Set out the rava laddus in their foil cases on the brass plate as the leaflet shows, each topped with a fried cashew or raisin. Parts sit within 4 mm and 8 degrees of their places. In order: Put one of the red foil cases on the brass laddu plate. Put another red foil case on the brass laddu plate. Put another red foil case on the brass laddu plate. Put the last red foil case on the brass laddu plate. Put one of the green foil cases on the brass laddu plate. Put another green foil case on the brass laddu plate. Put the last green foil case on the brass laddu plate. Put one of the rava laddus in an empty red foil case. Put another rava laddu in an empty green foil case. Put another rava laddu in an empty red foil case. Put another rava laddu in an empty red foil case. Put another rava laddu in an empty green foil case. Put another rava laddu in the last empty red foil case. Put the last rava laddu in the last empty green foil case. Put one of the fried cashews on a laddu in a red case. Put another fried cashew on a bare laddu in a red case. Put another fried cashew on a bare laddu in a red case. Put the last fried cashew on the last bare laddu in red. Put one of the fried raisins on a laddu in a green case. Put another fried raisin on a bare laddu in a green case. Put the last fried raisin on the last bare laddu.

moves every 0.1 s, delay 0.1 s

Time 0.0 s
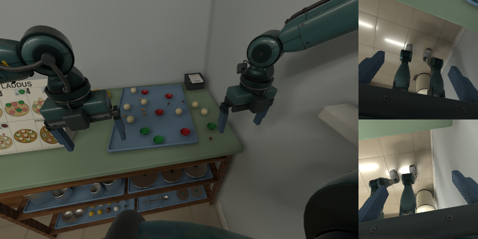C542 R543583329499600500596501529110e588485287 L450577310500600500596500527110e387527268 E484542

hold
B500502500
B500507500
B500515500
B500523500
B500529500
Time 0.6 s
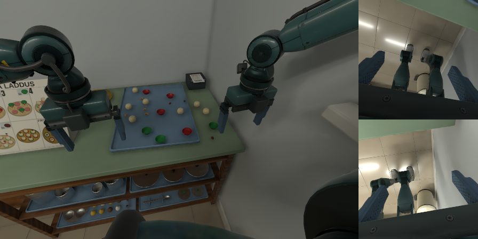C542 R542583329499600500596501529110e589485287 L450577310500600500596500527110e388527268 E484542

B500532500
B500534500
B500534500
B500532500
B500528500
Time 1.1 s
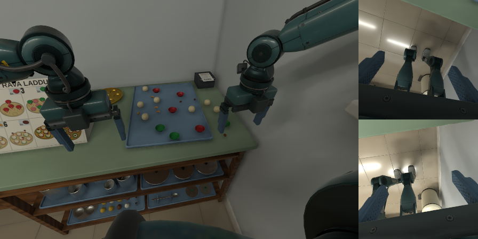C542 R543583329499600500596501529110e590485288 L450577310500600500596500527110e389527268 E484542

B500523500
B500516500
B500509500
B502504499
B506505498
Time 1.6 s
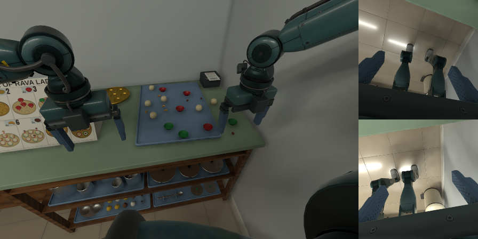C542 R543583329499600500596501529110e589485287 L450577310500600500596500527110e388527268 E484542

B514510496
B521517495
B529523493
B534527491
B539531490
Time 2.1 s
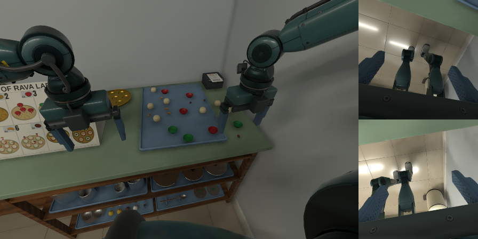C542 R542583329499600500596501529110e590485286 L450577310500600501596500527110e389527266 E484542

B542534489
B546536488
B547537488
B547537488
B546536488
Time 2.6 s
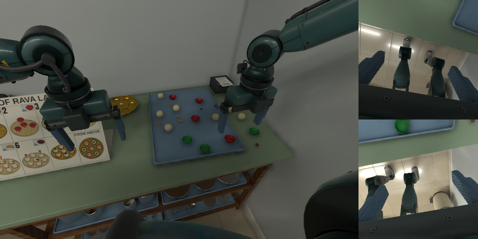C542 R543583329499600500596501529110e591485285 L450577310500600500596500527110e390527265 E484542

B544534488
B540531490
B535528491
B530524492
B524519494
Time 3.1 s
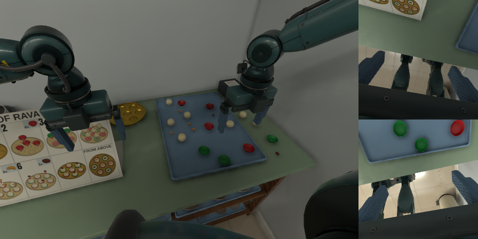C542 R543583329499600500596501529110e590485286 L450577310500600500596500527110e389527266 E484542

B517513496
B510508497
hold
hold
hold
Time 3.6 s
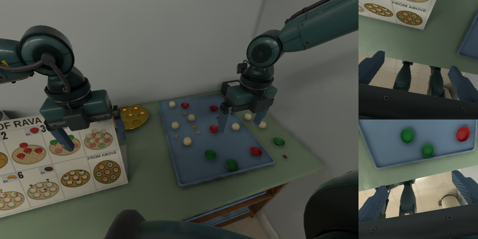C542 R543583329499600500596501529110e588485287 L450577310500600500596500527110e387527268 E484542

hold
hold
hold
R500503500e500503500 L500503500e500503500
R500510500e500510500 L500510500e500510500
R500518500e500518500 L500518500e500518500
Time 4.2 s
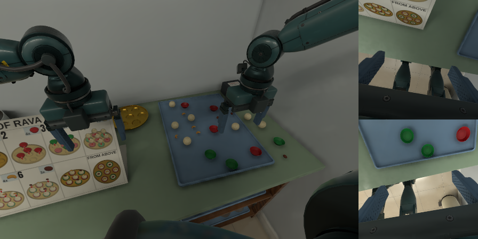C542 R542583329499600500596501529110e588484287 L450577310500600500596500527110e387526268 E484542

R500524500e500522501 L500524500e500523500
R500528500e499523503 L500528500e500525500
R500526500e499523502 L500526500e500524500
R500523500e500523500 L500523500e500523500
R500521500e500522499 L500521500e500522500
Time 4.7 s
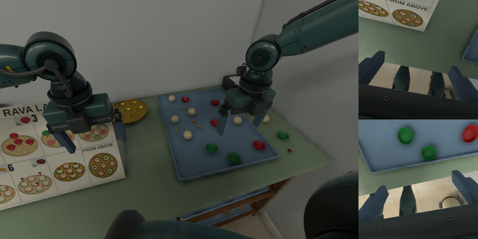C542 R543585329499600500596501528110e588484288 L450579310500600500596500527110e387527268 E484542

R500521500e500521500 L500521500e500521500
R500520500e500521500 L500520500e500520500
R500521500e500521500 L500521500e500521500
R500521500e500522500 L500521500e500522500
R500520500e501521499 L500520500e500521500
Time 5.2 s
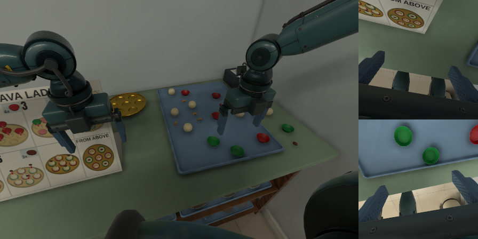C542 R542585329499600500596501529110e588484288 L450578310500600500596500527110e387527268 E484542

R500516500e502520497 L500516500e500518500
R500509500e501513496 L500509500e500512500
L500502500
hold
hold
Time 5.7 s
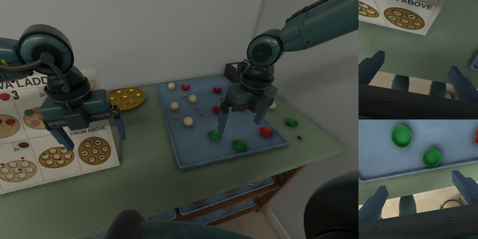C542 R542582329499600500596501529110e588485287 L450576310500600501596500527110e387527268 E484542

hold
hold
R501500500
R503498502500501500500
R507496504501503500500
R512494506502505500500
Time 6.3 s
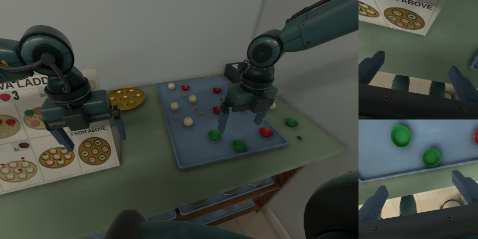C542 R543582329499600500596501528110e589485287 L450577310500600500596500527110e387527268 E484542

R517492507503507500500
R521490508504509500500
R525488509504511500500e518503484
R530487509504512500500e521506482
R534487509504514501500e523507480
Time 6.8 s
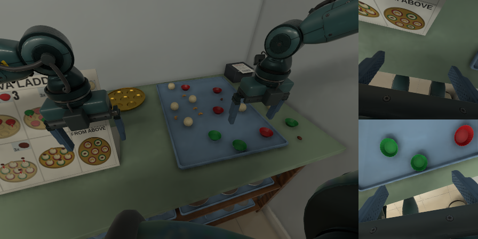C542 R552578333499600505599500515110e595485281 L450577310500600500596500527110e387527268 E484542

R536488508504515502500e523508478
R538489505504516502500e524511477
R540491503504517502500e525515475
R540494501503517503500e525518476
R539498499502518504500e525522477
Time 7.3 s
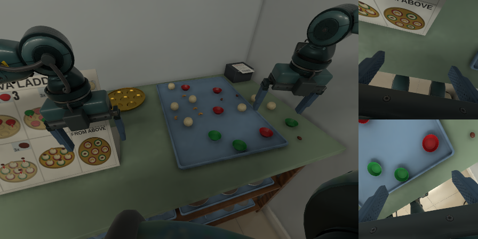C542 R571572337498599513599504487110e608491269 L450577310500600500596500527110e387527268 E484542

R537502498501518505500e525526479
R534507496500517506500e524530482
R530511495499516506500e523533485
R525515495498515506500e520534489
R518518496497513506500e518537493
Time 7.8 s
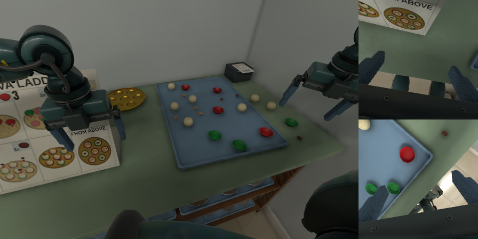C542 R589573335492598516590514458110e620505258 L450577310500600500596500527110e387527268 E484542

R513521498496512506500e516539497
R507522500495511506500e512537504
R501522502495509505500e509536508
R496522503495507504500e507536510
R493520505495505503500e504532513
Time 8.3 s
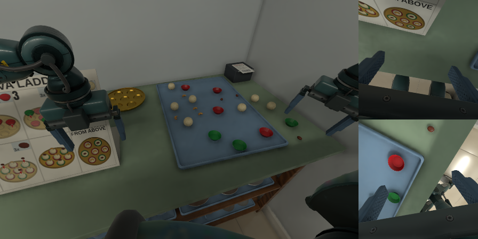C542 R595584335484598511577519439110e628524258 L450577310500600500596500527110e387527268 E484542

R490517507495504502500e501527517
R488515509495503500500e499524521
R486512511496502499500e497520523
R486509511496501498500e496515523
R487506511497501496500
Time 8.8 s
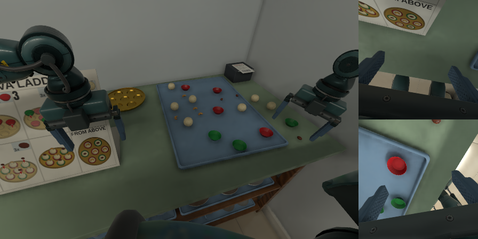C542 R590592339482598504572516433110e628538267 L450577310500600500596500527110e387527268 E484542

R488503512498500495500
R489500512498500495500
R490498511499500495500e492502520 Le500500499
R492497510500500495500e494499517
R494495510500500495500e493496515 Le501500500
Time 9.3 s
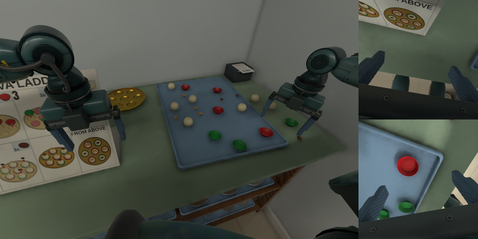C542 R584594344490599499573507432110e624543278 L450577310500600500596500527110e387527268 E484542

R495497508499501495500
R496495508501501495500
R497496506501500496500
R498497504
R499498503500500498500
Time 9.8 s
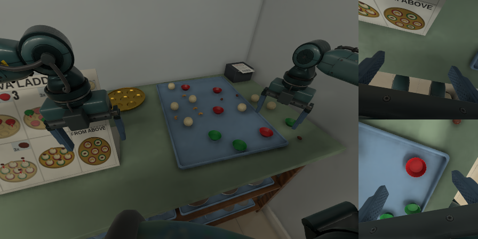C542 R581591349499600500573501431110e621542285 L450576310500600500596500527110e387527268 E484542

hold
hold
hold
R500500500
R500503500500500500460
R500521500500500500460
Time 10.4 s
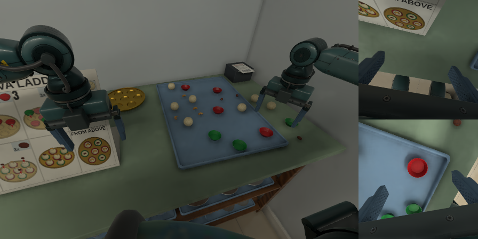C542 R581591350500600500573500431110e621541286 L450577310500600500596500527110e387527268 E484542

R501539499500500501460
R501543499500500501464e501504500
R501534500e500502501
R499519501e499501502
Re500500501
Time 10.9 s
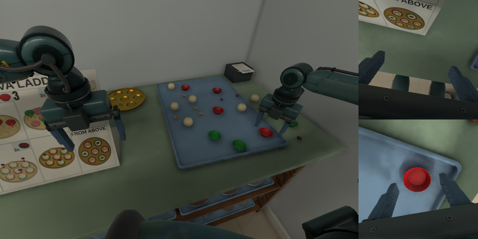C542 R581608349500600500573500431066e621543286 L450577310500600500596500527110e387527268 E484542

R500500500
hold
hold
hold
R500502501
R500505501
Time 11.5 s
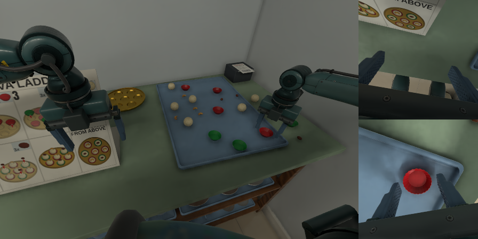C542 R581608350499600500573501431062e621543286 L450577310500600500596500527110e387527268 E484542

R500505501
R500504501
hold
R500501500
hold
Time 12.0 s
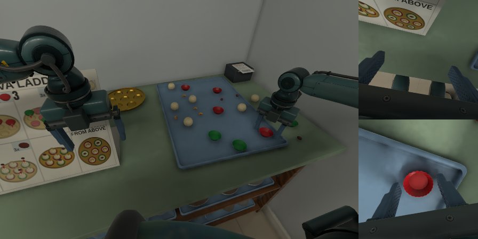C542 R581610350499600500573500431062e620544287 L450577310500600500596500527110e387527268 E484542

R500500500500500500483
hold
hold
hold
R500495500
R501485500
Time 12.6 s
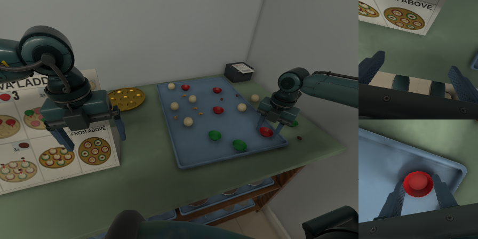C542 R581610350499600500573500431048e620544287 L450577310500600500596500527110e387527268 E484542

R502476507500501500500
R505470517500502500500
R509470528500504500500
R512475536500505499500
R513480541500505499500
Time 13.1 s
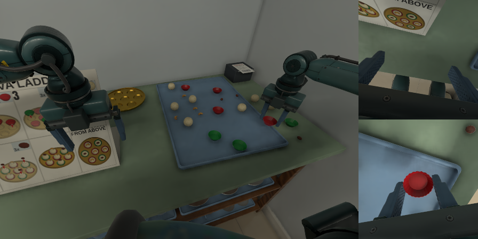C542 R583598356499600500571501429048e618542290 L450577310500600500596500527110e387527268 E484542

R513484542500504500500
R513486542500505500500
R513489539500505500500
R510492533500504499500e472493526
R508495524
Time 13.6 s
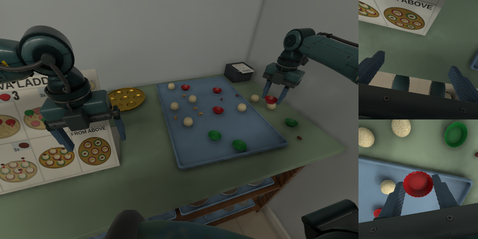C542 R590590377499600499564500423048e606540304 L450577310500600500596500527110e387527268 E484542

R505496515501501499500
R503499507
hold
hold
hold
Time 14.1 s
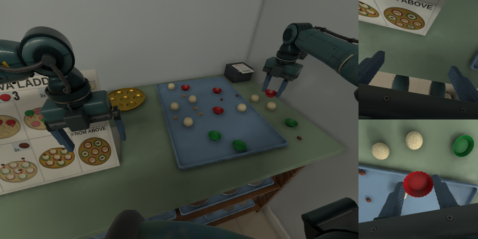C542 R592588385500600500562500422048e599539310 L450577310500600500596500527110e387527268 E484542

B499500504
B499502515
B498504531
B498506547
B497507560
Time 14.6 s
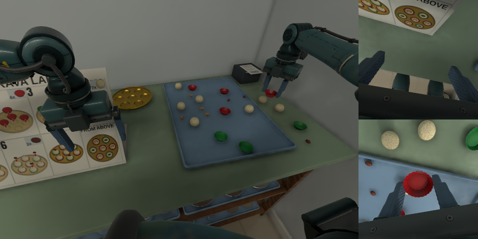C542 R592589385500600500562500422048e601539308 L450577310500600500596500527110e388527270 E484542

B496508568
B495509572
B495509573
B496508567
B497507558
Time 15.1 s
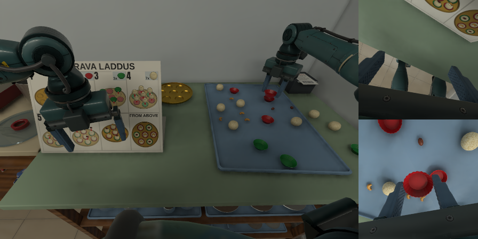C542 R592588385500600500562500422048e602539308 L450577310500600500596500527110e389527271 E484542

B498505544
B498503529
B499501514
B501501511
B504501521
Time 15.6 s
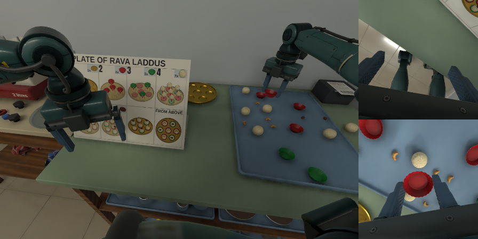C542 R592588385500600500562500422048e599539310 L450577310500600501596500527110e387527268 E484542

B506502539
B507502554
B508503565
B509503570
B510503573
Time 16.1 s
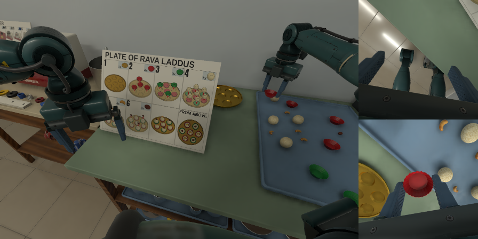C542 R592589385500600500562500422048e602539307 L450577310500600500596500527110e389527270 E484542

B510503570
B509503564
B507503551
B505502537
B503501521
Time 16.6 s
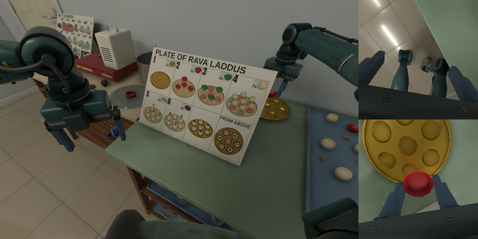C542 R592589385500600500562500422048e601539308 L450577310500600500596500527110e388527269 E484542

hold
hold
hold
hold
hold
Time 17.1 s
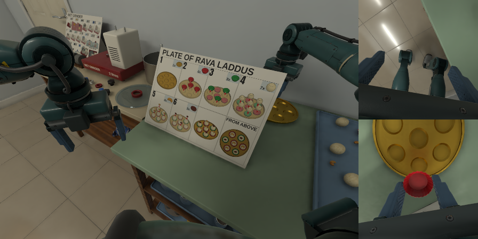C542 R592589385500600500562500422048e599539310 L450577310500600500596500527110e387527268 E484542

R500521498
R500540497500501500500
R501544497
R499533498
R499518498
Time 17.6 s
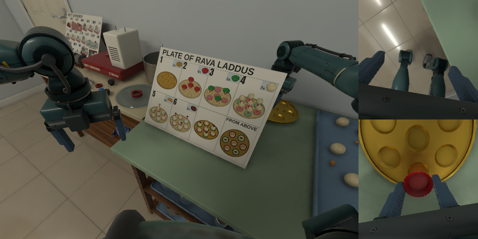C542 R592602384500600499562500421048e600544309 L450577310500600500596500527110e387527268 E484542

hold
hold
hold
R501508502
R502516502
R501515501
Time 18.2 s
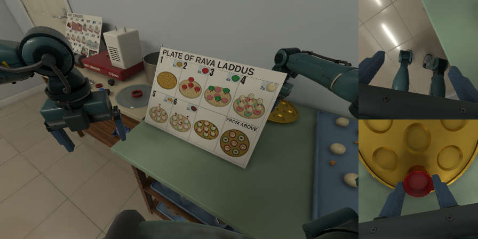C542 R592608384500600500561500421048e601546309 L450577310500600500596500527110e387527268 E484542

R500508501
hold
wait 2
E498500
E481497
E452493
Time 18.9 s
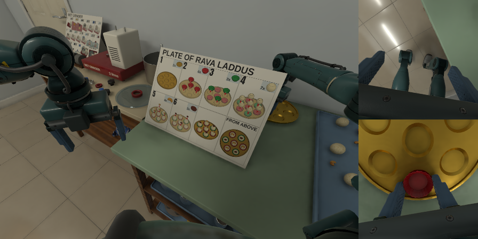C542 R592611384500600500562500421048e599548310 L450577310500600500596500527110e387527268 E484542

E420489
E401487
E405488
E431491
hold
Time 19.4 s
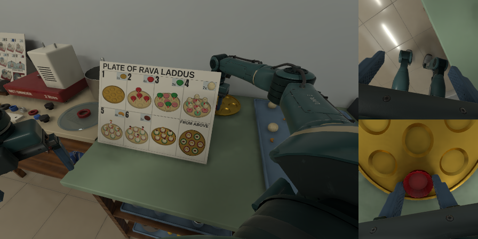C539 R530612407500600500586500448048e563549340 L423578286500600500580500560110e380528224 E463539

hold
hold
hold
hold
hold
R500500500501500500508
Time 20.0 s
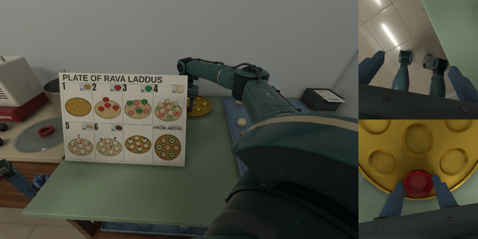C538 R506612409500600500592500460048e548549347 L416578275500600500571500570110e381529209 E455538

hold
hold
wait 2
R500492500
R502482500
R514475501501503499500
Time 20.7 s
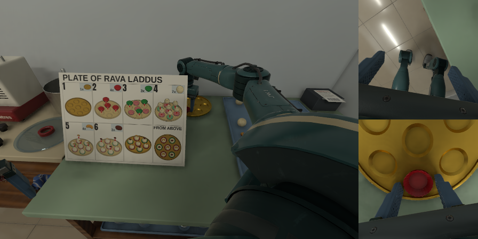C538 R506611409500600500592500460056e548549347 L416578275500600500571500570110e381529208 E455538

R531475504503506498506
R546482506505510497500e534489492
R553491506506511497500
R554498506506512496500
R556500506506512496500
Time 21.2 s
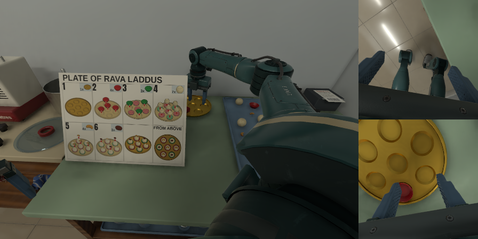C538 R522602411504600507586500450062e561544344 L416579275500600500571500570110e381529209 E455538

R556500506506512495500
R557500506506512495500
R556500506506512495500
R555499505506512495500
R557499505505512494500
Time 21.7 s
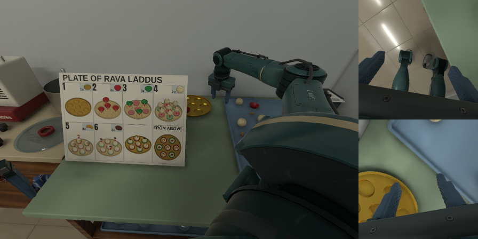C538 R552601414514598516573500432062e575544338 L416579275500600500571500570110e381529209 E455538

R557499505505512494500
R557500505505512494500
R556500505505512493500
R552503505504511493500
R546508504503511494500
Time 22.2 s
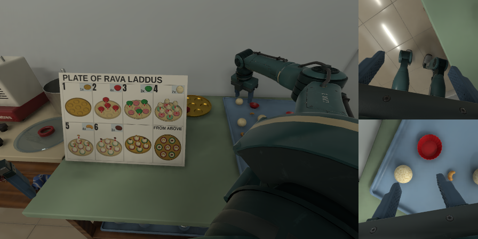C538 R581601417528594520557500418062e582545333 L416579275500600500571500570110e381529209 E455538

R533513503503509495500
R519516501502506496500
R506512501501503498500
R501505500
R500501500
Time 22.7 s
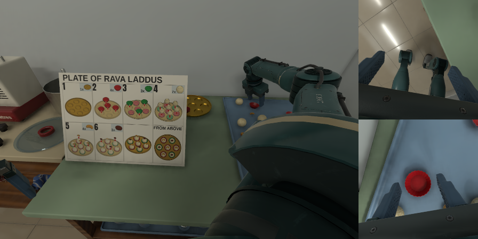C538 R596607418538591519545500411062e581546334 L416579275500600500571500570110e381529208 E455538

hold
hold
R500504501
R500509503
R501510503
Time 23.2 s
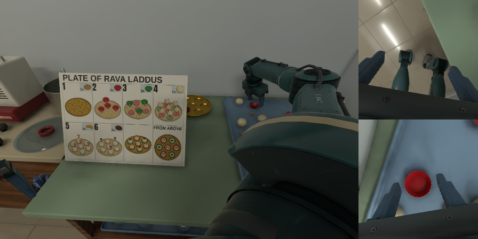C538 R596608419538591519545500410062e580546334 L416579275500600500571500570110e381529209 E455538

R500506501501500500484
R500503500
hold
hold
R500500500500499500497
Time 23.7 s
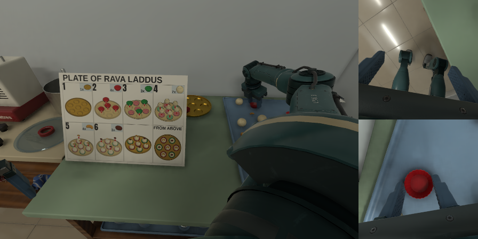C538 R596611419538590519544501410047e579547335 L416579275500600500571500570110e381529209 E455538

hold
hold
R499492500
R498481500
R488474503499495500500
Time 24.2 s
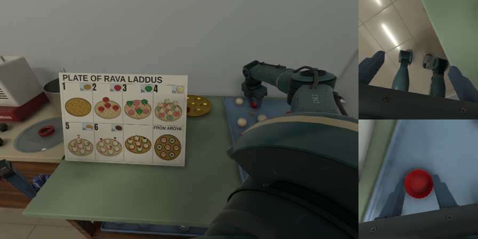C538 R596610419538590520545501411047e580547334 L416579275500600500571500570110e381529208 E455538

R473472507499488500500
R458478510500482500500
R450488512500478500500
R445497513500476500500e491496506 Le500500499
R444501514500476500500
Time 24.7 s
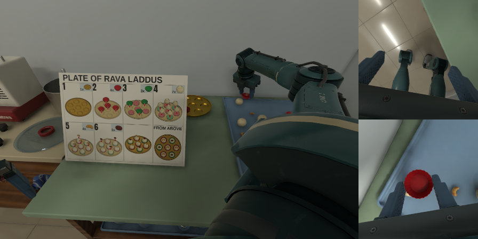C538 R581598423532591528565500424047e580545335 L416579275500600500571500570110e381529209 E455538

R444500513500476500500
R444501512499476500500
R443500512500475500500
R444500512500476500500
R443500512500476501500
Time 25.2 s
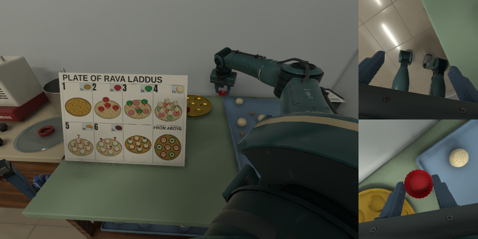C538 R551598429518590539591500459047e572544339 L416578275500600500571500570110e381528209 E455538

R442500512500476501500
R443501512500475500500
R443502511500475500500
R448508510500477500500e465501510
R456515508500479500500e467505507
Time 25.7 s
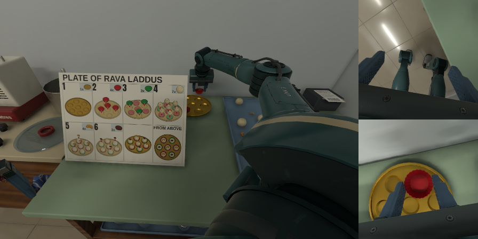C538 R522599435499591542600500502047e557546345 L416578275500600500571500570110e381528209 E455538

R470518506500483500500
R485520502500488500500
R496514501500493500500
R499506500
hold
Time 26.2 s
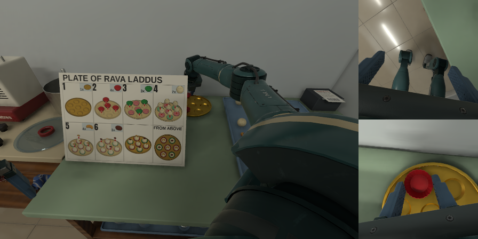C538 R508607437488591541596500528047e546549347 L416579275500600500571500570110e381528209 E455538

R500500500
hold
R501505499
R501511498
R501512498
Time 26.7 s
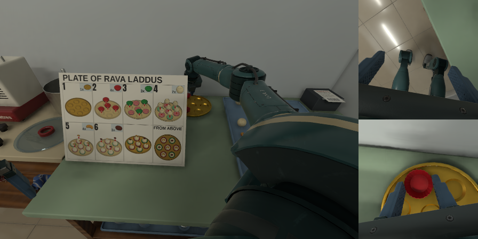C538 R508608437488591541596500528047e546550347 L416579275500600500571500570110e381529209 E455538

R501508499
hold
hold
R500501500500500500508
hold
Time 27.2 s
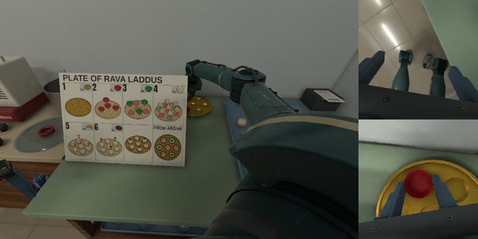C538 R508611437488591541596500528047e547551347 L416579275500600500571500570110e381529209 E455538

hold
hold
hold
R500492500
R502481499
R515475495500503500500
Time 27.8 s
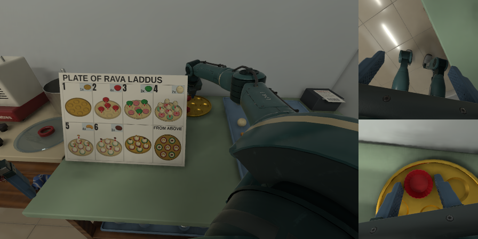C538 R508611437488591541596500528055e547551347 L416579275500600500571500570110e381529208 E455538

R533477490499509500507
R548484486498514500500
R553492484497516500500
R555499483497517500500
R555501483497518500500
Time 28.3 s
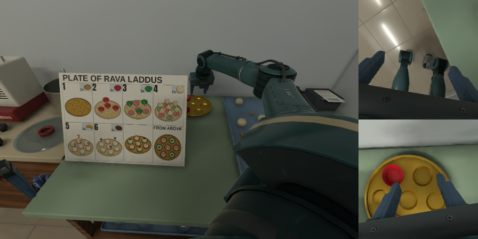C538 R526601432495591540599500512062e564546343 L416579275500600500571500570110e381529209 E455538

R556501483497518500500
R556500482497518500500
R556500482497517500500
R556500482497517500500
R555501482497517501500
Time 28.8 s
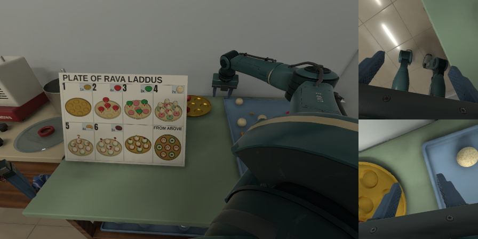C538 R555601423507593535598500480062e581545334 L416579275500600500571500570110e381529209 E455538

R555501482498518501500
R555500482498518501500
R555500482497517501500
R556500482497518501500e514501485 Le500499500
R555500482498518501500
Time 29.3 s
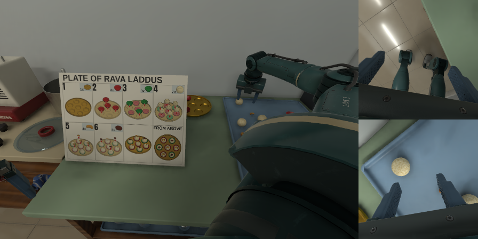C538 R584601413515595527587500450062e591543325 L416579275500600500571500570110e381529209 E455538

R554500482498517502500
R554500481498517501500
R554501482498518501500
R553501482498518502500
R550504483498516502500
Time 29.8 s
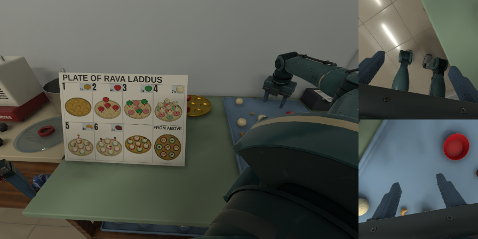C538 R612601404520596518567500425062e596543319 L416578275500600500571500570110e381528209 E455538

R545509485499515501500
R531515490499512501500
R517517494499509501500
R506513498500505500500
hold
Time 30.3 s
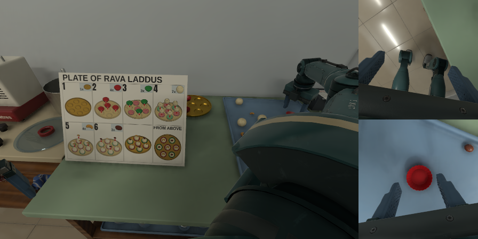C538 R632607398520597511547500412062e594544322 L416578275500600500571500570110e381528208 E455538

hold
hold
R500505501
R501509502
R501508502
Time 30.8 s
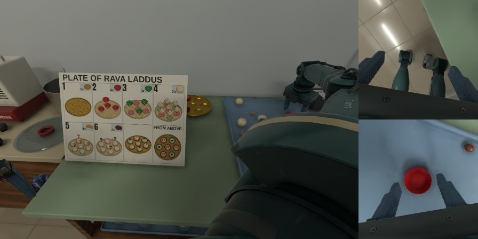C538 R632609398520597510545500411062e594544323 L416578275500600500571500570110e381528209 E455538

R501504501500500500484
R500502500
hold
hold
R500498500500500500496
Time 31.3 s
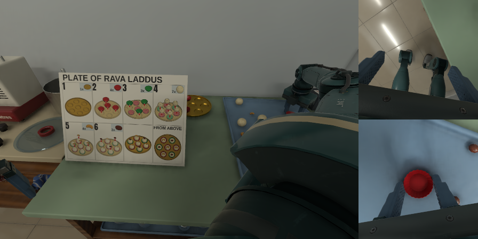C538 R632612398520597510545500411048e592545325 L416578275500600500571500570110e381528208 E455538

R499489500
R496479501500498500500
R483472504500490501500
R467473509500479501500
R454481512500471500500e511500488
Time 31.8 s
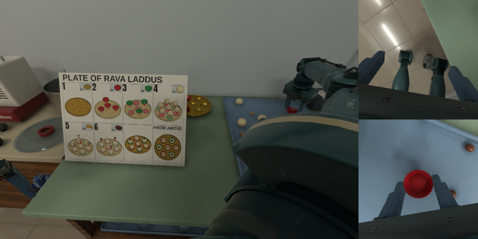C538 R629604399519597511550500413048e594543322 L416578275500600500571500570110e381528209 E455538

R446491514499467500500e506502494
R443498515499465500500e501501500
R442500515500465500500e497499504
R443501514500465501500e494500507
R443501514499465501500e491501511
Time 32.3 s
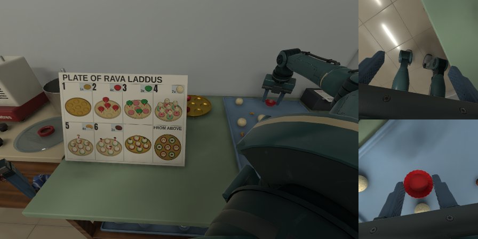C538 R603599406511597520589500455048e597543319 L416578275500600500571500570110e381528209 E455538

R442501514499465501500
R441500513500465500500
R442500513500465501500
R443500513500465501500
R442500513500465500500
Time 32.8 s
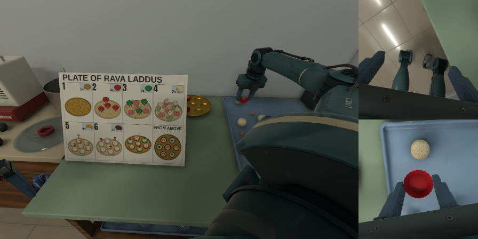C538 R573599412496597522599500516048e590544326 L416578275500600500571500570110e381528209 E455538

R443500512500465500500
R443501512500465500500
R445503512500465500500e464499524
R450509510500467500500e463500521
R459515508500470500500
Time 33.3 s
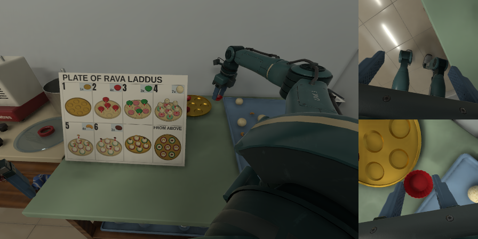C538 R543600418484597516570500572048e574544338 L416579275500600500571500570110e381528208 E455538

R475520504500477500500
R489520502500485500500
R498512500500493500500
hold
R499500500
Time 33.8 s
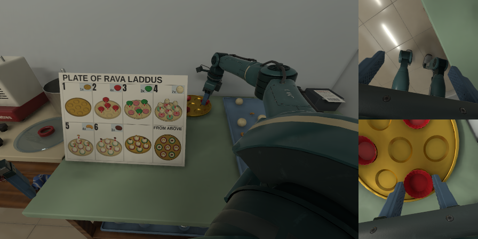C538 R531608421479597509540500592048e562547344 L416579275500600500571500570110e381528208 E455538

hold
R500501501
R501505500
R501509500
R501509500
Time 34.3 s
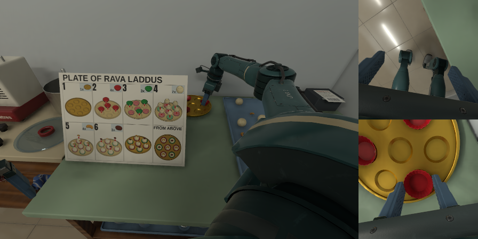C538 R531609421479597509540500592048e562547344 L416579275500600500571500570110e381528209 E455538

R501506500500499500500
hold
R500501500
hold
hold
R500500500500500500510
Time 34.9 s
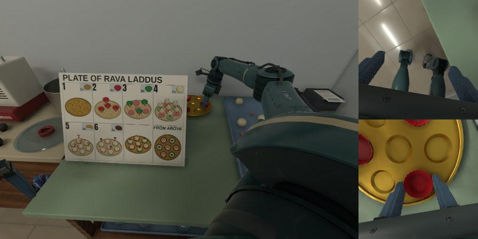C538 R531612421479597509539500592048e562548344 L416579275500600500571500570110e381528208 E455538

R500500500500500500508
hold
hold
R501498500
R502489499
R505479498
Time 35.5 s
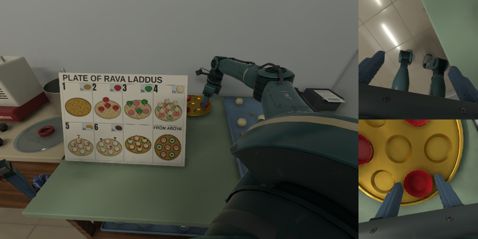C538 R531611421479597509539500592056e562548344 L416579275500600500571500570110e381528208 E455538

R518474491500495501500
R532475484500489502506
R542479478500484503500
R545483476500482503500
R547486475500481502500
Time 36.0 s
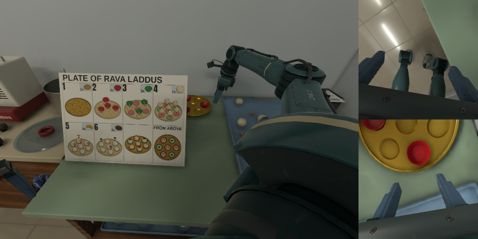C538 R545599414476597506523500597062e574545338 L416579275500600500571500570110e381528208 E455538

R548488475500481502500
R548490475499481503500
R548491475499482503500
R549492474499482503500
R549492474499481502500
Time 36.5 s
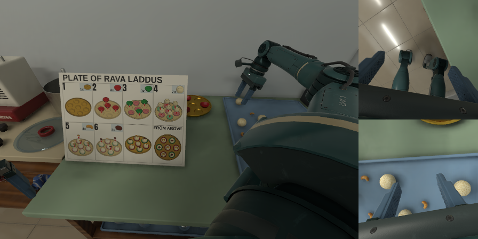C538 R570593401471596497490500600062e588543328 L416579275500600500571500570110e381528208 E455538

R545493476499482502500
R540494479499484502500
R531497484499488502500e505502496
R522498488499492501500e503503498
R511499494500496500500e502502499
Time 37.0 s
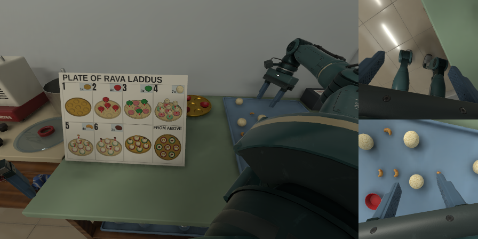C538 R591590390469594488464500593062e593542323 L416578275500600500571500570110e381528209 E455538

R504499498500498500500
hold
hold
B500500499
B504505490
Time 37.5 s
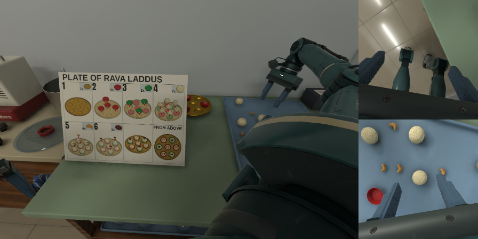C538 R593590389470594487461500592062e594543323 L416578275500600500571500570110e381528208 E455538

B511512473
B520521455
B525526442
B528529436
B527528438
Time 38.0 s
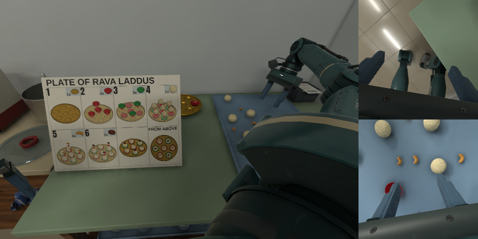C538 R593589389470594487461500592062e593543325 L416578275500600500571500570110e384528206 E455538

B523524447
B516517463
B508508481
hold
hold
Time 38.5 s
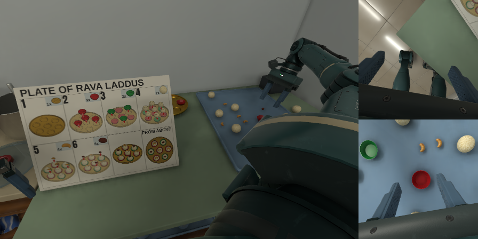C538 R593589389470594487461500592062e594543323 L416578275500600500571500570110e382528208 E455538

hold
hold
hold
hold
R501522500
R502542500
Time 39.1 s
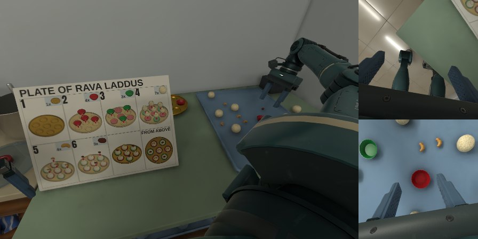C538 R593590389470594487461500592062e593543323 L416578275500600500571500570110e381528208 E455538

R503546501500501499500
R502535501
R501520500
hold
R500500500
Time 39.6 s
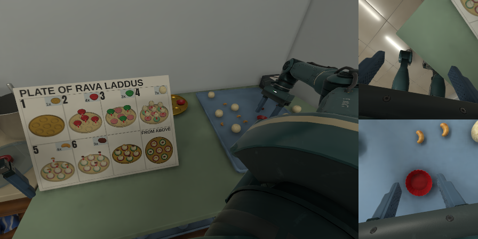C538 R593608389470595487462500592062e592544324 L416578275500600500571500570110e381528208 E455538

hold
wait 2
R500505500
R500509499
R500509499
R500505499
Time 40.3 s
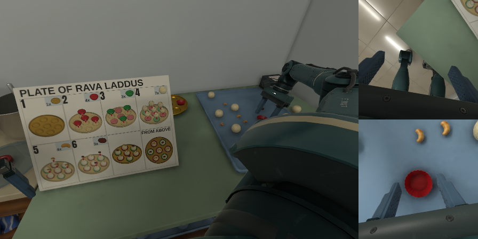C538 R593610389470595487462500592062e592544324 L416578275500600500571500570110e381528208 E455538

hold
hold
R500500501500500500484
hold
hold
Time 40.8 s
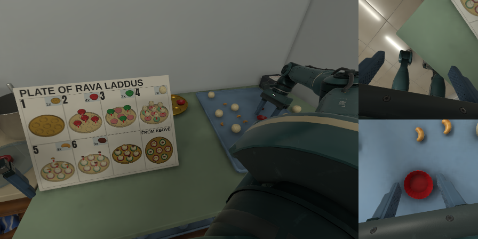C538 R593611389470595487462500592057e592544325 L416578275500600500571500570110e381528209 E455538

hold
R500498500500500500497
R499489500
R496478501
R483472505500505500500
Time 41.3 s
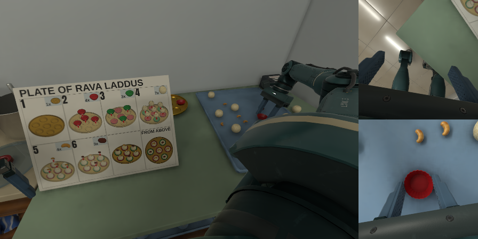C538 R593608389470595487462500592047e592544324 L416578275500600500571500570110e381528208 E455538

R467473510500510500500
R454482514500514500500
R448492516500516500500
R445498518500517500500
R445500518500517500500
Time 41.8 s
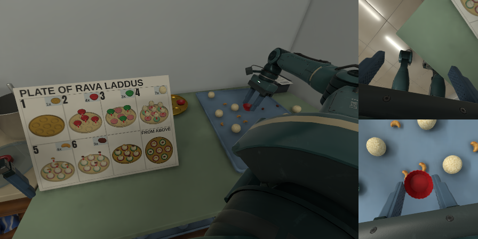C538 R573598395468595494482500598047e593543323 L416578275500600500571500570110e381528209 E455538

R445501518501517500500
R445501518501517500500
R446500518500517500500
R445500518500517501500
R445500517501517500500
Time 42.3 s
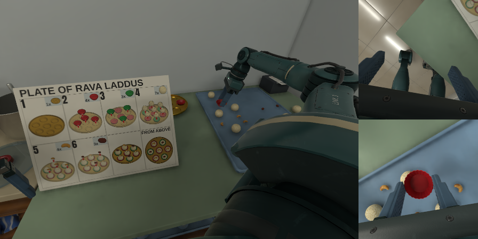C538 R544598405468595504513500599047e586544330 L416578275500600500571500570110e381528209 E455538

R446500517501517500500e475500518
R445499518501518500500e470499520
R445500518500518500500e466499519
R446500518500517500500e462500518
R446499518501517500500
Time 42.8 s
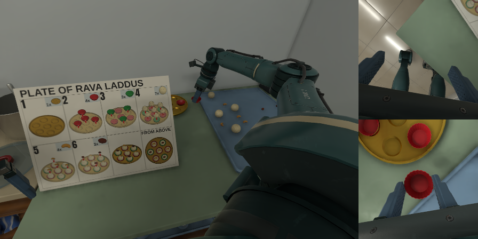C538 R516599413471595513542500591047e571545340 L416578275500600500571500570110e381528208 E455538

R446500517501517500500
R447502517501517500500
R453507515501516500500
R460511513501514500500
R474516509501511500500
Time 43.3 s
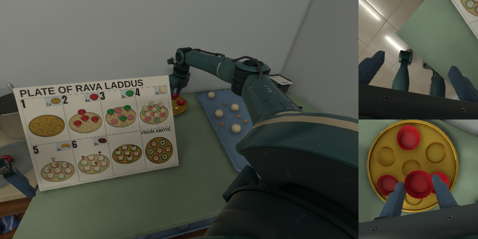C538 R489600422476595522567500574047e547545347 L416578275500600500571500570110e381528208 E455538

R487517505500507500500
R498512502500504500500
hold
hold
R500500500
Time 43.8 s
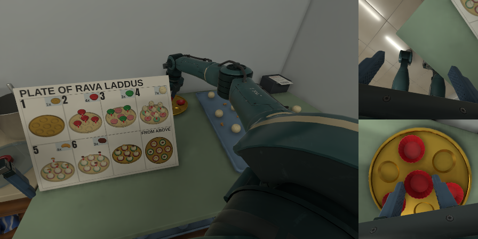C538 R484606424478595524574500567047e537548348 L416578275500600500571500570110e381528209 E455538

R500501499
R500502497
R500505495
R500510496
R500513498
R500511500e499501499
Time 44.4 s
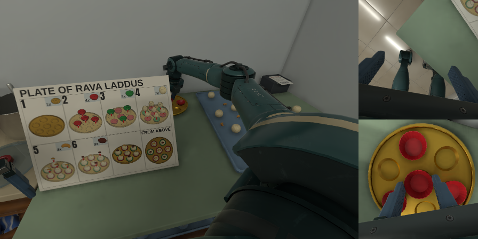C538 R484608422478595524574500567047e539549348 L416578275500600500571500570110e381528209 E455538

R499506500
hold
R500501499
hold
R500501500
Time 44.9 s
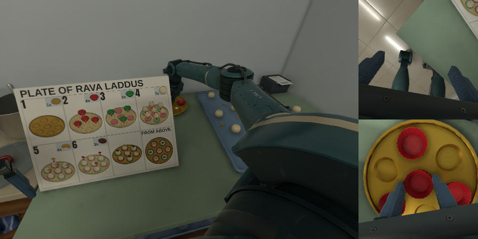C538 R484611422478595524574500567047e539550348 L416579275500600500571500570110e381528209 E455538

hold
hold
R500500500500500500508
hold
hold
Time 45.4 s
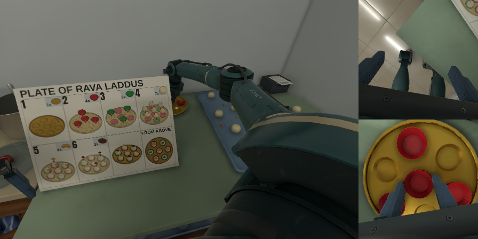C538 R484612422478595524574500567050e538550348 L416579275500600500571500570110e381528208 E455538

hold
R500498500
R500487500
R500473500
R500461500
R500457500500500500507
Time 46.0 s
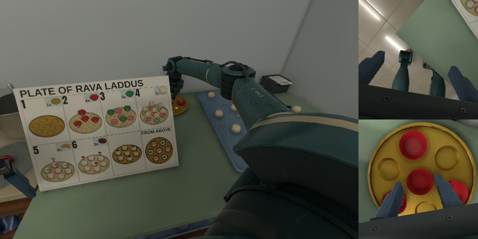C538 R484606422478595524574500567055e539548348 L416579275500600500571500570110e381528208 E455538

R500462500
R500473500
R500487500
R500495500
R500500500
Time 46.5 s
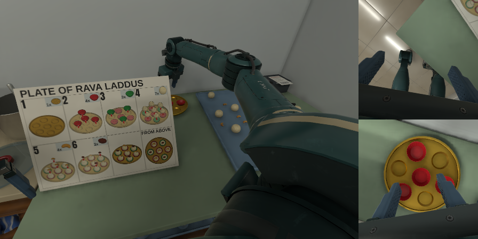C538 R484590422478595524574500568062e540541348 L416579275500600500571500570110e381528209 E455538

hold
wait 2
B499498496
B497495483
B495490464
B493486448
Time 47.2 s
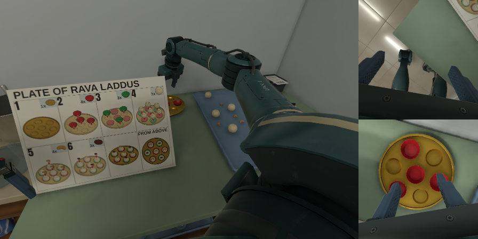C538 R484590422479595524574499568062e538541349 L416579275500600501571500570110e381528207 E455538

B491483438
B490482435
B491483439
B493486450
B496491467
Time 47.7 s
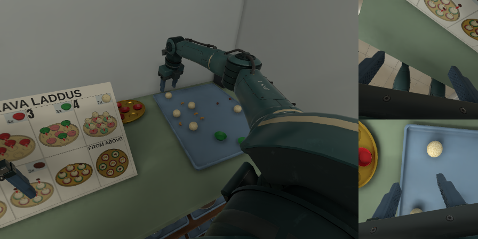C538 R484590422478595524574500567062e537541348 L416578275500600500571500570110e381528206 E455538

B498496485
R499499499500500500500
hold
R500500500
hold
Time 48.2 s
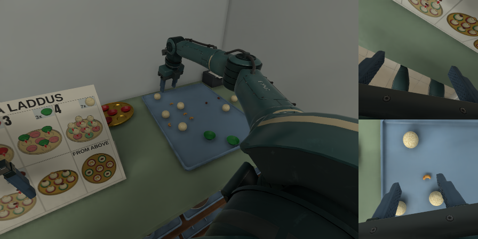C538 R484590422478595524574500568062e540541348 L416579275500600500571500570110e381528209 E455538

hold
hold
R507502492500508500500
R515504482500518500500
R525505471501529500500
R530507464500536500500
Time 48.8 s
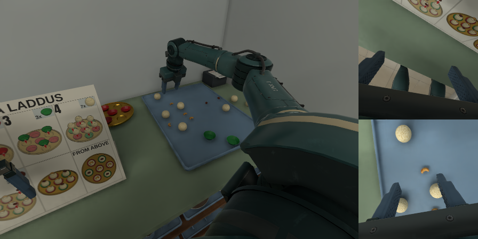C538 R488591417482595527584500554062e547542347 L416579275500600500571500570110e381528208 E455538

R533508459500540500500
R535509457500541500500
R536509455500542500500
R536509455500541500500
R536509454500542500500
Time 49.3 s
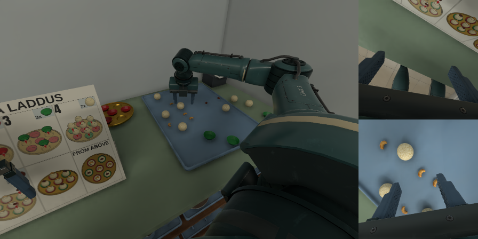C538 R505595395504594533599500486062e567543342 L416579275500600500571500570110e381528208 E455538

R535509454500542500500
R535509454499541500500
R534511454499540500500
R531514458499539500500
R526517465499536500500
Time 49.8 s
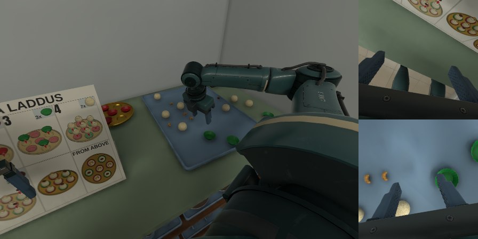C538 R523600372524594522565501424062e580544335 L416579275500600500571500570110e381528209 E455538

R517519476499528500500
R509519487500519499500
R503512495500509499500
R500504499500503500500
R500500501
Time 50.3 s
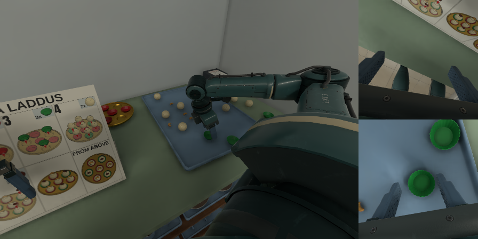C538 R530608363531594511533501406062e583545332 L416579275500600500571500570110e381528208 E455538

hold
R500501500
R500502497
R500503496499500500500
R500505497
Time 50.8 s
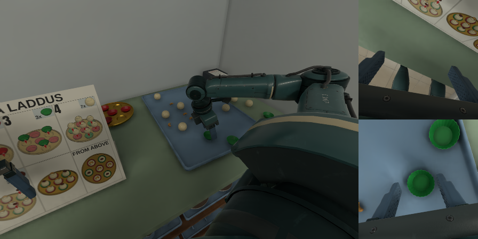C538 R530609362531595511533500406062e583545332 L416579275500600500571500570110e381528208 E455538

R500507499
R500507500
R500504500500500500483
hold
hold
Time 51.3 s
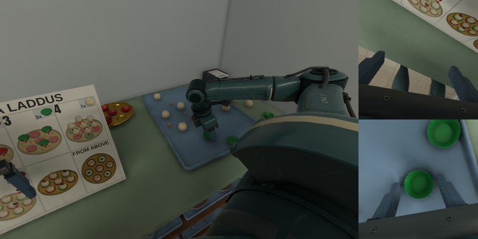C538 R530611362531595510533500405057e583545333 L416579275500600500571500570110e381528208 E455538

hold
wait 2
R500499500500500500495
R499489500
R496478501500498500500
R483471507500489500500e491494507 Le500501500
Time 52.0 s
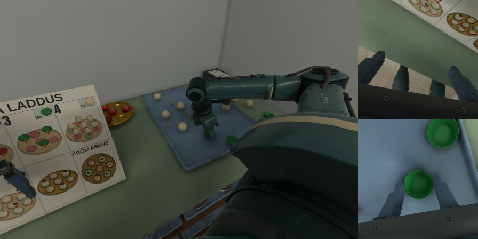C538 R529608362530595510533500406049e583545332 L416579275500600500571500570110e381528208 E455538

R468472512500479500500
R454481517500472500500
R448492519500467499500
R444498521500465500500
R444500520500465500500
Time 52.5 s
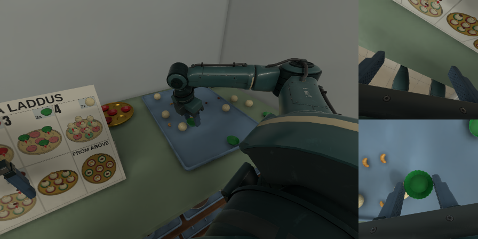C538 R510599369524595522570499429049e572543340 L416579275500600500571500570110e381528208 E455538

R444500520500465501500e464496513 Le500500500
R443500520500464501500
R443500519500464501500
R444501518500465500500
R443501519501465500500
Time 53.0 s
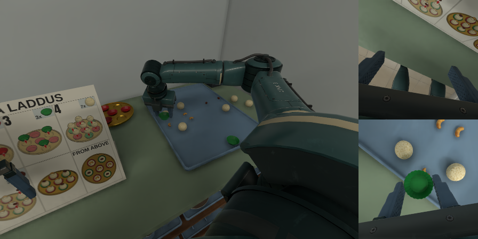C538 R480599379506595531599499484049e553542346 L416579275500600500571500570110e381528209 E455538

R443500518500465501500e463499503
R443500517500465501500e461499502
R443499518500464501500e458502500
R444501517500465500500e456504497
R446503516500466501500
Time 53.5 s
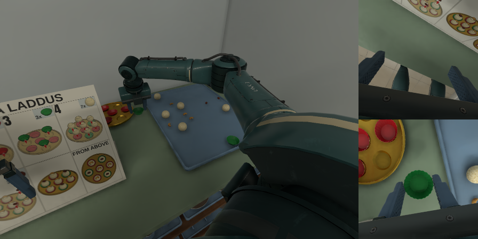C538 R451599388486595528589500546049e532543348 L416579275500600500571500570110e381528209 E455538

R451507514500467501500
R458513513500469500500
R472517508501477500500
R486519504501485501500
R497512502500492501500
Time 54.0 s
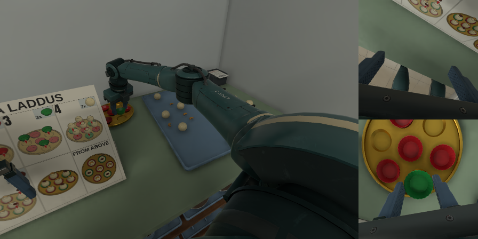C538 R430604394473595518555500583049e508548343 L416579275500600500571500570110e382528209 E455538

R500505501
R500501500500500500500
hold
hold
R501508499
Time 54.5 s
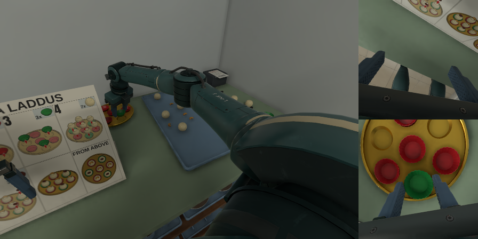C538 R429606394472594517551500586049e506550342 L416579275500600500571500570110e381529209 E455538

R501516498
R501515499
R500507500
hold
hold
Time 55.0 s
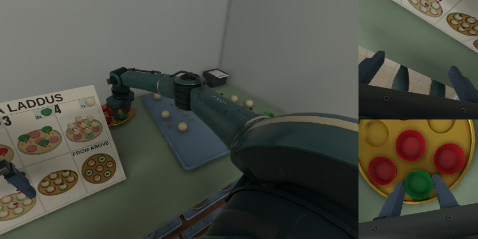C538 R430612394472595517551500586049e507552342 L416579275500600500571500570110e381529209 E455538

hold
R500500500500500500510
R500500500500500500508
hold
hold
R500494500
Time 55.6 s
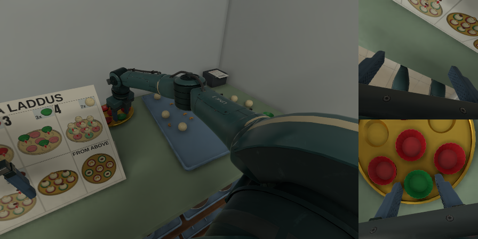C538 R430612393472595517551500586057e507552342 L416579275500600500571500570110e381529209 E455538

R502484500
R512476501500500499500
R530476501499500498500e532483513
R546482502498500497505e546486514
R555492502497500496500
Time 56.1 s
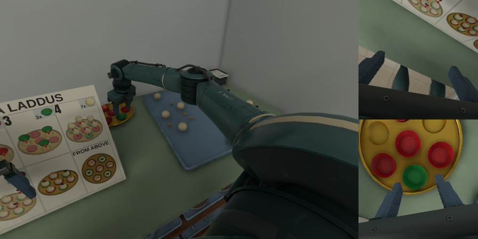C538 R435603394473595517551499586057e513548345 L416579275500600500571500570110e381528209 E455538

R558498501496500495500
R559501501496500495500
R558501501497500496500
R558501501497500496500
R559500501496500495500
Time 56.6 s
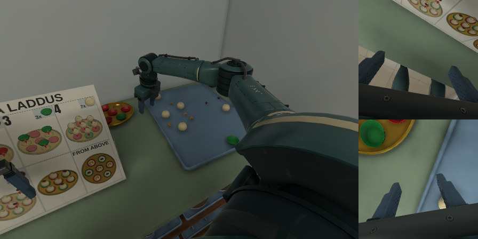C538 R464601395480597512551500586062e539546348 L416579275500600500571500570110e381528208 E455538

R557500501496500495500
R557501501497500495500e536496493
R558501501497500495500e536495491
R558500502497500495500
R558500501497500495500
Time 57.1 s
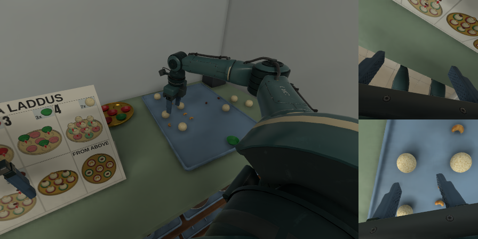C538 R494601395488599507551500586062e560544345 L416579275500600500571500570110e381529209 E455538

R558500502497500496500
R558500501497500496500
R558500501497500495500
R558500501497500495500
R558500501497500495500
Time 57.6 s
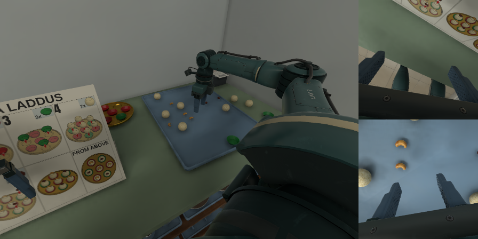C538 R524601396496600502551500586062e575544338 L416578275500600500571500570110e381528208 E455538

R558500501497500495500
R558500501497500495500
R557500502497501495500
R557500502497501495500
R557500501497500495500
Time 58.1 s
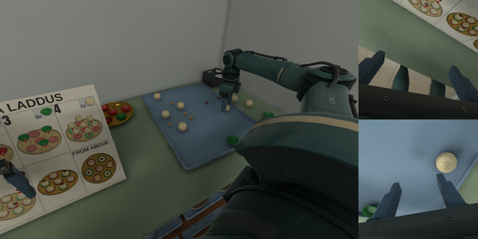C538 R555601397504600497551500586062e585544331 L416578275500600500571500570110e381528209 E455538

R558500501497500496500
R558499501498500496500
R557500501498500495500
R557501501497500495500
R553505501497500495500
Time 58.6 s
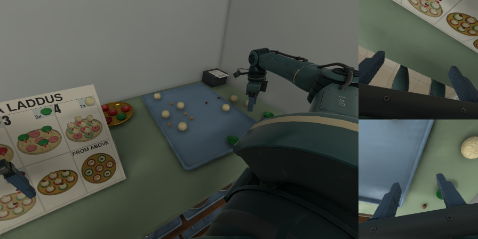C538 R585601398512599493551500586062e589544328 L416578275500600500571500570110e381528209 E455538

R548511501498500495500
R535517501498500496500
R518520501499500497500
R506516501
R502508500
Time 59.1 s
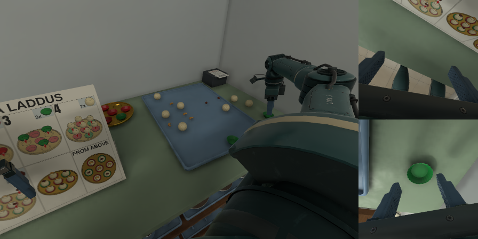C538 R605608398518598488552501586062e585545331 L416578275500600500571500570110e381528208 E455538

hold
hold
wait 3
R498500501
hold
hold
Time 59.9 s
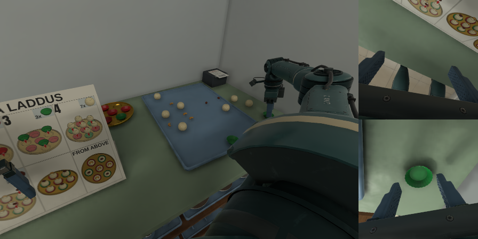C538 R606610399519597489552500586062e585546331 L416578275500600500571500570110e381528209 E455538

hold
R501505501
R501509502
R501509502
R500505501500499500484
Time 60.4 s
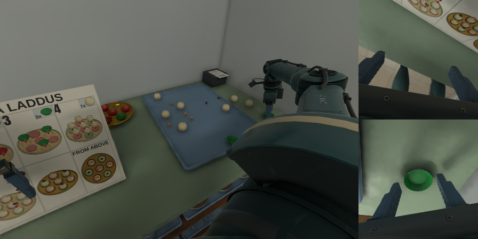C538 R606612399519597489552500586062e583546332 L416578275500600500571500570110e381528208 E455538

hold
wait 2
R500500500500500500497
hold
R500499500
R500494500
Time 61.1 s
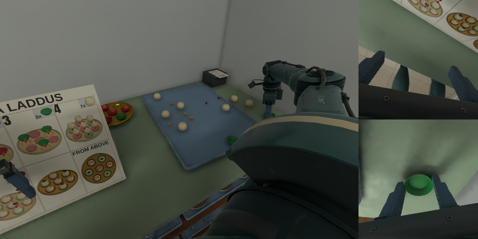C538 R606613399519597489551500586047e583547332 L416578275500600500571500570110e381528209 E455538

R499488500500503500500
R496481498500513500500
R490478497500524500500
R483478496500533500500
R477481496500538499500e491494506 Le500500499
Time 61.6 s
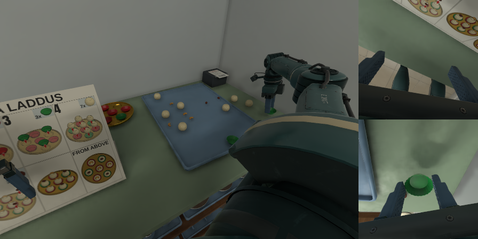C538 R603605399516598485570500572047e583545333 L416578275500600500571500570110e381528209 E455538

R473485497500540499500
R472487498500540500500
R471490499500541500500
R470491501500541500500
R469492503500540500500
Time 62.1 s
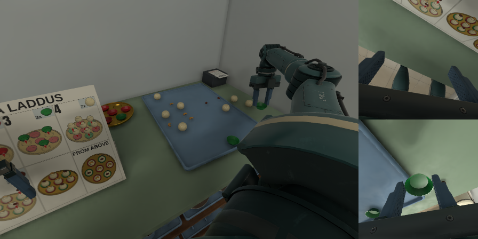C538 R589597397502597477600500508047e579544335 L416579275500600500571500570110e381529209 E455538

R469493505500540500500
R470494507500541500500
R470494510501541500500
R471494512501540500500
R472495513500540500500
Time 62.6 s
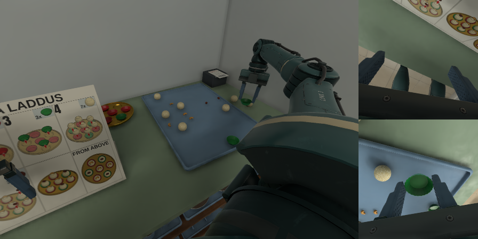C538 R573594401486597482580500440047e578543336 L416579275500600500571500570110e381529209 E455538

R473496515500541500500
R474496517500541500500e497496502 Le500501500
R475496519501541500500
R476496520501541500500
R480497520500538500500
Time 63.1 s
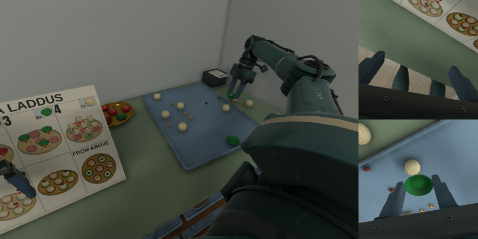C538 R559591410478597496519500402047e577542337 L416579275500600500571500570110e381529209 E455538

R483497519500535500500
R487498515501526499500
R491499510501518499500
R495500505500509500500
R499500502
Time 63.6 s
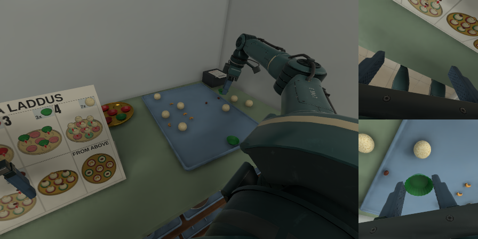C538 R552590417479597507471500404047e573542339 L416579275500600500571500570110e381529209 E455538

hold
hold
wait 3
R501500499
hold
hold
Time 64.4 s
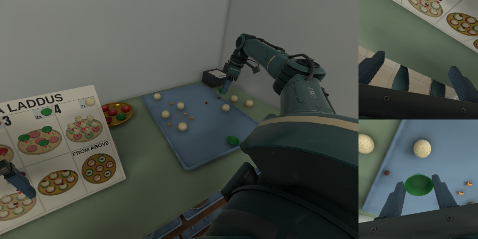C538 R552590417478597506471500404047e573542339 L416579275500600500571500570110e381529209 E455538

hold
B500500501
B500500506
B499499515
B498498527
B497496538
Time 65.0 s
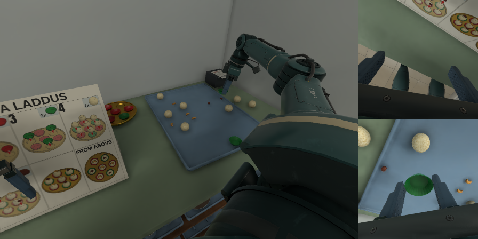C538 R552590417478597506471500404047e574542338 L416579275500600500571500570110e381529210 E455538

B496495549
B496495558
B496495566
B495494572
B495493577
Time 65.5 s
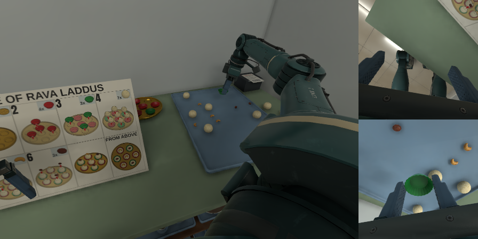C538 R552590417478597506471500404047e576542337 L416579275500600500571500570110e381529212 E455538

B495492580
B495492582
B494492583
B494493581
B495493578
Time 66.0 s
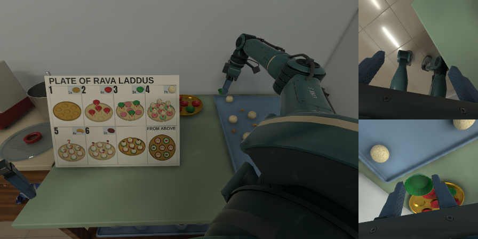C538 R552590417478597506471500404047e576542337 L416579275500600501571500570110e380529212 E455538

B495494573
B496494566
B496495559
B497495551
B497497541
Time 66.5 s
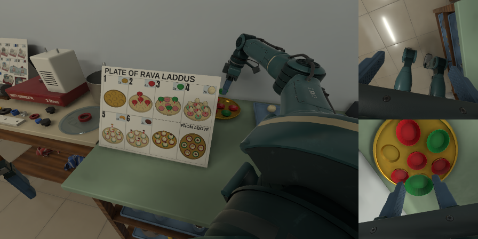C538 R552590417478597506471500404047e575542338 L416579275500600501571500570110e381529211 E455538

B498498529
B498499518
hold
hold
hold
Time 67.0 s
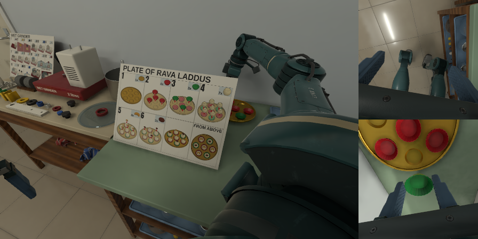C538 R552590417478597506471500404047e573542339 L416579275500600500571500570110e381529208 E455538

hold
R500503500
R501520501500501500500
R502537502500502500500
R503540502500503500500
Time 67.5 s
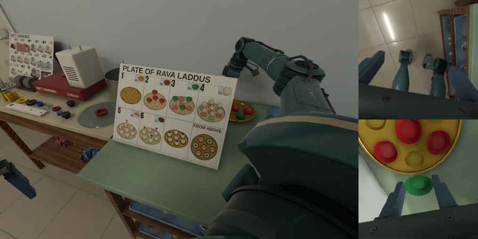C538 R553596417478597507470500405047e573543339 L416579275500600500571500570110e381529209 E455538

R502531501
R501517500
hold
hold
hold
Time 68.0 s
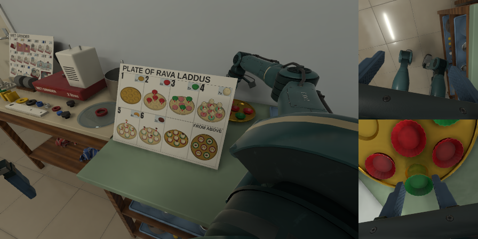C538 R553607418478597507468500405047e572547339 L416579275500600500571500570110e381529209 E455538

hold
R503502500
R505505499
R504510499
R501514499
R500512500
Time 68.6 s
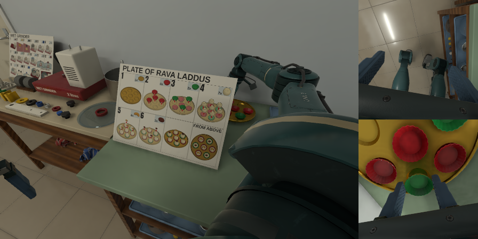C538 R554609417478597507467500405047e573547339 L416579275500600500571500570110e381529209 E455538

R500507500
hold
R500501500
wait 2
R500501500500500500508
hold
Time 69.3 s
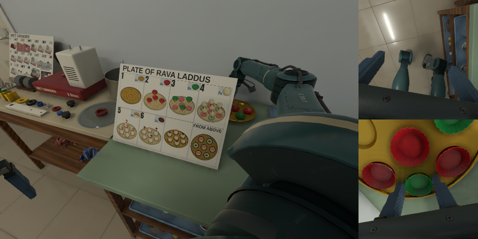C538 R554612418478597507468500405047e572549339 L416579275500600500571500570110e381529209 E455538

hold
hold
R500498500
R499489499
R498478497500499500500
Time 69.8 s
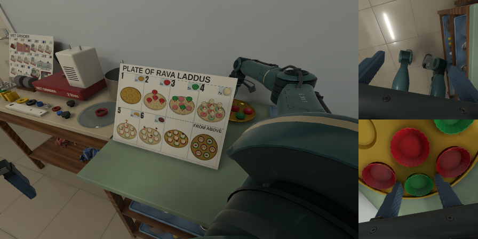C538 R554612417478597507468500405055e572548339 L416579275500600500571500570110e381529209 E455538

R494468488500491501500
R489463478500482502507
R486465471500476502500
R485471470500475502500
R487480474500479502500
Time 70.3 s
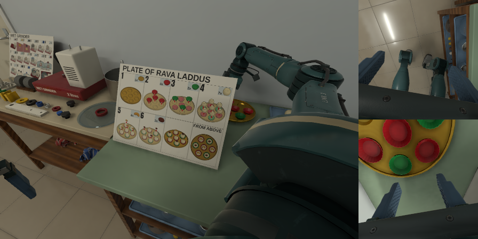C538 R550595408475597502493500400062e580544334 L416579275500600500571500570110e381529209 E455538

R490487480499485502500
R494494489499492501500
hold
R500500500
hold
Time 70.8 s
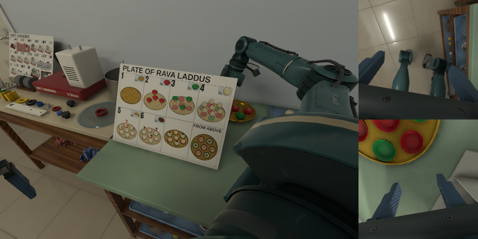C538 R546590401474596497512500401062e585543331 L416579275500600500571500570110e381529209 E455538

hold
hold
B499500496
B497499485
B493498469
B489497453
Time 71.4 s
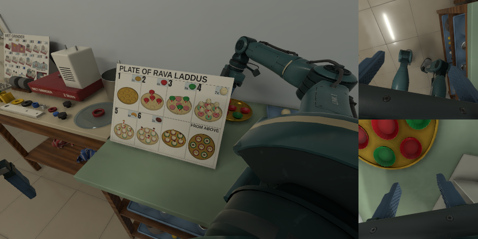C538 R546590401474597497511500401062e583543332 L416579275500600500571500570110e381529207 E455538

B486497440
B485497432
B485497428
B485497429
B486497434
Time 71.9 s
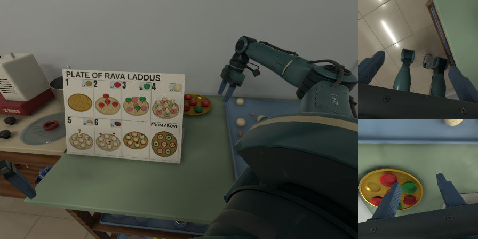C538 R547590401474596497511500401062e581543334 L416579275500600500571500570110e381529206 E455538

B487498444
B490498457
B494499473
B498499487
B500498489
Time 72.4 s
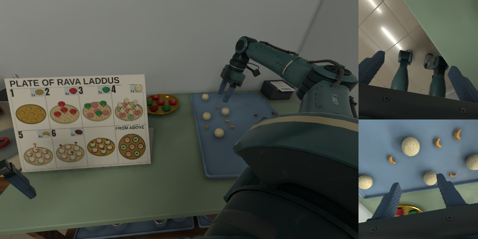C538 R546590401473596497511500401062e584543332 L416579275500600500571500570110e381529208 E455538

B500494477
B499491459
B498487444
B497485434
B497484428
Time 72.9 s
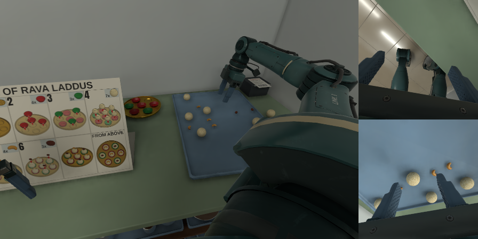C538 R547590401474597497511500401062e581543333 L416579275500600500571500570110e381529205 E455538

B497484428
B497485432
B497487440
B498490452
B499493468
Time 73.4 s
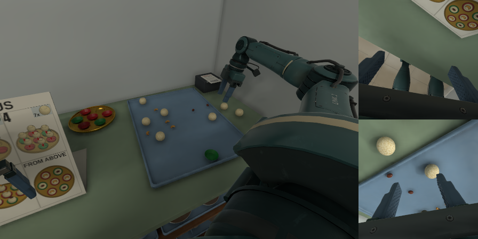C538 R546590401474596497511500401062e582543332 L416579275500600500571500570110e381529206 E455538

B500497485
hold
hold
hold
hold
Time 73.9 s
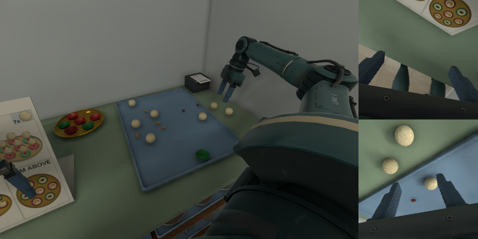C538 R546590401474596497511500401062e585543332 L416579275500600500571500570110e381529209 E455538

hold
hold
R495502490500493501500
R490504478500484502500
R485506465499474502500
R481506457498467503500
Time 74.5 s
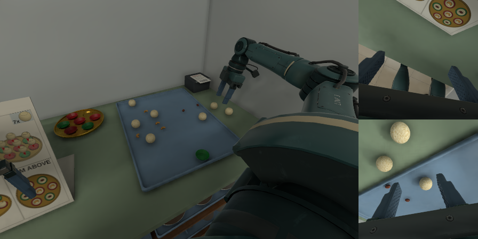C538 R544591397473596494522500402062e586543330 L416579275500600500571500570110e381529209 E455538

R478507452497464503500
R478508450497463503500
R478508449497463503500
R479508449497463503500
R479508450496463502500
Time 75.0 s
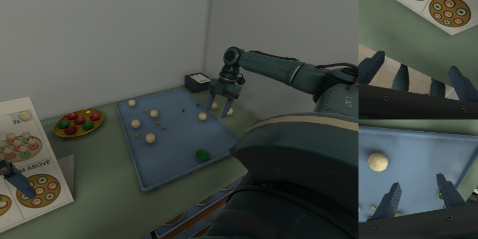C538 R534595372479595476575500434062e591543326 L416579275500600500571500570110e381529209 E455538

R479508450495463502500
R479509451495463501500
R480510452496463501500
R483514458496465500500
R486517465496469500500
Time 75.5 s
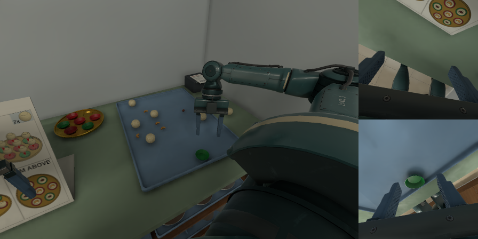C538 R523600347498592462600500494062e588544328 L416579275500600500571500570110e381529209 E455538

R492520478497476500500
R497518490498484500500
R500512497499492500500
hold
hold
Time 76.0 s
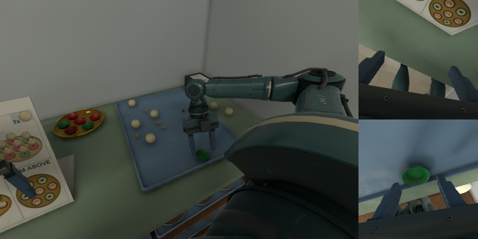C538 R520608336513591460595500532062e582547333 L416579275500600500571500570110e381529209 E455538

R500499500500500500500
R499500500
R499505499
R499509498
R499509498
R500505499500500500484
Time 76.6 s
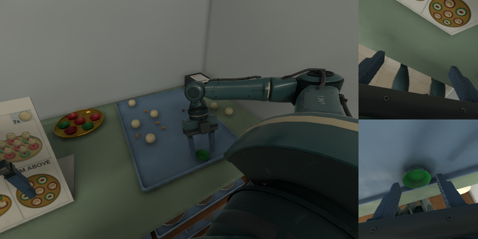C538 R520610336514591460595500532062e582547333 L416579275500600500571500570110e381529209 E455538

R500502500
hold
hold
R500498501500500500497
R500491501
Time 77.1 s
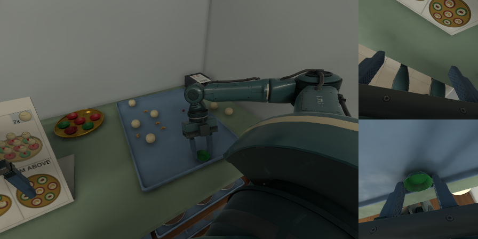C538 R519611336514591460595500532047e582547333 L416579275500600500571500570110e381529209 E455538

R501482503500498500500
R507476513502489501500
R513475525504478502500
R517478536505469503500
R518483541505464504500
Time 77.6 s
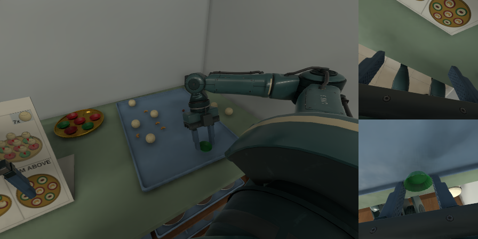C538 R522602341518592465589500546047e582546333 L416579275500600500571500570110e381529209 E455538

R519487544505462505500
R519489544505462506500
R519491544504462506500
R519493544503462507500
R519494544502462507500
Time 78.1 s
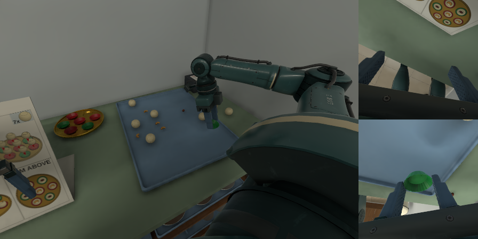C538 R532595363524596488541501591047e583545332 L416579275500600500571500570110e381529209 E455538

R518494544502461508500
R517495544500461508500
R517495543499462507500
R516496542498462507500
R516496541498463507500
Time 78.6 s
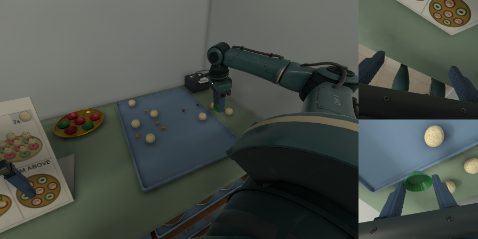C538 R541592386513599502474501597047e585544331 L416579275500600500571500570110e381529209 E455538

R515497538497465507500e487498510 Le501500500
R514497534496467506500
R510497526497475504500
R507499517498483502500
R504500509499491501500
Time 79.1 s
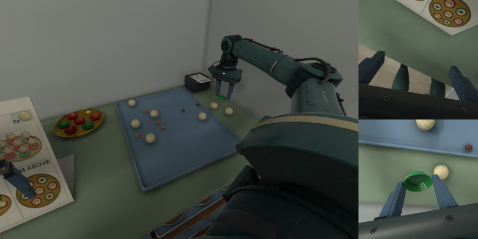C538 R548590404501600500425500566047e579543336 L416578275500600500571500570110e381529209 E455538

R501500504
R500500501
R500500500501500500500
hold
hold
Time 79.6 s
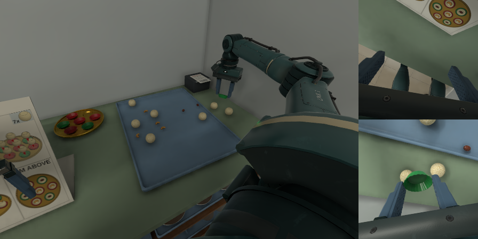C538 R549590407500600500420500560047e576543337 L416578275500600500571500570110e381529209 E455538

B500501501
B501504510
B502509525
B503516543
B503522557
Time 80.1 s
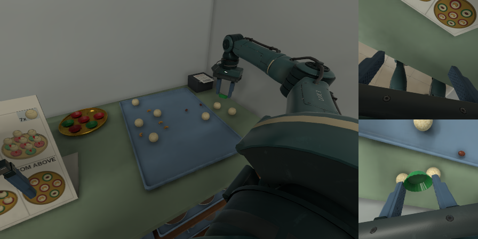C538 R549590406500600500420500560047e576543337 L416578275500600500571500570110e381529208 E455538

B504526565
B504527569
B504525567
B503522558
B503517545
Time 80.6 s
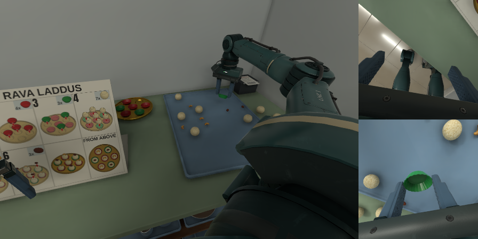C538 R549590406500600500420500560047e577543337 L416579275500600500571500570110e382529209 E455538

B502511527
B501504513
B504502513
B509504527
B516509545
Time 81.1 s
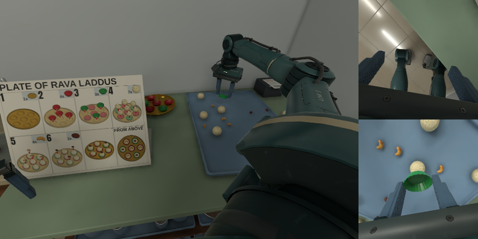C538 R549590406500600500420500560047e576543337 L416578275500600501571500570110e381529209 E455538

B520512559
B522514567
R500500500 B523515570
B522514566
B519512557
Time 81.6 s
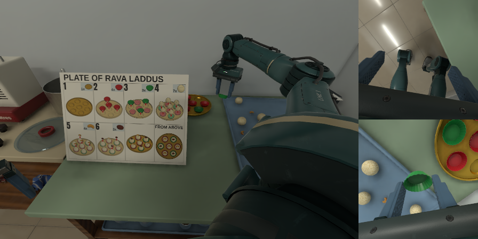C538 R549590406500600500420500560047e577543337 L416578275500600500571500570110e381529208 E455538

B514509543
B508505526
hold
hold
hold
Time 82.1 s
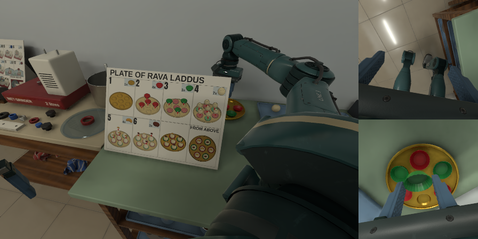C538 R549590406500600500420500560047e577543337 L416579275500600501571499570110e382529209 E455538

hold
hold
R505504506503501498500
R512508513506501496500
R518513521509502493500
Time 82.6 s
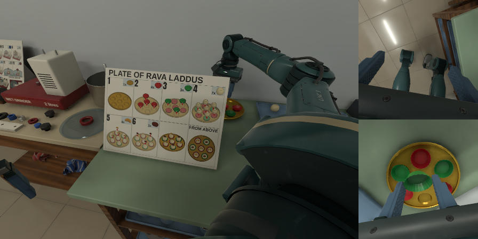C538 R550591407501600502420500561047e577543337 L416579275500600500571500570110e381529209 E455538

R522516526511502491500
R524518530512503489500
R525518530513503489500
R522517528513502490500
R520516523511502491500
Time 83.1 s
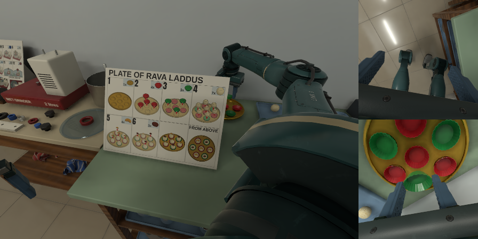C538 R561599421517597520423500564047e574545338 L416578275500600500571500570110e381529209 E455538

R514515517509502492500
R507512510506501495500
R503507504
R501502501501500499500
R500500500
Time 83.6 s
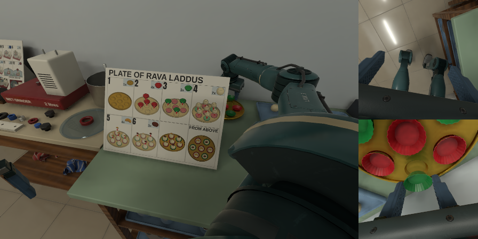C538 R567606428528591531425500566047e573548339 L416578275500600500571500570110e381529209 E455538

hold
hold
hold
R501500500
hold
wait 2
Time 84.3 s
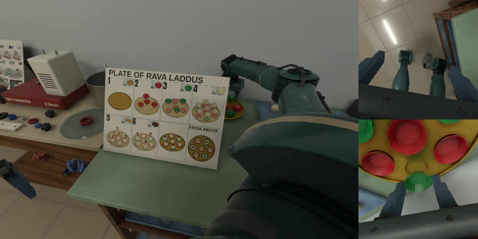C538 R567606428528591532425500566047e573548339 L416578275500600500571500570110e381529209 E455538

R500509500
R499517500
R498516500
R499508500
R500503500
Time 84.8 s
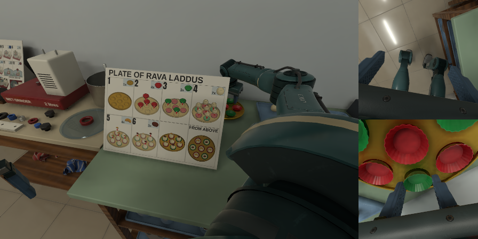C538 R567611428528591532425500566047e572549339 L416578275500600500571500570110e381529208 E455538

hold
hold
hold
R500500500500500500508
hold
hold
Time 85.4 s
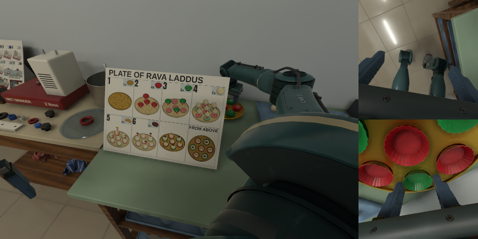C538 R567611428528591532425500566054e572549339 L416578275500600500571500570110e381529209 E455538

hold
R500499500
R500494500
R500489499500502500500
R504488491498511502500
R509490481497522504495
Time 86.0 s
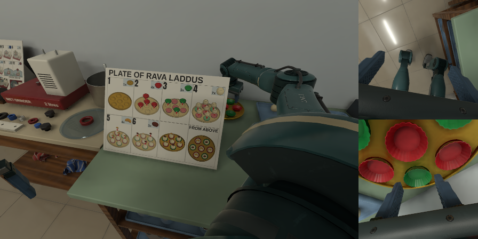C538 R567609428529591531427500568055e572549339 L416578275500600500571500570110e381529209 E455538

R513493475496531507500
R514496473496536508500
R515498473496538509500
R515499474497537509500
R517499476499538510500
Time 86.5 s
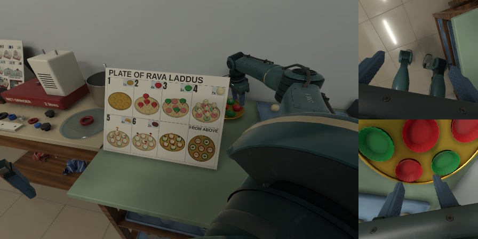C538 R574606415527596507477499597050e575547338 L416579275500600500571500570110e381529209 E455538

R518499478500538510500
R520499481501537509500
R520499484502537509500
R522499487504537509500
R523499491505537508500
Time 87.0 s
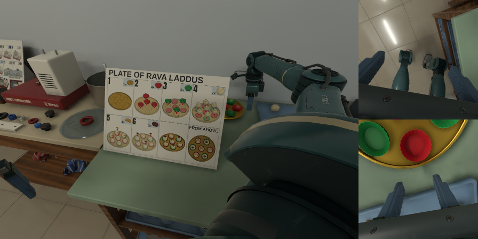C538 R584605405510599496543500590050e582546333 L416579275500600500571500570110e381529209 E455538

R525499494506537507500
R526499498508538507500
R527499501509538506500
R528499504509537504500
R528499507509536503500e510499491
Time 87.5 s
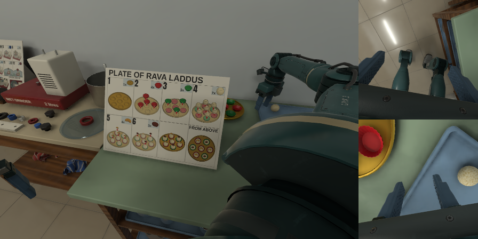C538 R597605403497600507590500543050e591543326 L416578275500600500571500570110e381529209 E455538

R528499509510537502500e509500492
R528499511510537501500e506500495
R528499512510537499500e503499497
R526499512509535498500
R524499511508532497500
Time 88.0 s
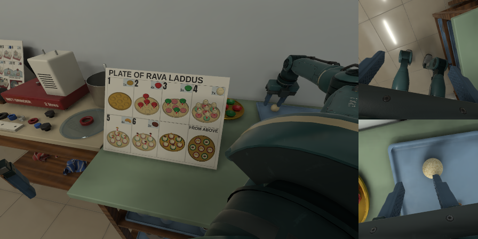C538 R612604409505597524598500478050e594542323 L416579275500600500571500570110e381529209 E455538

R517499509506524497500
R512499507505517497500
R506499504
R503499501501503499500
R500500500
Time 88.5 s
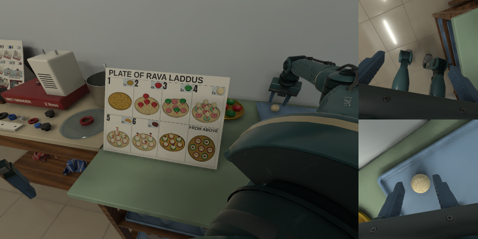C538 R619604412517595528586500448050e592543324 L416579275500600500571500570110e381529209 E455538

R500500500500500500500
hold
hold
R500511500
R501520501
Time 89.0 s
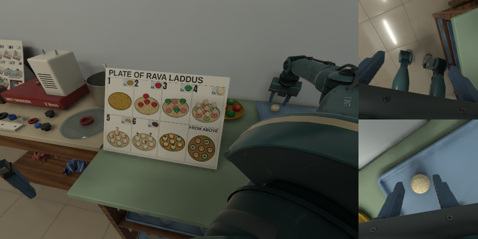C538 R619604412517595528585500448050e592543324 L416579275500600500571500570110e381529209 E455538

R501518501
R501508500
hold
hold
R499500500500500500483
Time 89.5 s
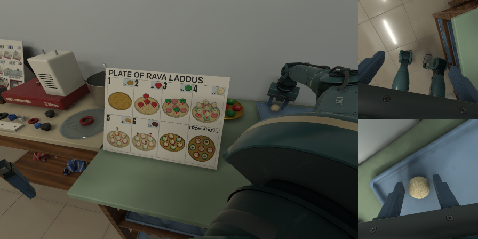C538 R619610412517595528585500448050e591544326 L416579275500600500571500570110e381529209 E455538

hold
R500500500
hold
R500498500
R498490501
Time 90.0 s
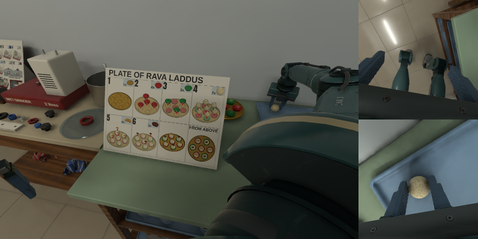C538 R619610412517595528585500448035e591544326 L416579275500600500571500570110e381529209 E455538

R493481502500499500500
R477480507500495500500
R460485513500490500500
R449493517500486500500
R447498517500485500500
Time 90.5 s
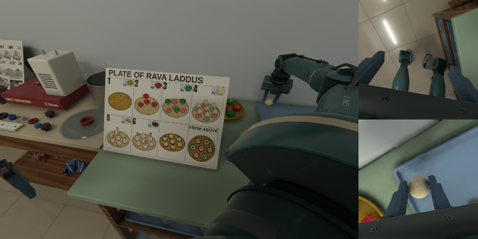C538 R607602416514594529590500456035e591543325 L416579275500600500571500570110e381529209 E455538

R446500517500484500500
R446500517500484500500
R445500518500484501500
R446500517499484501500
R446500517500484500500
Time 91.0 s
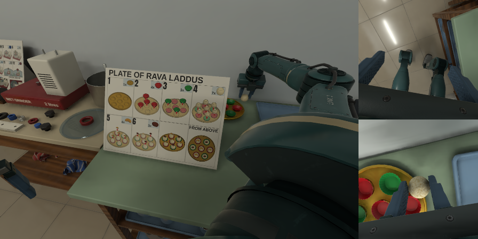C538 R579602425505595532599500483035e584545331 L416579275500600500571500570110e381529209 E455538

R446501516500484500500
R449502515500485500500e472503517
R457504513500486500500e473501515
R469507510500489500500
R482510506500493500500
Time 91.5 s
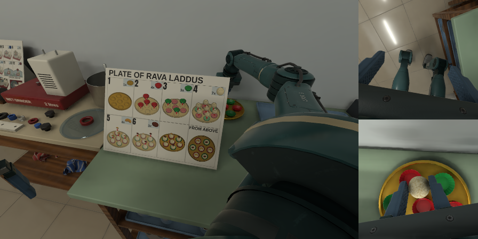C538 R554603432497595532599500511035e570547340 L416579275500600500571500570110e381529209 E455538

R492507503
hold
hold
hold
R501507499
R502512499
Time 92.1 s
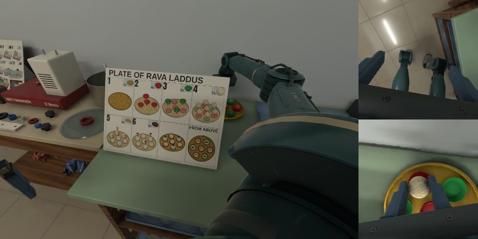C538 R551606433495595532599500515035e566549342 L416579275500600500571500570110e381529209 E455538

R502511499
R500506500
hold
R500501500
hold
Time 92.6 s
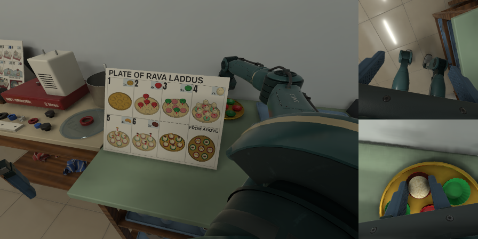C538 R551610433495595532599500515035e566550342 L416579275500600500571500570110e381529209 E455538

hold
R500500500500500500508
hold
hold
hold
R500498500
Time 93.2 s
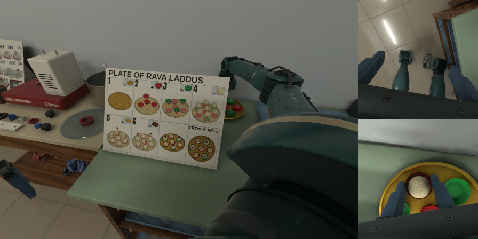C538 R551610433495595532599500515043e566550342 L416579275500600500571500570110e381529209 E455538

R500491500
R500481498
R497471493500505500500
R494465487499510500506
R492468480499513500500
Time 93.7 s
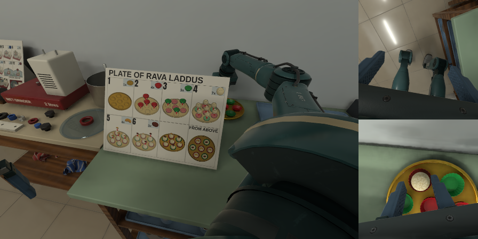C538 R550601431497595532599500510045e569548341 L416579275500600500571500570110e381529209 E455538

R491474477499513500500
R491482480499511500500
R493489485499508500500
R496495492
hold
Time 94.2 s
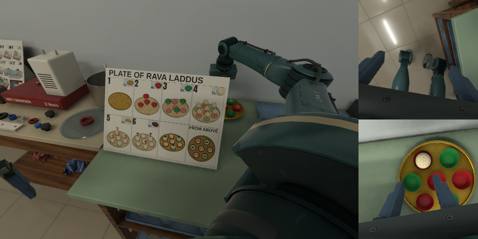C538 R546590422503595531600500492049e576544337 L416579275500600500571500570110e381529209 E455538

hold
hold
B500500499
B500500492
B500500480
B500500466
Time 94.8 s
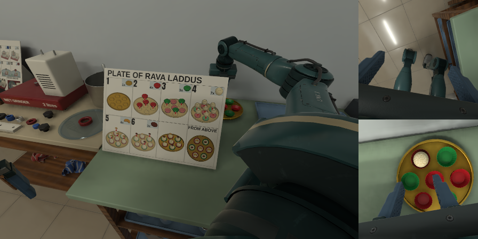C538 R546590421503595530600500492049e576544337 L416579275500600500571500570110e382529208 E455538

B500499453
B500499440
B500500432
B500500426
B500500423
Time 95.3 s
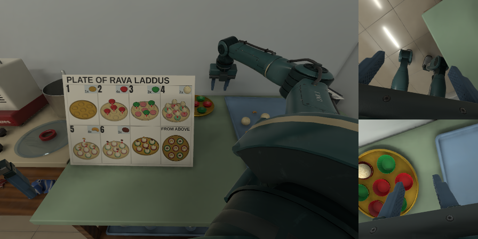C538 R546590421503595530600500492049e574544339 L416579275500600500571500570110e382529205 E455538

B500499423
B500499426
B500500432
B500500441
B500500451
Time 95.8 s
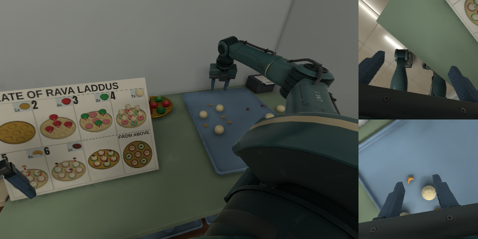C538 R546590421502595530600500492049e574544338 L416579275500600500571500570110e382529206 E455538

B500500465
B500500480
hold
hold
hold
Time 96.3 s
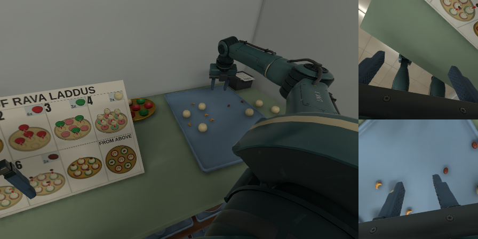C538 R546590421502595530600500492049e577544337 L416579275500600500571500570110e381529209 E455538

hold
hold
R496502490500506500500
R490505478499512500500
R485508465498519500500
R481511457498525501500
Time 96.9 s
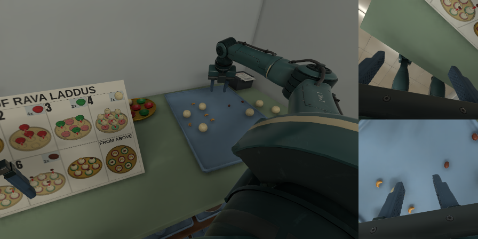C538 R544591417505595530599500484049e579544336 L416579275500600500571500570110e381529209 E455538

R478512451498528501500
R477512449498528501500
R476512449498528502500
R477512449498528502500
R478512453498526502500
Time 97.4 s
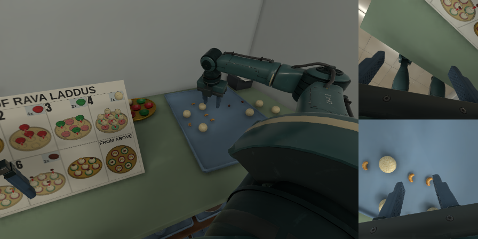C538 R534597393515596522580500441049e583545333 L416579275500600500571500570110e381529209 E455538

R480513459498524502500
R486513470498518501500
R492513481499512501500
R496509491499506501500
hold
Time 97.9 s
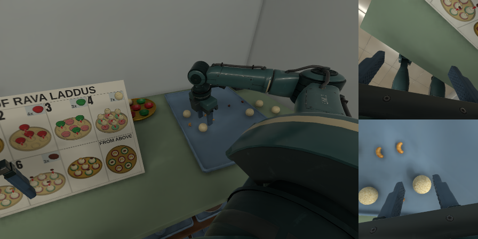C538 R525603374520597513554500416049e582546333 L416579275500600500571500570110e381529209 E455538

hold
R500500500500500500500
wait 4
R499500501
hold
hold
hold
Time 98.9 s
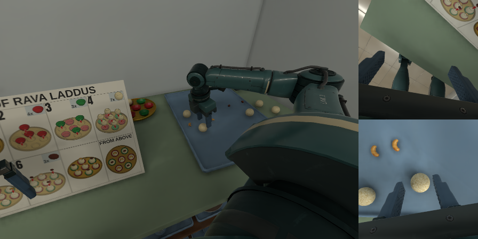C538 R525604374519597512552500414049e581546334 L416579275500600500571500570110e381529209 E455538

R500510499
R500519499
R500517499
R500508500500500500484
R500502500
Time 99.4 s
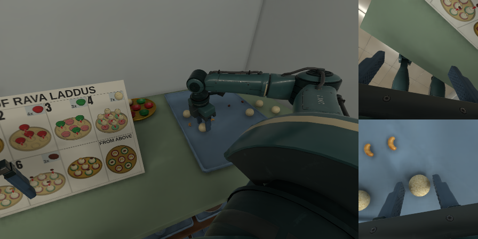C538 R525610373519597512552500414049e581547334 L416579275500600500571500570110e381529208 E455538

hold
hold
R500498500
R499489500
R497479501500499500497
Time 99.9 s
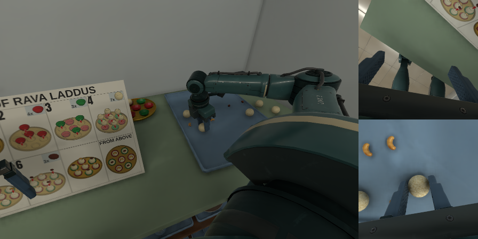C538 R525610373519597512552500414035e581547334 L416579275500600500571500570110e381529209 E455538

R485472507500491500500
R471472513500481500500e480498514
R459481518500474500500e470499518
R452490522500471500500
R449498523499469500500
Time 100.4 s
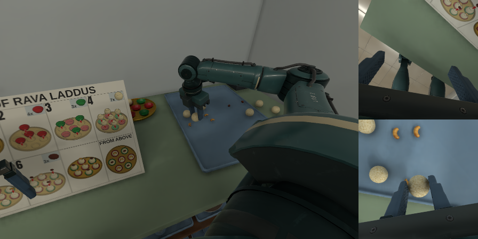C538 R514598378516597516570500428035e574546338 L416579275500600500571500570110e381529209 E455538

R449500523500469500500
R448500522500468500500
R449500522500469500500
R448500522500469500500e459499508
R448500522501469500500e457497506
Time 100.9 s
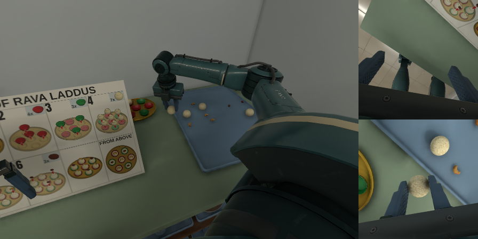C538 R488598389506598521597499476035e553548346 L416579275500600500571500570110e381529209 E455538

R448500522501468501500
R449501521500468501500
R454506519500471500500
R461511516500474500500
R474516511500479500500
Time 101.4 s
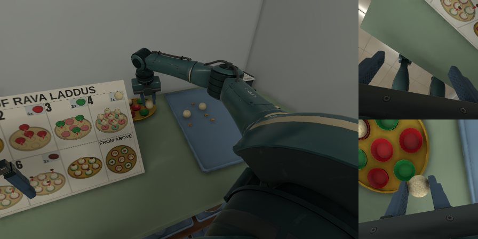C538 R461598400493598521595500531035e528548348 L416579275500600500571500570110e381529209 E455538

R487517506501486501500
R496512502501493501500
hold
hold
hold
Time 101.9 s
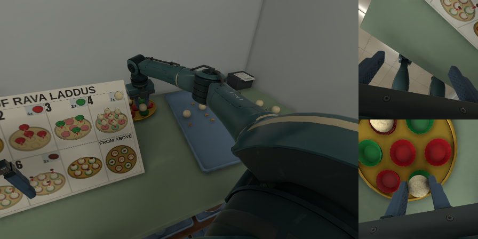C538 R454604403488597519586500552035e520551346 L416579275500600500571500570110e381529209 E455538

R501509501
R501517500
R500516500
R499508500
hold
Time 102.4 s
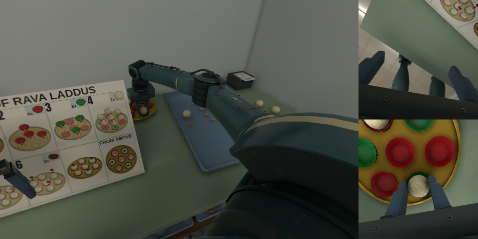C538 R454609403488597519586500551035e520553346 L416579275500600500571500570110e381529208 E455538

hold
hold
R500500500500500500508
hold
hold
hold
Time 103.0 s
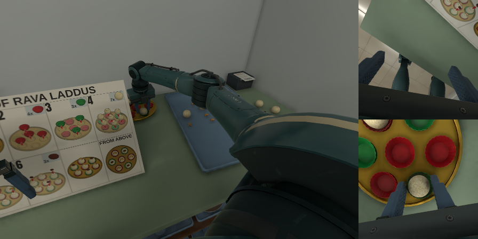C538 R454610403488597519586500551043e519553346 L416579275500600500571500570110e381529209 E455538

R501494500
R503484500
R514478501500505500500
R532480500501515500500e533488507
R548487501501524500507
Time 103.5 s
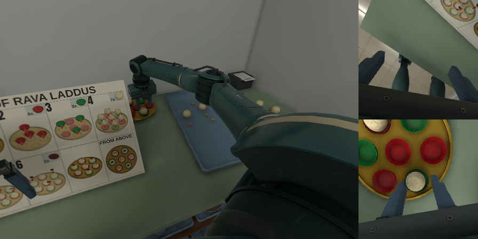C538 R458604403489597520588500547043e522551346 L416579275500600500571500570110e381529209 E455538

R556494500501530501500
R557499500501532501500
R558500500501533500500
R558501500501533499500
R557500500501533499500
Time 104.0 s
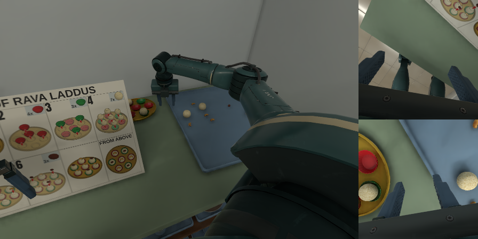C538 R487601403501597525600500494050e546549347 L416579275500600500571500570110e381529209 E455538

R558500499501534500500
R558500499501533500500
R557500499501533499500
R558500499501533499500
R557500498501533499500
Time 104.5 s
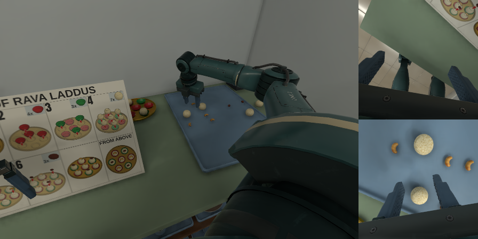C538 R517601403516596521579500439050e563548343 L416579275500600500571500570110e381529209 E455538

R557500497501533499500
R557499497501533498500
R557500497500532498500
R557500497500533498500
R557500497501533498500
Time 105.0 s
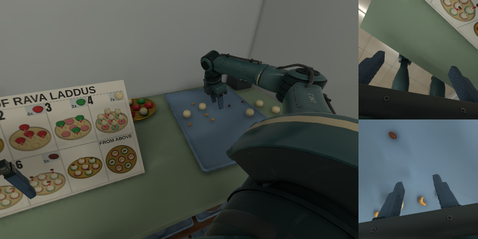C538 R547601402528596509531500405050e575547337 L416579275500600500571500570110e381529209 E455538

R556499497501533498500
R556499497500533499500
R553500497500532499500
R548502496500530498500
R539504497500525498500
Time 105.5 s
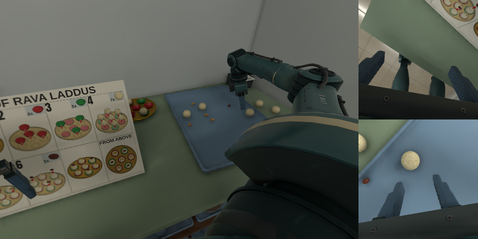C538 R575601401530595491473500404050e581546334 L416579275500600500571500570110e381529209 E455538

R526507499500518499500
R513507500500510499500
R504504500500504499500
hold
R500500500
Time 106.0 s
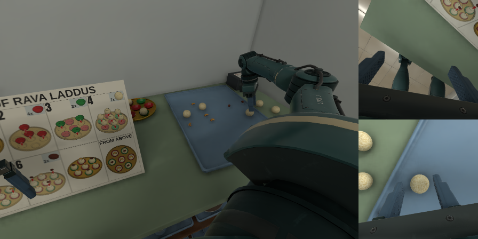C538 R584604400529594484451500413050e580547335 L416579275500600500571500570110e381529209 E455538

hold
R500506500
R500517500
R500520500
R501513500
R500504500501500501483
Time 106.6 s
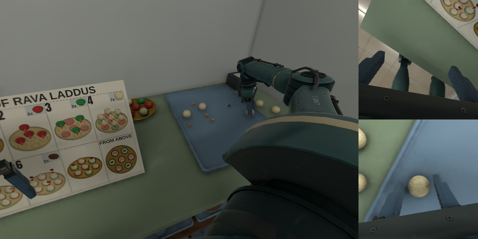C538 R585610400529594484452500413050e579548335 L416579275500600500571500570110e381529208 E455538

hold
R500500500500500500500
hold
hold
hold
R500494500500500500497
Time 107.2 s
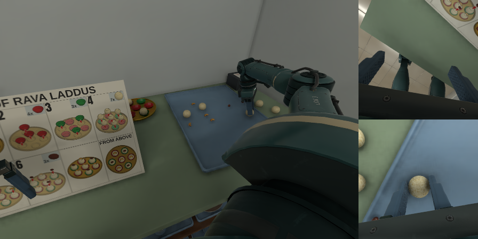C538 R585610400528595484452500413036e579548335 L416579275500600500571500570110e381529209 E455538

R499483500
R490473500500494500500
R474470501500483500500
R458476501500472500500
R448487502499466500500
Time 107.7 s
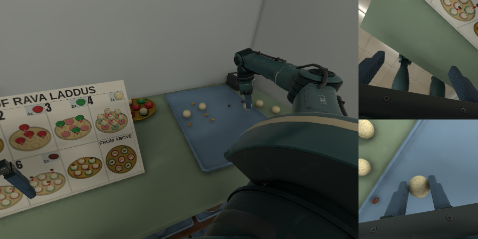C538 R577599400530595489466500406036e581546334 L416579275500600500571500570110e381529209 E455538

R443496502499463500500
R441500502499462500500
R441500502500462500500
R440500502499462501500
R440501501499462501500
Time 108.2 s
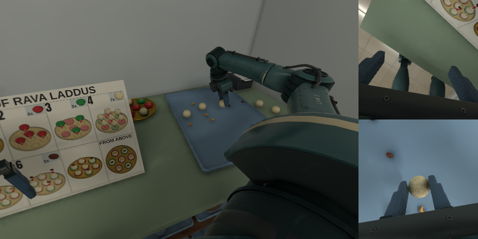C538 R548597401531594511533500405036e578547336 L416579275500600500571500570110e381529209 E455538

R439501501500462501500e483501510
R439500501500462500500
R439499501500462500500
R439501500499462500500
R438501500499462500500
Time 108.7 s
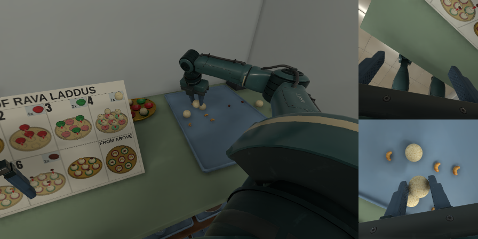C538 R516597401517595528586500448036e568549341 L416579275500600500571500570110e381529209 E455538

R438500499500462500500
R438500499500462501500
R438500499500462501500e470501508
R438500498500462500500e465499508
R437500497500461500500
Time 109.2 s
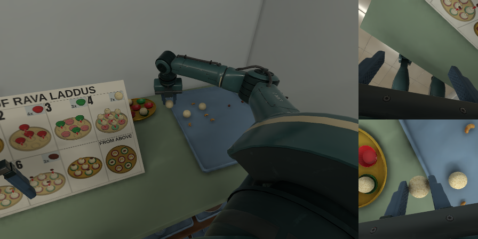C538 R484597401496595532599500514036e553551346 L416578275500600500571500570110e381529209 E455538

R438500497499461500500
R439500497499461500500
R439500496500461500500
R443504496500463501500
R449511496500465500500
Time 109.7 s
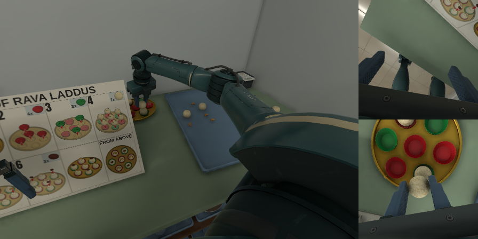C538 R452597399476595521567500574036e531552348 L416579275500600500571500570110e381529209 E455538

R463517497500471500500
R480520497501479500500
R493517499501487500500
R499509500
hold
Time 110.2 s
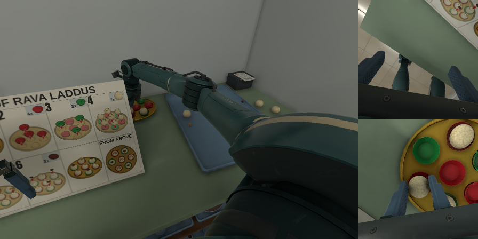C538 R438605397470595511533500595036e513554344 L416579275500600500571500570110e381529209 E455538

hold
hold
R501506501
R501512501
R501512500
R500506500
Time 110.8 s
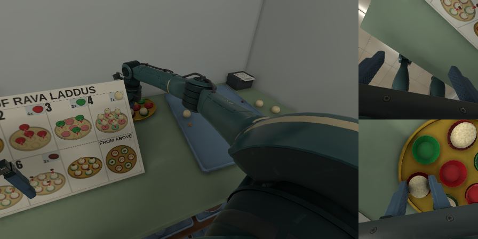C538 R438608398470595511533499595036e513556344 L416579275500600500571500570110e381529209 E455538

hold
hold
hold
R500500500500500500508
hold
hold
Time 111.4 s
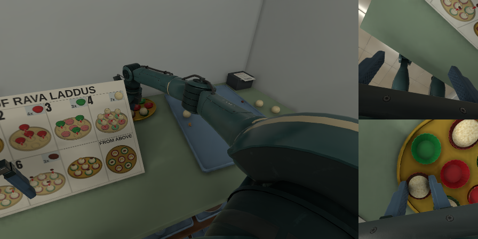C538 R438610398470595511533499595038e513556343 L416579275500600500571500570110e381529209 E455538

hold
R501494500
R503484500
R515478501499499499500
R533481502498498497500e531490508
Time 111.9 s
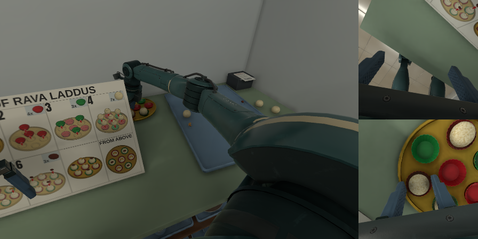C538 R439605398470595511532499595044e514555344 L416579275500600500571500570110e381529209 E455538

R549489503498497495506e542492509
R557495503498496494500
R558499503497495494500
R559501503497495493500
R558501502498495493500
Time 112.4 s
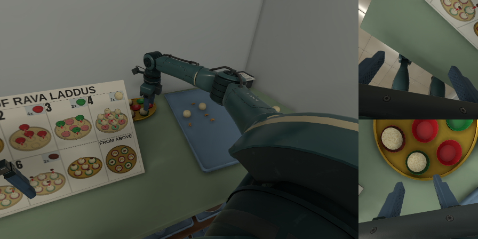C538 R466601399478597506526500597050e533552348 L416579275500600500571500570110e381529209 E455538

R558500502498495493500
R558500503498495493500
R559500503498495492500
R559501503498495492500
R559500503498495493500
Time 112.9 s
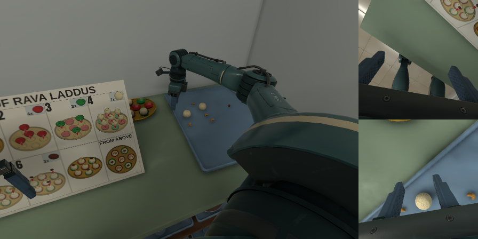C538 R496601401490600502517500599050e552551346 L416579275500600500571500570110e381529209 E455538

R558500503498495493500e529493491
R559500503499496493500e528492491
R558500503499496493500
R559500504499495492500
R558500504499495492500
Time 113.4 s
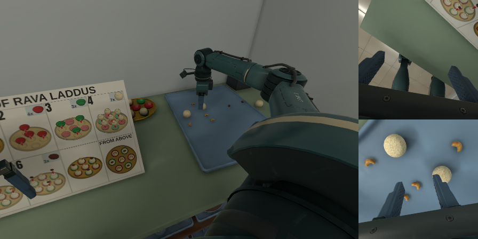C538 R526602403502600500509500600050e567548342 L416579275500600500571500570110e381529209 E455538

R559499503499495493500
R559499503500495493500
R558499504500495493500
R557500504500496493500
R558500504500496493500
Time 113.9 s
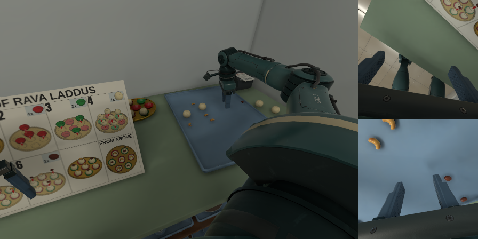C538 R557601405515599500499500600050e578547336 L416579275500600500571500570110e381529209 E455538

R559499504500495492500
R559499504500495492500
R558499503500495493500
R558499504501495493500
R557499504501495493500
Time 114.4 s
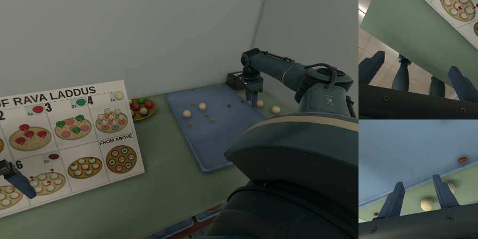C538 R588601407528596502491501600050e584545332 L416579275500600500571500570110e381529209 E455538

R557499504501496493500
R556500504501496493500
R551503504501495493500
R540507503501496494500
R524511502501497495500
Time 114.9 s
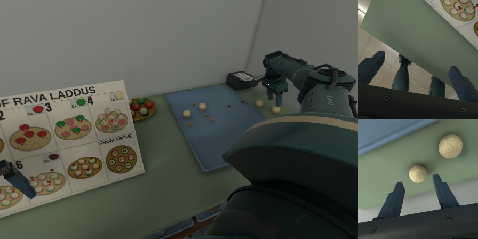C538 R616602409539592506483501598050e585545331 L416579275500600500571500570110e381529209 E455538

R512511502
R504506501
hold
hold
hold
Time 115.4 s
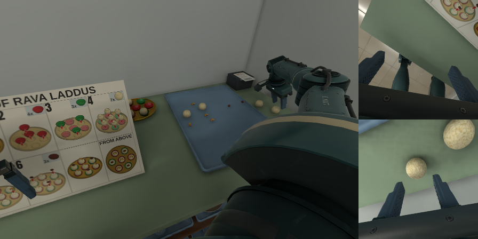C538 R621605409541591508481500598050e584547332 L416579275500600500571500570110e381529209 E455538

hold
R500511501
R500520501
R500518501
R500508500
R500502500
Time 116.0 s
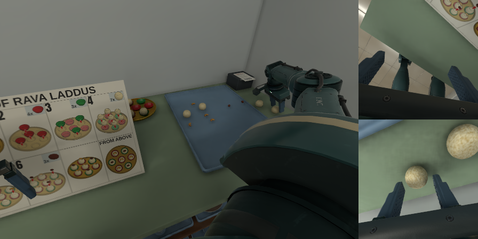C538 R621611410541591508481500598050e582548333 L416579275500600500571500570110e381529208 E455538

hold
hold
R500500500501500500484
hold
R500500500500500500500
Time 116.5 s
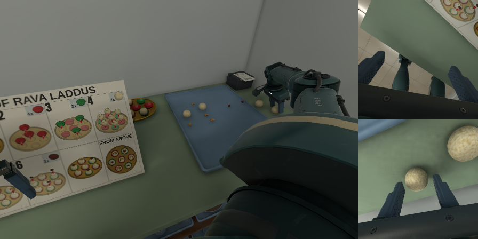C538 R620612410541591508481500598047e582549333 L416579275500600500571500570110e381529209 E455538

R499500500
R499498500
R499489500500500500496
R497478500500499500500
R485469501500495500500
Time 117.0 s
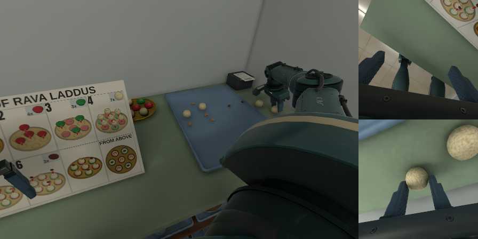C538 R620610410541591508481500598036e583548332 L416579275500600500571500570110e381529208 E455538

R471468502500490500500
R457477504500486500500
R449489505500484500500
R444497505499483500500
R442500505499483500500
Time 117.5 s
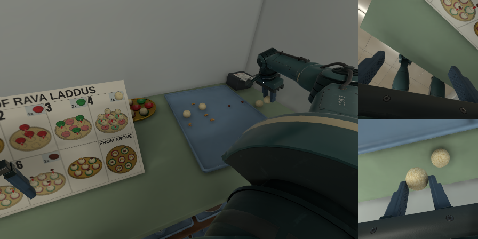C538 R604597411540590516463500593036e589543327 L416579275500600500571500570110e381529209 E455538

R442501505500483501500
R442501505500483501500
R443500505500483500500
R441500505500482500500
R441501505500482500500
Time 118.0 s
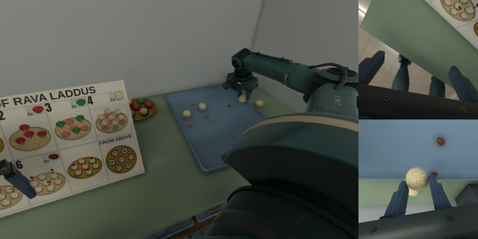C538 R574597413533590527436500577036e586544330 L416579275500600500571500570110e381529209 E455538

R443500505499483501500e483503513 Le500500499
R441500505499483501500e480502514
R442499505500483500500
R441501504500482500500
R442501504500483500500
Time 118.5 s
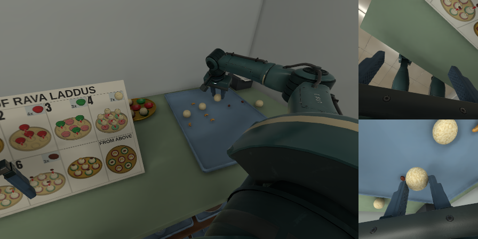C538 R543597415523591536416500554036e577546337 L416579275500600500571500570110e381529209 E455538

R442500504500483500500
R441500504500483500500
R441500504500483501500
R442500503500483501500
R442500503500482500500e465500510
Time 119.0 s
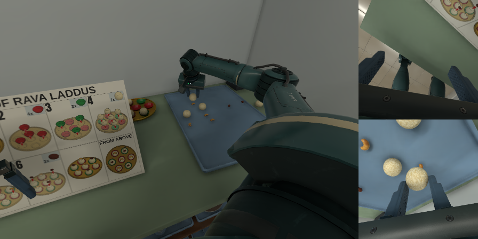C538 R513597417511591541403500525036e562549344 L416579275500600500571500570110e381529209 E455538

R442500503501482500500
R441500503501483500500
R441500503500483500500
R441500503500483500500
R443502503500483500500
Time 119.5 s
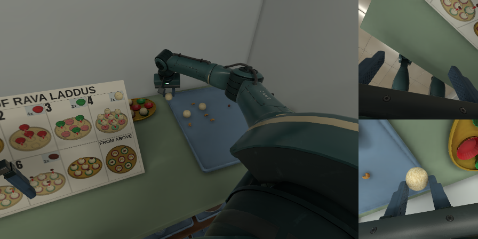C538 R482597419498591542400500494036e541550348 L416579275500600500571500570110e381529209 E455538

R448508502500484501500
R457514501500485501500
R473518501501489500500
R487518501501492500500
R497513501
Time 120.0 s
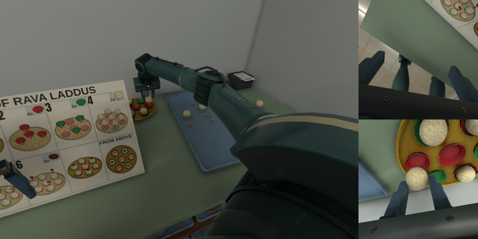C538 R458602419486591540405500467036e520552346 L416579275500600500571500570110e381529209 E455538

hold
hold
hold
R501506500
R502511500
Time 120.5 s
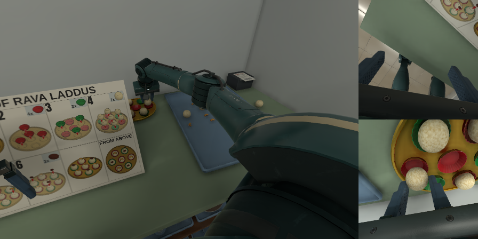C538 R457605420485590540407500464036e520554346 L416579275500600500571500570110e381529209 E455538

R501511500
R500506500
hold
hold
hold
R501500500500500500510
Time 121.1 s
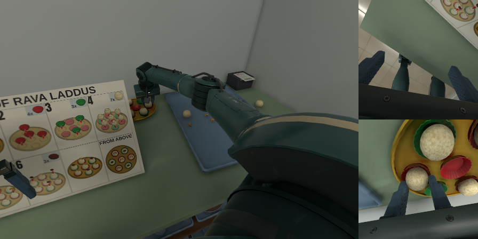C538 R457609420485590540407500464036e520556345 L416579275500600500571500570110e381529209 E455538

R501500500500500500508
hold
hold
R500495500
R501486500
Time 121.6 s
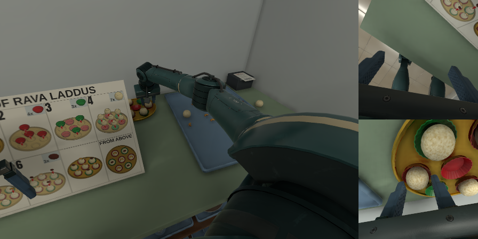C538 R458609420485590540407500464044e520556345 L416579275500600500571500570110e381529209 E455538

R512479500498506500500
R529480500496518499500
R544487501494529499506e518488504
R551494500493536499500
R553499500492539500500
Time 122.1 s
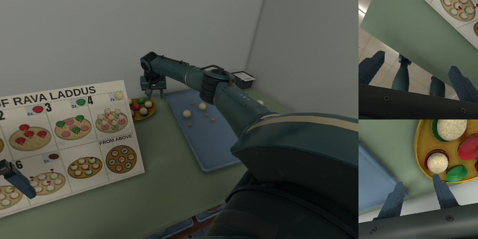C538 R471601420497593537400499493050e525551347 L416579275500600500571500570110e381529209 E455538

R553500499491540501500
R553500499492540503500
R551501498493539504500
R551501498493539505500
R550501498493540506500
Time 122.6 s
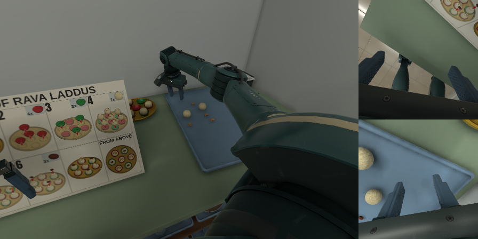C538 R498601420512598518420499560050e533550348 L416579275500600500571500570110e381529209 E455538

R548500499494540506500
R548501499496540507500
R549501499497540508500
R549500500498539508500
R548500501499540508500
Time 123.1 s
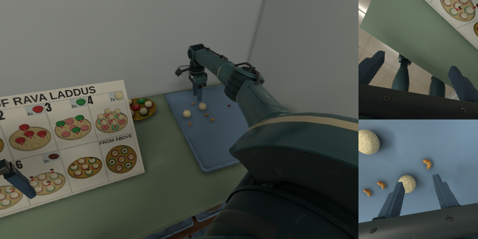C538 R524601419505600502480500598050e544550348 L416579275500600500571500570110e381529209 E455538

R548500502501540508500e533496495
R548501502502539508500e536499491
R549500502503540508500e537500490
R547500503504539508500
R549499504506540507500
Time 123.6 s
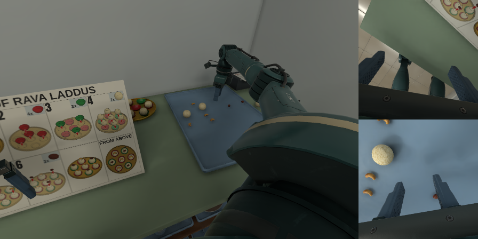C538 R549601420492600505549500587050e561549344 L416579275500600500571500570110e381529208 E455538

R550499505507540506500
R550500505507539505500
R551500505508539504500
R552499504509540503500
R552498504509540502500
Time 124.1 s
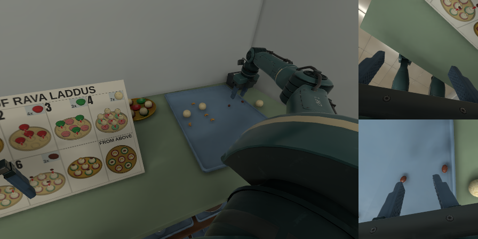C538 R575601423492597524594499533050e578548336 L416578275500600500571500570110e381529208 E455538

R552499504509540501500
R552501504509539499500
R548504503508536498500
R537507502507530498500
R522511501505521498500
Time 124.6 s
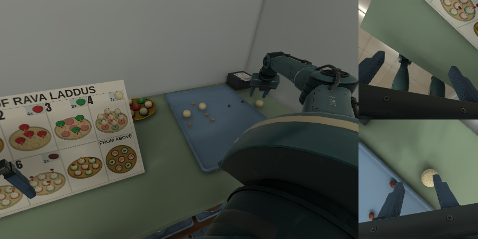C538 R601602425513592537594500466050e586545330 L416578275500600500571500570110e381529209 E455538

R512510500503513498500
hold
hold
R499500500500500500500
R500500500
R500506500
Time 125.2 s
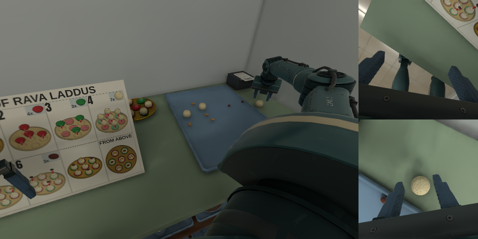C538 R605605425521590537587500451050e586546330 L416578275500600500571500570110e381529209 E455538

R501516500
R501520500
R500513500
hold
R499500500
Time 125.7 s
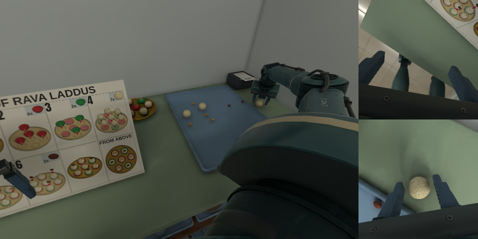C538 R605611425521591537587500451050e584548331 L416578275500600500571500570110e381529208 E455538

hold
R500500500500500500483
R500500500
hold
hold
hold
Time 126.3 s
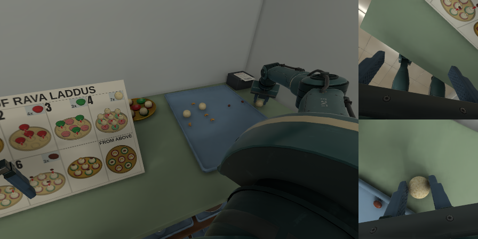C538 R605611425521591537587500451036e584548331 L416578275500600500571500570110e381529209 E455538

hold
R499495500
R498485501
R488477502500498500500
R472476505500495500500
R459479508500492500500
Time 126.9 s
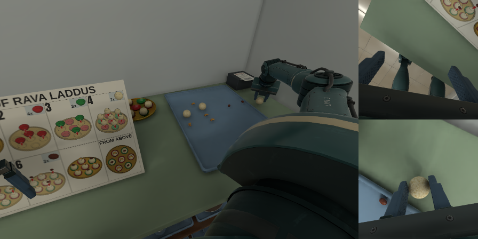C538 R603606425520591537588500452035e585547331 L416578275500600500571500570110e381529209 E455538

R452483509500491500500
R449487509500490500500
R448490509500490501500
R447491509500489501500e486502512
R447491509500489500500
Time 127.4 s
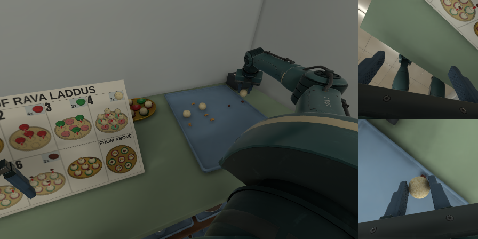C538 R579597430514591540594500467035e582547333 L416578275500600500571500570110e381529209 E455538

R447492509500489500500
R447494509500489500500
R448494510500489500500
R447493510500489500500
R447494509500489500500
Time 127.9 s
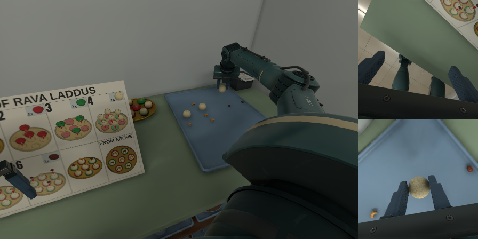C538 R552594434506591542599500486035e571550339 L416579275500600500571500570110e381529209 E455538

R448494508500490500500
R450495508500490500500
R454495508500491500500
R461496507500492500500e470494507
R471497504500494500500
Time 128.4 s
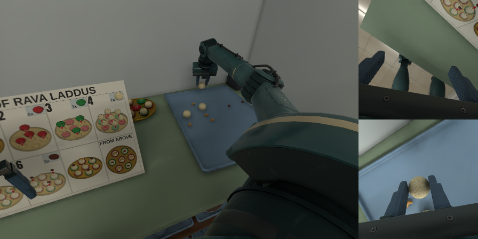C538 R525591438498591542600500505035e554551346 L416579275500600500571500570110e381529209 E455538

R483498503
R492500501500498500500
hold
hold
hold
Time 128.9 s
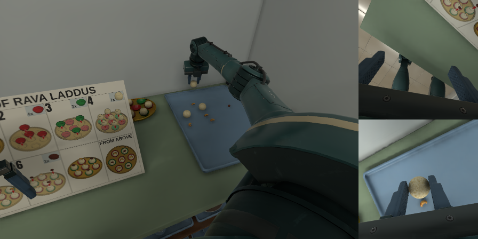C538 R517590440496591542599500511035e547549347 L416579275500600500571500570110e381529209 E455538

B501501505
B503505518
B505510536
B507514552
B508517562
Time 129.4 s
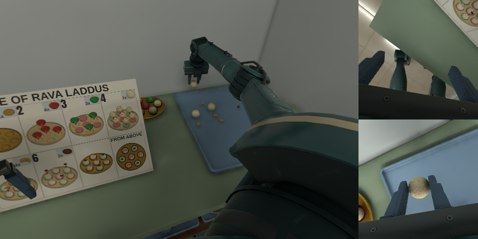C538 R517590440495591542599500511035e550549346 L416579275500600500571500570110e382529211 E455538

R500499500 B509518564
B508516558
B506513547
B504508530
hold
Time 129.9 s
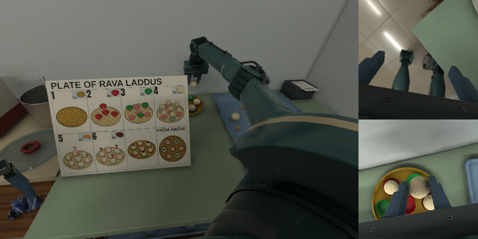C538 R517590440496591542599500511035e549549347 L416579275500600501571500570110e382529210 E455538

hold
hold
hold
hold
R500500500
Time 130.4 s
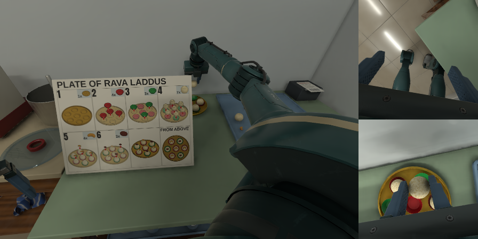C538 R517590440496591542599500511035e547549347 L416579275500600500571500570110e381529209 E455538

hold
hold
R501517500500501500500
R502533500500502500500
R502537501
R500528500501501500500
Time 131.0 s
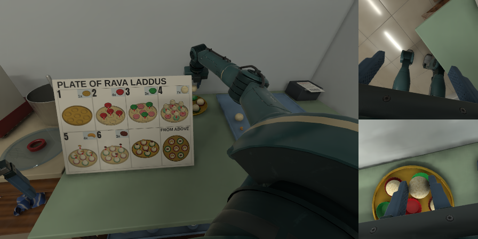C538 R517599440496591542600500509035e547552347 L416579275500600500571500570110e381529208 E455538

R500514500
R500505500
R500500500
hold
R500501500
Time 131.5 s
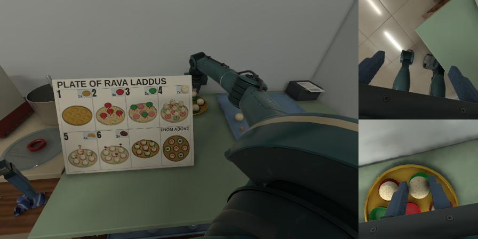C538 R517604440497590543600500509035e547555347 L416579275500600500571500570110e381529209 E455538

R500509500
R500516500
R500515500
R500508500
hold
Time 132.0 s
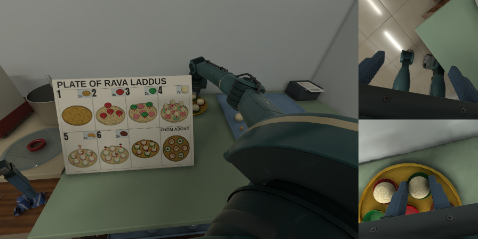C538 R517609440497590542600500509035e546557346 L416579275500600500571500570110e381529208 E455538

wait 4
R501500500
hold
hold
hold
R500500500500500500508
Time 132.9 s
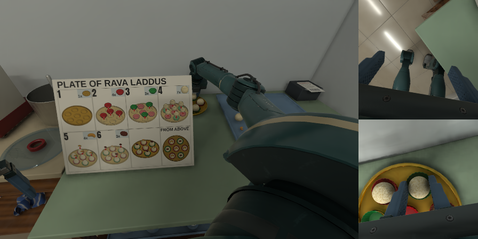C538 R518610440497590543600500509035e547557346 L416579275500600500571500570110e381529209 E455538

hold
hold
hold
R501495500
R502485499
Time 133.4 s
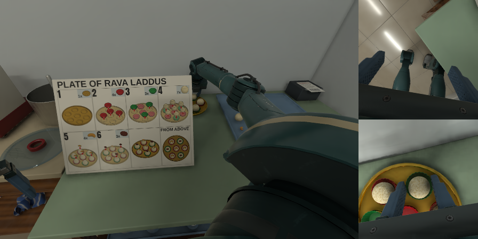C538 R518609440497590543600500509043e547557346 L416579275500600500571500570110e381529209 E455538

R510479495498498500500
R523481487494494500500
R536488480491489499506
R542495477489486498500
R543499476488485498500
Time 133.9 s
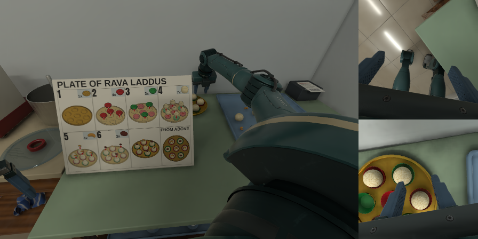C538 R529601434494594534598499520049e556554345 L416579275500600500571500570110e381529209 E455538

R544501475488485497500
R546501475489485496500
R545500475489485496500
R544500475489485495500
R545500476489485494500
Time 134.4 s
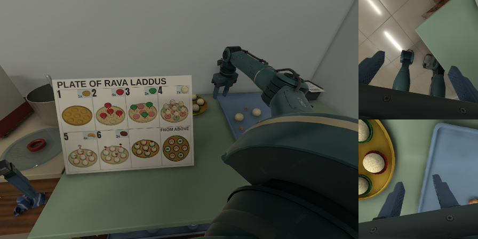C538 R552601421493599513589500545049e569551341 L416579275500600500571500570110e381529209 E455538

R547500476489485494500
R547500476490485493500
R546500476490485493500
R547500476491485492500
R545501477492486492500
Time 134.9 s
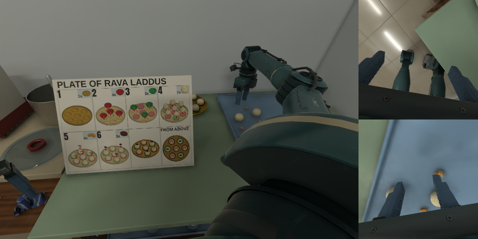C538 R576602409504600495573500568049e576549337 L416579275500600500571500570110e381529209 E455538

R541501479493487492500
R532503484494489493500
R522507489495491495500
R511508495497495497500
R505505498
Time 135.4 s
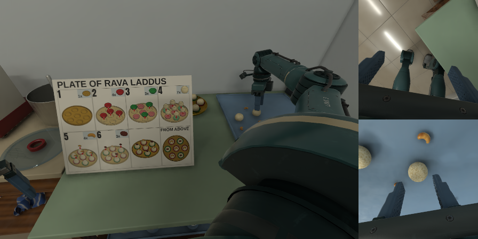C538 R593604401517598487558500582049e583547333 L416579275500600500571500570110e381529209 E455538

R501501500
hold
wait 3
R499500500
hold
hold
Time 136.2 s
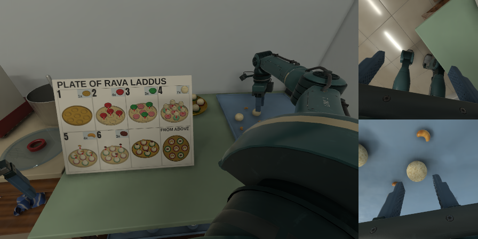C538 R593604401518597487558500582049e583547333 L416579275500600500571500570110e381529209 E455538

hold
R500511501
R500520501
R499518501
R500508500500500500484
R500502500
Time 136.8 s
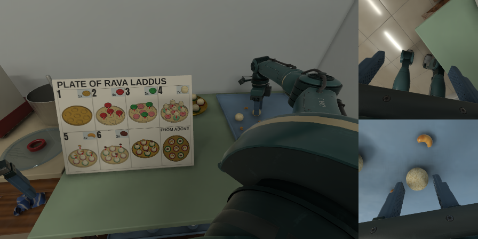C538 R593610401518597487558500582049e582549333 L416579275500600500571500570110e381529208 E455538

hold
hold
R499498500
R499489500
R497479501500498500496
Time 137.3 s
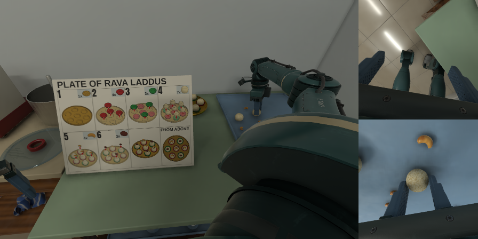C538 R593611401518597487558500582036e582549333 L416579275500600500571500570110e381529209 E455538

R486472505500489500500
R472471509500478500500
R459480513500470500500
R452491515500466500500
R449499516499464500500
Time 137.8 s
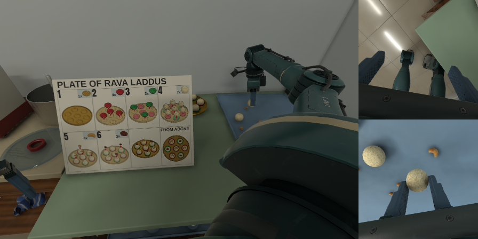C538 R582598404521597493533500594036e581547334 L416579275500600500571500570110e381529209 E455538

R448500517499464500500
R447500517500464500500
R447500517500463501500
R447501516500463501500
R447501516500464500500
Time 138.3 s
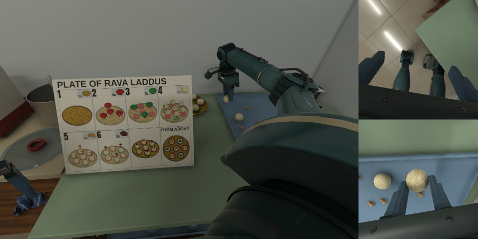C538 R555598412522597507469500595036e572551339 L416579275500600500571500570110e381529209 E455538

R447501516500464500500e473502511
R447500516500464500500
R447500516500464501500
R447503515500464501500
R452509514500465500500
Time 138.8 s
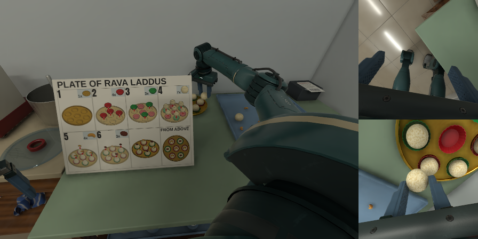C538 R528598421513597518418500557036e557553345 L416579275500600500571500570110e381529209 E455538

R461514511500469500500
R476518507500477500500
R489518503500484500500
R497512501500492500500
hold
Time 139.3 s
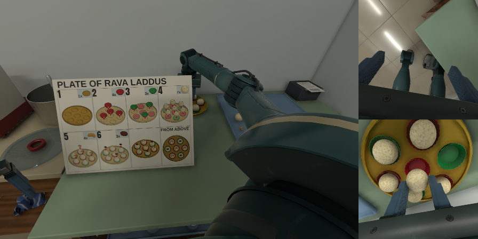C538 R511605425503597522401500511036e544555347 L416579275500600500571500570110e381529209 E455538

hold
R501500499500500500500
hold
R500500500
hold
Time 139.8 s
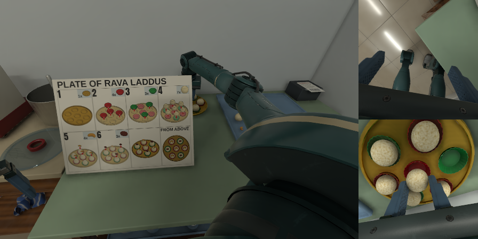C538 R511606425502597522400500509036e545556347 L416579275500600500571500570110e381529209 E455538

hold
R500506500
R500511501
R500511501
R500506500
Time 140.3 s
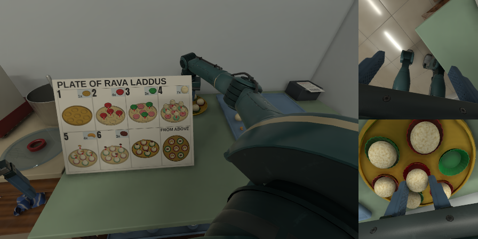C538 R510608425502597522400500509036e544557347 L416579275500600500571500570110e381529209 E455538

hold
R500501500
hold
R500500500
R500500500500500500510
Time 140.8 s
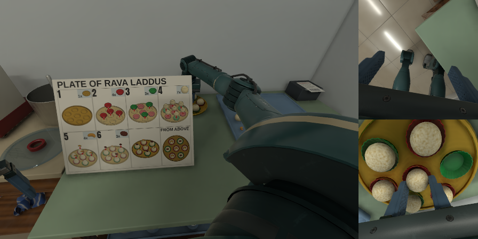C538 R510610426502597522400500509036e544557347 L416579275500600500571500570110e381529209 E455538

R500500500500500500508
hold
hold
R500498500
R501489499
R505480497
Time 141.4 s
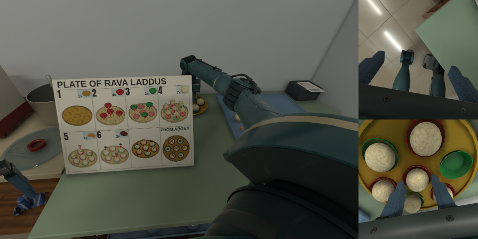C538 R510610426502597522400500509044e544557347 L416579275500600500571500570110e381529209 E455538

R518479489496501501500
R533484480492503501506
R543492474489504501500
R545497472488504502500e538493491
R546500471487504502500
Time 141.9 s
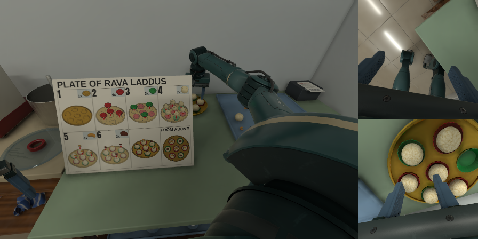C538 R522602419502599514401500512050e556554345 L416579275500600500571500570110e381529209 E455538

R546500471486504502500
R547500470486504502500
R546500471486504503500
R546500470487504503500
R545500471487504503500
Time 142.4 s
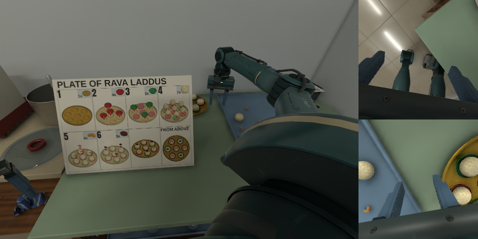C538 R546602404498600490402500519050e573551338 L416579275500600500571500570110e381529209 E455538

R542500473488504502500
R537501477489504502500
R526505483491503502500
R515508490494502501500
R507506495
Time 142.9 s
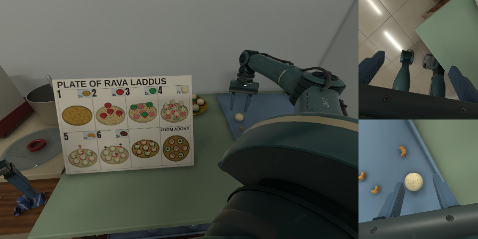C538 R565602391492596472403500525050e582548333 L416579275500600500571500570110e381529209 E455538

R503502498499500500500
hold
hold
R499511501
R499520500
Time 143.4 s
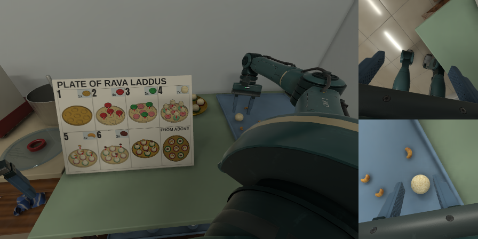C538 R567604390492595469403500526050e583548333 L416579275500600500571500570110e381529209 E455538

R499518500
R500509500500500500483
hold
hold
hold
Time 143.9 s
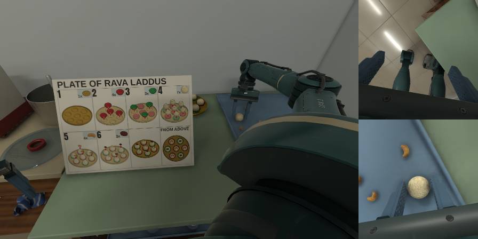C538 R567610390491595469403500526037e582550333 L416579275500600500571500570110e381529209 E455538

R500498500
R499488500
R496477502500502500500
R483471508500511500500
R467472514500523500500
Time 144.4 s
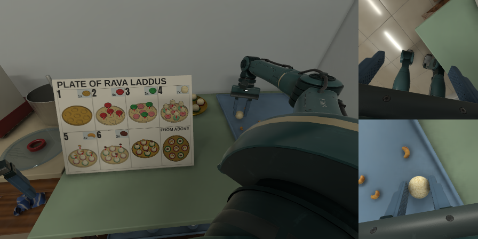C538 R566606390491595469404500527035e582549333 L416579275500600500571500570110e381529209 E455538

R453482520500532500500
R446492523500536500500
R444499524500537500500e477505512
R444500525501539500500e479503512
R446500525501538499500
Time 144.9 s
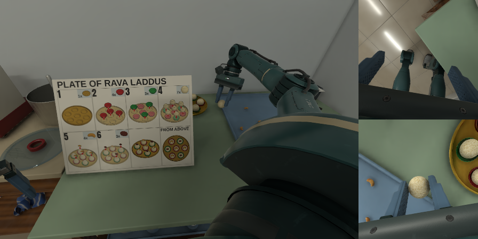C538 R543598400476594477431500573035e572551339 L416579275500600500571500570110e381529209 E455538

R444501525501539500500
R445501526501539500500
R446500526501539500500
R447500526501538500500
R448502525501538500500
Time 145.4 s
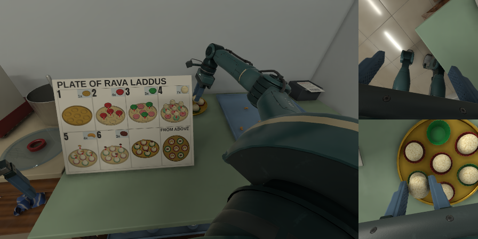C538 R515598413468595498494500600035e559554344 L416579275500600500571500570110e381529209 E455538

R453508523501537500500
R462514520501533500500
R477519513500525500500
R490519506500517500500e492504500
R499513502501509500500
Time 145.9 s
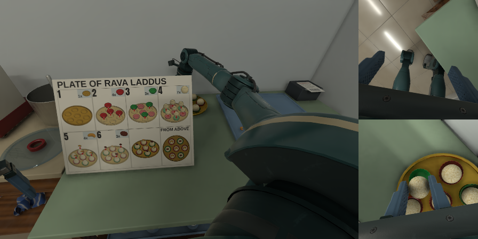C538 R493602424472595516551500586035e541556347 L416579275500600500571500570110e381529209 E455538

hold
hold
hold
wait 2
R501500500
hold
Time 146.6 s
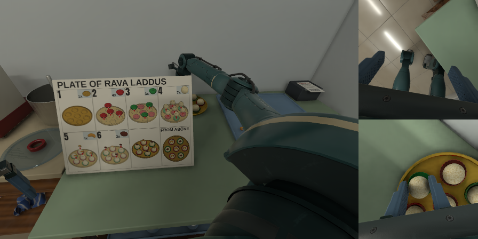C538 R493606424473594519557500582035e542557347 L416579275500600500571500570110e381529209 E455538

hold
hold
R500507501
R500513501
R500513500
R500507500
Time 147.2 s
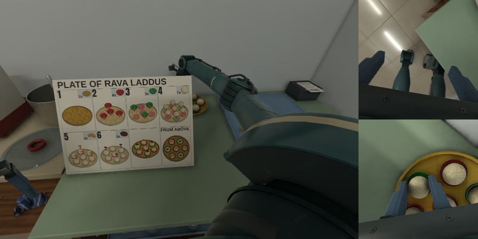C538 R493609424473595519557500582035e541558347 L416579275500600500571500570110e381529209 E455538

hold
hold
hold
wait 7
R500501500500500500508
hold
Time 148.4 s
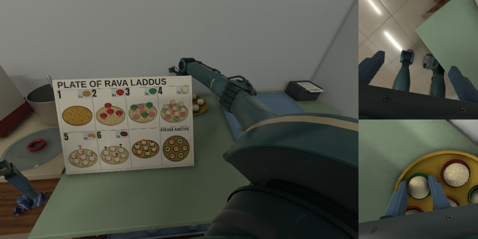C538 R493610424473594519557500582035e541558347 L416579275500600500571500570110e381529209 E455538

hold
hold
R500494500
R502484500
R514478499499501500500
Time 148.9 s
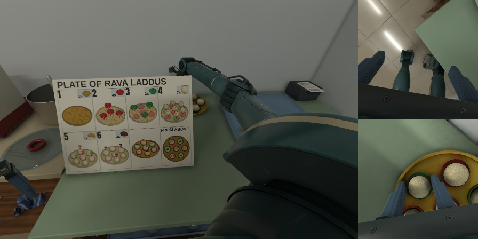C538 R493609424473594519557500582043e541558346 L416579275500600500571500570110e381529208 E455538

R532479497499502499500
R547486495499503499491
R553494494499504499500
R555499494499504499500
R556501494498504498500
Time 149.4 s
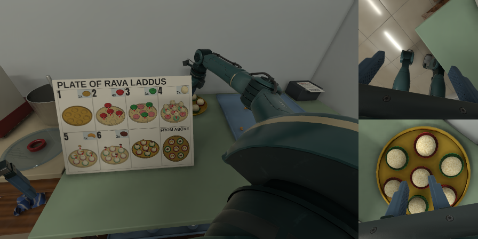C538 R513602422476595519561500579034e556556345 L416579275500600500571500570110e381529209 E455538

R557500494498504498500
R556500494498504499500
R556500494499504499500
R556500494499504499500
R556500494499504498500
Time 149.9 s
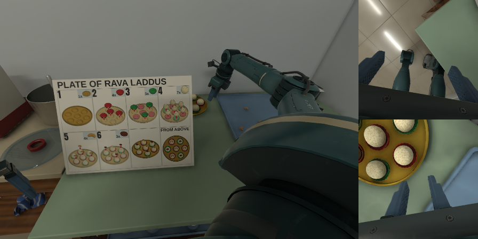C538 R542602419479596519567500574034e574552338 L416579275500600500571500570110e381529208 E455538

R557500494498504498500
R556500494498504499500
R555501494498505499500
R552505494499505498500
R546511495499504498500
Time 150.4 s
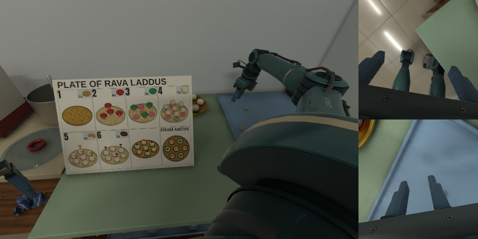C538 R571602416483597517573500569034e583547332 L416579275500600500571500570110e381529209 E455538

R535516496499503499500
R519519498499502499500
R507516499
hold
R500502500
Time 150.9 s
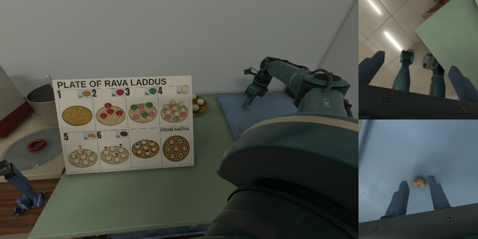C538 R583610415485597517575500566034e584548331 L416579275500600500571500570110e381529208 E455538

hold
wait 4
R499499500
hold
R500500500
hold
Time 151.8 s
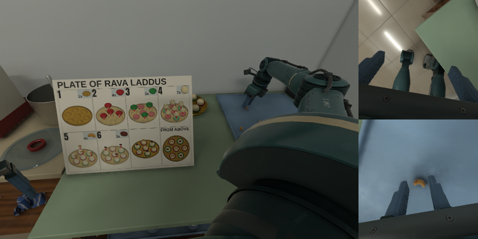C538 R583610415485597517575500566034e584548331 L416579275500600500571500570110e381529209 E455538

R500501500
R500506500500501500500
R501511500500502500500
R501510500
R501506500
R500502500
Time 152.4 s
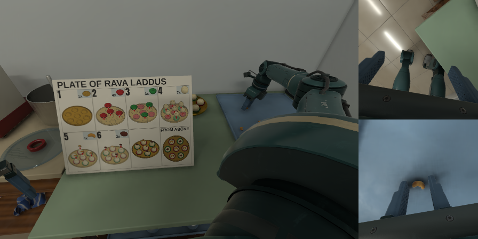C538 R583613415486597517576500565034e584549332 L416579275500600500571500570110e381529209 E455538

hold
hold
R500500500500500500483
hold
hold
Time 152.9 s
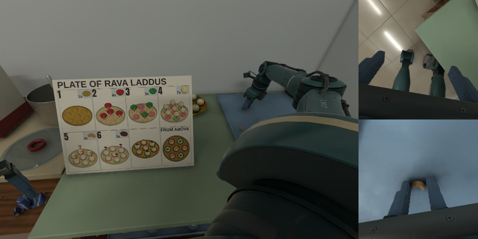C538 R583614415486597517576500565023e584549332 L416579275500600500571500570110e381529209 E455538

hold
R500498500
R500489500500500500497
R497479500
R485472502500502500500
R471473504500503500500
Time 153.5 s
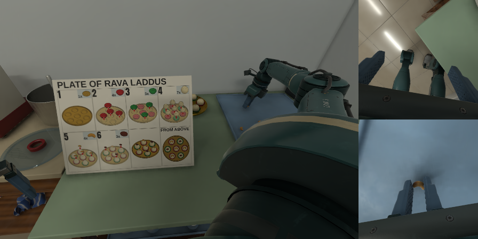C538 R583609415486597517576500565020e584548331 L416579275500600500571500570110e381529209 E455538

R458481506500504500500
R450491507500504500500
R448498508500504500500e485506512
R448500508500504500500
R447500508500505501500
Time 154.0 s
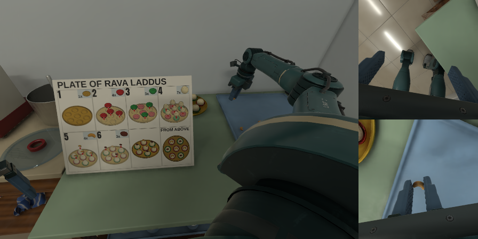C538 R562601418487598518580500559020e581549334 L416579275500600500571500570110e381529209 E455538

R448501507500505501500
R448500507500504500500
R447500507500504500500
R448501507500504500500
R449501507501504500500
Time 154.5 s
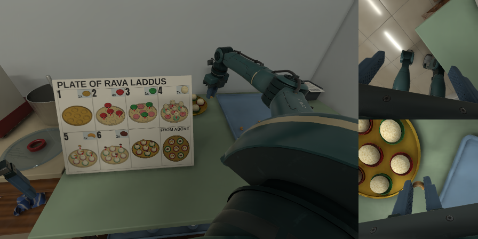C538 R535601422488598519585500553020e567553341 L416579275500600500571500570110e381529209 E455538

R452501507501504500500
R458501506500504500500
R469504505500503500500
R481507503500502500500
R492506501
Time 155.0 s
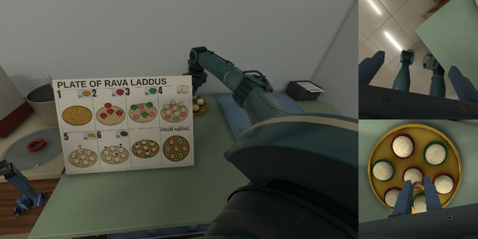C538 R512602425489598519589500547020e550555346 L416579275500600500571500570110e381529209 E455538

hold
hold
R500500500
hold
R499503500
R499506500
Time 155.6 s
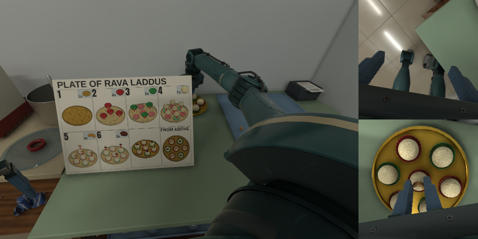C538 R510603425489597520589500546020e548555346 L416579275500600500571500570110e381529209 E455538

R499507500
R500505500
hold
hold
hold
hold
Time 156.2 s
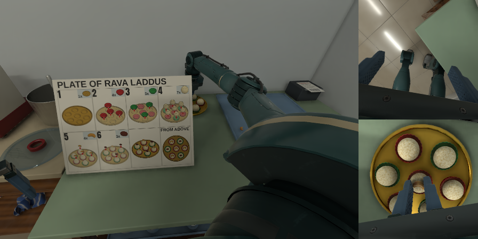C538 R510606425489597520589500546020e547556346 L416579275500600500571500570110e381529209 E455538

hold
hold
hold
R500500500500500500508
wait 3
R500495500
R500485499
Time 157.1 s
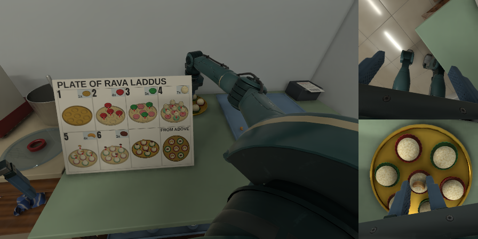C538 R510606425489597520589500546028e547556346 L416579275500600500571500570110e381529209 E455538

R499476491501498500500
R497472476502494501500e534493494
R497475465503491502507e545493490
R497481462503490502500
R496488466502490502500
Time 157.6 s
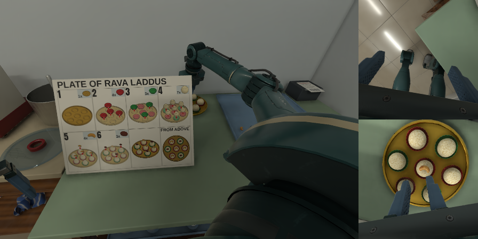C538 R509594417487597522585500552028e559553344 L416579275500600500571500570110e381529209 E455538

R497492473501492501500
R498495482500495501500
R499498492
hold
hold
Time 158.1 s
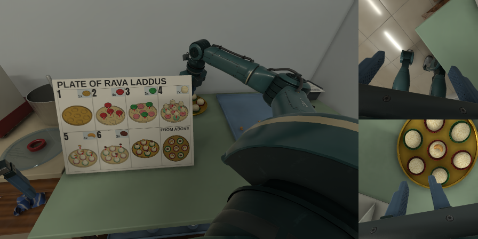C538 R508590405483596523579500561035e570551340 L416579275500600500571500570110e381529209 E455538

hold
B497498496
B489491485
B478483471
B470477461
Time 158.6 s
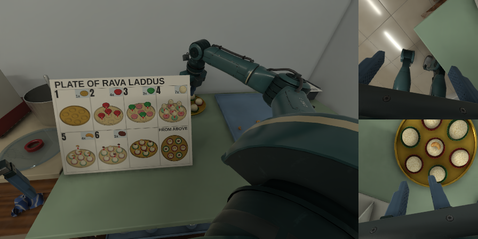C538 R508590405483596522579500562035e570551340 L416579275500600500571499570110e382529209 E455538

B468475459
B473479465
B483487478
B493494490
B499493492
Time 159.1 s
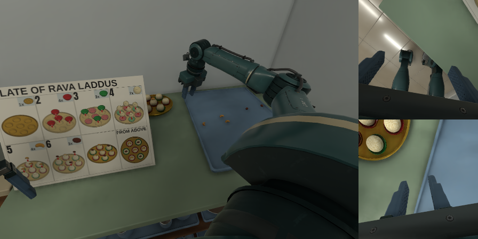C538 R507590405482596522579500561035e569551340 L416578275500600500571500570110e381529208 E455538

B498486484
B495477475
B493471469
B492469468
B493472470
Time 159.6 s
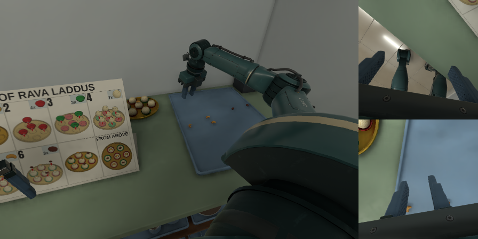C538 R508590405482596522579500561035e569551340 L416579275500600500571500570110e381529209 E455538

B494477476
B496485484
hold
hold
hold
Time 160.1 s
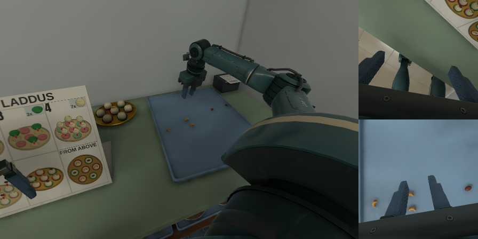C538 R507590405482596522579500562035e569551340 L416579275500600500571500570110e381529208 E455538

hold
hold
hold
R500502498
R499511491501498500500
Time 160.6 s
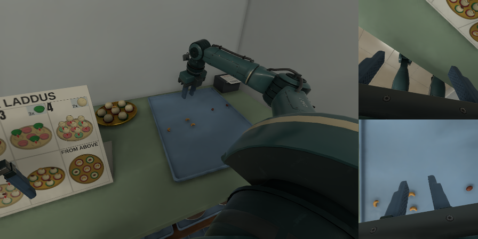C538 R508590405482596522579500561035e570551340 L416579275500600500571500570110e381529209 E455538

R499522482501495501500
R499532474502493502500
R499536471502493502500
R498533476501494501500
R498525486501495501500
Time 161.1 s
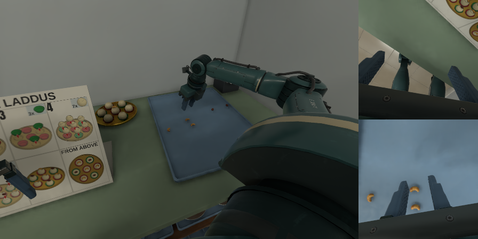C538 R507602395479595523574500568035e578551336 L416579275500600500571500570110e381529209 E455538

R500514494
hold
hold
hold
R500506500500501500500
R499511499500502500500
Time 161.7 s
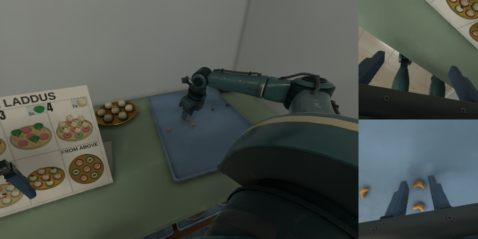C538 R507609391477595523571500571035e580551334 L416579275500600500571500570110e381529209 E455538

R499511499
R500506499
hold
hold
hold
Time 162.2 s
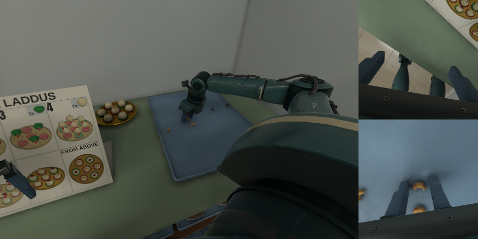C538 R507613391477595524572500570035e580552334 L416579275500600500571500570110e381529209 E455538

R500500500500500500483
hold
hold
hold
R500495501
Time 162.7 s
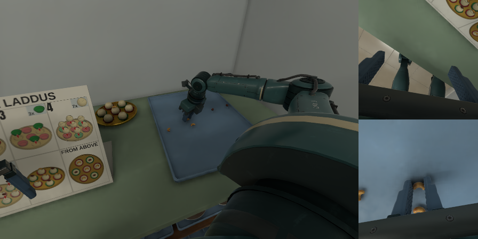C538 R507613391477595524572500570020e580552334 L416579275500600500571500570110e381529209 E455538

R500487501500500500497
R506479506500503500500
R516476514500509500500
R525477521500514500500
R529480526500517500500
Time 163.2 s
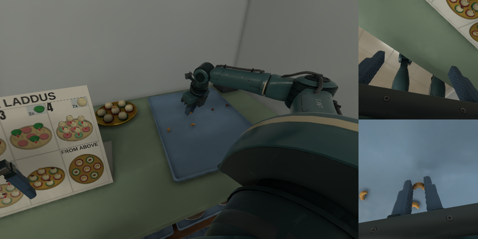C538 R511604395479594525577500563020e581550334 L416579275500600500571500570110e381529209 E455538

R531484528500518500500
R532487528500519500500
R533489529500520500500
R533490529500519500500
R533490529500519500500
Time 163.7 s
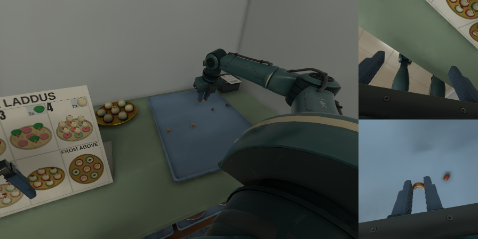C538 R527597409489595530594500534020e581549334 L416579275500600500571500570110e381529209 E455538

R533490529500519500500
R533492529501519499500
R534492529501519499500
R532492527501518499500e482499511
R530493525500517499500
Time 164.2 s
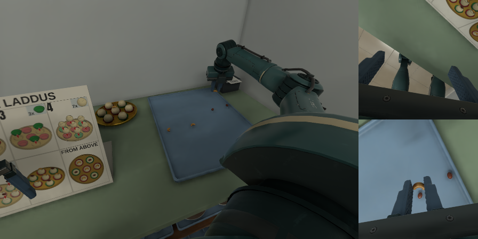C538 R545592425499595532600500501020e575551338 L416579275500600500571500570110e381529209 E455538

R524494521500514499500
R518496515501510500500
R511498510501506500500
hold
hold
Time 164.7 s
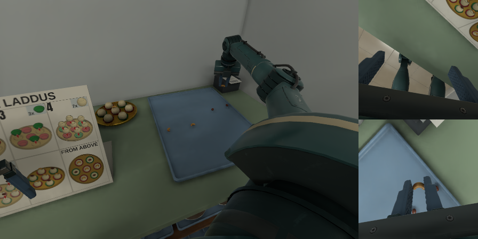C538 R554590433505595531598501482020e565549342 L416579275500600500571500570110e381529209 E455538

hold
R501499500
B500500503
R500500500 B500500511
B500500523
B500500537
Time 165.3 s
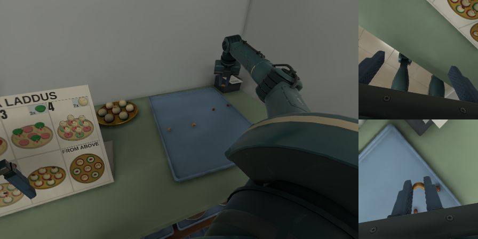C538 R555590433506595532598500482020e565549342 L416579275500600500571500570110e381529209 E455538

B500500548
B499500558
B499500566
B499499573
B500499577
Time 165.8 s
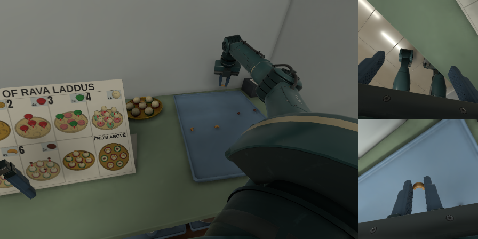C538 R554590433505595532598500482020e565549342 L416579275500600500571500570110e381529208 E455538

B499499579
B499500581
B499500579
B500500575
B500499569
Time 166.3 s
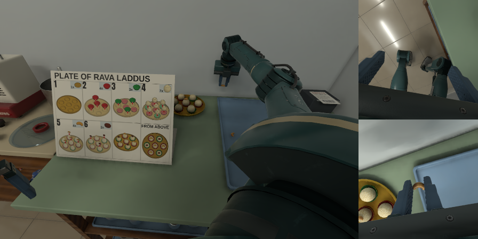C538 R555590433506595532598500482020e565549343 L416579275500600501571500570110e381529209 E455538

B500499561
B499499551
B499500540
B500500528
B500500516
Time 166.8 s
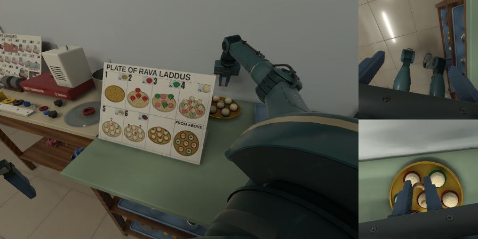C538 R555590433506595532598500482020e565549342 L416579275500600501571500570110e381529208 E455538

hold
hold
hold
hold
hold
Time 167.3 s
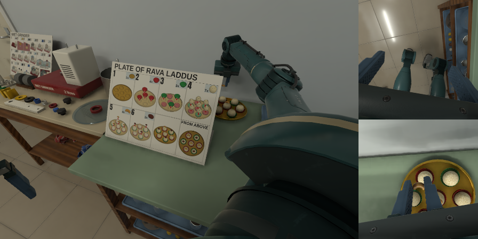C538 R555590433506595532598500482020e565549342 L416579275500600500571500570110e381529208 E455538

hold
R505522499500499500500
R510540499
R509533499500499500500
R503512499
hold
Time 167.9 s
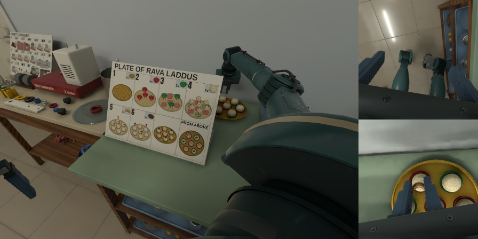C538 R557601433505595532599500483020e567553341 L416579275500600500571500570110e381529208 E455538

hold
R500507501500495500500
R500513502500491500500
R500512502
R499506501
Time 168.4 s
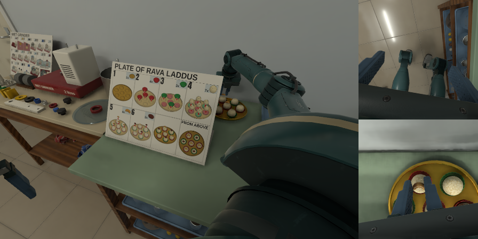C538 R557604433503595532599500490020e567554341 L416579275500600500571500570110e381529209 E455538

R499502500500499500500
hold
hold
hold
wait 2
R500501500500500500508
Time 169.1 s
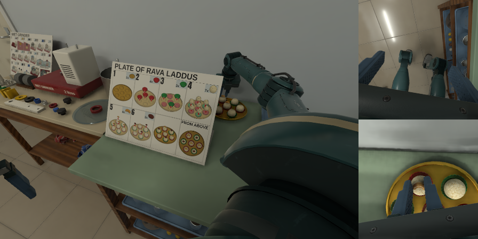C538 R557605433502595533600500492020e567554341 L416579275500600500571500570110e381529209 E455538

hold
hold
hold
R500497499
R498486498
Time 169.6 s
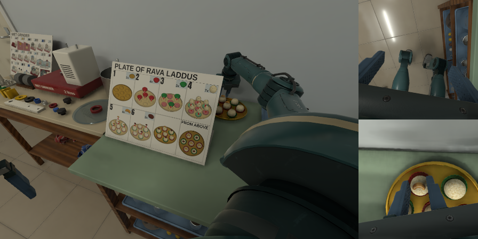C538 R557606433502595533600500492028e567554341 L416579275500600500571500570110e381529209 E455538

R495473495
R484468485499495500500
R475470476498490500506
R475479475498489500500
R481487481499491500500
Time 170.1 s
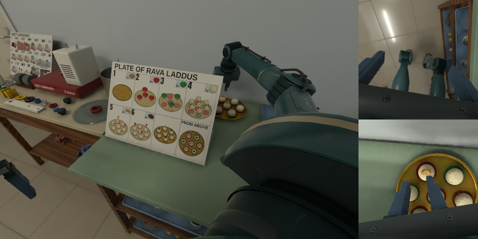C538 R551594427500595532600500499033e573551339 L416579275500600500571500570110e381529209 E455538

R489495489
hold
hold
hold
B500500497
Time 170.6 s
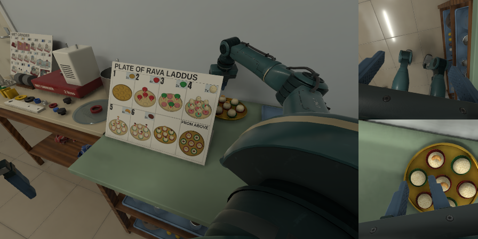C538 R546590422498595531600500507034e576549337 L416579275500600500571500570110e381529209 E455538

R500499500 B499499489
B498498476
B496497463
B495496451
B495495441
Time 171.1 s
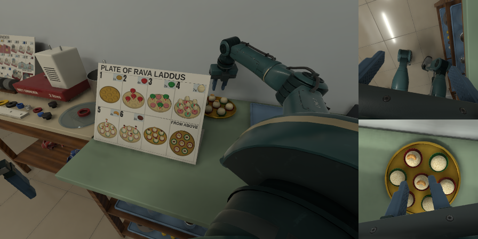C538 R546590422498595531600500507034e574549338 L416579275500600500571500570110e381529206 E455538

B494494432
B493494427
B493494422
B493494419
B493494420
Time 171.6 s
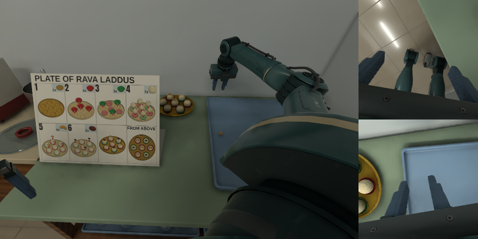C538 R546590422498595531600500507034e572549339 L416579275500600500571500570110e381529205 E455538

B492494423
B493494427
B494494433
B495495441
B495496450
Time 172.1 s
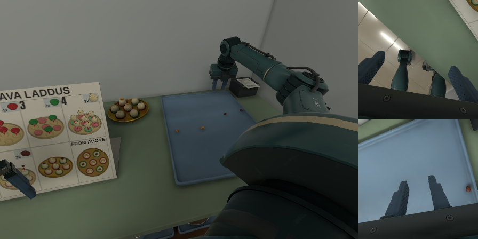C538 R546590422498595531600500507034e573549338 L416579275500600500571500570110e381529206 E455538

B496497461
B498498474
B499499487
hold
hold
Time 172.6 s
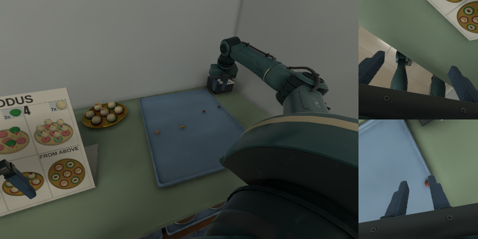C538 R546590422498595531600500507034e576549337 L416579275500600500571500570110e381529208 E455538

R500500500
hold
hold
R492503492500497500500
R483506483499494500500
R473509474498490500500
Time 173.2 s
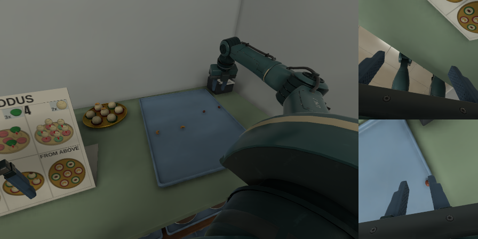C538 R545591421498595531600500508034e577549336 L416579275500600500571500570110e381529208 E455538

R467512467498487500500
R463514463498485499500
R461515461498485499500
R460515461497485500500
R461514462497485500500
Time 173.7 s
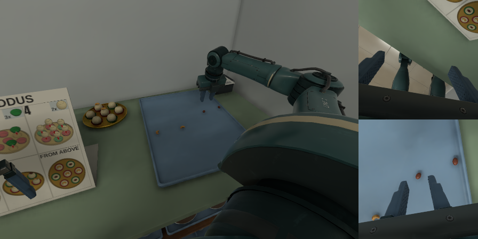C538 R528597404492596527595499531034e582548333 L416579275500600500571500570110e381529209 E455538

R461514461497485500500
R461514461498485499500
R464515464498486499500
R470514470498487499500
R479515478498490500500
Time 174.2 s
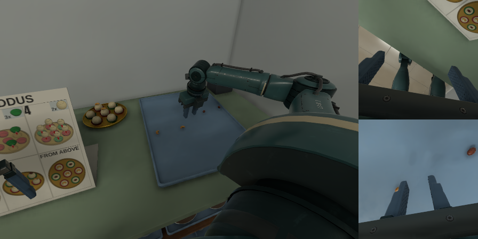C538 R508604384487597521584499554034e580551334 L416579275500600500571500570110e381529209 E455538

R487514487499493500500
R494509494
hold
hold
hold
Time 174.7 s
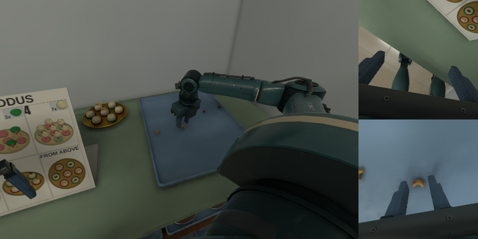C538 R502609377486597518578500563034e577554335 L416579275500600500571500570110e381529209 E455538

R500506500500503500500
R499511499500505500500
R499510499
R500505499
R500502500
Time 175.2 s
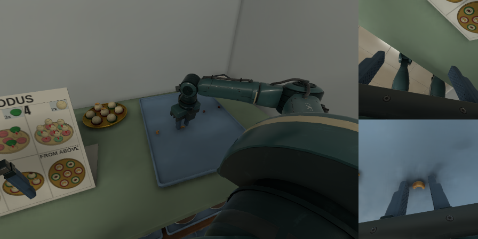C538 R501613377487597518580500559034e577555336 L416579275500600500571500570110e381529209 E455538

R500501500
R500500500500500500484
hold
hold
hold
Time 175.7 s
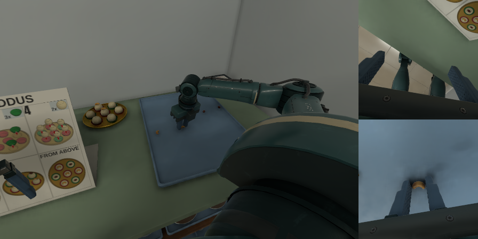C538 R501613377487597518580500559022e577555336 L416579275500600500571500570110e381529209 E455538

R500499501
R500489502500500500496
R498478505500501500500
R494471519500505500500e487499508
R490470535500509500500e474503514
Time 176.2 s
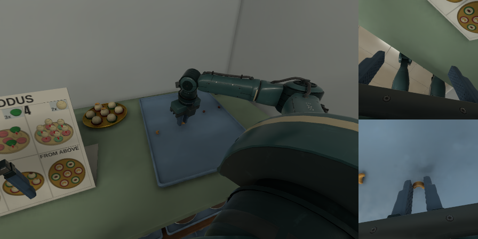C538 R501607379487597519581500558020e577554336 L416579275500600500571500570110e381529209 E455538

R487474546500512500500
R486478551500514500500
R485482553500515500500
R485484554501516499500
R486487549501515499500
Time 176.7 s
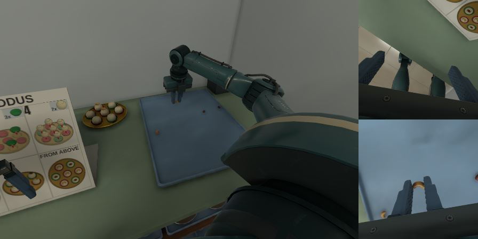C538 R494595403491598519592501538020e558557344 L416579275500600500571500570110e381529209 E455538

R487488545502513500500
R491491535502510500500
R494495525502506499500
R497498514501503499500
hold
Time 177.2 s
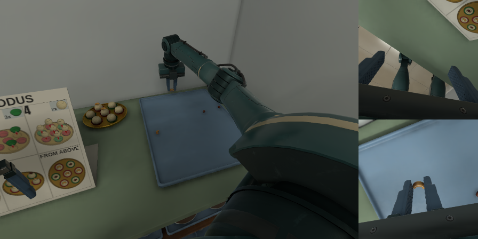C538 R489590422495598521598500521020e532551348 L416579275500600500571500570110e381529209 E455538

hold
hold
R500500500
B500500501
B502503510
B504507527
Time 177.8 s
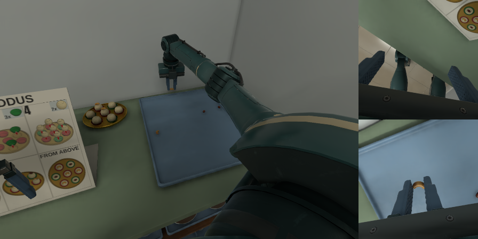C538 R489590422496598522598500520020e530550348 L416579275500600500571500570110e381529209 E455538

B507512545
B509516558
B510518564
B510517561
B508514553
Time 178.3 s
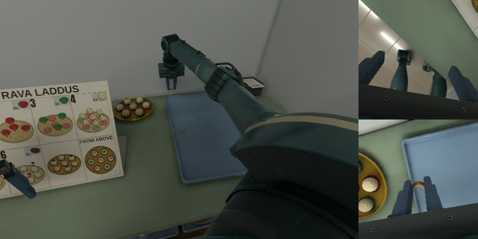C538 R489590422496598522598500520020e530550348 L416579275500600500571500570110e381529208 E455538

B506510538
B503505518
hold
hold
hold
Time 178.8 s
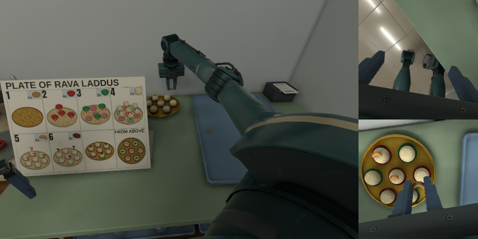C538 R489590422496598522598499520020e530550348 L416579275500600501571500570110e381529208 E455538

hold
R500522500500497500500
R500540500500494500500
R501534500500495500500
hold
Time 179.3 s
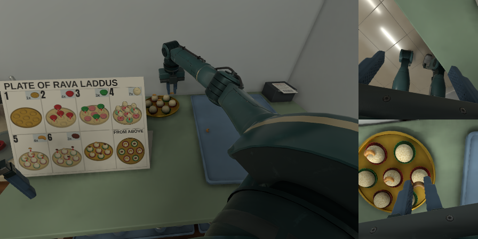C538 R489598422495598521597500524020e531554347 L416579275500600500571500570110e381529209 E455538

R500500499
hold
R500502500
R501506501
R501511502
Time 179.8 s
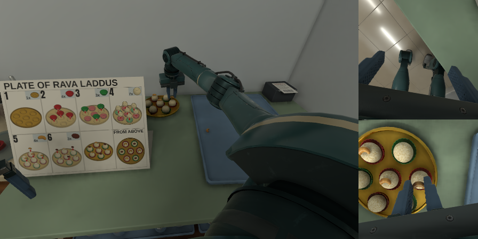C538 R489601422494597522597500526020e532555347 L416579275500600500571500570110e381529208 E455538

R500511502
R499507501
hold
hold
hold
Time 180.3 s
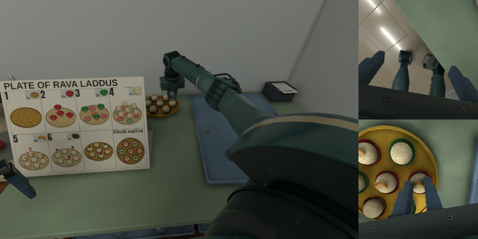C538 R489605423494597522597500526020e531557347 L416579275500600500571500570110e381529209 E455538

hold
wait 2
R500500500500500500510
R500500500500500500508
hold
hold
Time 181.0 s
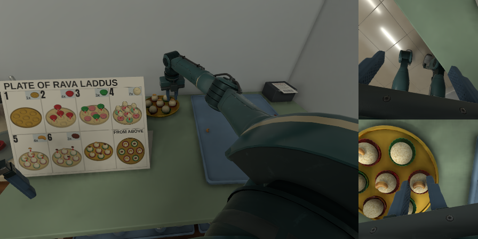C538 R489605423494597522597500526028e531557347 L416579275500600500571500570110e381529209 E455538

R501498499
R502489497
R507483491499501500500
R518484478496504499500
R528491466492508498497
R533496459489510498500
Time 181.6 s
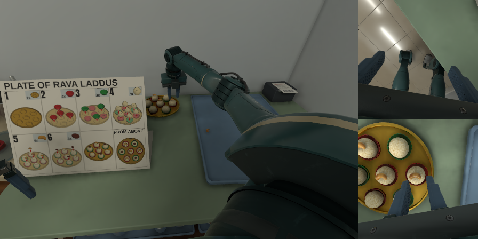C538 R492600418495598520597500524028e538557347 L416579275500600500571500570110e381529209 E455538

R535499455487511498500e544500493
R535501455486511499500
R535501454485512499500
R533500455485512500500
R534500455486512500500
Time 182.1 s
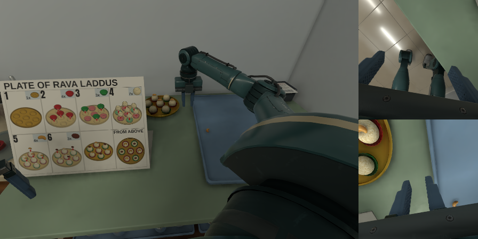C538 R510599396500600499600500505025e561557343 L416579275500600500571500570110e381529209 E455538

R533501455486511501500
R532506457486511501500
R526514464487511502500
R519521472489510502500
R511522484491507502500
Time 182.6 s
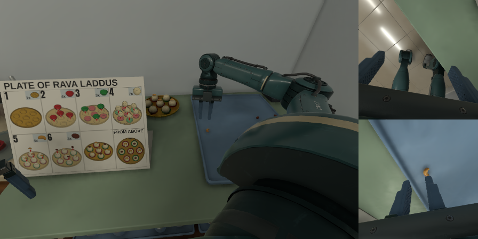C538 R526602374497597476599500485025e581551334 L416579275500600500571500570110e381529209 E455538

R505519493494505501500
hold
R499504500
hold
R500500500
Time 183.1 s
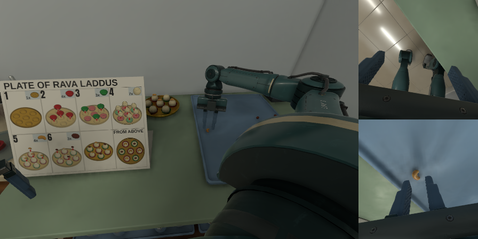C538 R529609370493595468597500478025e583550332 L416579275500600500571500570110e381529209 E455538

R500501500500501500500
R500507500500503500500
R499511500500505500500
R499509500
R500504500500501500484
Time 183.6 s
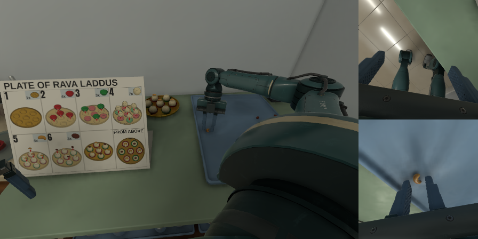C538 R528612370492595468596500473025e583550332 L416579275500600500571500570110e381529209 E455538

hold
hold
hold
R500497501
R499488501
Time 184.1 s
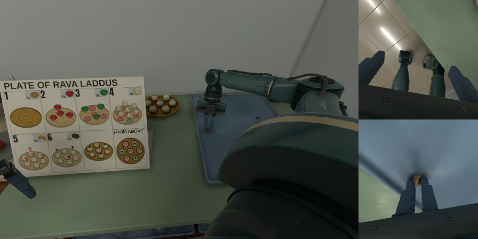C538 R529613370492594468596500473012e583550332 L416579275500600500571500570110e381529209 E455538

R496477502500503500500
R487468507500509500500
R475468513500516500500
R463477519500521500500
R456488523500524500500e467516518
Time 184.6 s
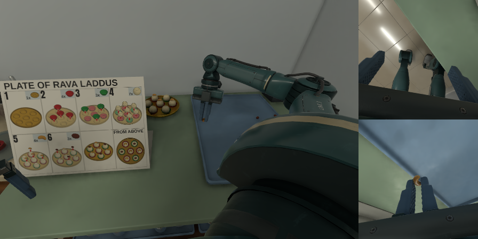C538 R521600374486595470591500458012e581551334 L416579275500600500571500570110e381529209 E455538

R453497526500524500500e463513518
R452500527501524500500e461513516
R452501527501525500500e460512514
R452501527501525500500e459508512
R453501527501525500500e458503511
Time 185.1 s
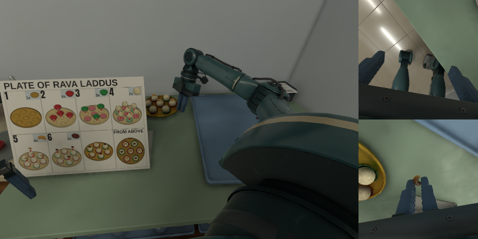C538 R497598387475594478564499423012e561559342 L416579275500600500571500570110e381529209 E455538

R453501527501525500500
R453501528501525500500
R454502528502524500500
R457504525502523500500
R465507521501521500500
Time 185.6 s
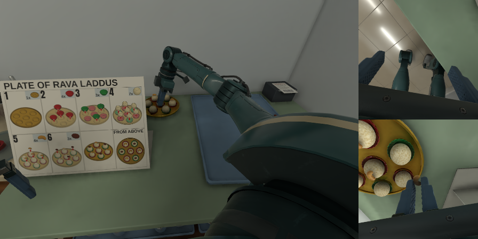C538 R473598401468594491526499403012e537559347 L416579275500600500571500570110e381529209 E455538

R478512515501516500500
R489513509501510500500
R496510504
R499503502501501500500
hold
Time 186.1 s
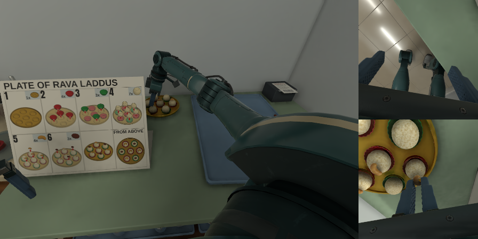C538 R464602406467594497506499400012e525558346 L416579275500600500571500570110e381529209 E455538

hold
R500501500
hold
hold
R500501500
hold
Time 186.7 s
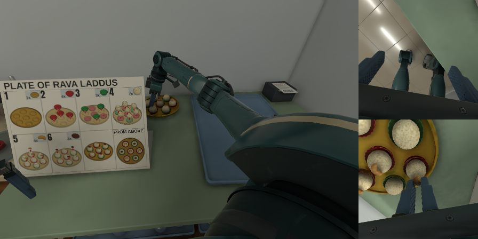C538 R464603406467595498506500400012e525558346 L416579275500600500571500570110e381529209 E455538

hold
hold
R500502501500501500500
R500504501500502500500
R500505501
R500504501
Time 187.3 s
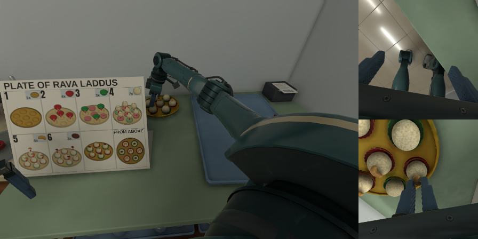C538 R464604407467595499504500400012e525558346 L416579275500600500571500570110e381529209 E455538

hold
R500501500
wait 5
R500499500
hold
hold
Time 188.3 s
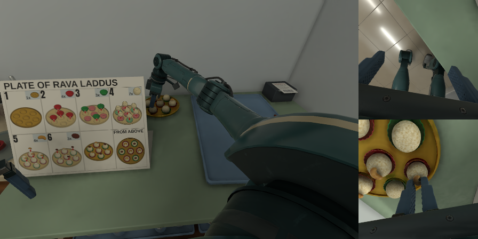C538 R464605407467595499504500400012e525559346 L416579275500600500571500570110e381529209 E455538

hold
hold
hold
R500500500500500500508
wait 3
R503495500
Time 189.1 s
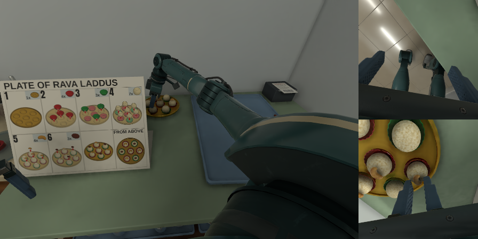C538 R464605407467595499504500400020e525559346 L416579275500600500571500570110e381529209 E455538

R506486499
R519482499500500499500
R538487498500500498500
R554495497500499496511
R559499496500499495500e550500498
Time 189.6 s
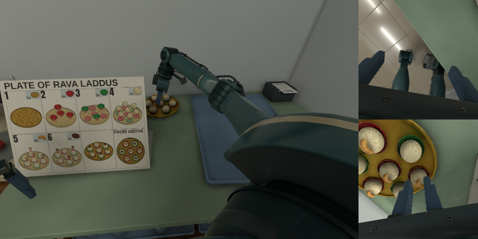C538 R476599406469595499504500400020e533558347 L416579275500600500571500570110e381529209 E455538

R559500496500499495500
R561500496499499495500
R561500496499498495500
R560500496500498495500
R560500496500499495500
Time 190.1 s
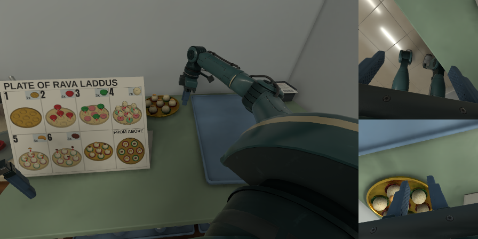C538 R507599404478598499507500400031e558558344 L416579275500600500571500570110e381529208 E455538

R561500496500499495500
R561500496500499494500
R560500496500499494500
R560500496500499495500
R561500496500499495500
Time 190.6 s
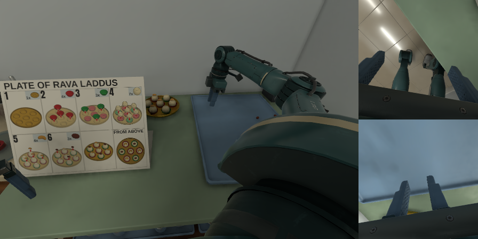C538 R538599402488599499508500400031e576552336 L416579275500600500571500570110e381529209 E455538

R561500496500499494500
R560500496500498494500
R561499496500498495500
R561499496500499495500
R561500496501499495500
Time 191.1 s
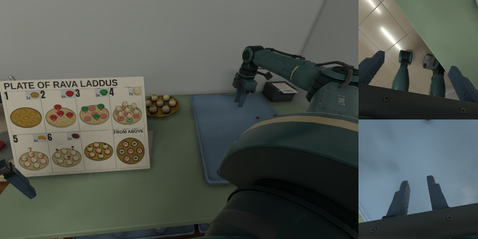C538 R570599400497600499511500401031e588543328 L416579275500600500571500570110e381529209 E455538

R560500496501499495500
R560500496501499494500
R560501496500499494500
R555508496500499495500
R546518497501499495500
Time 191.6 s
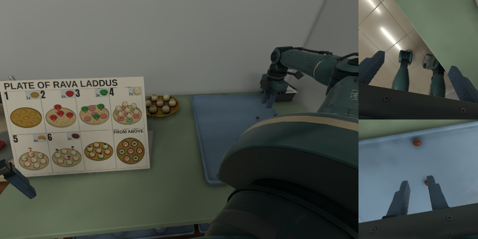C538 R601599399506600501513500401031e592537324 L416579275500600500571500570110e381529209 E455538

R532523498501499495500
R516524499
R505518500500500498500
hold
hold
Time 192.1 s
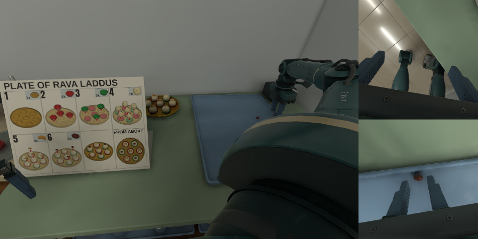C538 R612610398512599502514500401031e591539325 L416579275500600500571500570110e381529208 E455538

hold
R500500500
R500501500
R499506499
R499511499
R499510500500499500500
R500506500500499500484
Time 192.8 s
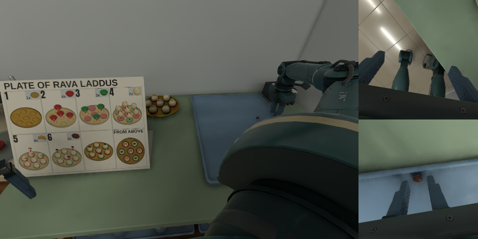C538 R612612398512599502514500401031e591540325 L416579275500600500571500570110e381529209 E455538

hold
hold
hold
R499498500500500500497
R499488500
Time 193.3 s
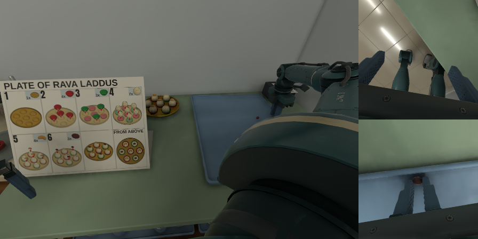C538 R612614398512599502515500401017e591540325 L416579275500600500571500570110e381529209 E455538

R497476501500499500500
R486467501500494500500
R471466502500487500500e508489490
R457476503500482500500
R447488505500479500500
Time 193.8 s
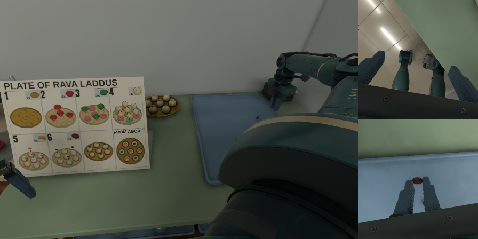C538 R606601398512599503524500403016e593536322 L416579275500600500571500570110e381529209 E455538

R443497505499478500500
R441500505499478501500
R441501504500478501500
R441501504500478500500
R440501504500477500500
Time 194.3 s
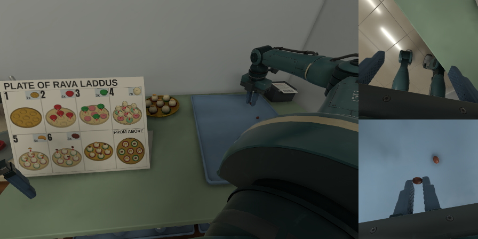C538 R577598400510599507558500419016e592538324 L416579275500600500571500570110e381529209 E455538

R440501505499477501500
R441500505499478501500
R441500504500478500500
R441501504500478500500
R441501504500478500500
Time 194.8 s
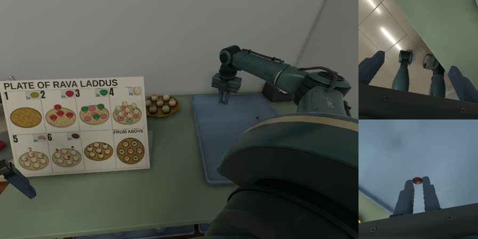C538 R546598402506599510586500449016e582548333 L416579275500600500571500570110e381529209 E455538

R441501504500478500500
R442500504500478500500
R441500504500478500500e460509516
R441500504500478500500
R440500503500478500500
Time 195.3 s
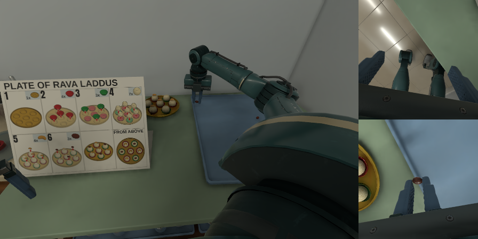C538 R516598404502599512599500486016e564557342 L416579275500600500571500570110e381529209 E455538

R442501503500478500500
R446503503500479500500
R454506503500481501500
R468510502500486501500
R481512501500490500500
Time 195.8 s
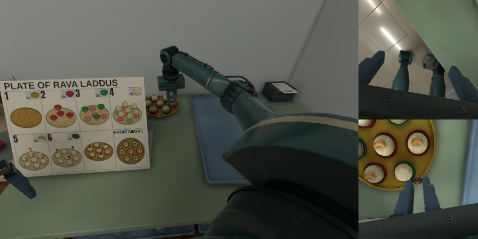C538 R487599406497599511597500524016e541559346 L416579275500600500571500570110e381529209 E455538

R492509501
hold
R501501500
hold
R500501500
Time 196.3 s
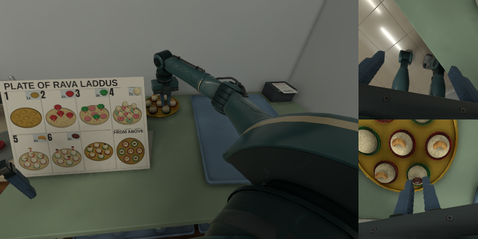C538 R482603406496599511594500533016e536560346 L416579275500600500571500570110e381529209 E455538

R499503500
R499506500500501500500
R500507500
R500505500
hold
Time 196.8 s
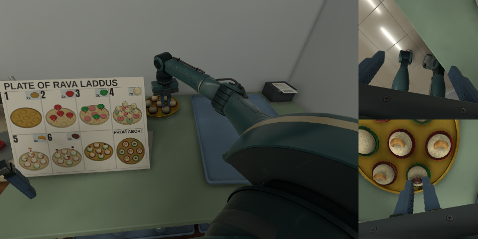C538 R482605406497599511595500532016e536561346 L416579275500600500571500570110e381529209 E455538

hold
hold
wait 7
R500501500500501500508
hold
hold
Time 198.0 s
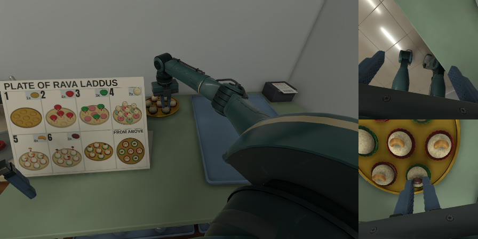C538 R482605406496599511595500532019e536561346 L416579275500600500571500570110e381529209 E455538

hold
R501498500
R504490499
R510481498
R527480495498501500500
R545485493495502499503
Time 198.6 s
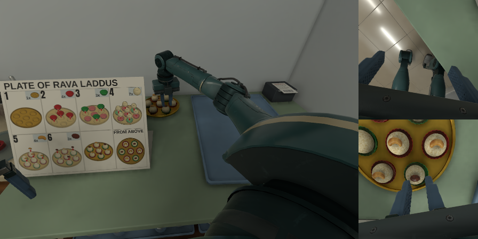C538 R484602406497599511595500531024e538560346 L416579275500600500571500570110e381529209 E455538

R555490491493503498500
R557491489493503498500
R558492489492503498500e541491491
R559493489492504498500e539489490
R558494489492504498500e535490489
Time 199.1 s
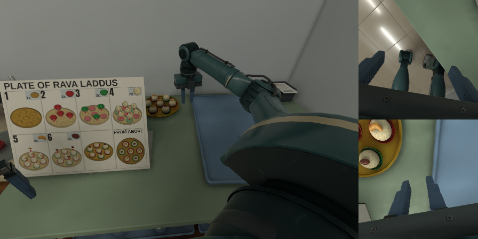C538 R511596401499600501596500527027e558557344 L416579275500600500571500570110e381529209 E455538

R558495489492503498500e533488488
R558495489492503498500
R559495489491504498500
R558495489492504498500
R558495489492504498500
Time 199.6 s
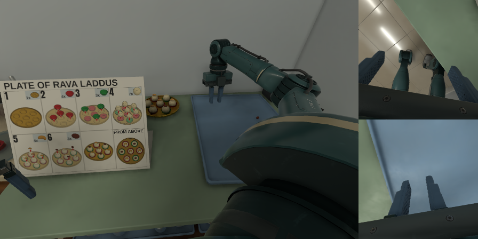C538 R541593395502599487598500521027e575551337 L416579275500600500571500570110e381529209 E455538

R559495488492504498500
R557496489492503499500
R553496490492503499500
R547496491493503499500
R537497492495502499500
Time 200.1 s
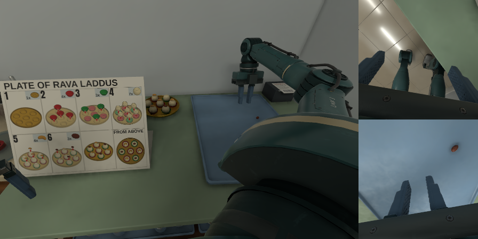C538 R571591390503596473599501515027e584546332 L416579275500600500571500570110e381529209 E455538

R526498494497501499500
R513499497498501499500
hold
hold
hold
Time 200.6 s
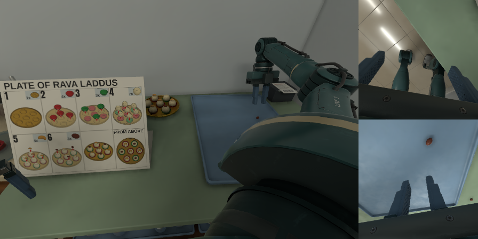C538 R583590387503594467599501512027e585545331 L416579275500600500571500570110e381529209 E455538

hold
B500501496
B501503487
B503506473
B505510458
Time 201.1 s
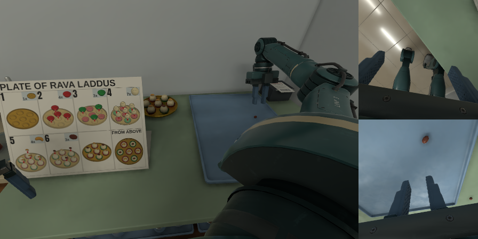C538 R582590388504595468599500512027e584545332 L416579275500600500571500570110e382529208 E455538

B507513446
B508515436
B509516428
B509518423
B509518424
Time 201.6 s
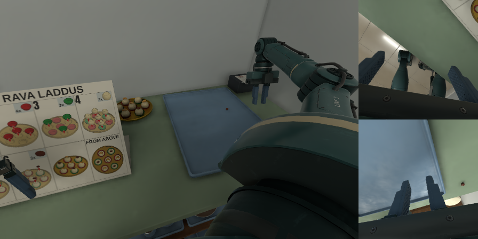C538 R582590388504595468599500512027e583545333 L416579275500600500571500570110e383529205 E455538

R500500500 B509517426
B509516430
B508514437
B506512449
B504509461
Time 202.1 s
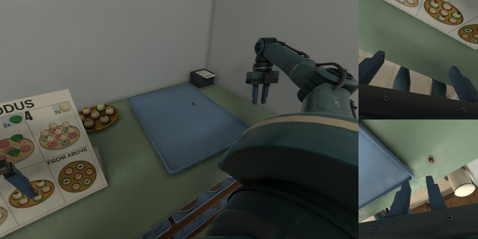C538 R583590388504595468599500512027e584545333 L416579275500600500571500570110e382529206 E455538

B503506475
hold
hold
hold
hold
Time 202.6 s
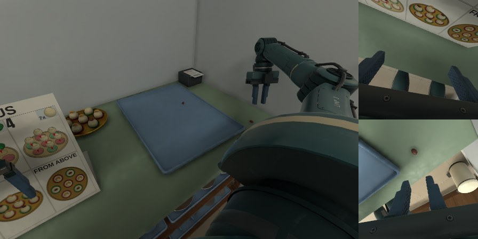C538 R583590388504595468599500512027e585545331 L416579275500600500571500570110e381529209 E455538

hold
R499522501
R498542501
R498546501
R499535501
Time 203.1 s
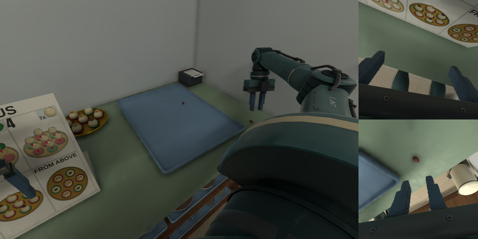C538 R582601388504594467599500512027e585546331 L416579275500600500571500570110e381529208 E455538

R499519501
R500507500
hold
hold
hold
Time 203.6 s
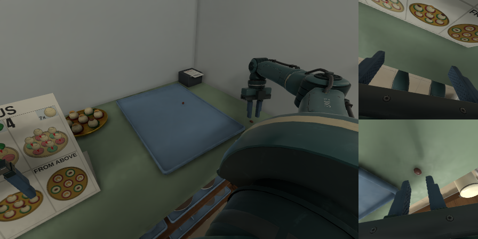C538 R582608388504594467599500512027e584548331 L416579275500600500571500570110e381529209 E455538

hold
R499499501
hold
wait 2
R501507498500499500500
R502514497
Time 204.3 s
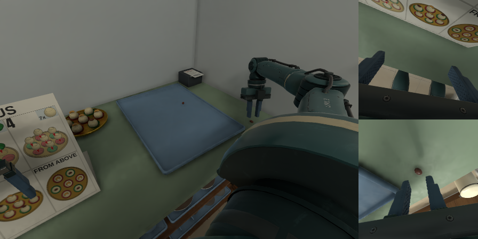C538 R581608388503594467599500512027e584548331 L416579275500600500571500570110e381529209 E455538

R502515498500499500500
R501512499
R500508500
R500505500500500499483
hold
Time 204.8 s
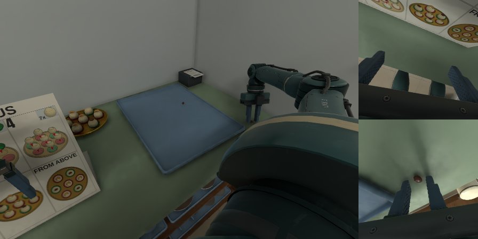C538 R582614387504594467599501513027e584549331 L416579275500600500571500570110e381529209 E455538

hold
hold
R500498500
R498489501
R494479503500502501500
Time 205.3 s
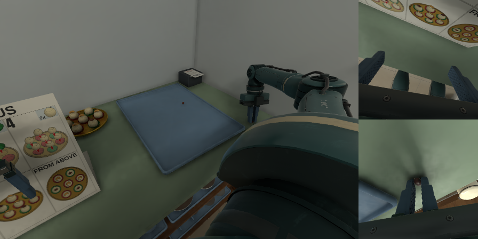C538 R582614387505594467599500513012e584549331 L416579275500600500571500570110e381529209 E455538

R478474508501512500500
R462476514501523500500
R450480518500533500500
R446484520500538500500
R444487521500540500500
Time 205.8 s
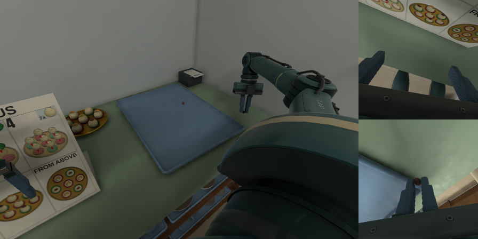C538 R569603392495595468599500485012e579551335 L416579275500600500571500570110e381529209 E455538

R444489522500540500500
R446490523500540500500
R445491524501541500500e480500510
R446492523501540499500
R445492523501540499500
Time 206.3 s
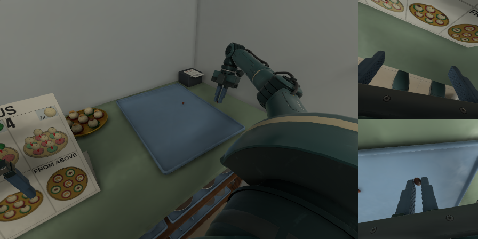C538 R540597404475595479564500423012e566553342 L416579275500600500571500570110e381529209 E455538

R445492524501540500500
R447493525501541500500
R447493525501541500500
R448494524501540500500
R452494522501538500500
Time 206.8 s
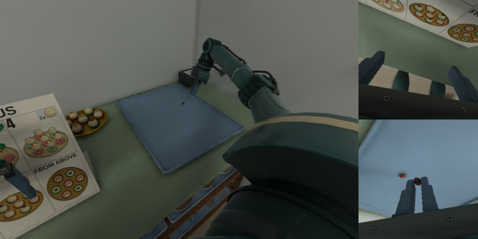C538 R512593416468595501497500400012e553554346 L416579275500600500571500570110e381529209 E455538

R457495520501535500500
R468496515501527500500
R478497511501518500500
R489498506500509500500
R496500502500503500500
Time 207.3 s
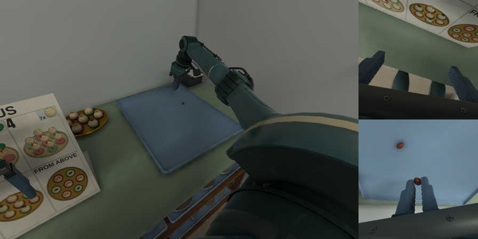C538 R492590425473595517447500415012e537552348 L416579275500600500571500570110e381529209 E455538

hold
hold
hold
R500500500
B500500503
B499499512
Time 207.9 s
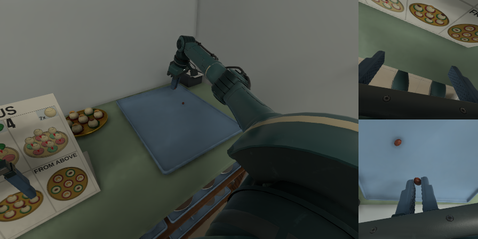C538 R491590425473595518444500417012e535552348 L416579275500600500571500570110e381529209 E455538

B499497524
B498496537
B497494549
B496493559
B496492567
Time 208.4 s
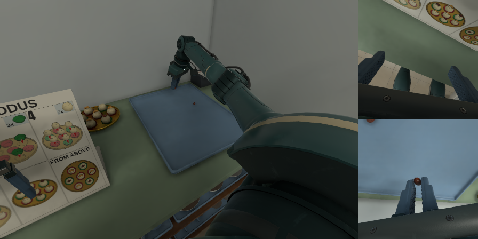C538 R491590425473595518444500417012e535552348 L416579275500600500571500570110e381529208 E455538

B496492575
B496492579
B496491580
B496491579
B496491577
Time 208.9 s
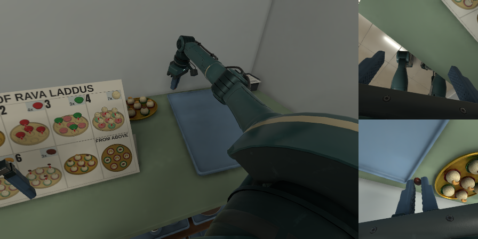C538 R491590425473595518445500417012e535552348 L416579275500600501571500570110e381529209 E455538

B496492572
B497493566
B497494557
B497495546
B498496535
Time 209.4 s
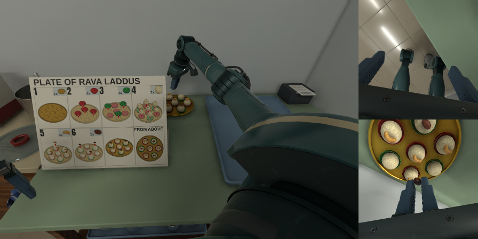C538 R491590425473595518444500417012e535552348 L416579275500600501571500570110e381529208 E455538

B499498522
B500499510
hold
hold
hold
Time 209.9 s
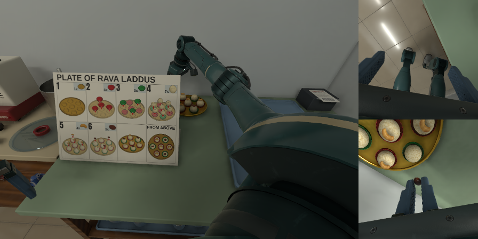C538 R491590426473595518444500417012e535552348 L416579275500600500571500570110e381529209 E455538

hold
R502521496500501500500
R504539493500502500500
R505534494
hold
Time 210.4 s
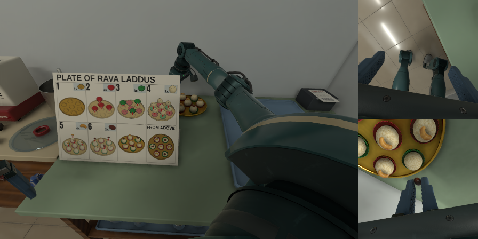C538 R492598424474595518443500418012e539557347 L416579275500600500571500570110e381529209 E455538

hold
hold
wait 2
R500500500
R500501500
hold
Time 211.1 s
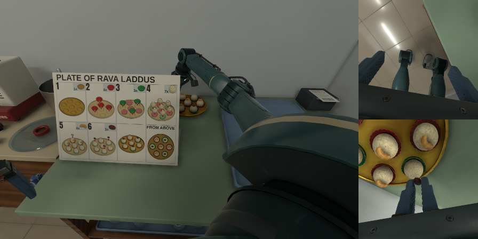C538 R493601423473595518443500418012e540559347 L416579275500600500571500570110e381529209 E455538

hold
hold
R501501501500492500500
R501503502500484500500
R501502503500480500500
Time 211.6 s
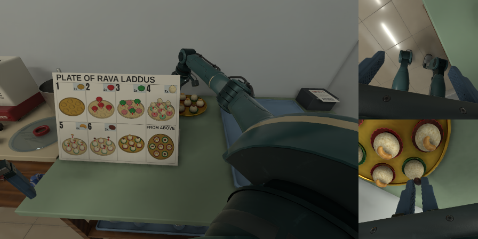C538 R493601424472595517449500414012e540559347 L416579275500600500571500570110e381529209 E455538

R500502502500481500500
R500504501500488500500
R500508500
R501508501
R501506501
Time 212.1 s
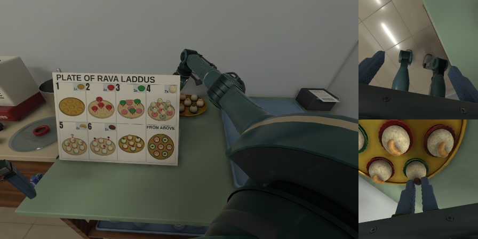C538 R493604425469595510469500405012e532555347 L416579275500600500571500570110e381529209 E455538

hold
hold
hold
R500501500500500500508
hold
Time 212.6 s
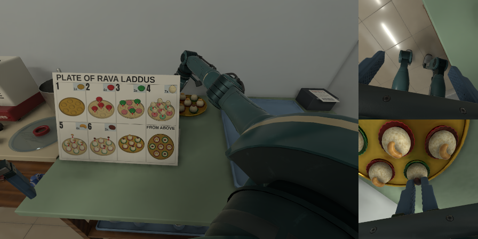C538 R493605425469595511469500405012e532555347 L416579275500600500571500570110e381529209 E455538

hold
hold
R502494499
R505485498
R518482494499501499500
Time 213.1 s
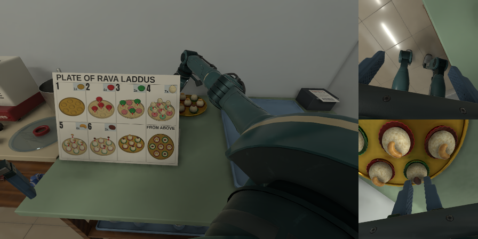C538 R494604424469595510469500405020e533555347 L416579275500600500571500570110e381529208 E455538

R536487488498503497500
R552494483498506494511
R557498481497507493500e557502489
R557500480496507493500e551497487
R558501480496507493500
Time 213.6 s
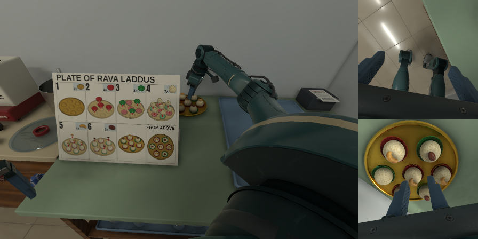C538 R515599417478597510461500408031e554558345 L416579275500600500571500570110e381529209 E455538

R558501480496507493500
R558500480496507492500
R558500480496507492500
R558500480495507493500
R557499480495507493500
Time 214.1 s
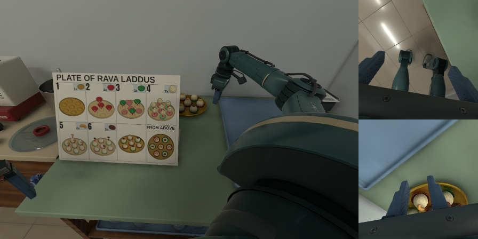C538 R545599407493600505450501414031e577553336 L416579275500600500571500570110e381529209 E455538

R558499480495507493500
R558499479495507493500
R557499479495507493500
R558500479495508493500
R558499479494508493500
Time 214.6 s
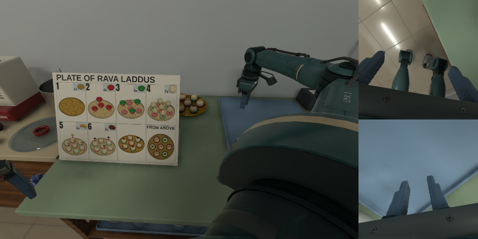C538 R575599396505600497439500421031e590540326 L416579275500600500571500570110e381529209 E455538

R557499479494507494500e509485488
R557499479494507494500
R557499479494507494500
R556499479494507494500
R553503480494507494500
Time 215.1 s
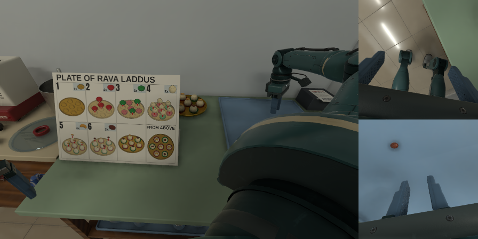C538 R605599386514598485429500429031e594531320 L416579275500600500571500570110e381529209 E455538

R548509482494506494500
R535515486495505495500
R520518492497504497500
R508515497498502498500
R502508499
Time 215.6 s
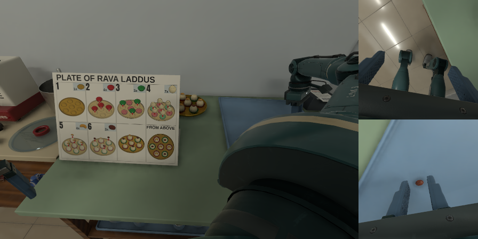C538 R623605379520595475423500437031e594534322 L416579275500600500571500570110e381529209 E455538

R500502500
hold
hold
R499508502
R498514503
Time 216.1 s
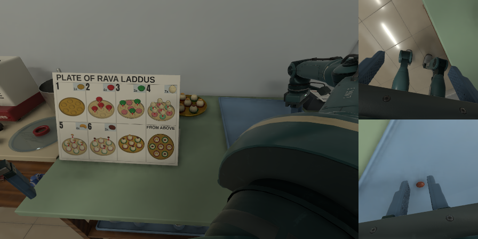C538 R624607379520595475423500437031e593535322 L416579275500600500571500570110e381529209 E455538

R498516502
R500512501
R500508500
R499505500500500500484
hold
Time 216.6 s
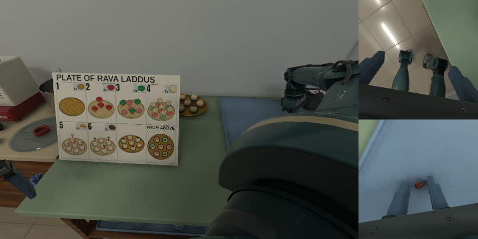C538 R623613379520595475423500437031e592538324 L416579275500600500571500570110e381529209 E455538

hold
hold
R500500501500500500497
hold
R500498500
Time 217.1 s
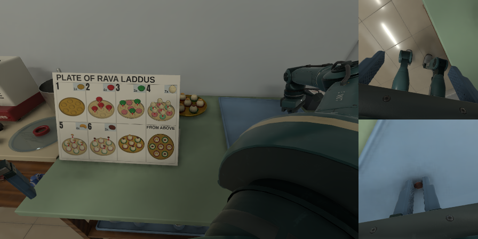C538 R623613380520595475423500437016e592539324 L416579275500600500571500570110e381529209 E455538

R500488500
R498477501500499500500
R488468507500490500500
R476465514500480500500
R463475522500473500500
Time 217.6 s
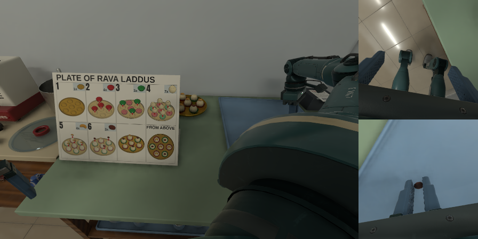C538 R620603381523595477429500430016e593535323 L416579275500600500571500570110e381529209 E455538

R455488527500469500500
R450498529499467500500
R449501530499467500500
R450501530500468501500
R449501530500468501500
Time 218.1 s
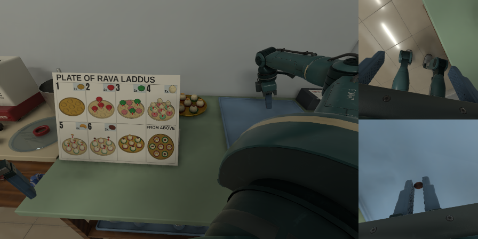C538 R596598395532594493478500402016e591537325 L416579275500600500571500570110e381529209 E455538

R449501529500468500500
R447502530500467500500
R448501530500467500500
R448501530499467500500
R447501529499467500500
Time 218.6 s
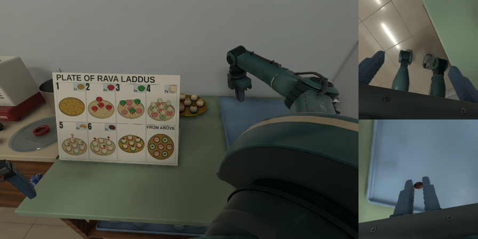C538 R569598411530595512536500407016e581551333 L416579275500600500571500570110e381529209 E455538

R446501529500467500500e467512516
R447500529500467500500e466505515
R448500529500467500500
R447501528500467501500
R447502528500467501500
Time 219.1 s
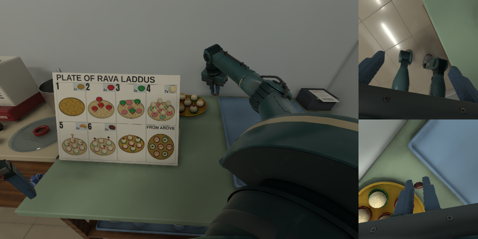C538 R541598426519595526582500443016e562557342 L416579275500600500571500570110e381529209 E455538

R450503526500469500500
R456505522501472500500
R470510515501478500500
R484513509500485500500
R494510504500493500500
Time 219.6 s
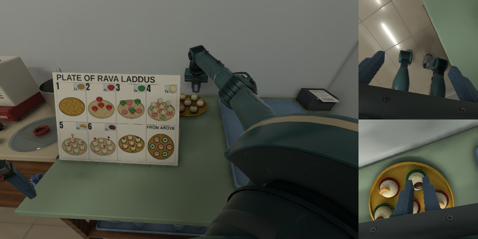C538 R520601436504595532599500487016e541555347 L416579275500600500571500570110e381529209 E455538

hold
R500501500
hold
hold
R500504501
R501507501
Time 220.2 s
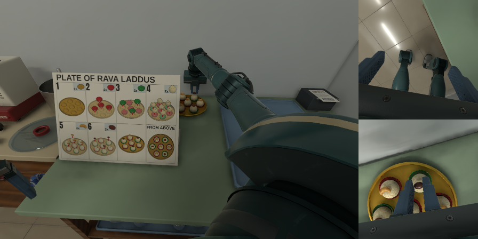C538 R519603437503595532600500491016e538555347 L416579275500600500571500570110e381529209 E455538

R501507501
R500505501
hold
R500502500
hold
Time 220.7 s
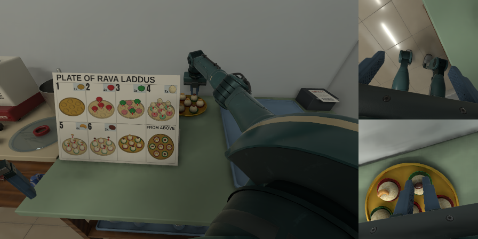C538 R519605438503594533600500491016e537556347 L416579275500600500571500570110e381529209 E455538

hold
hold
hold
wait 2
R500500499
R500498499
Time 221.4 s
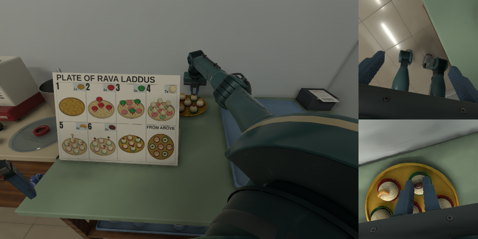C538 R519605438503594533600500491016e537556347 L416579275500600500571500570110e381529209 E455538

R500498499
R500499499
R500501499
R500503500
R500502500
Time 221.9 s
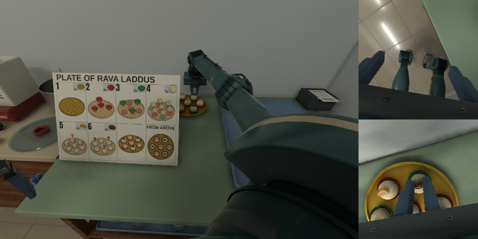C538 R519605437503595532600500491016e538556347 L416579275500600500571500570110e381529209 E455538

hold
hold
hold
hold
R500501500500500500508
hold
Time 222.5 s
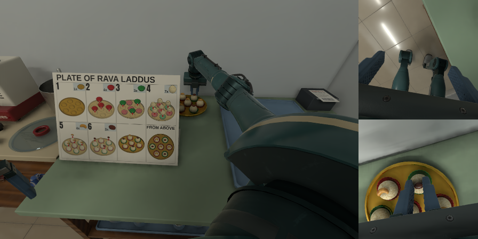C538 R519605437503595533600500491017e538556347 L416579275500600500571500570110e381529209 E455538

hold
hold
R500494500
R500485500
R498473495498500500500
R495463486495500501500
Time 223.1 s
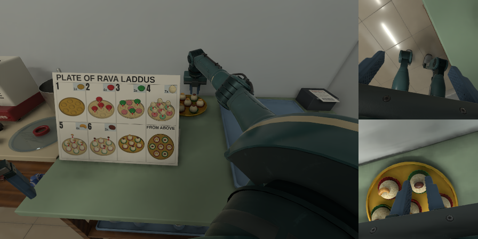C538 R519603437503595533600500491024e539556347 L416579275500600500571500570110e381529208 E455538

R492459477491500501540
R489460469489501501540
R486464463488501501540
R486466460488500501540
R486469460488500501540e506493499
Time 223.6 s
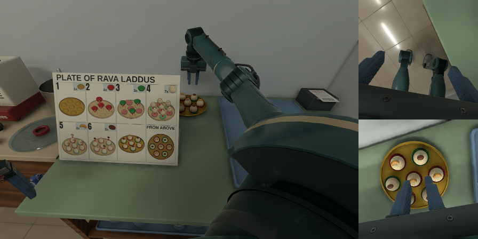C538 R515583425502598519600500490024e542550348 L416579275500600500571500570110e381529209 E455538

R487474462489500501540
R489480468490500501540e505491500
R491484476493500501540e507488500
R495490485495501501540e505490500
R498496493497500500540e503494499
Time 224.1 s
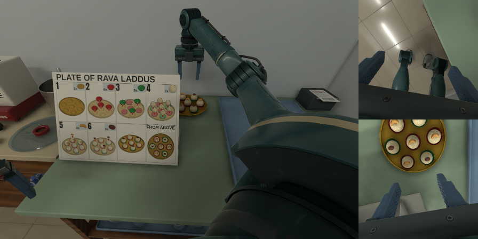C538 R509570407500600502600500491067e545546348 L416578275500600500571500570110e381529209 E455538

R499500498499500500534
hold
hold
hold
hold
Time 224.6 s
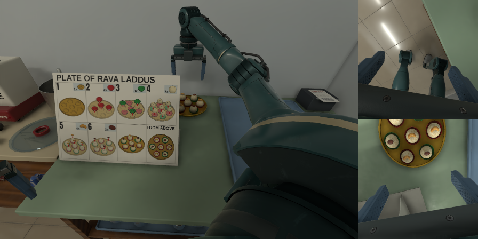C538 R508570405500600500600500491110e546545348 L416579275500600500571500570110e381529209 E455538

hold
hold
hold
hold
hold
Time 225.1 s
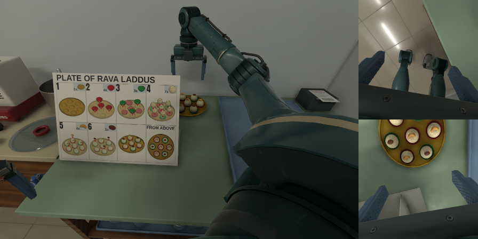C538 R508570405500600500600500491110e546545348 L416579275500600500571500570110e381529209 E455538

hold
hold
hold
hold
hold
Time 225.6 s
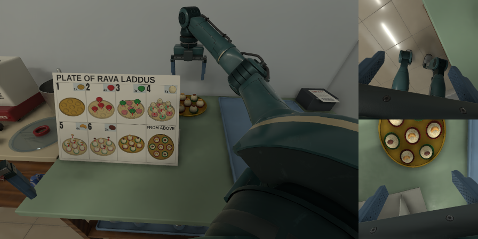C538 R508570405500600500600500491110e546545348 L416579275500600500571500570110e381529209 E455538

done
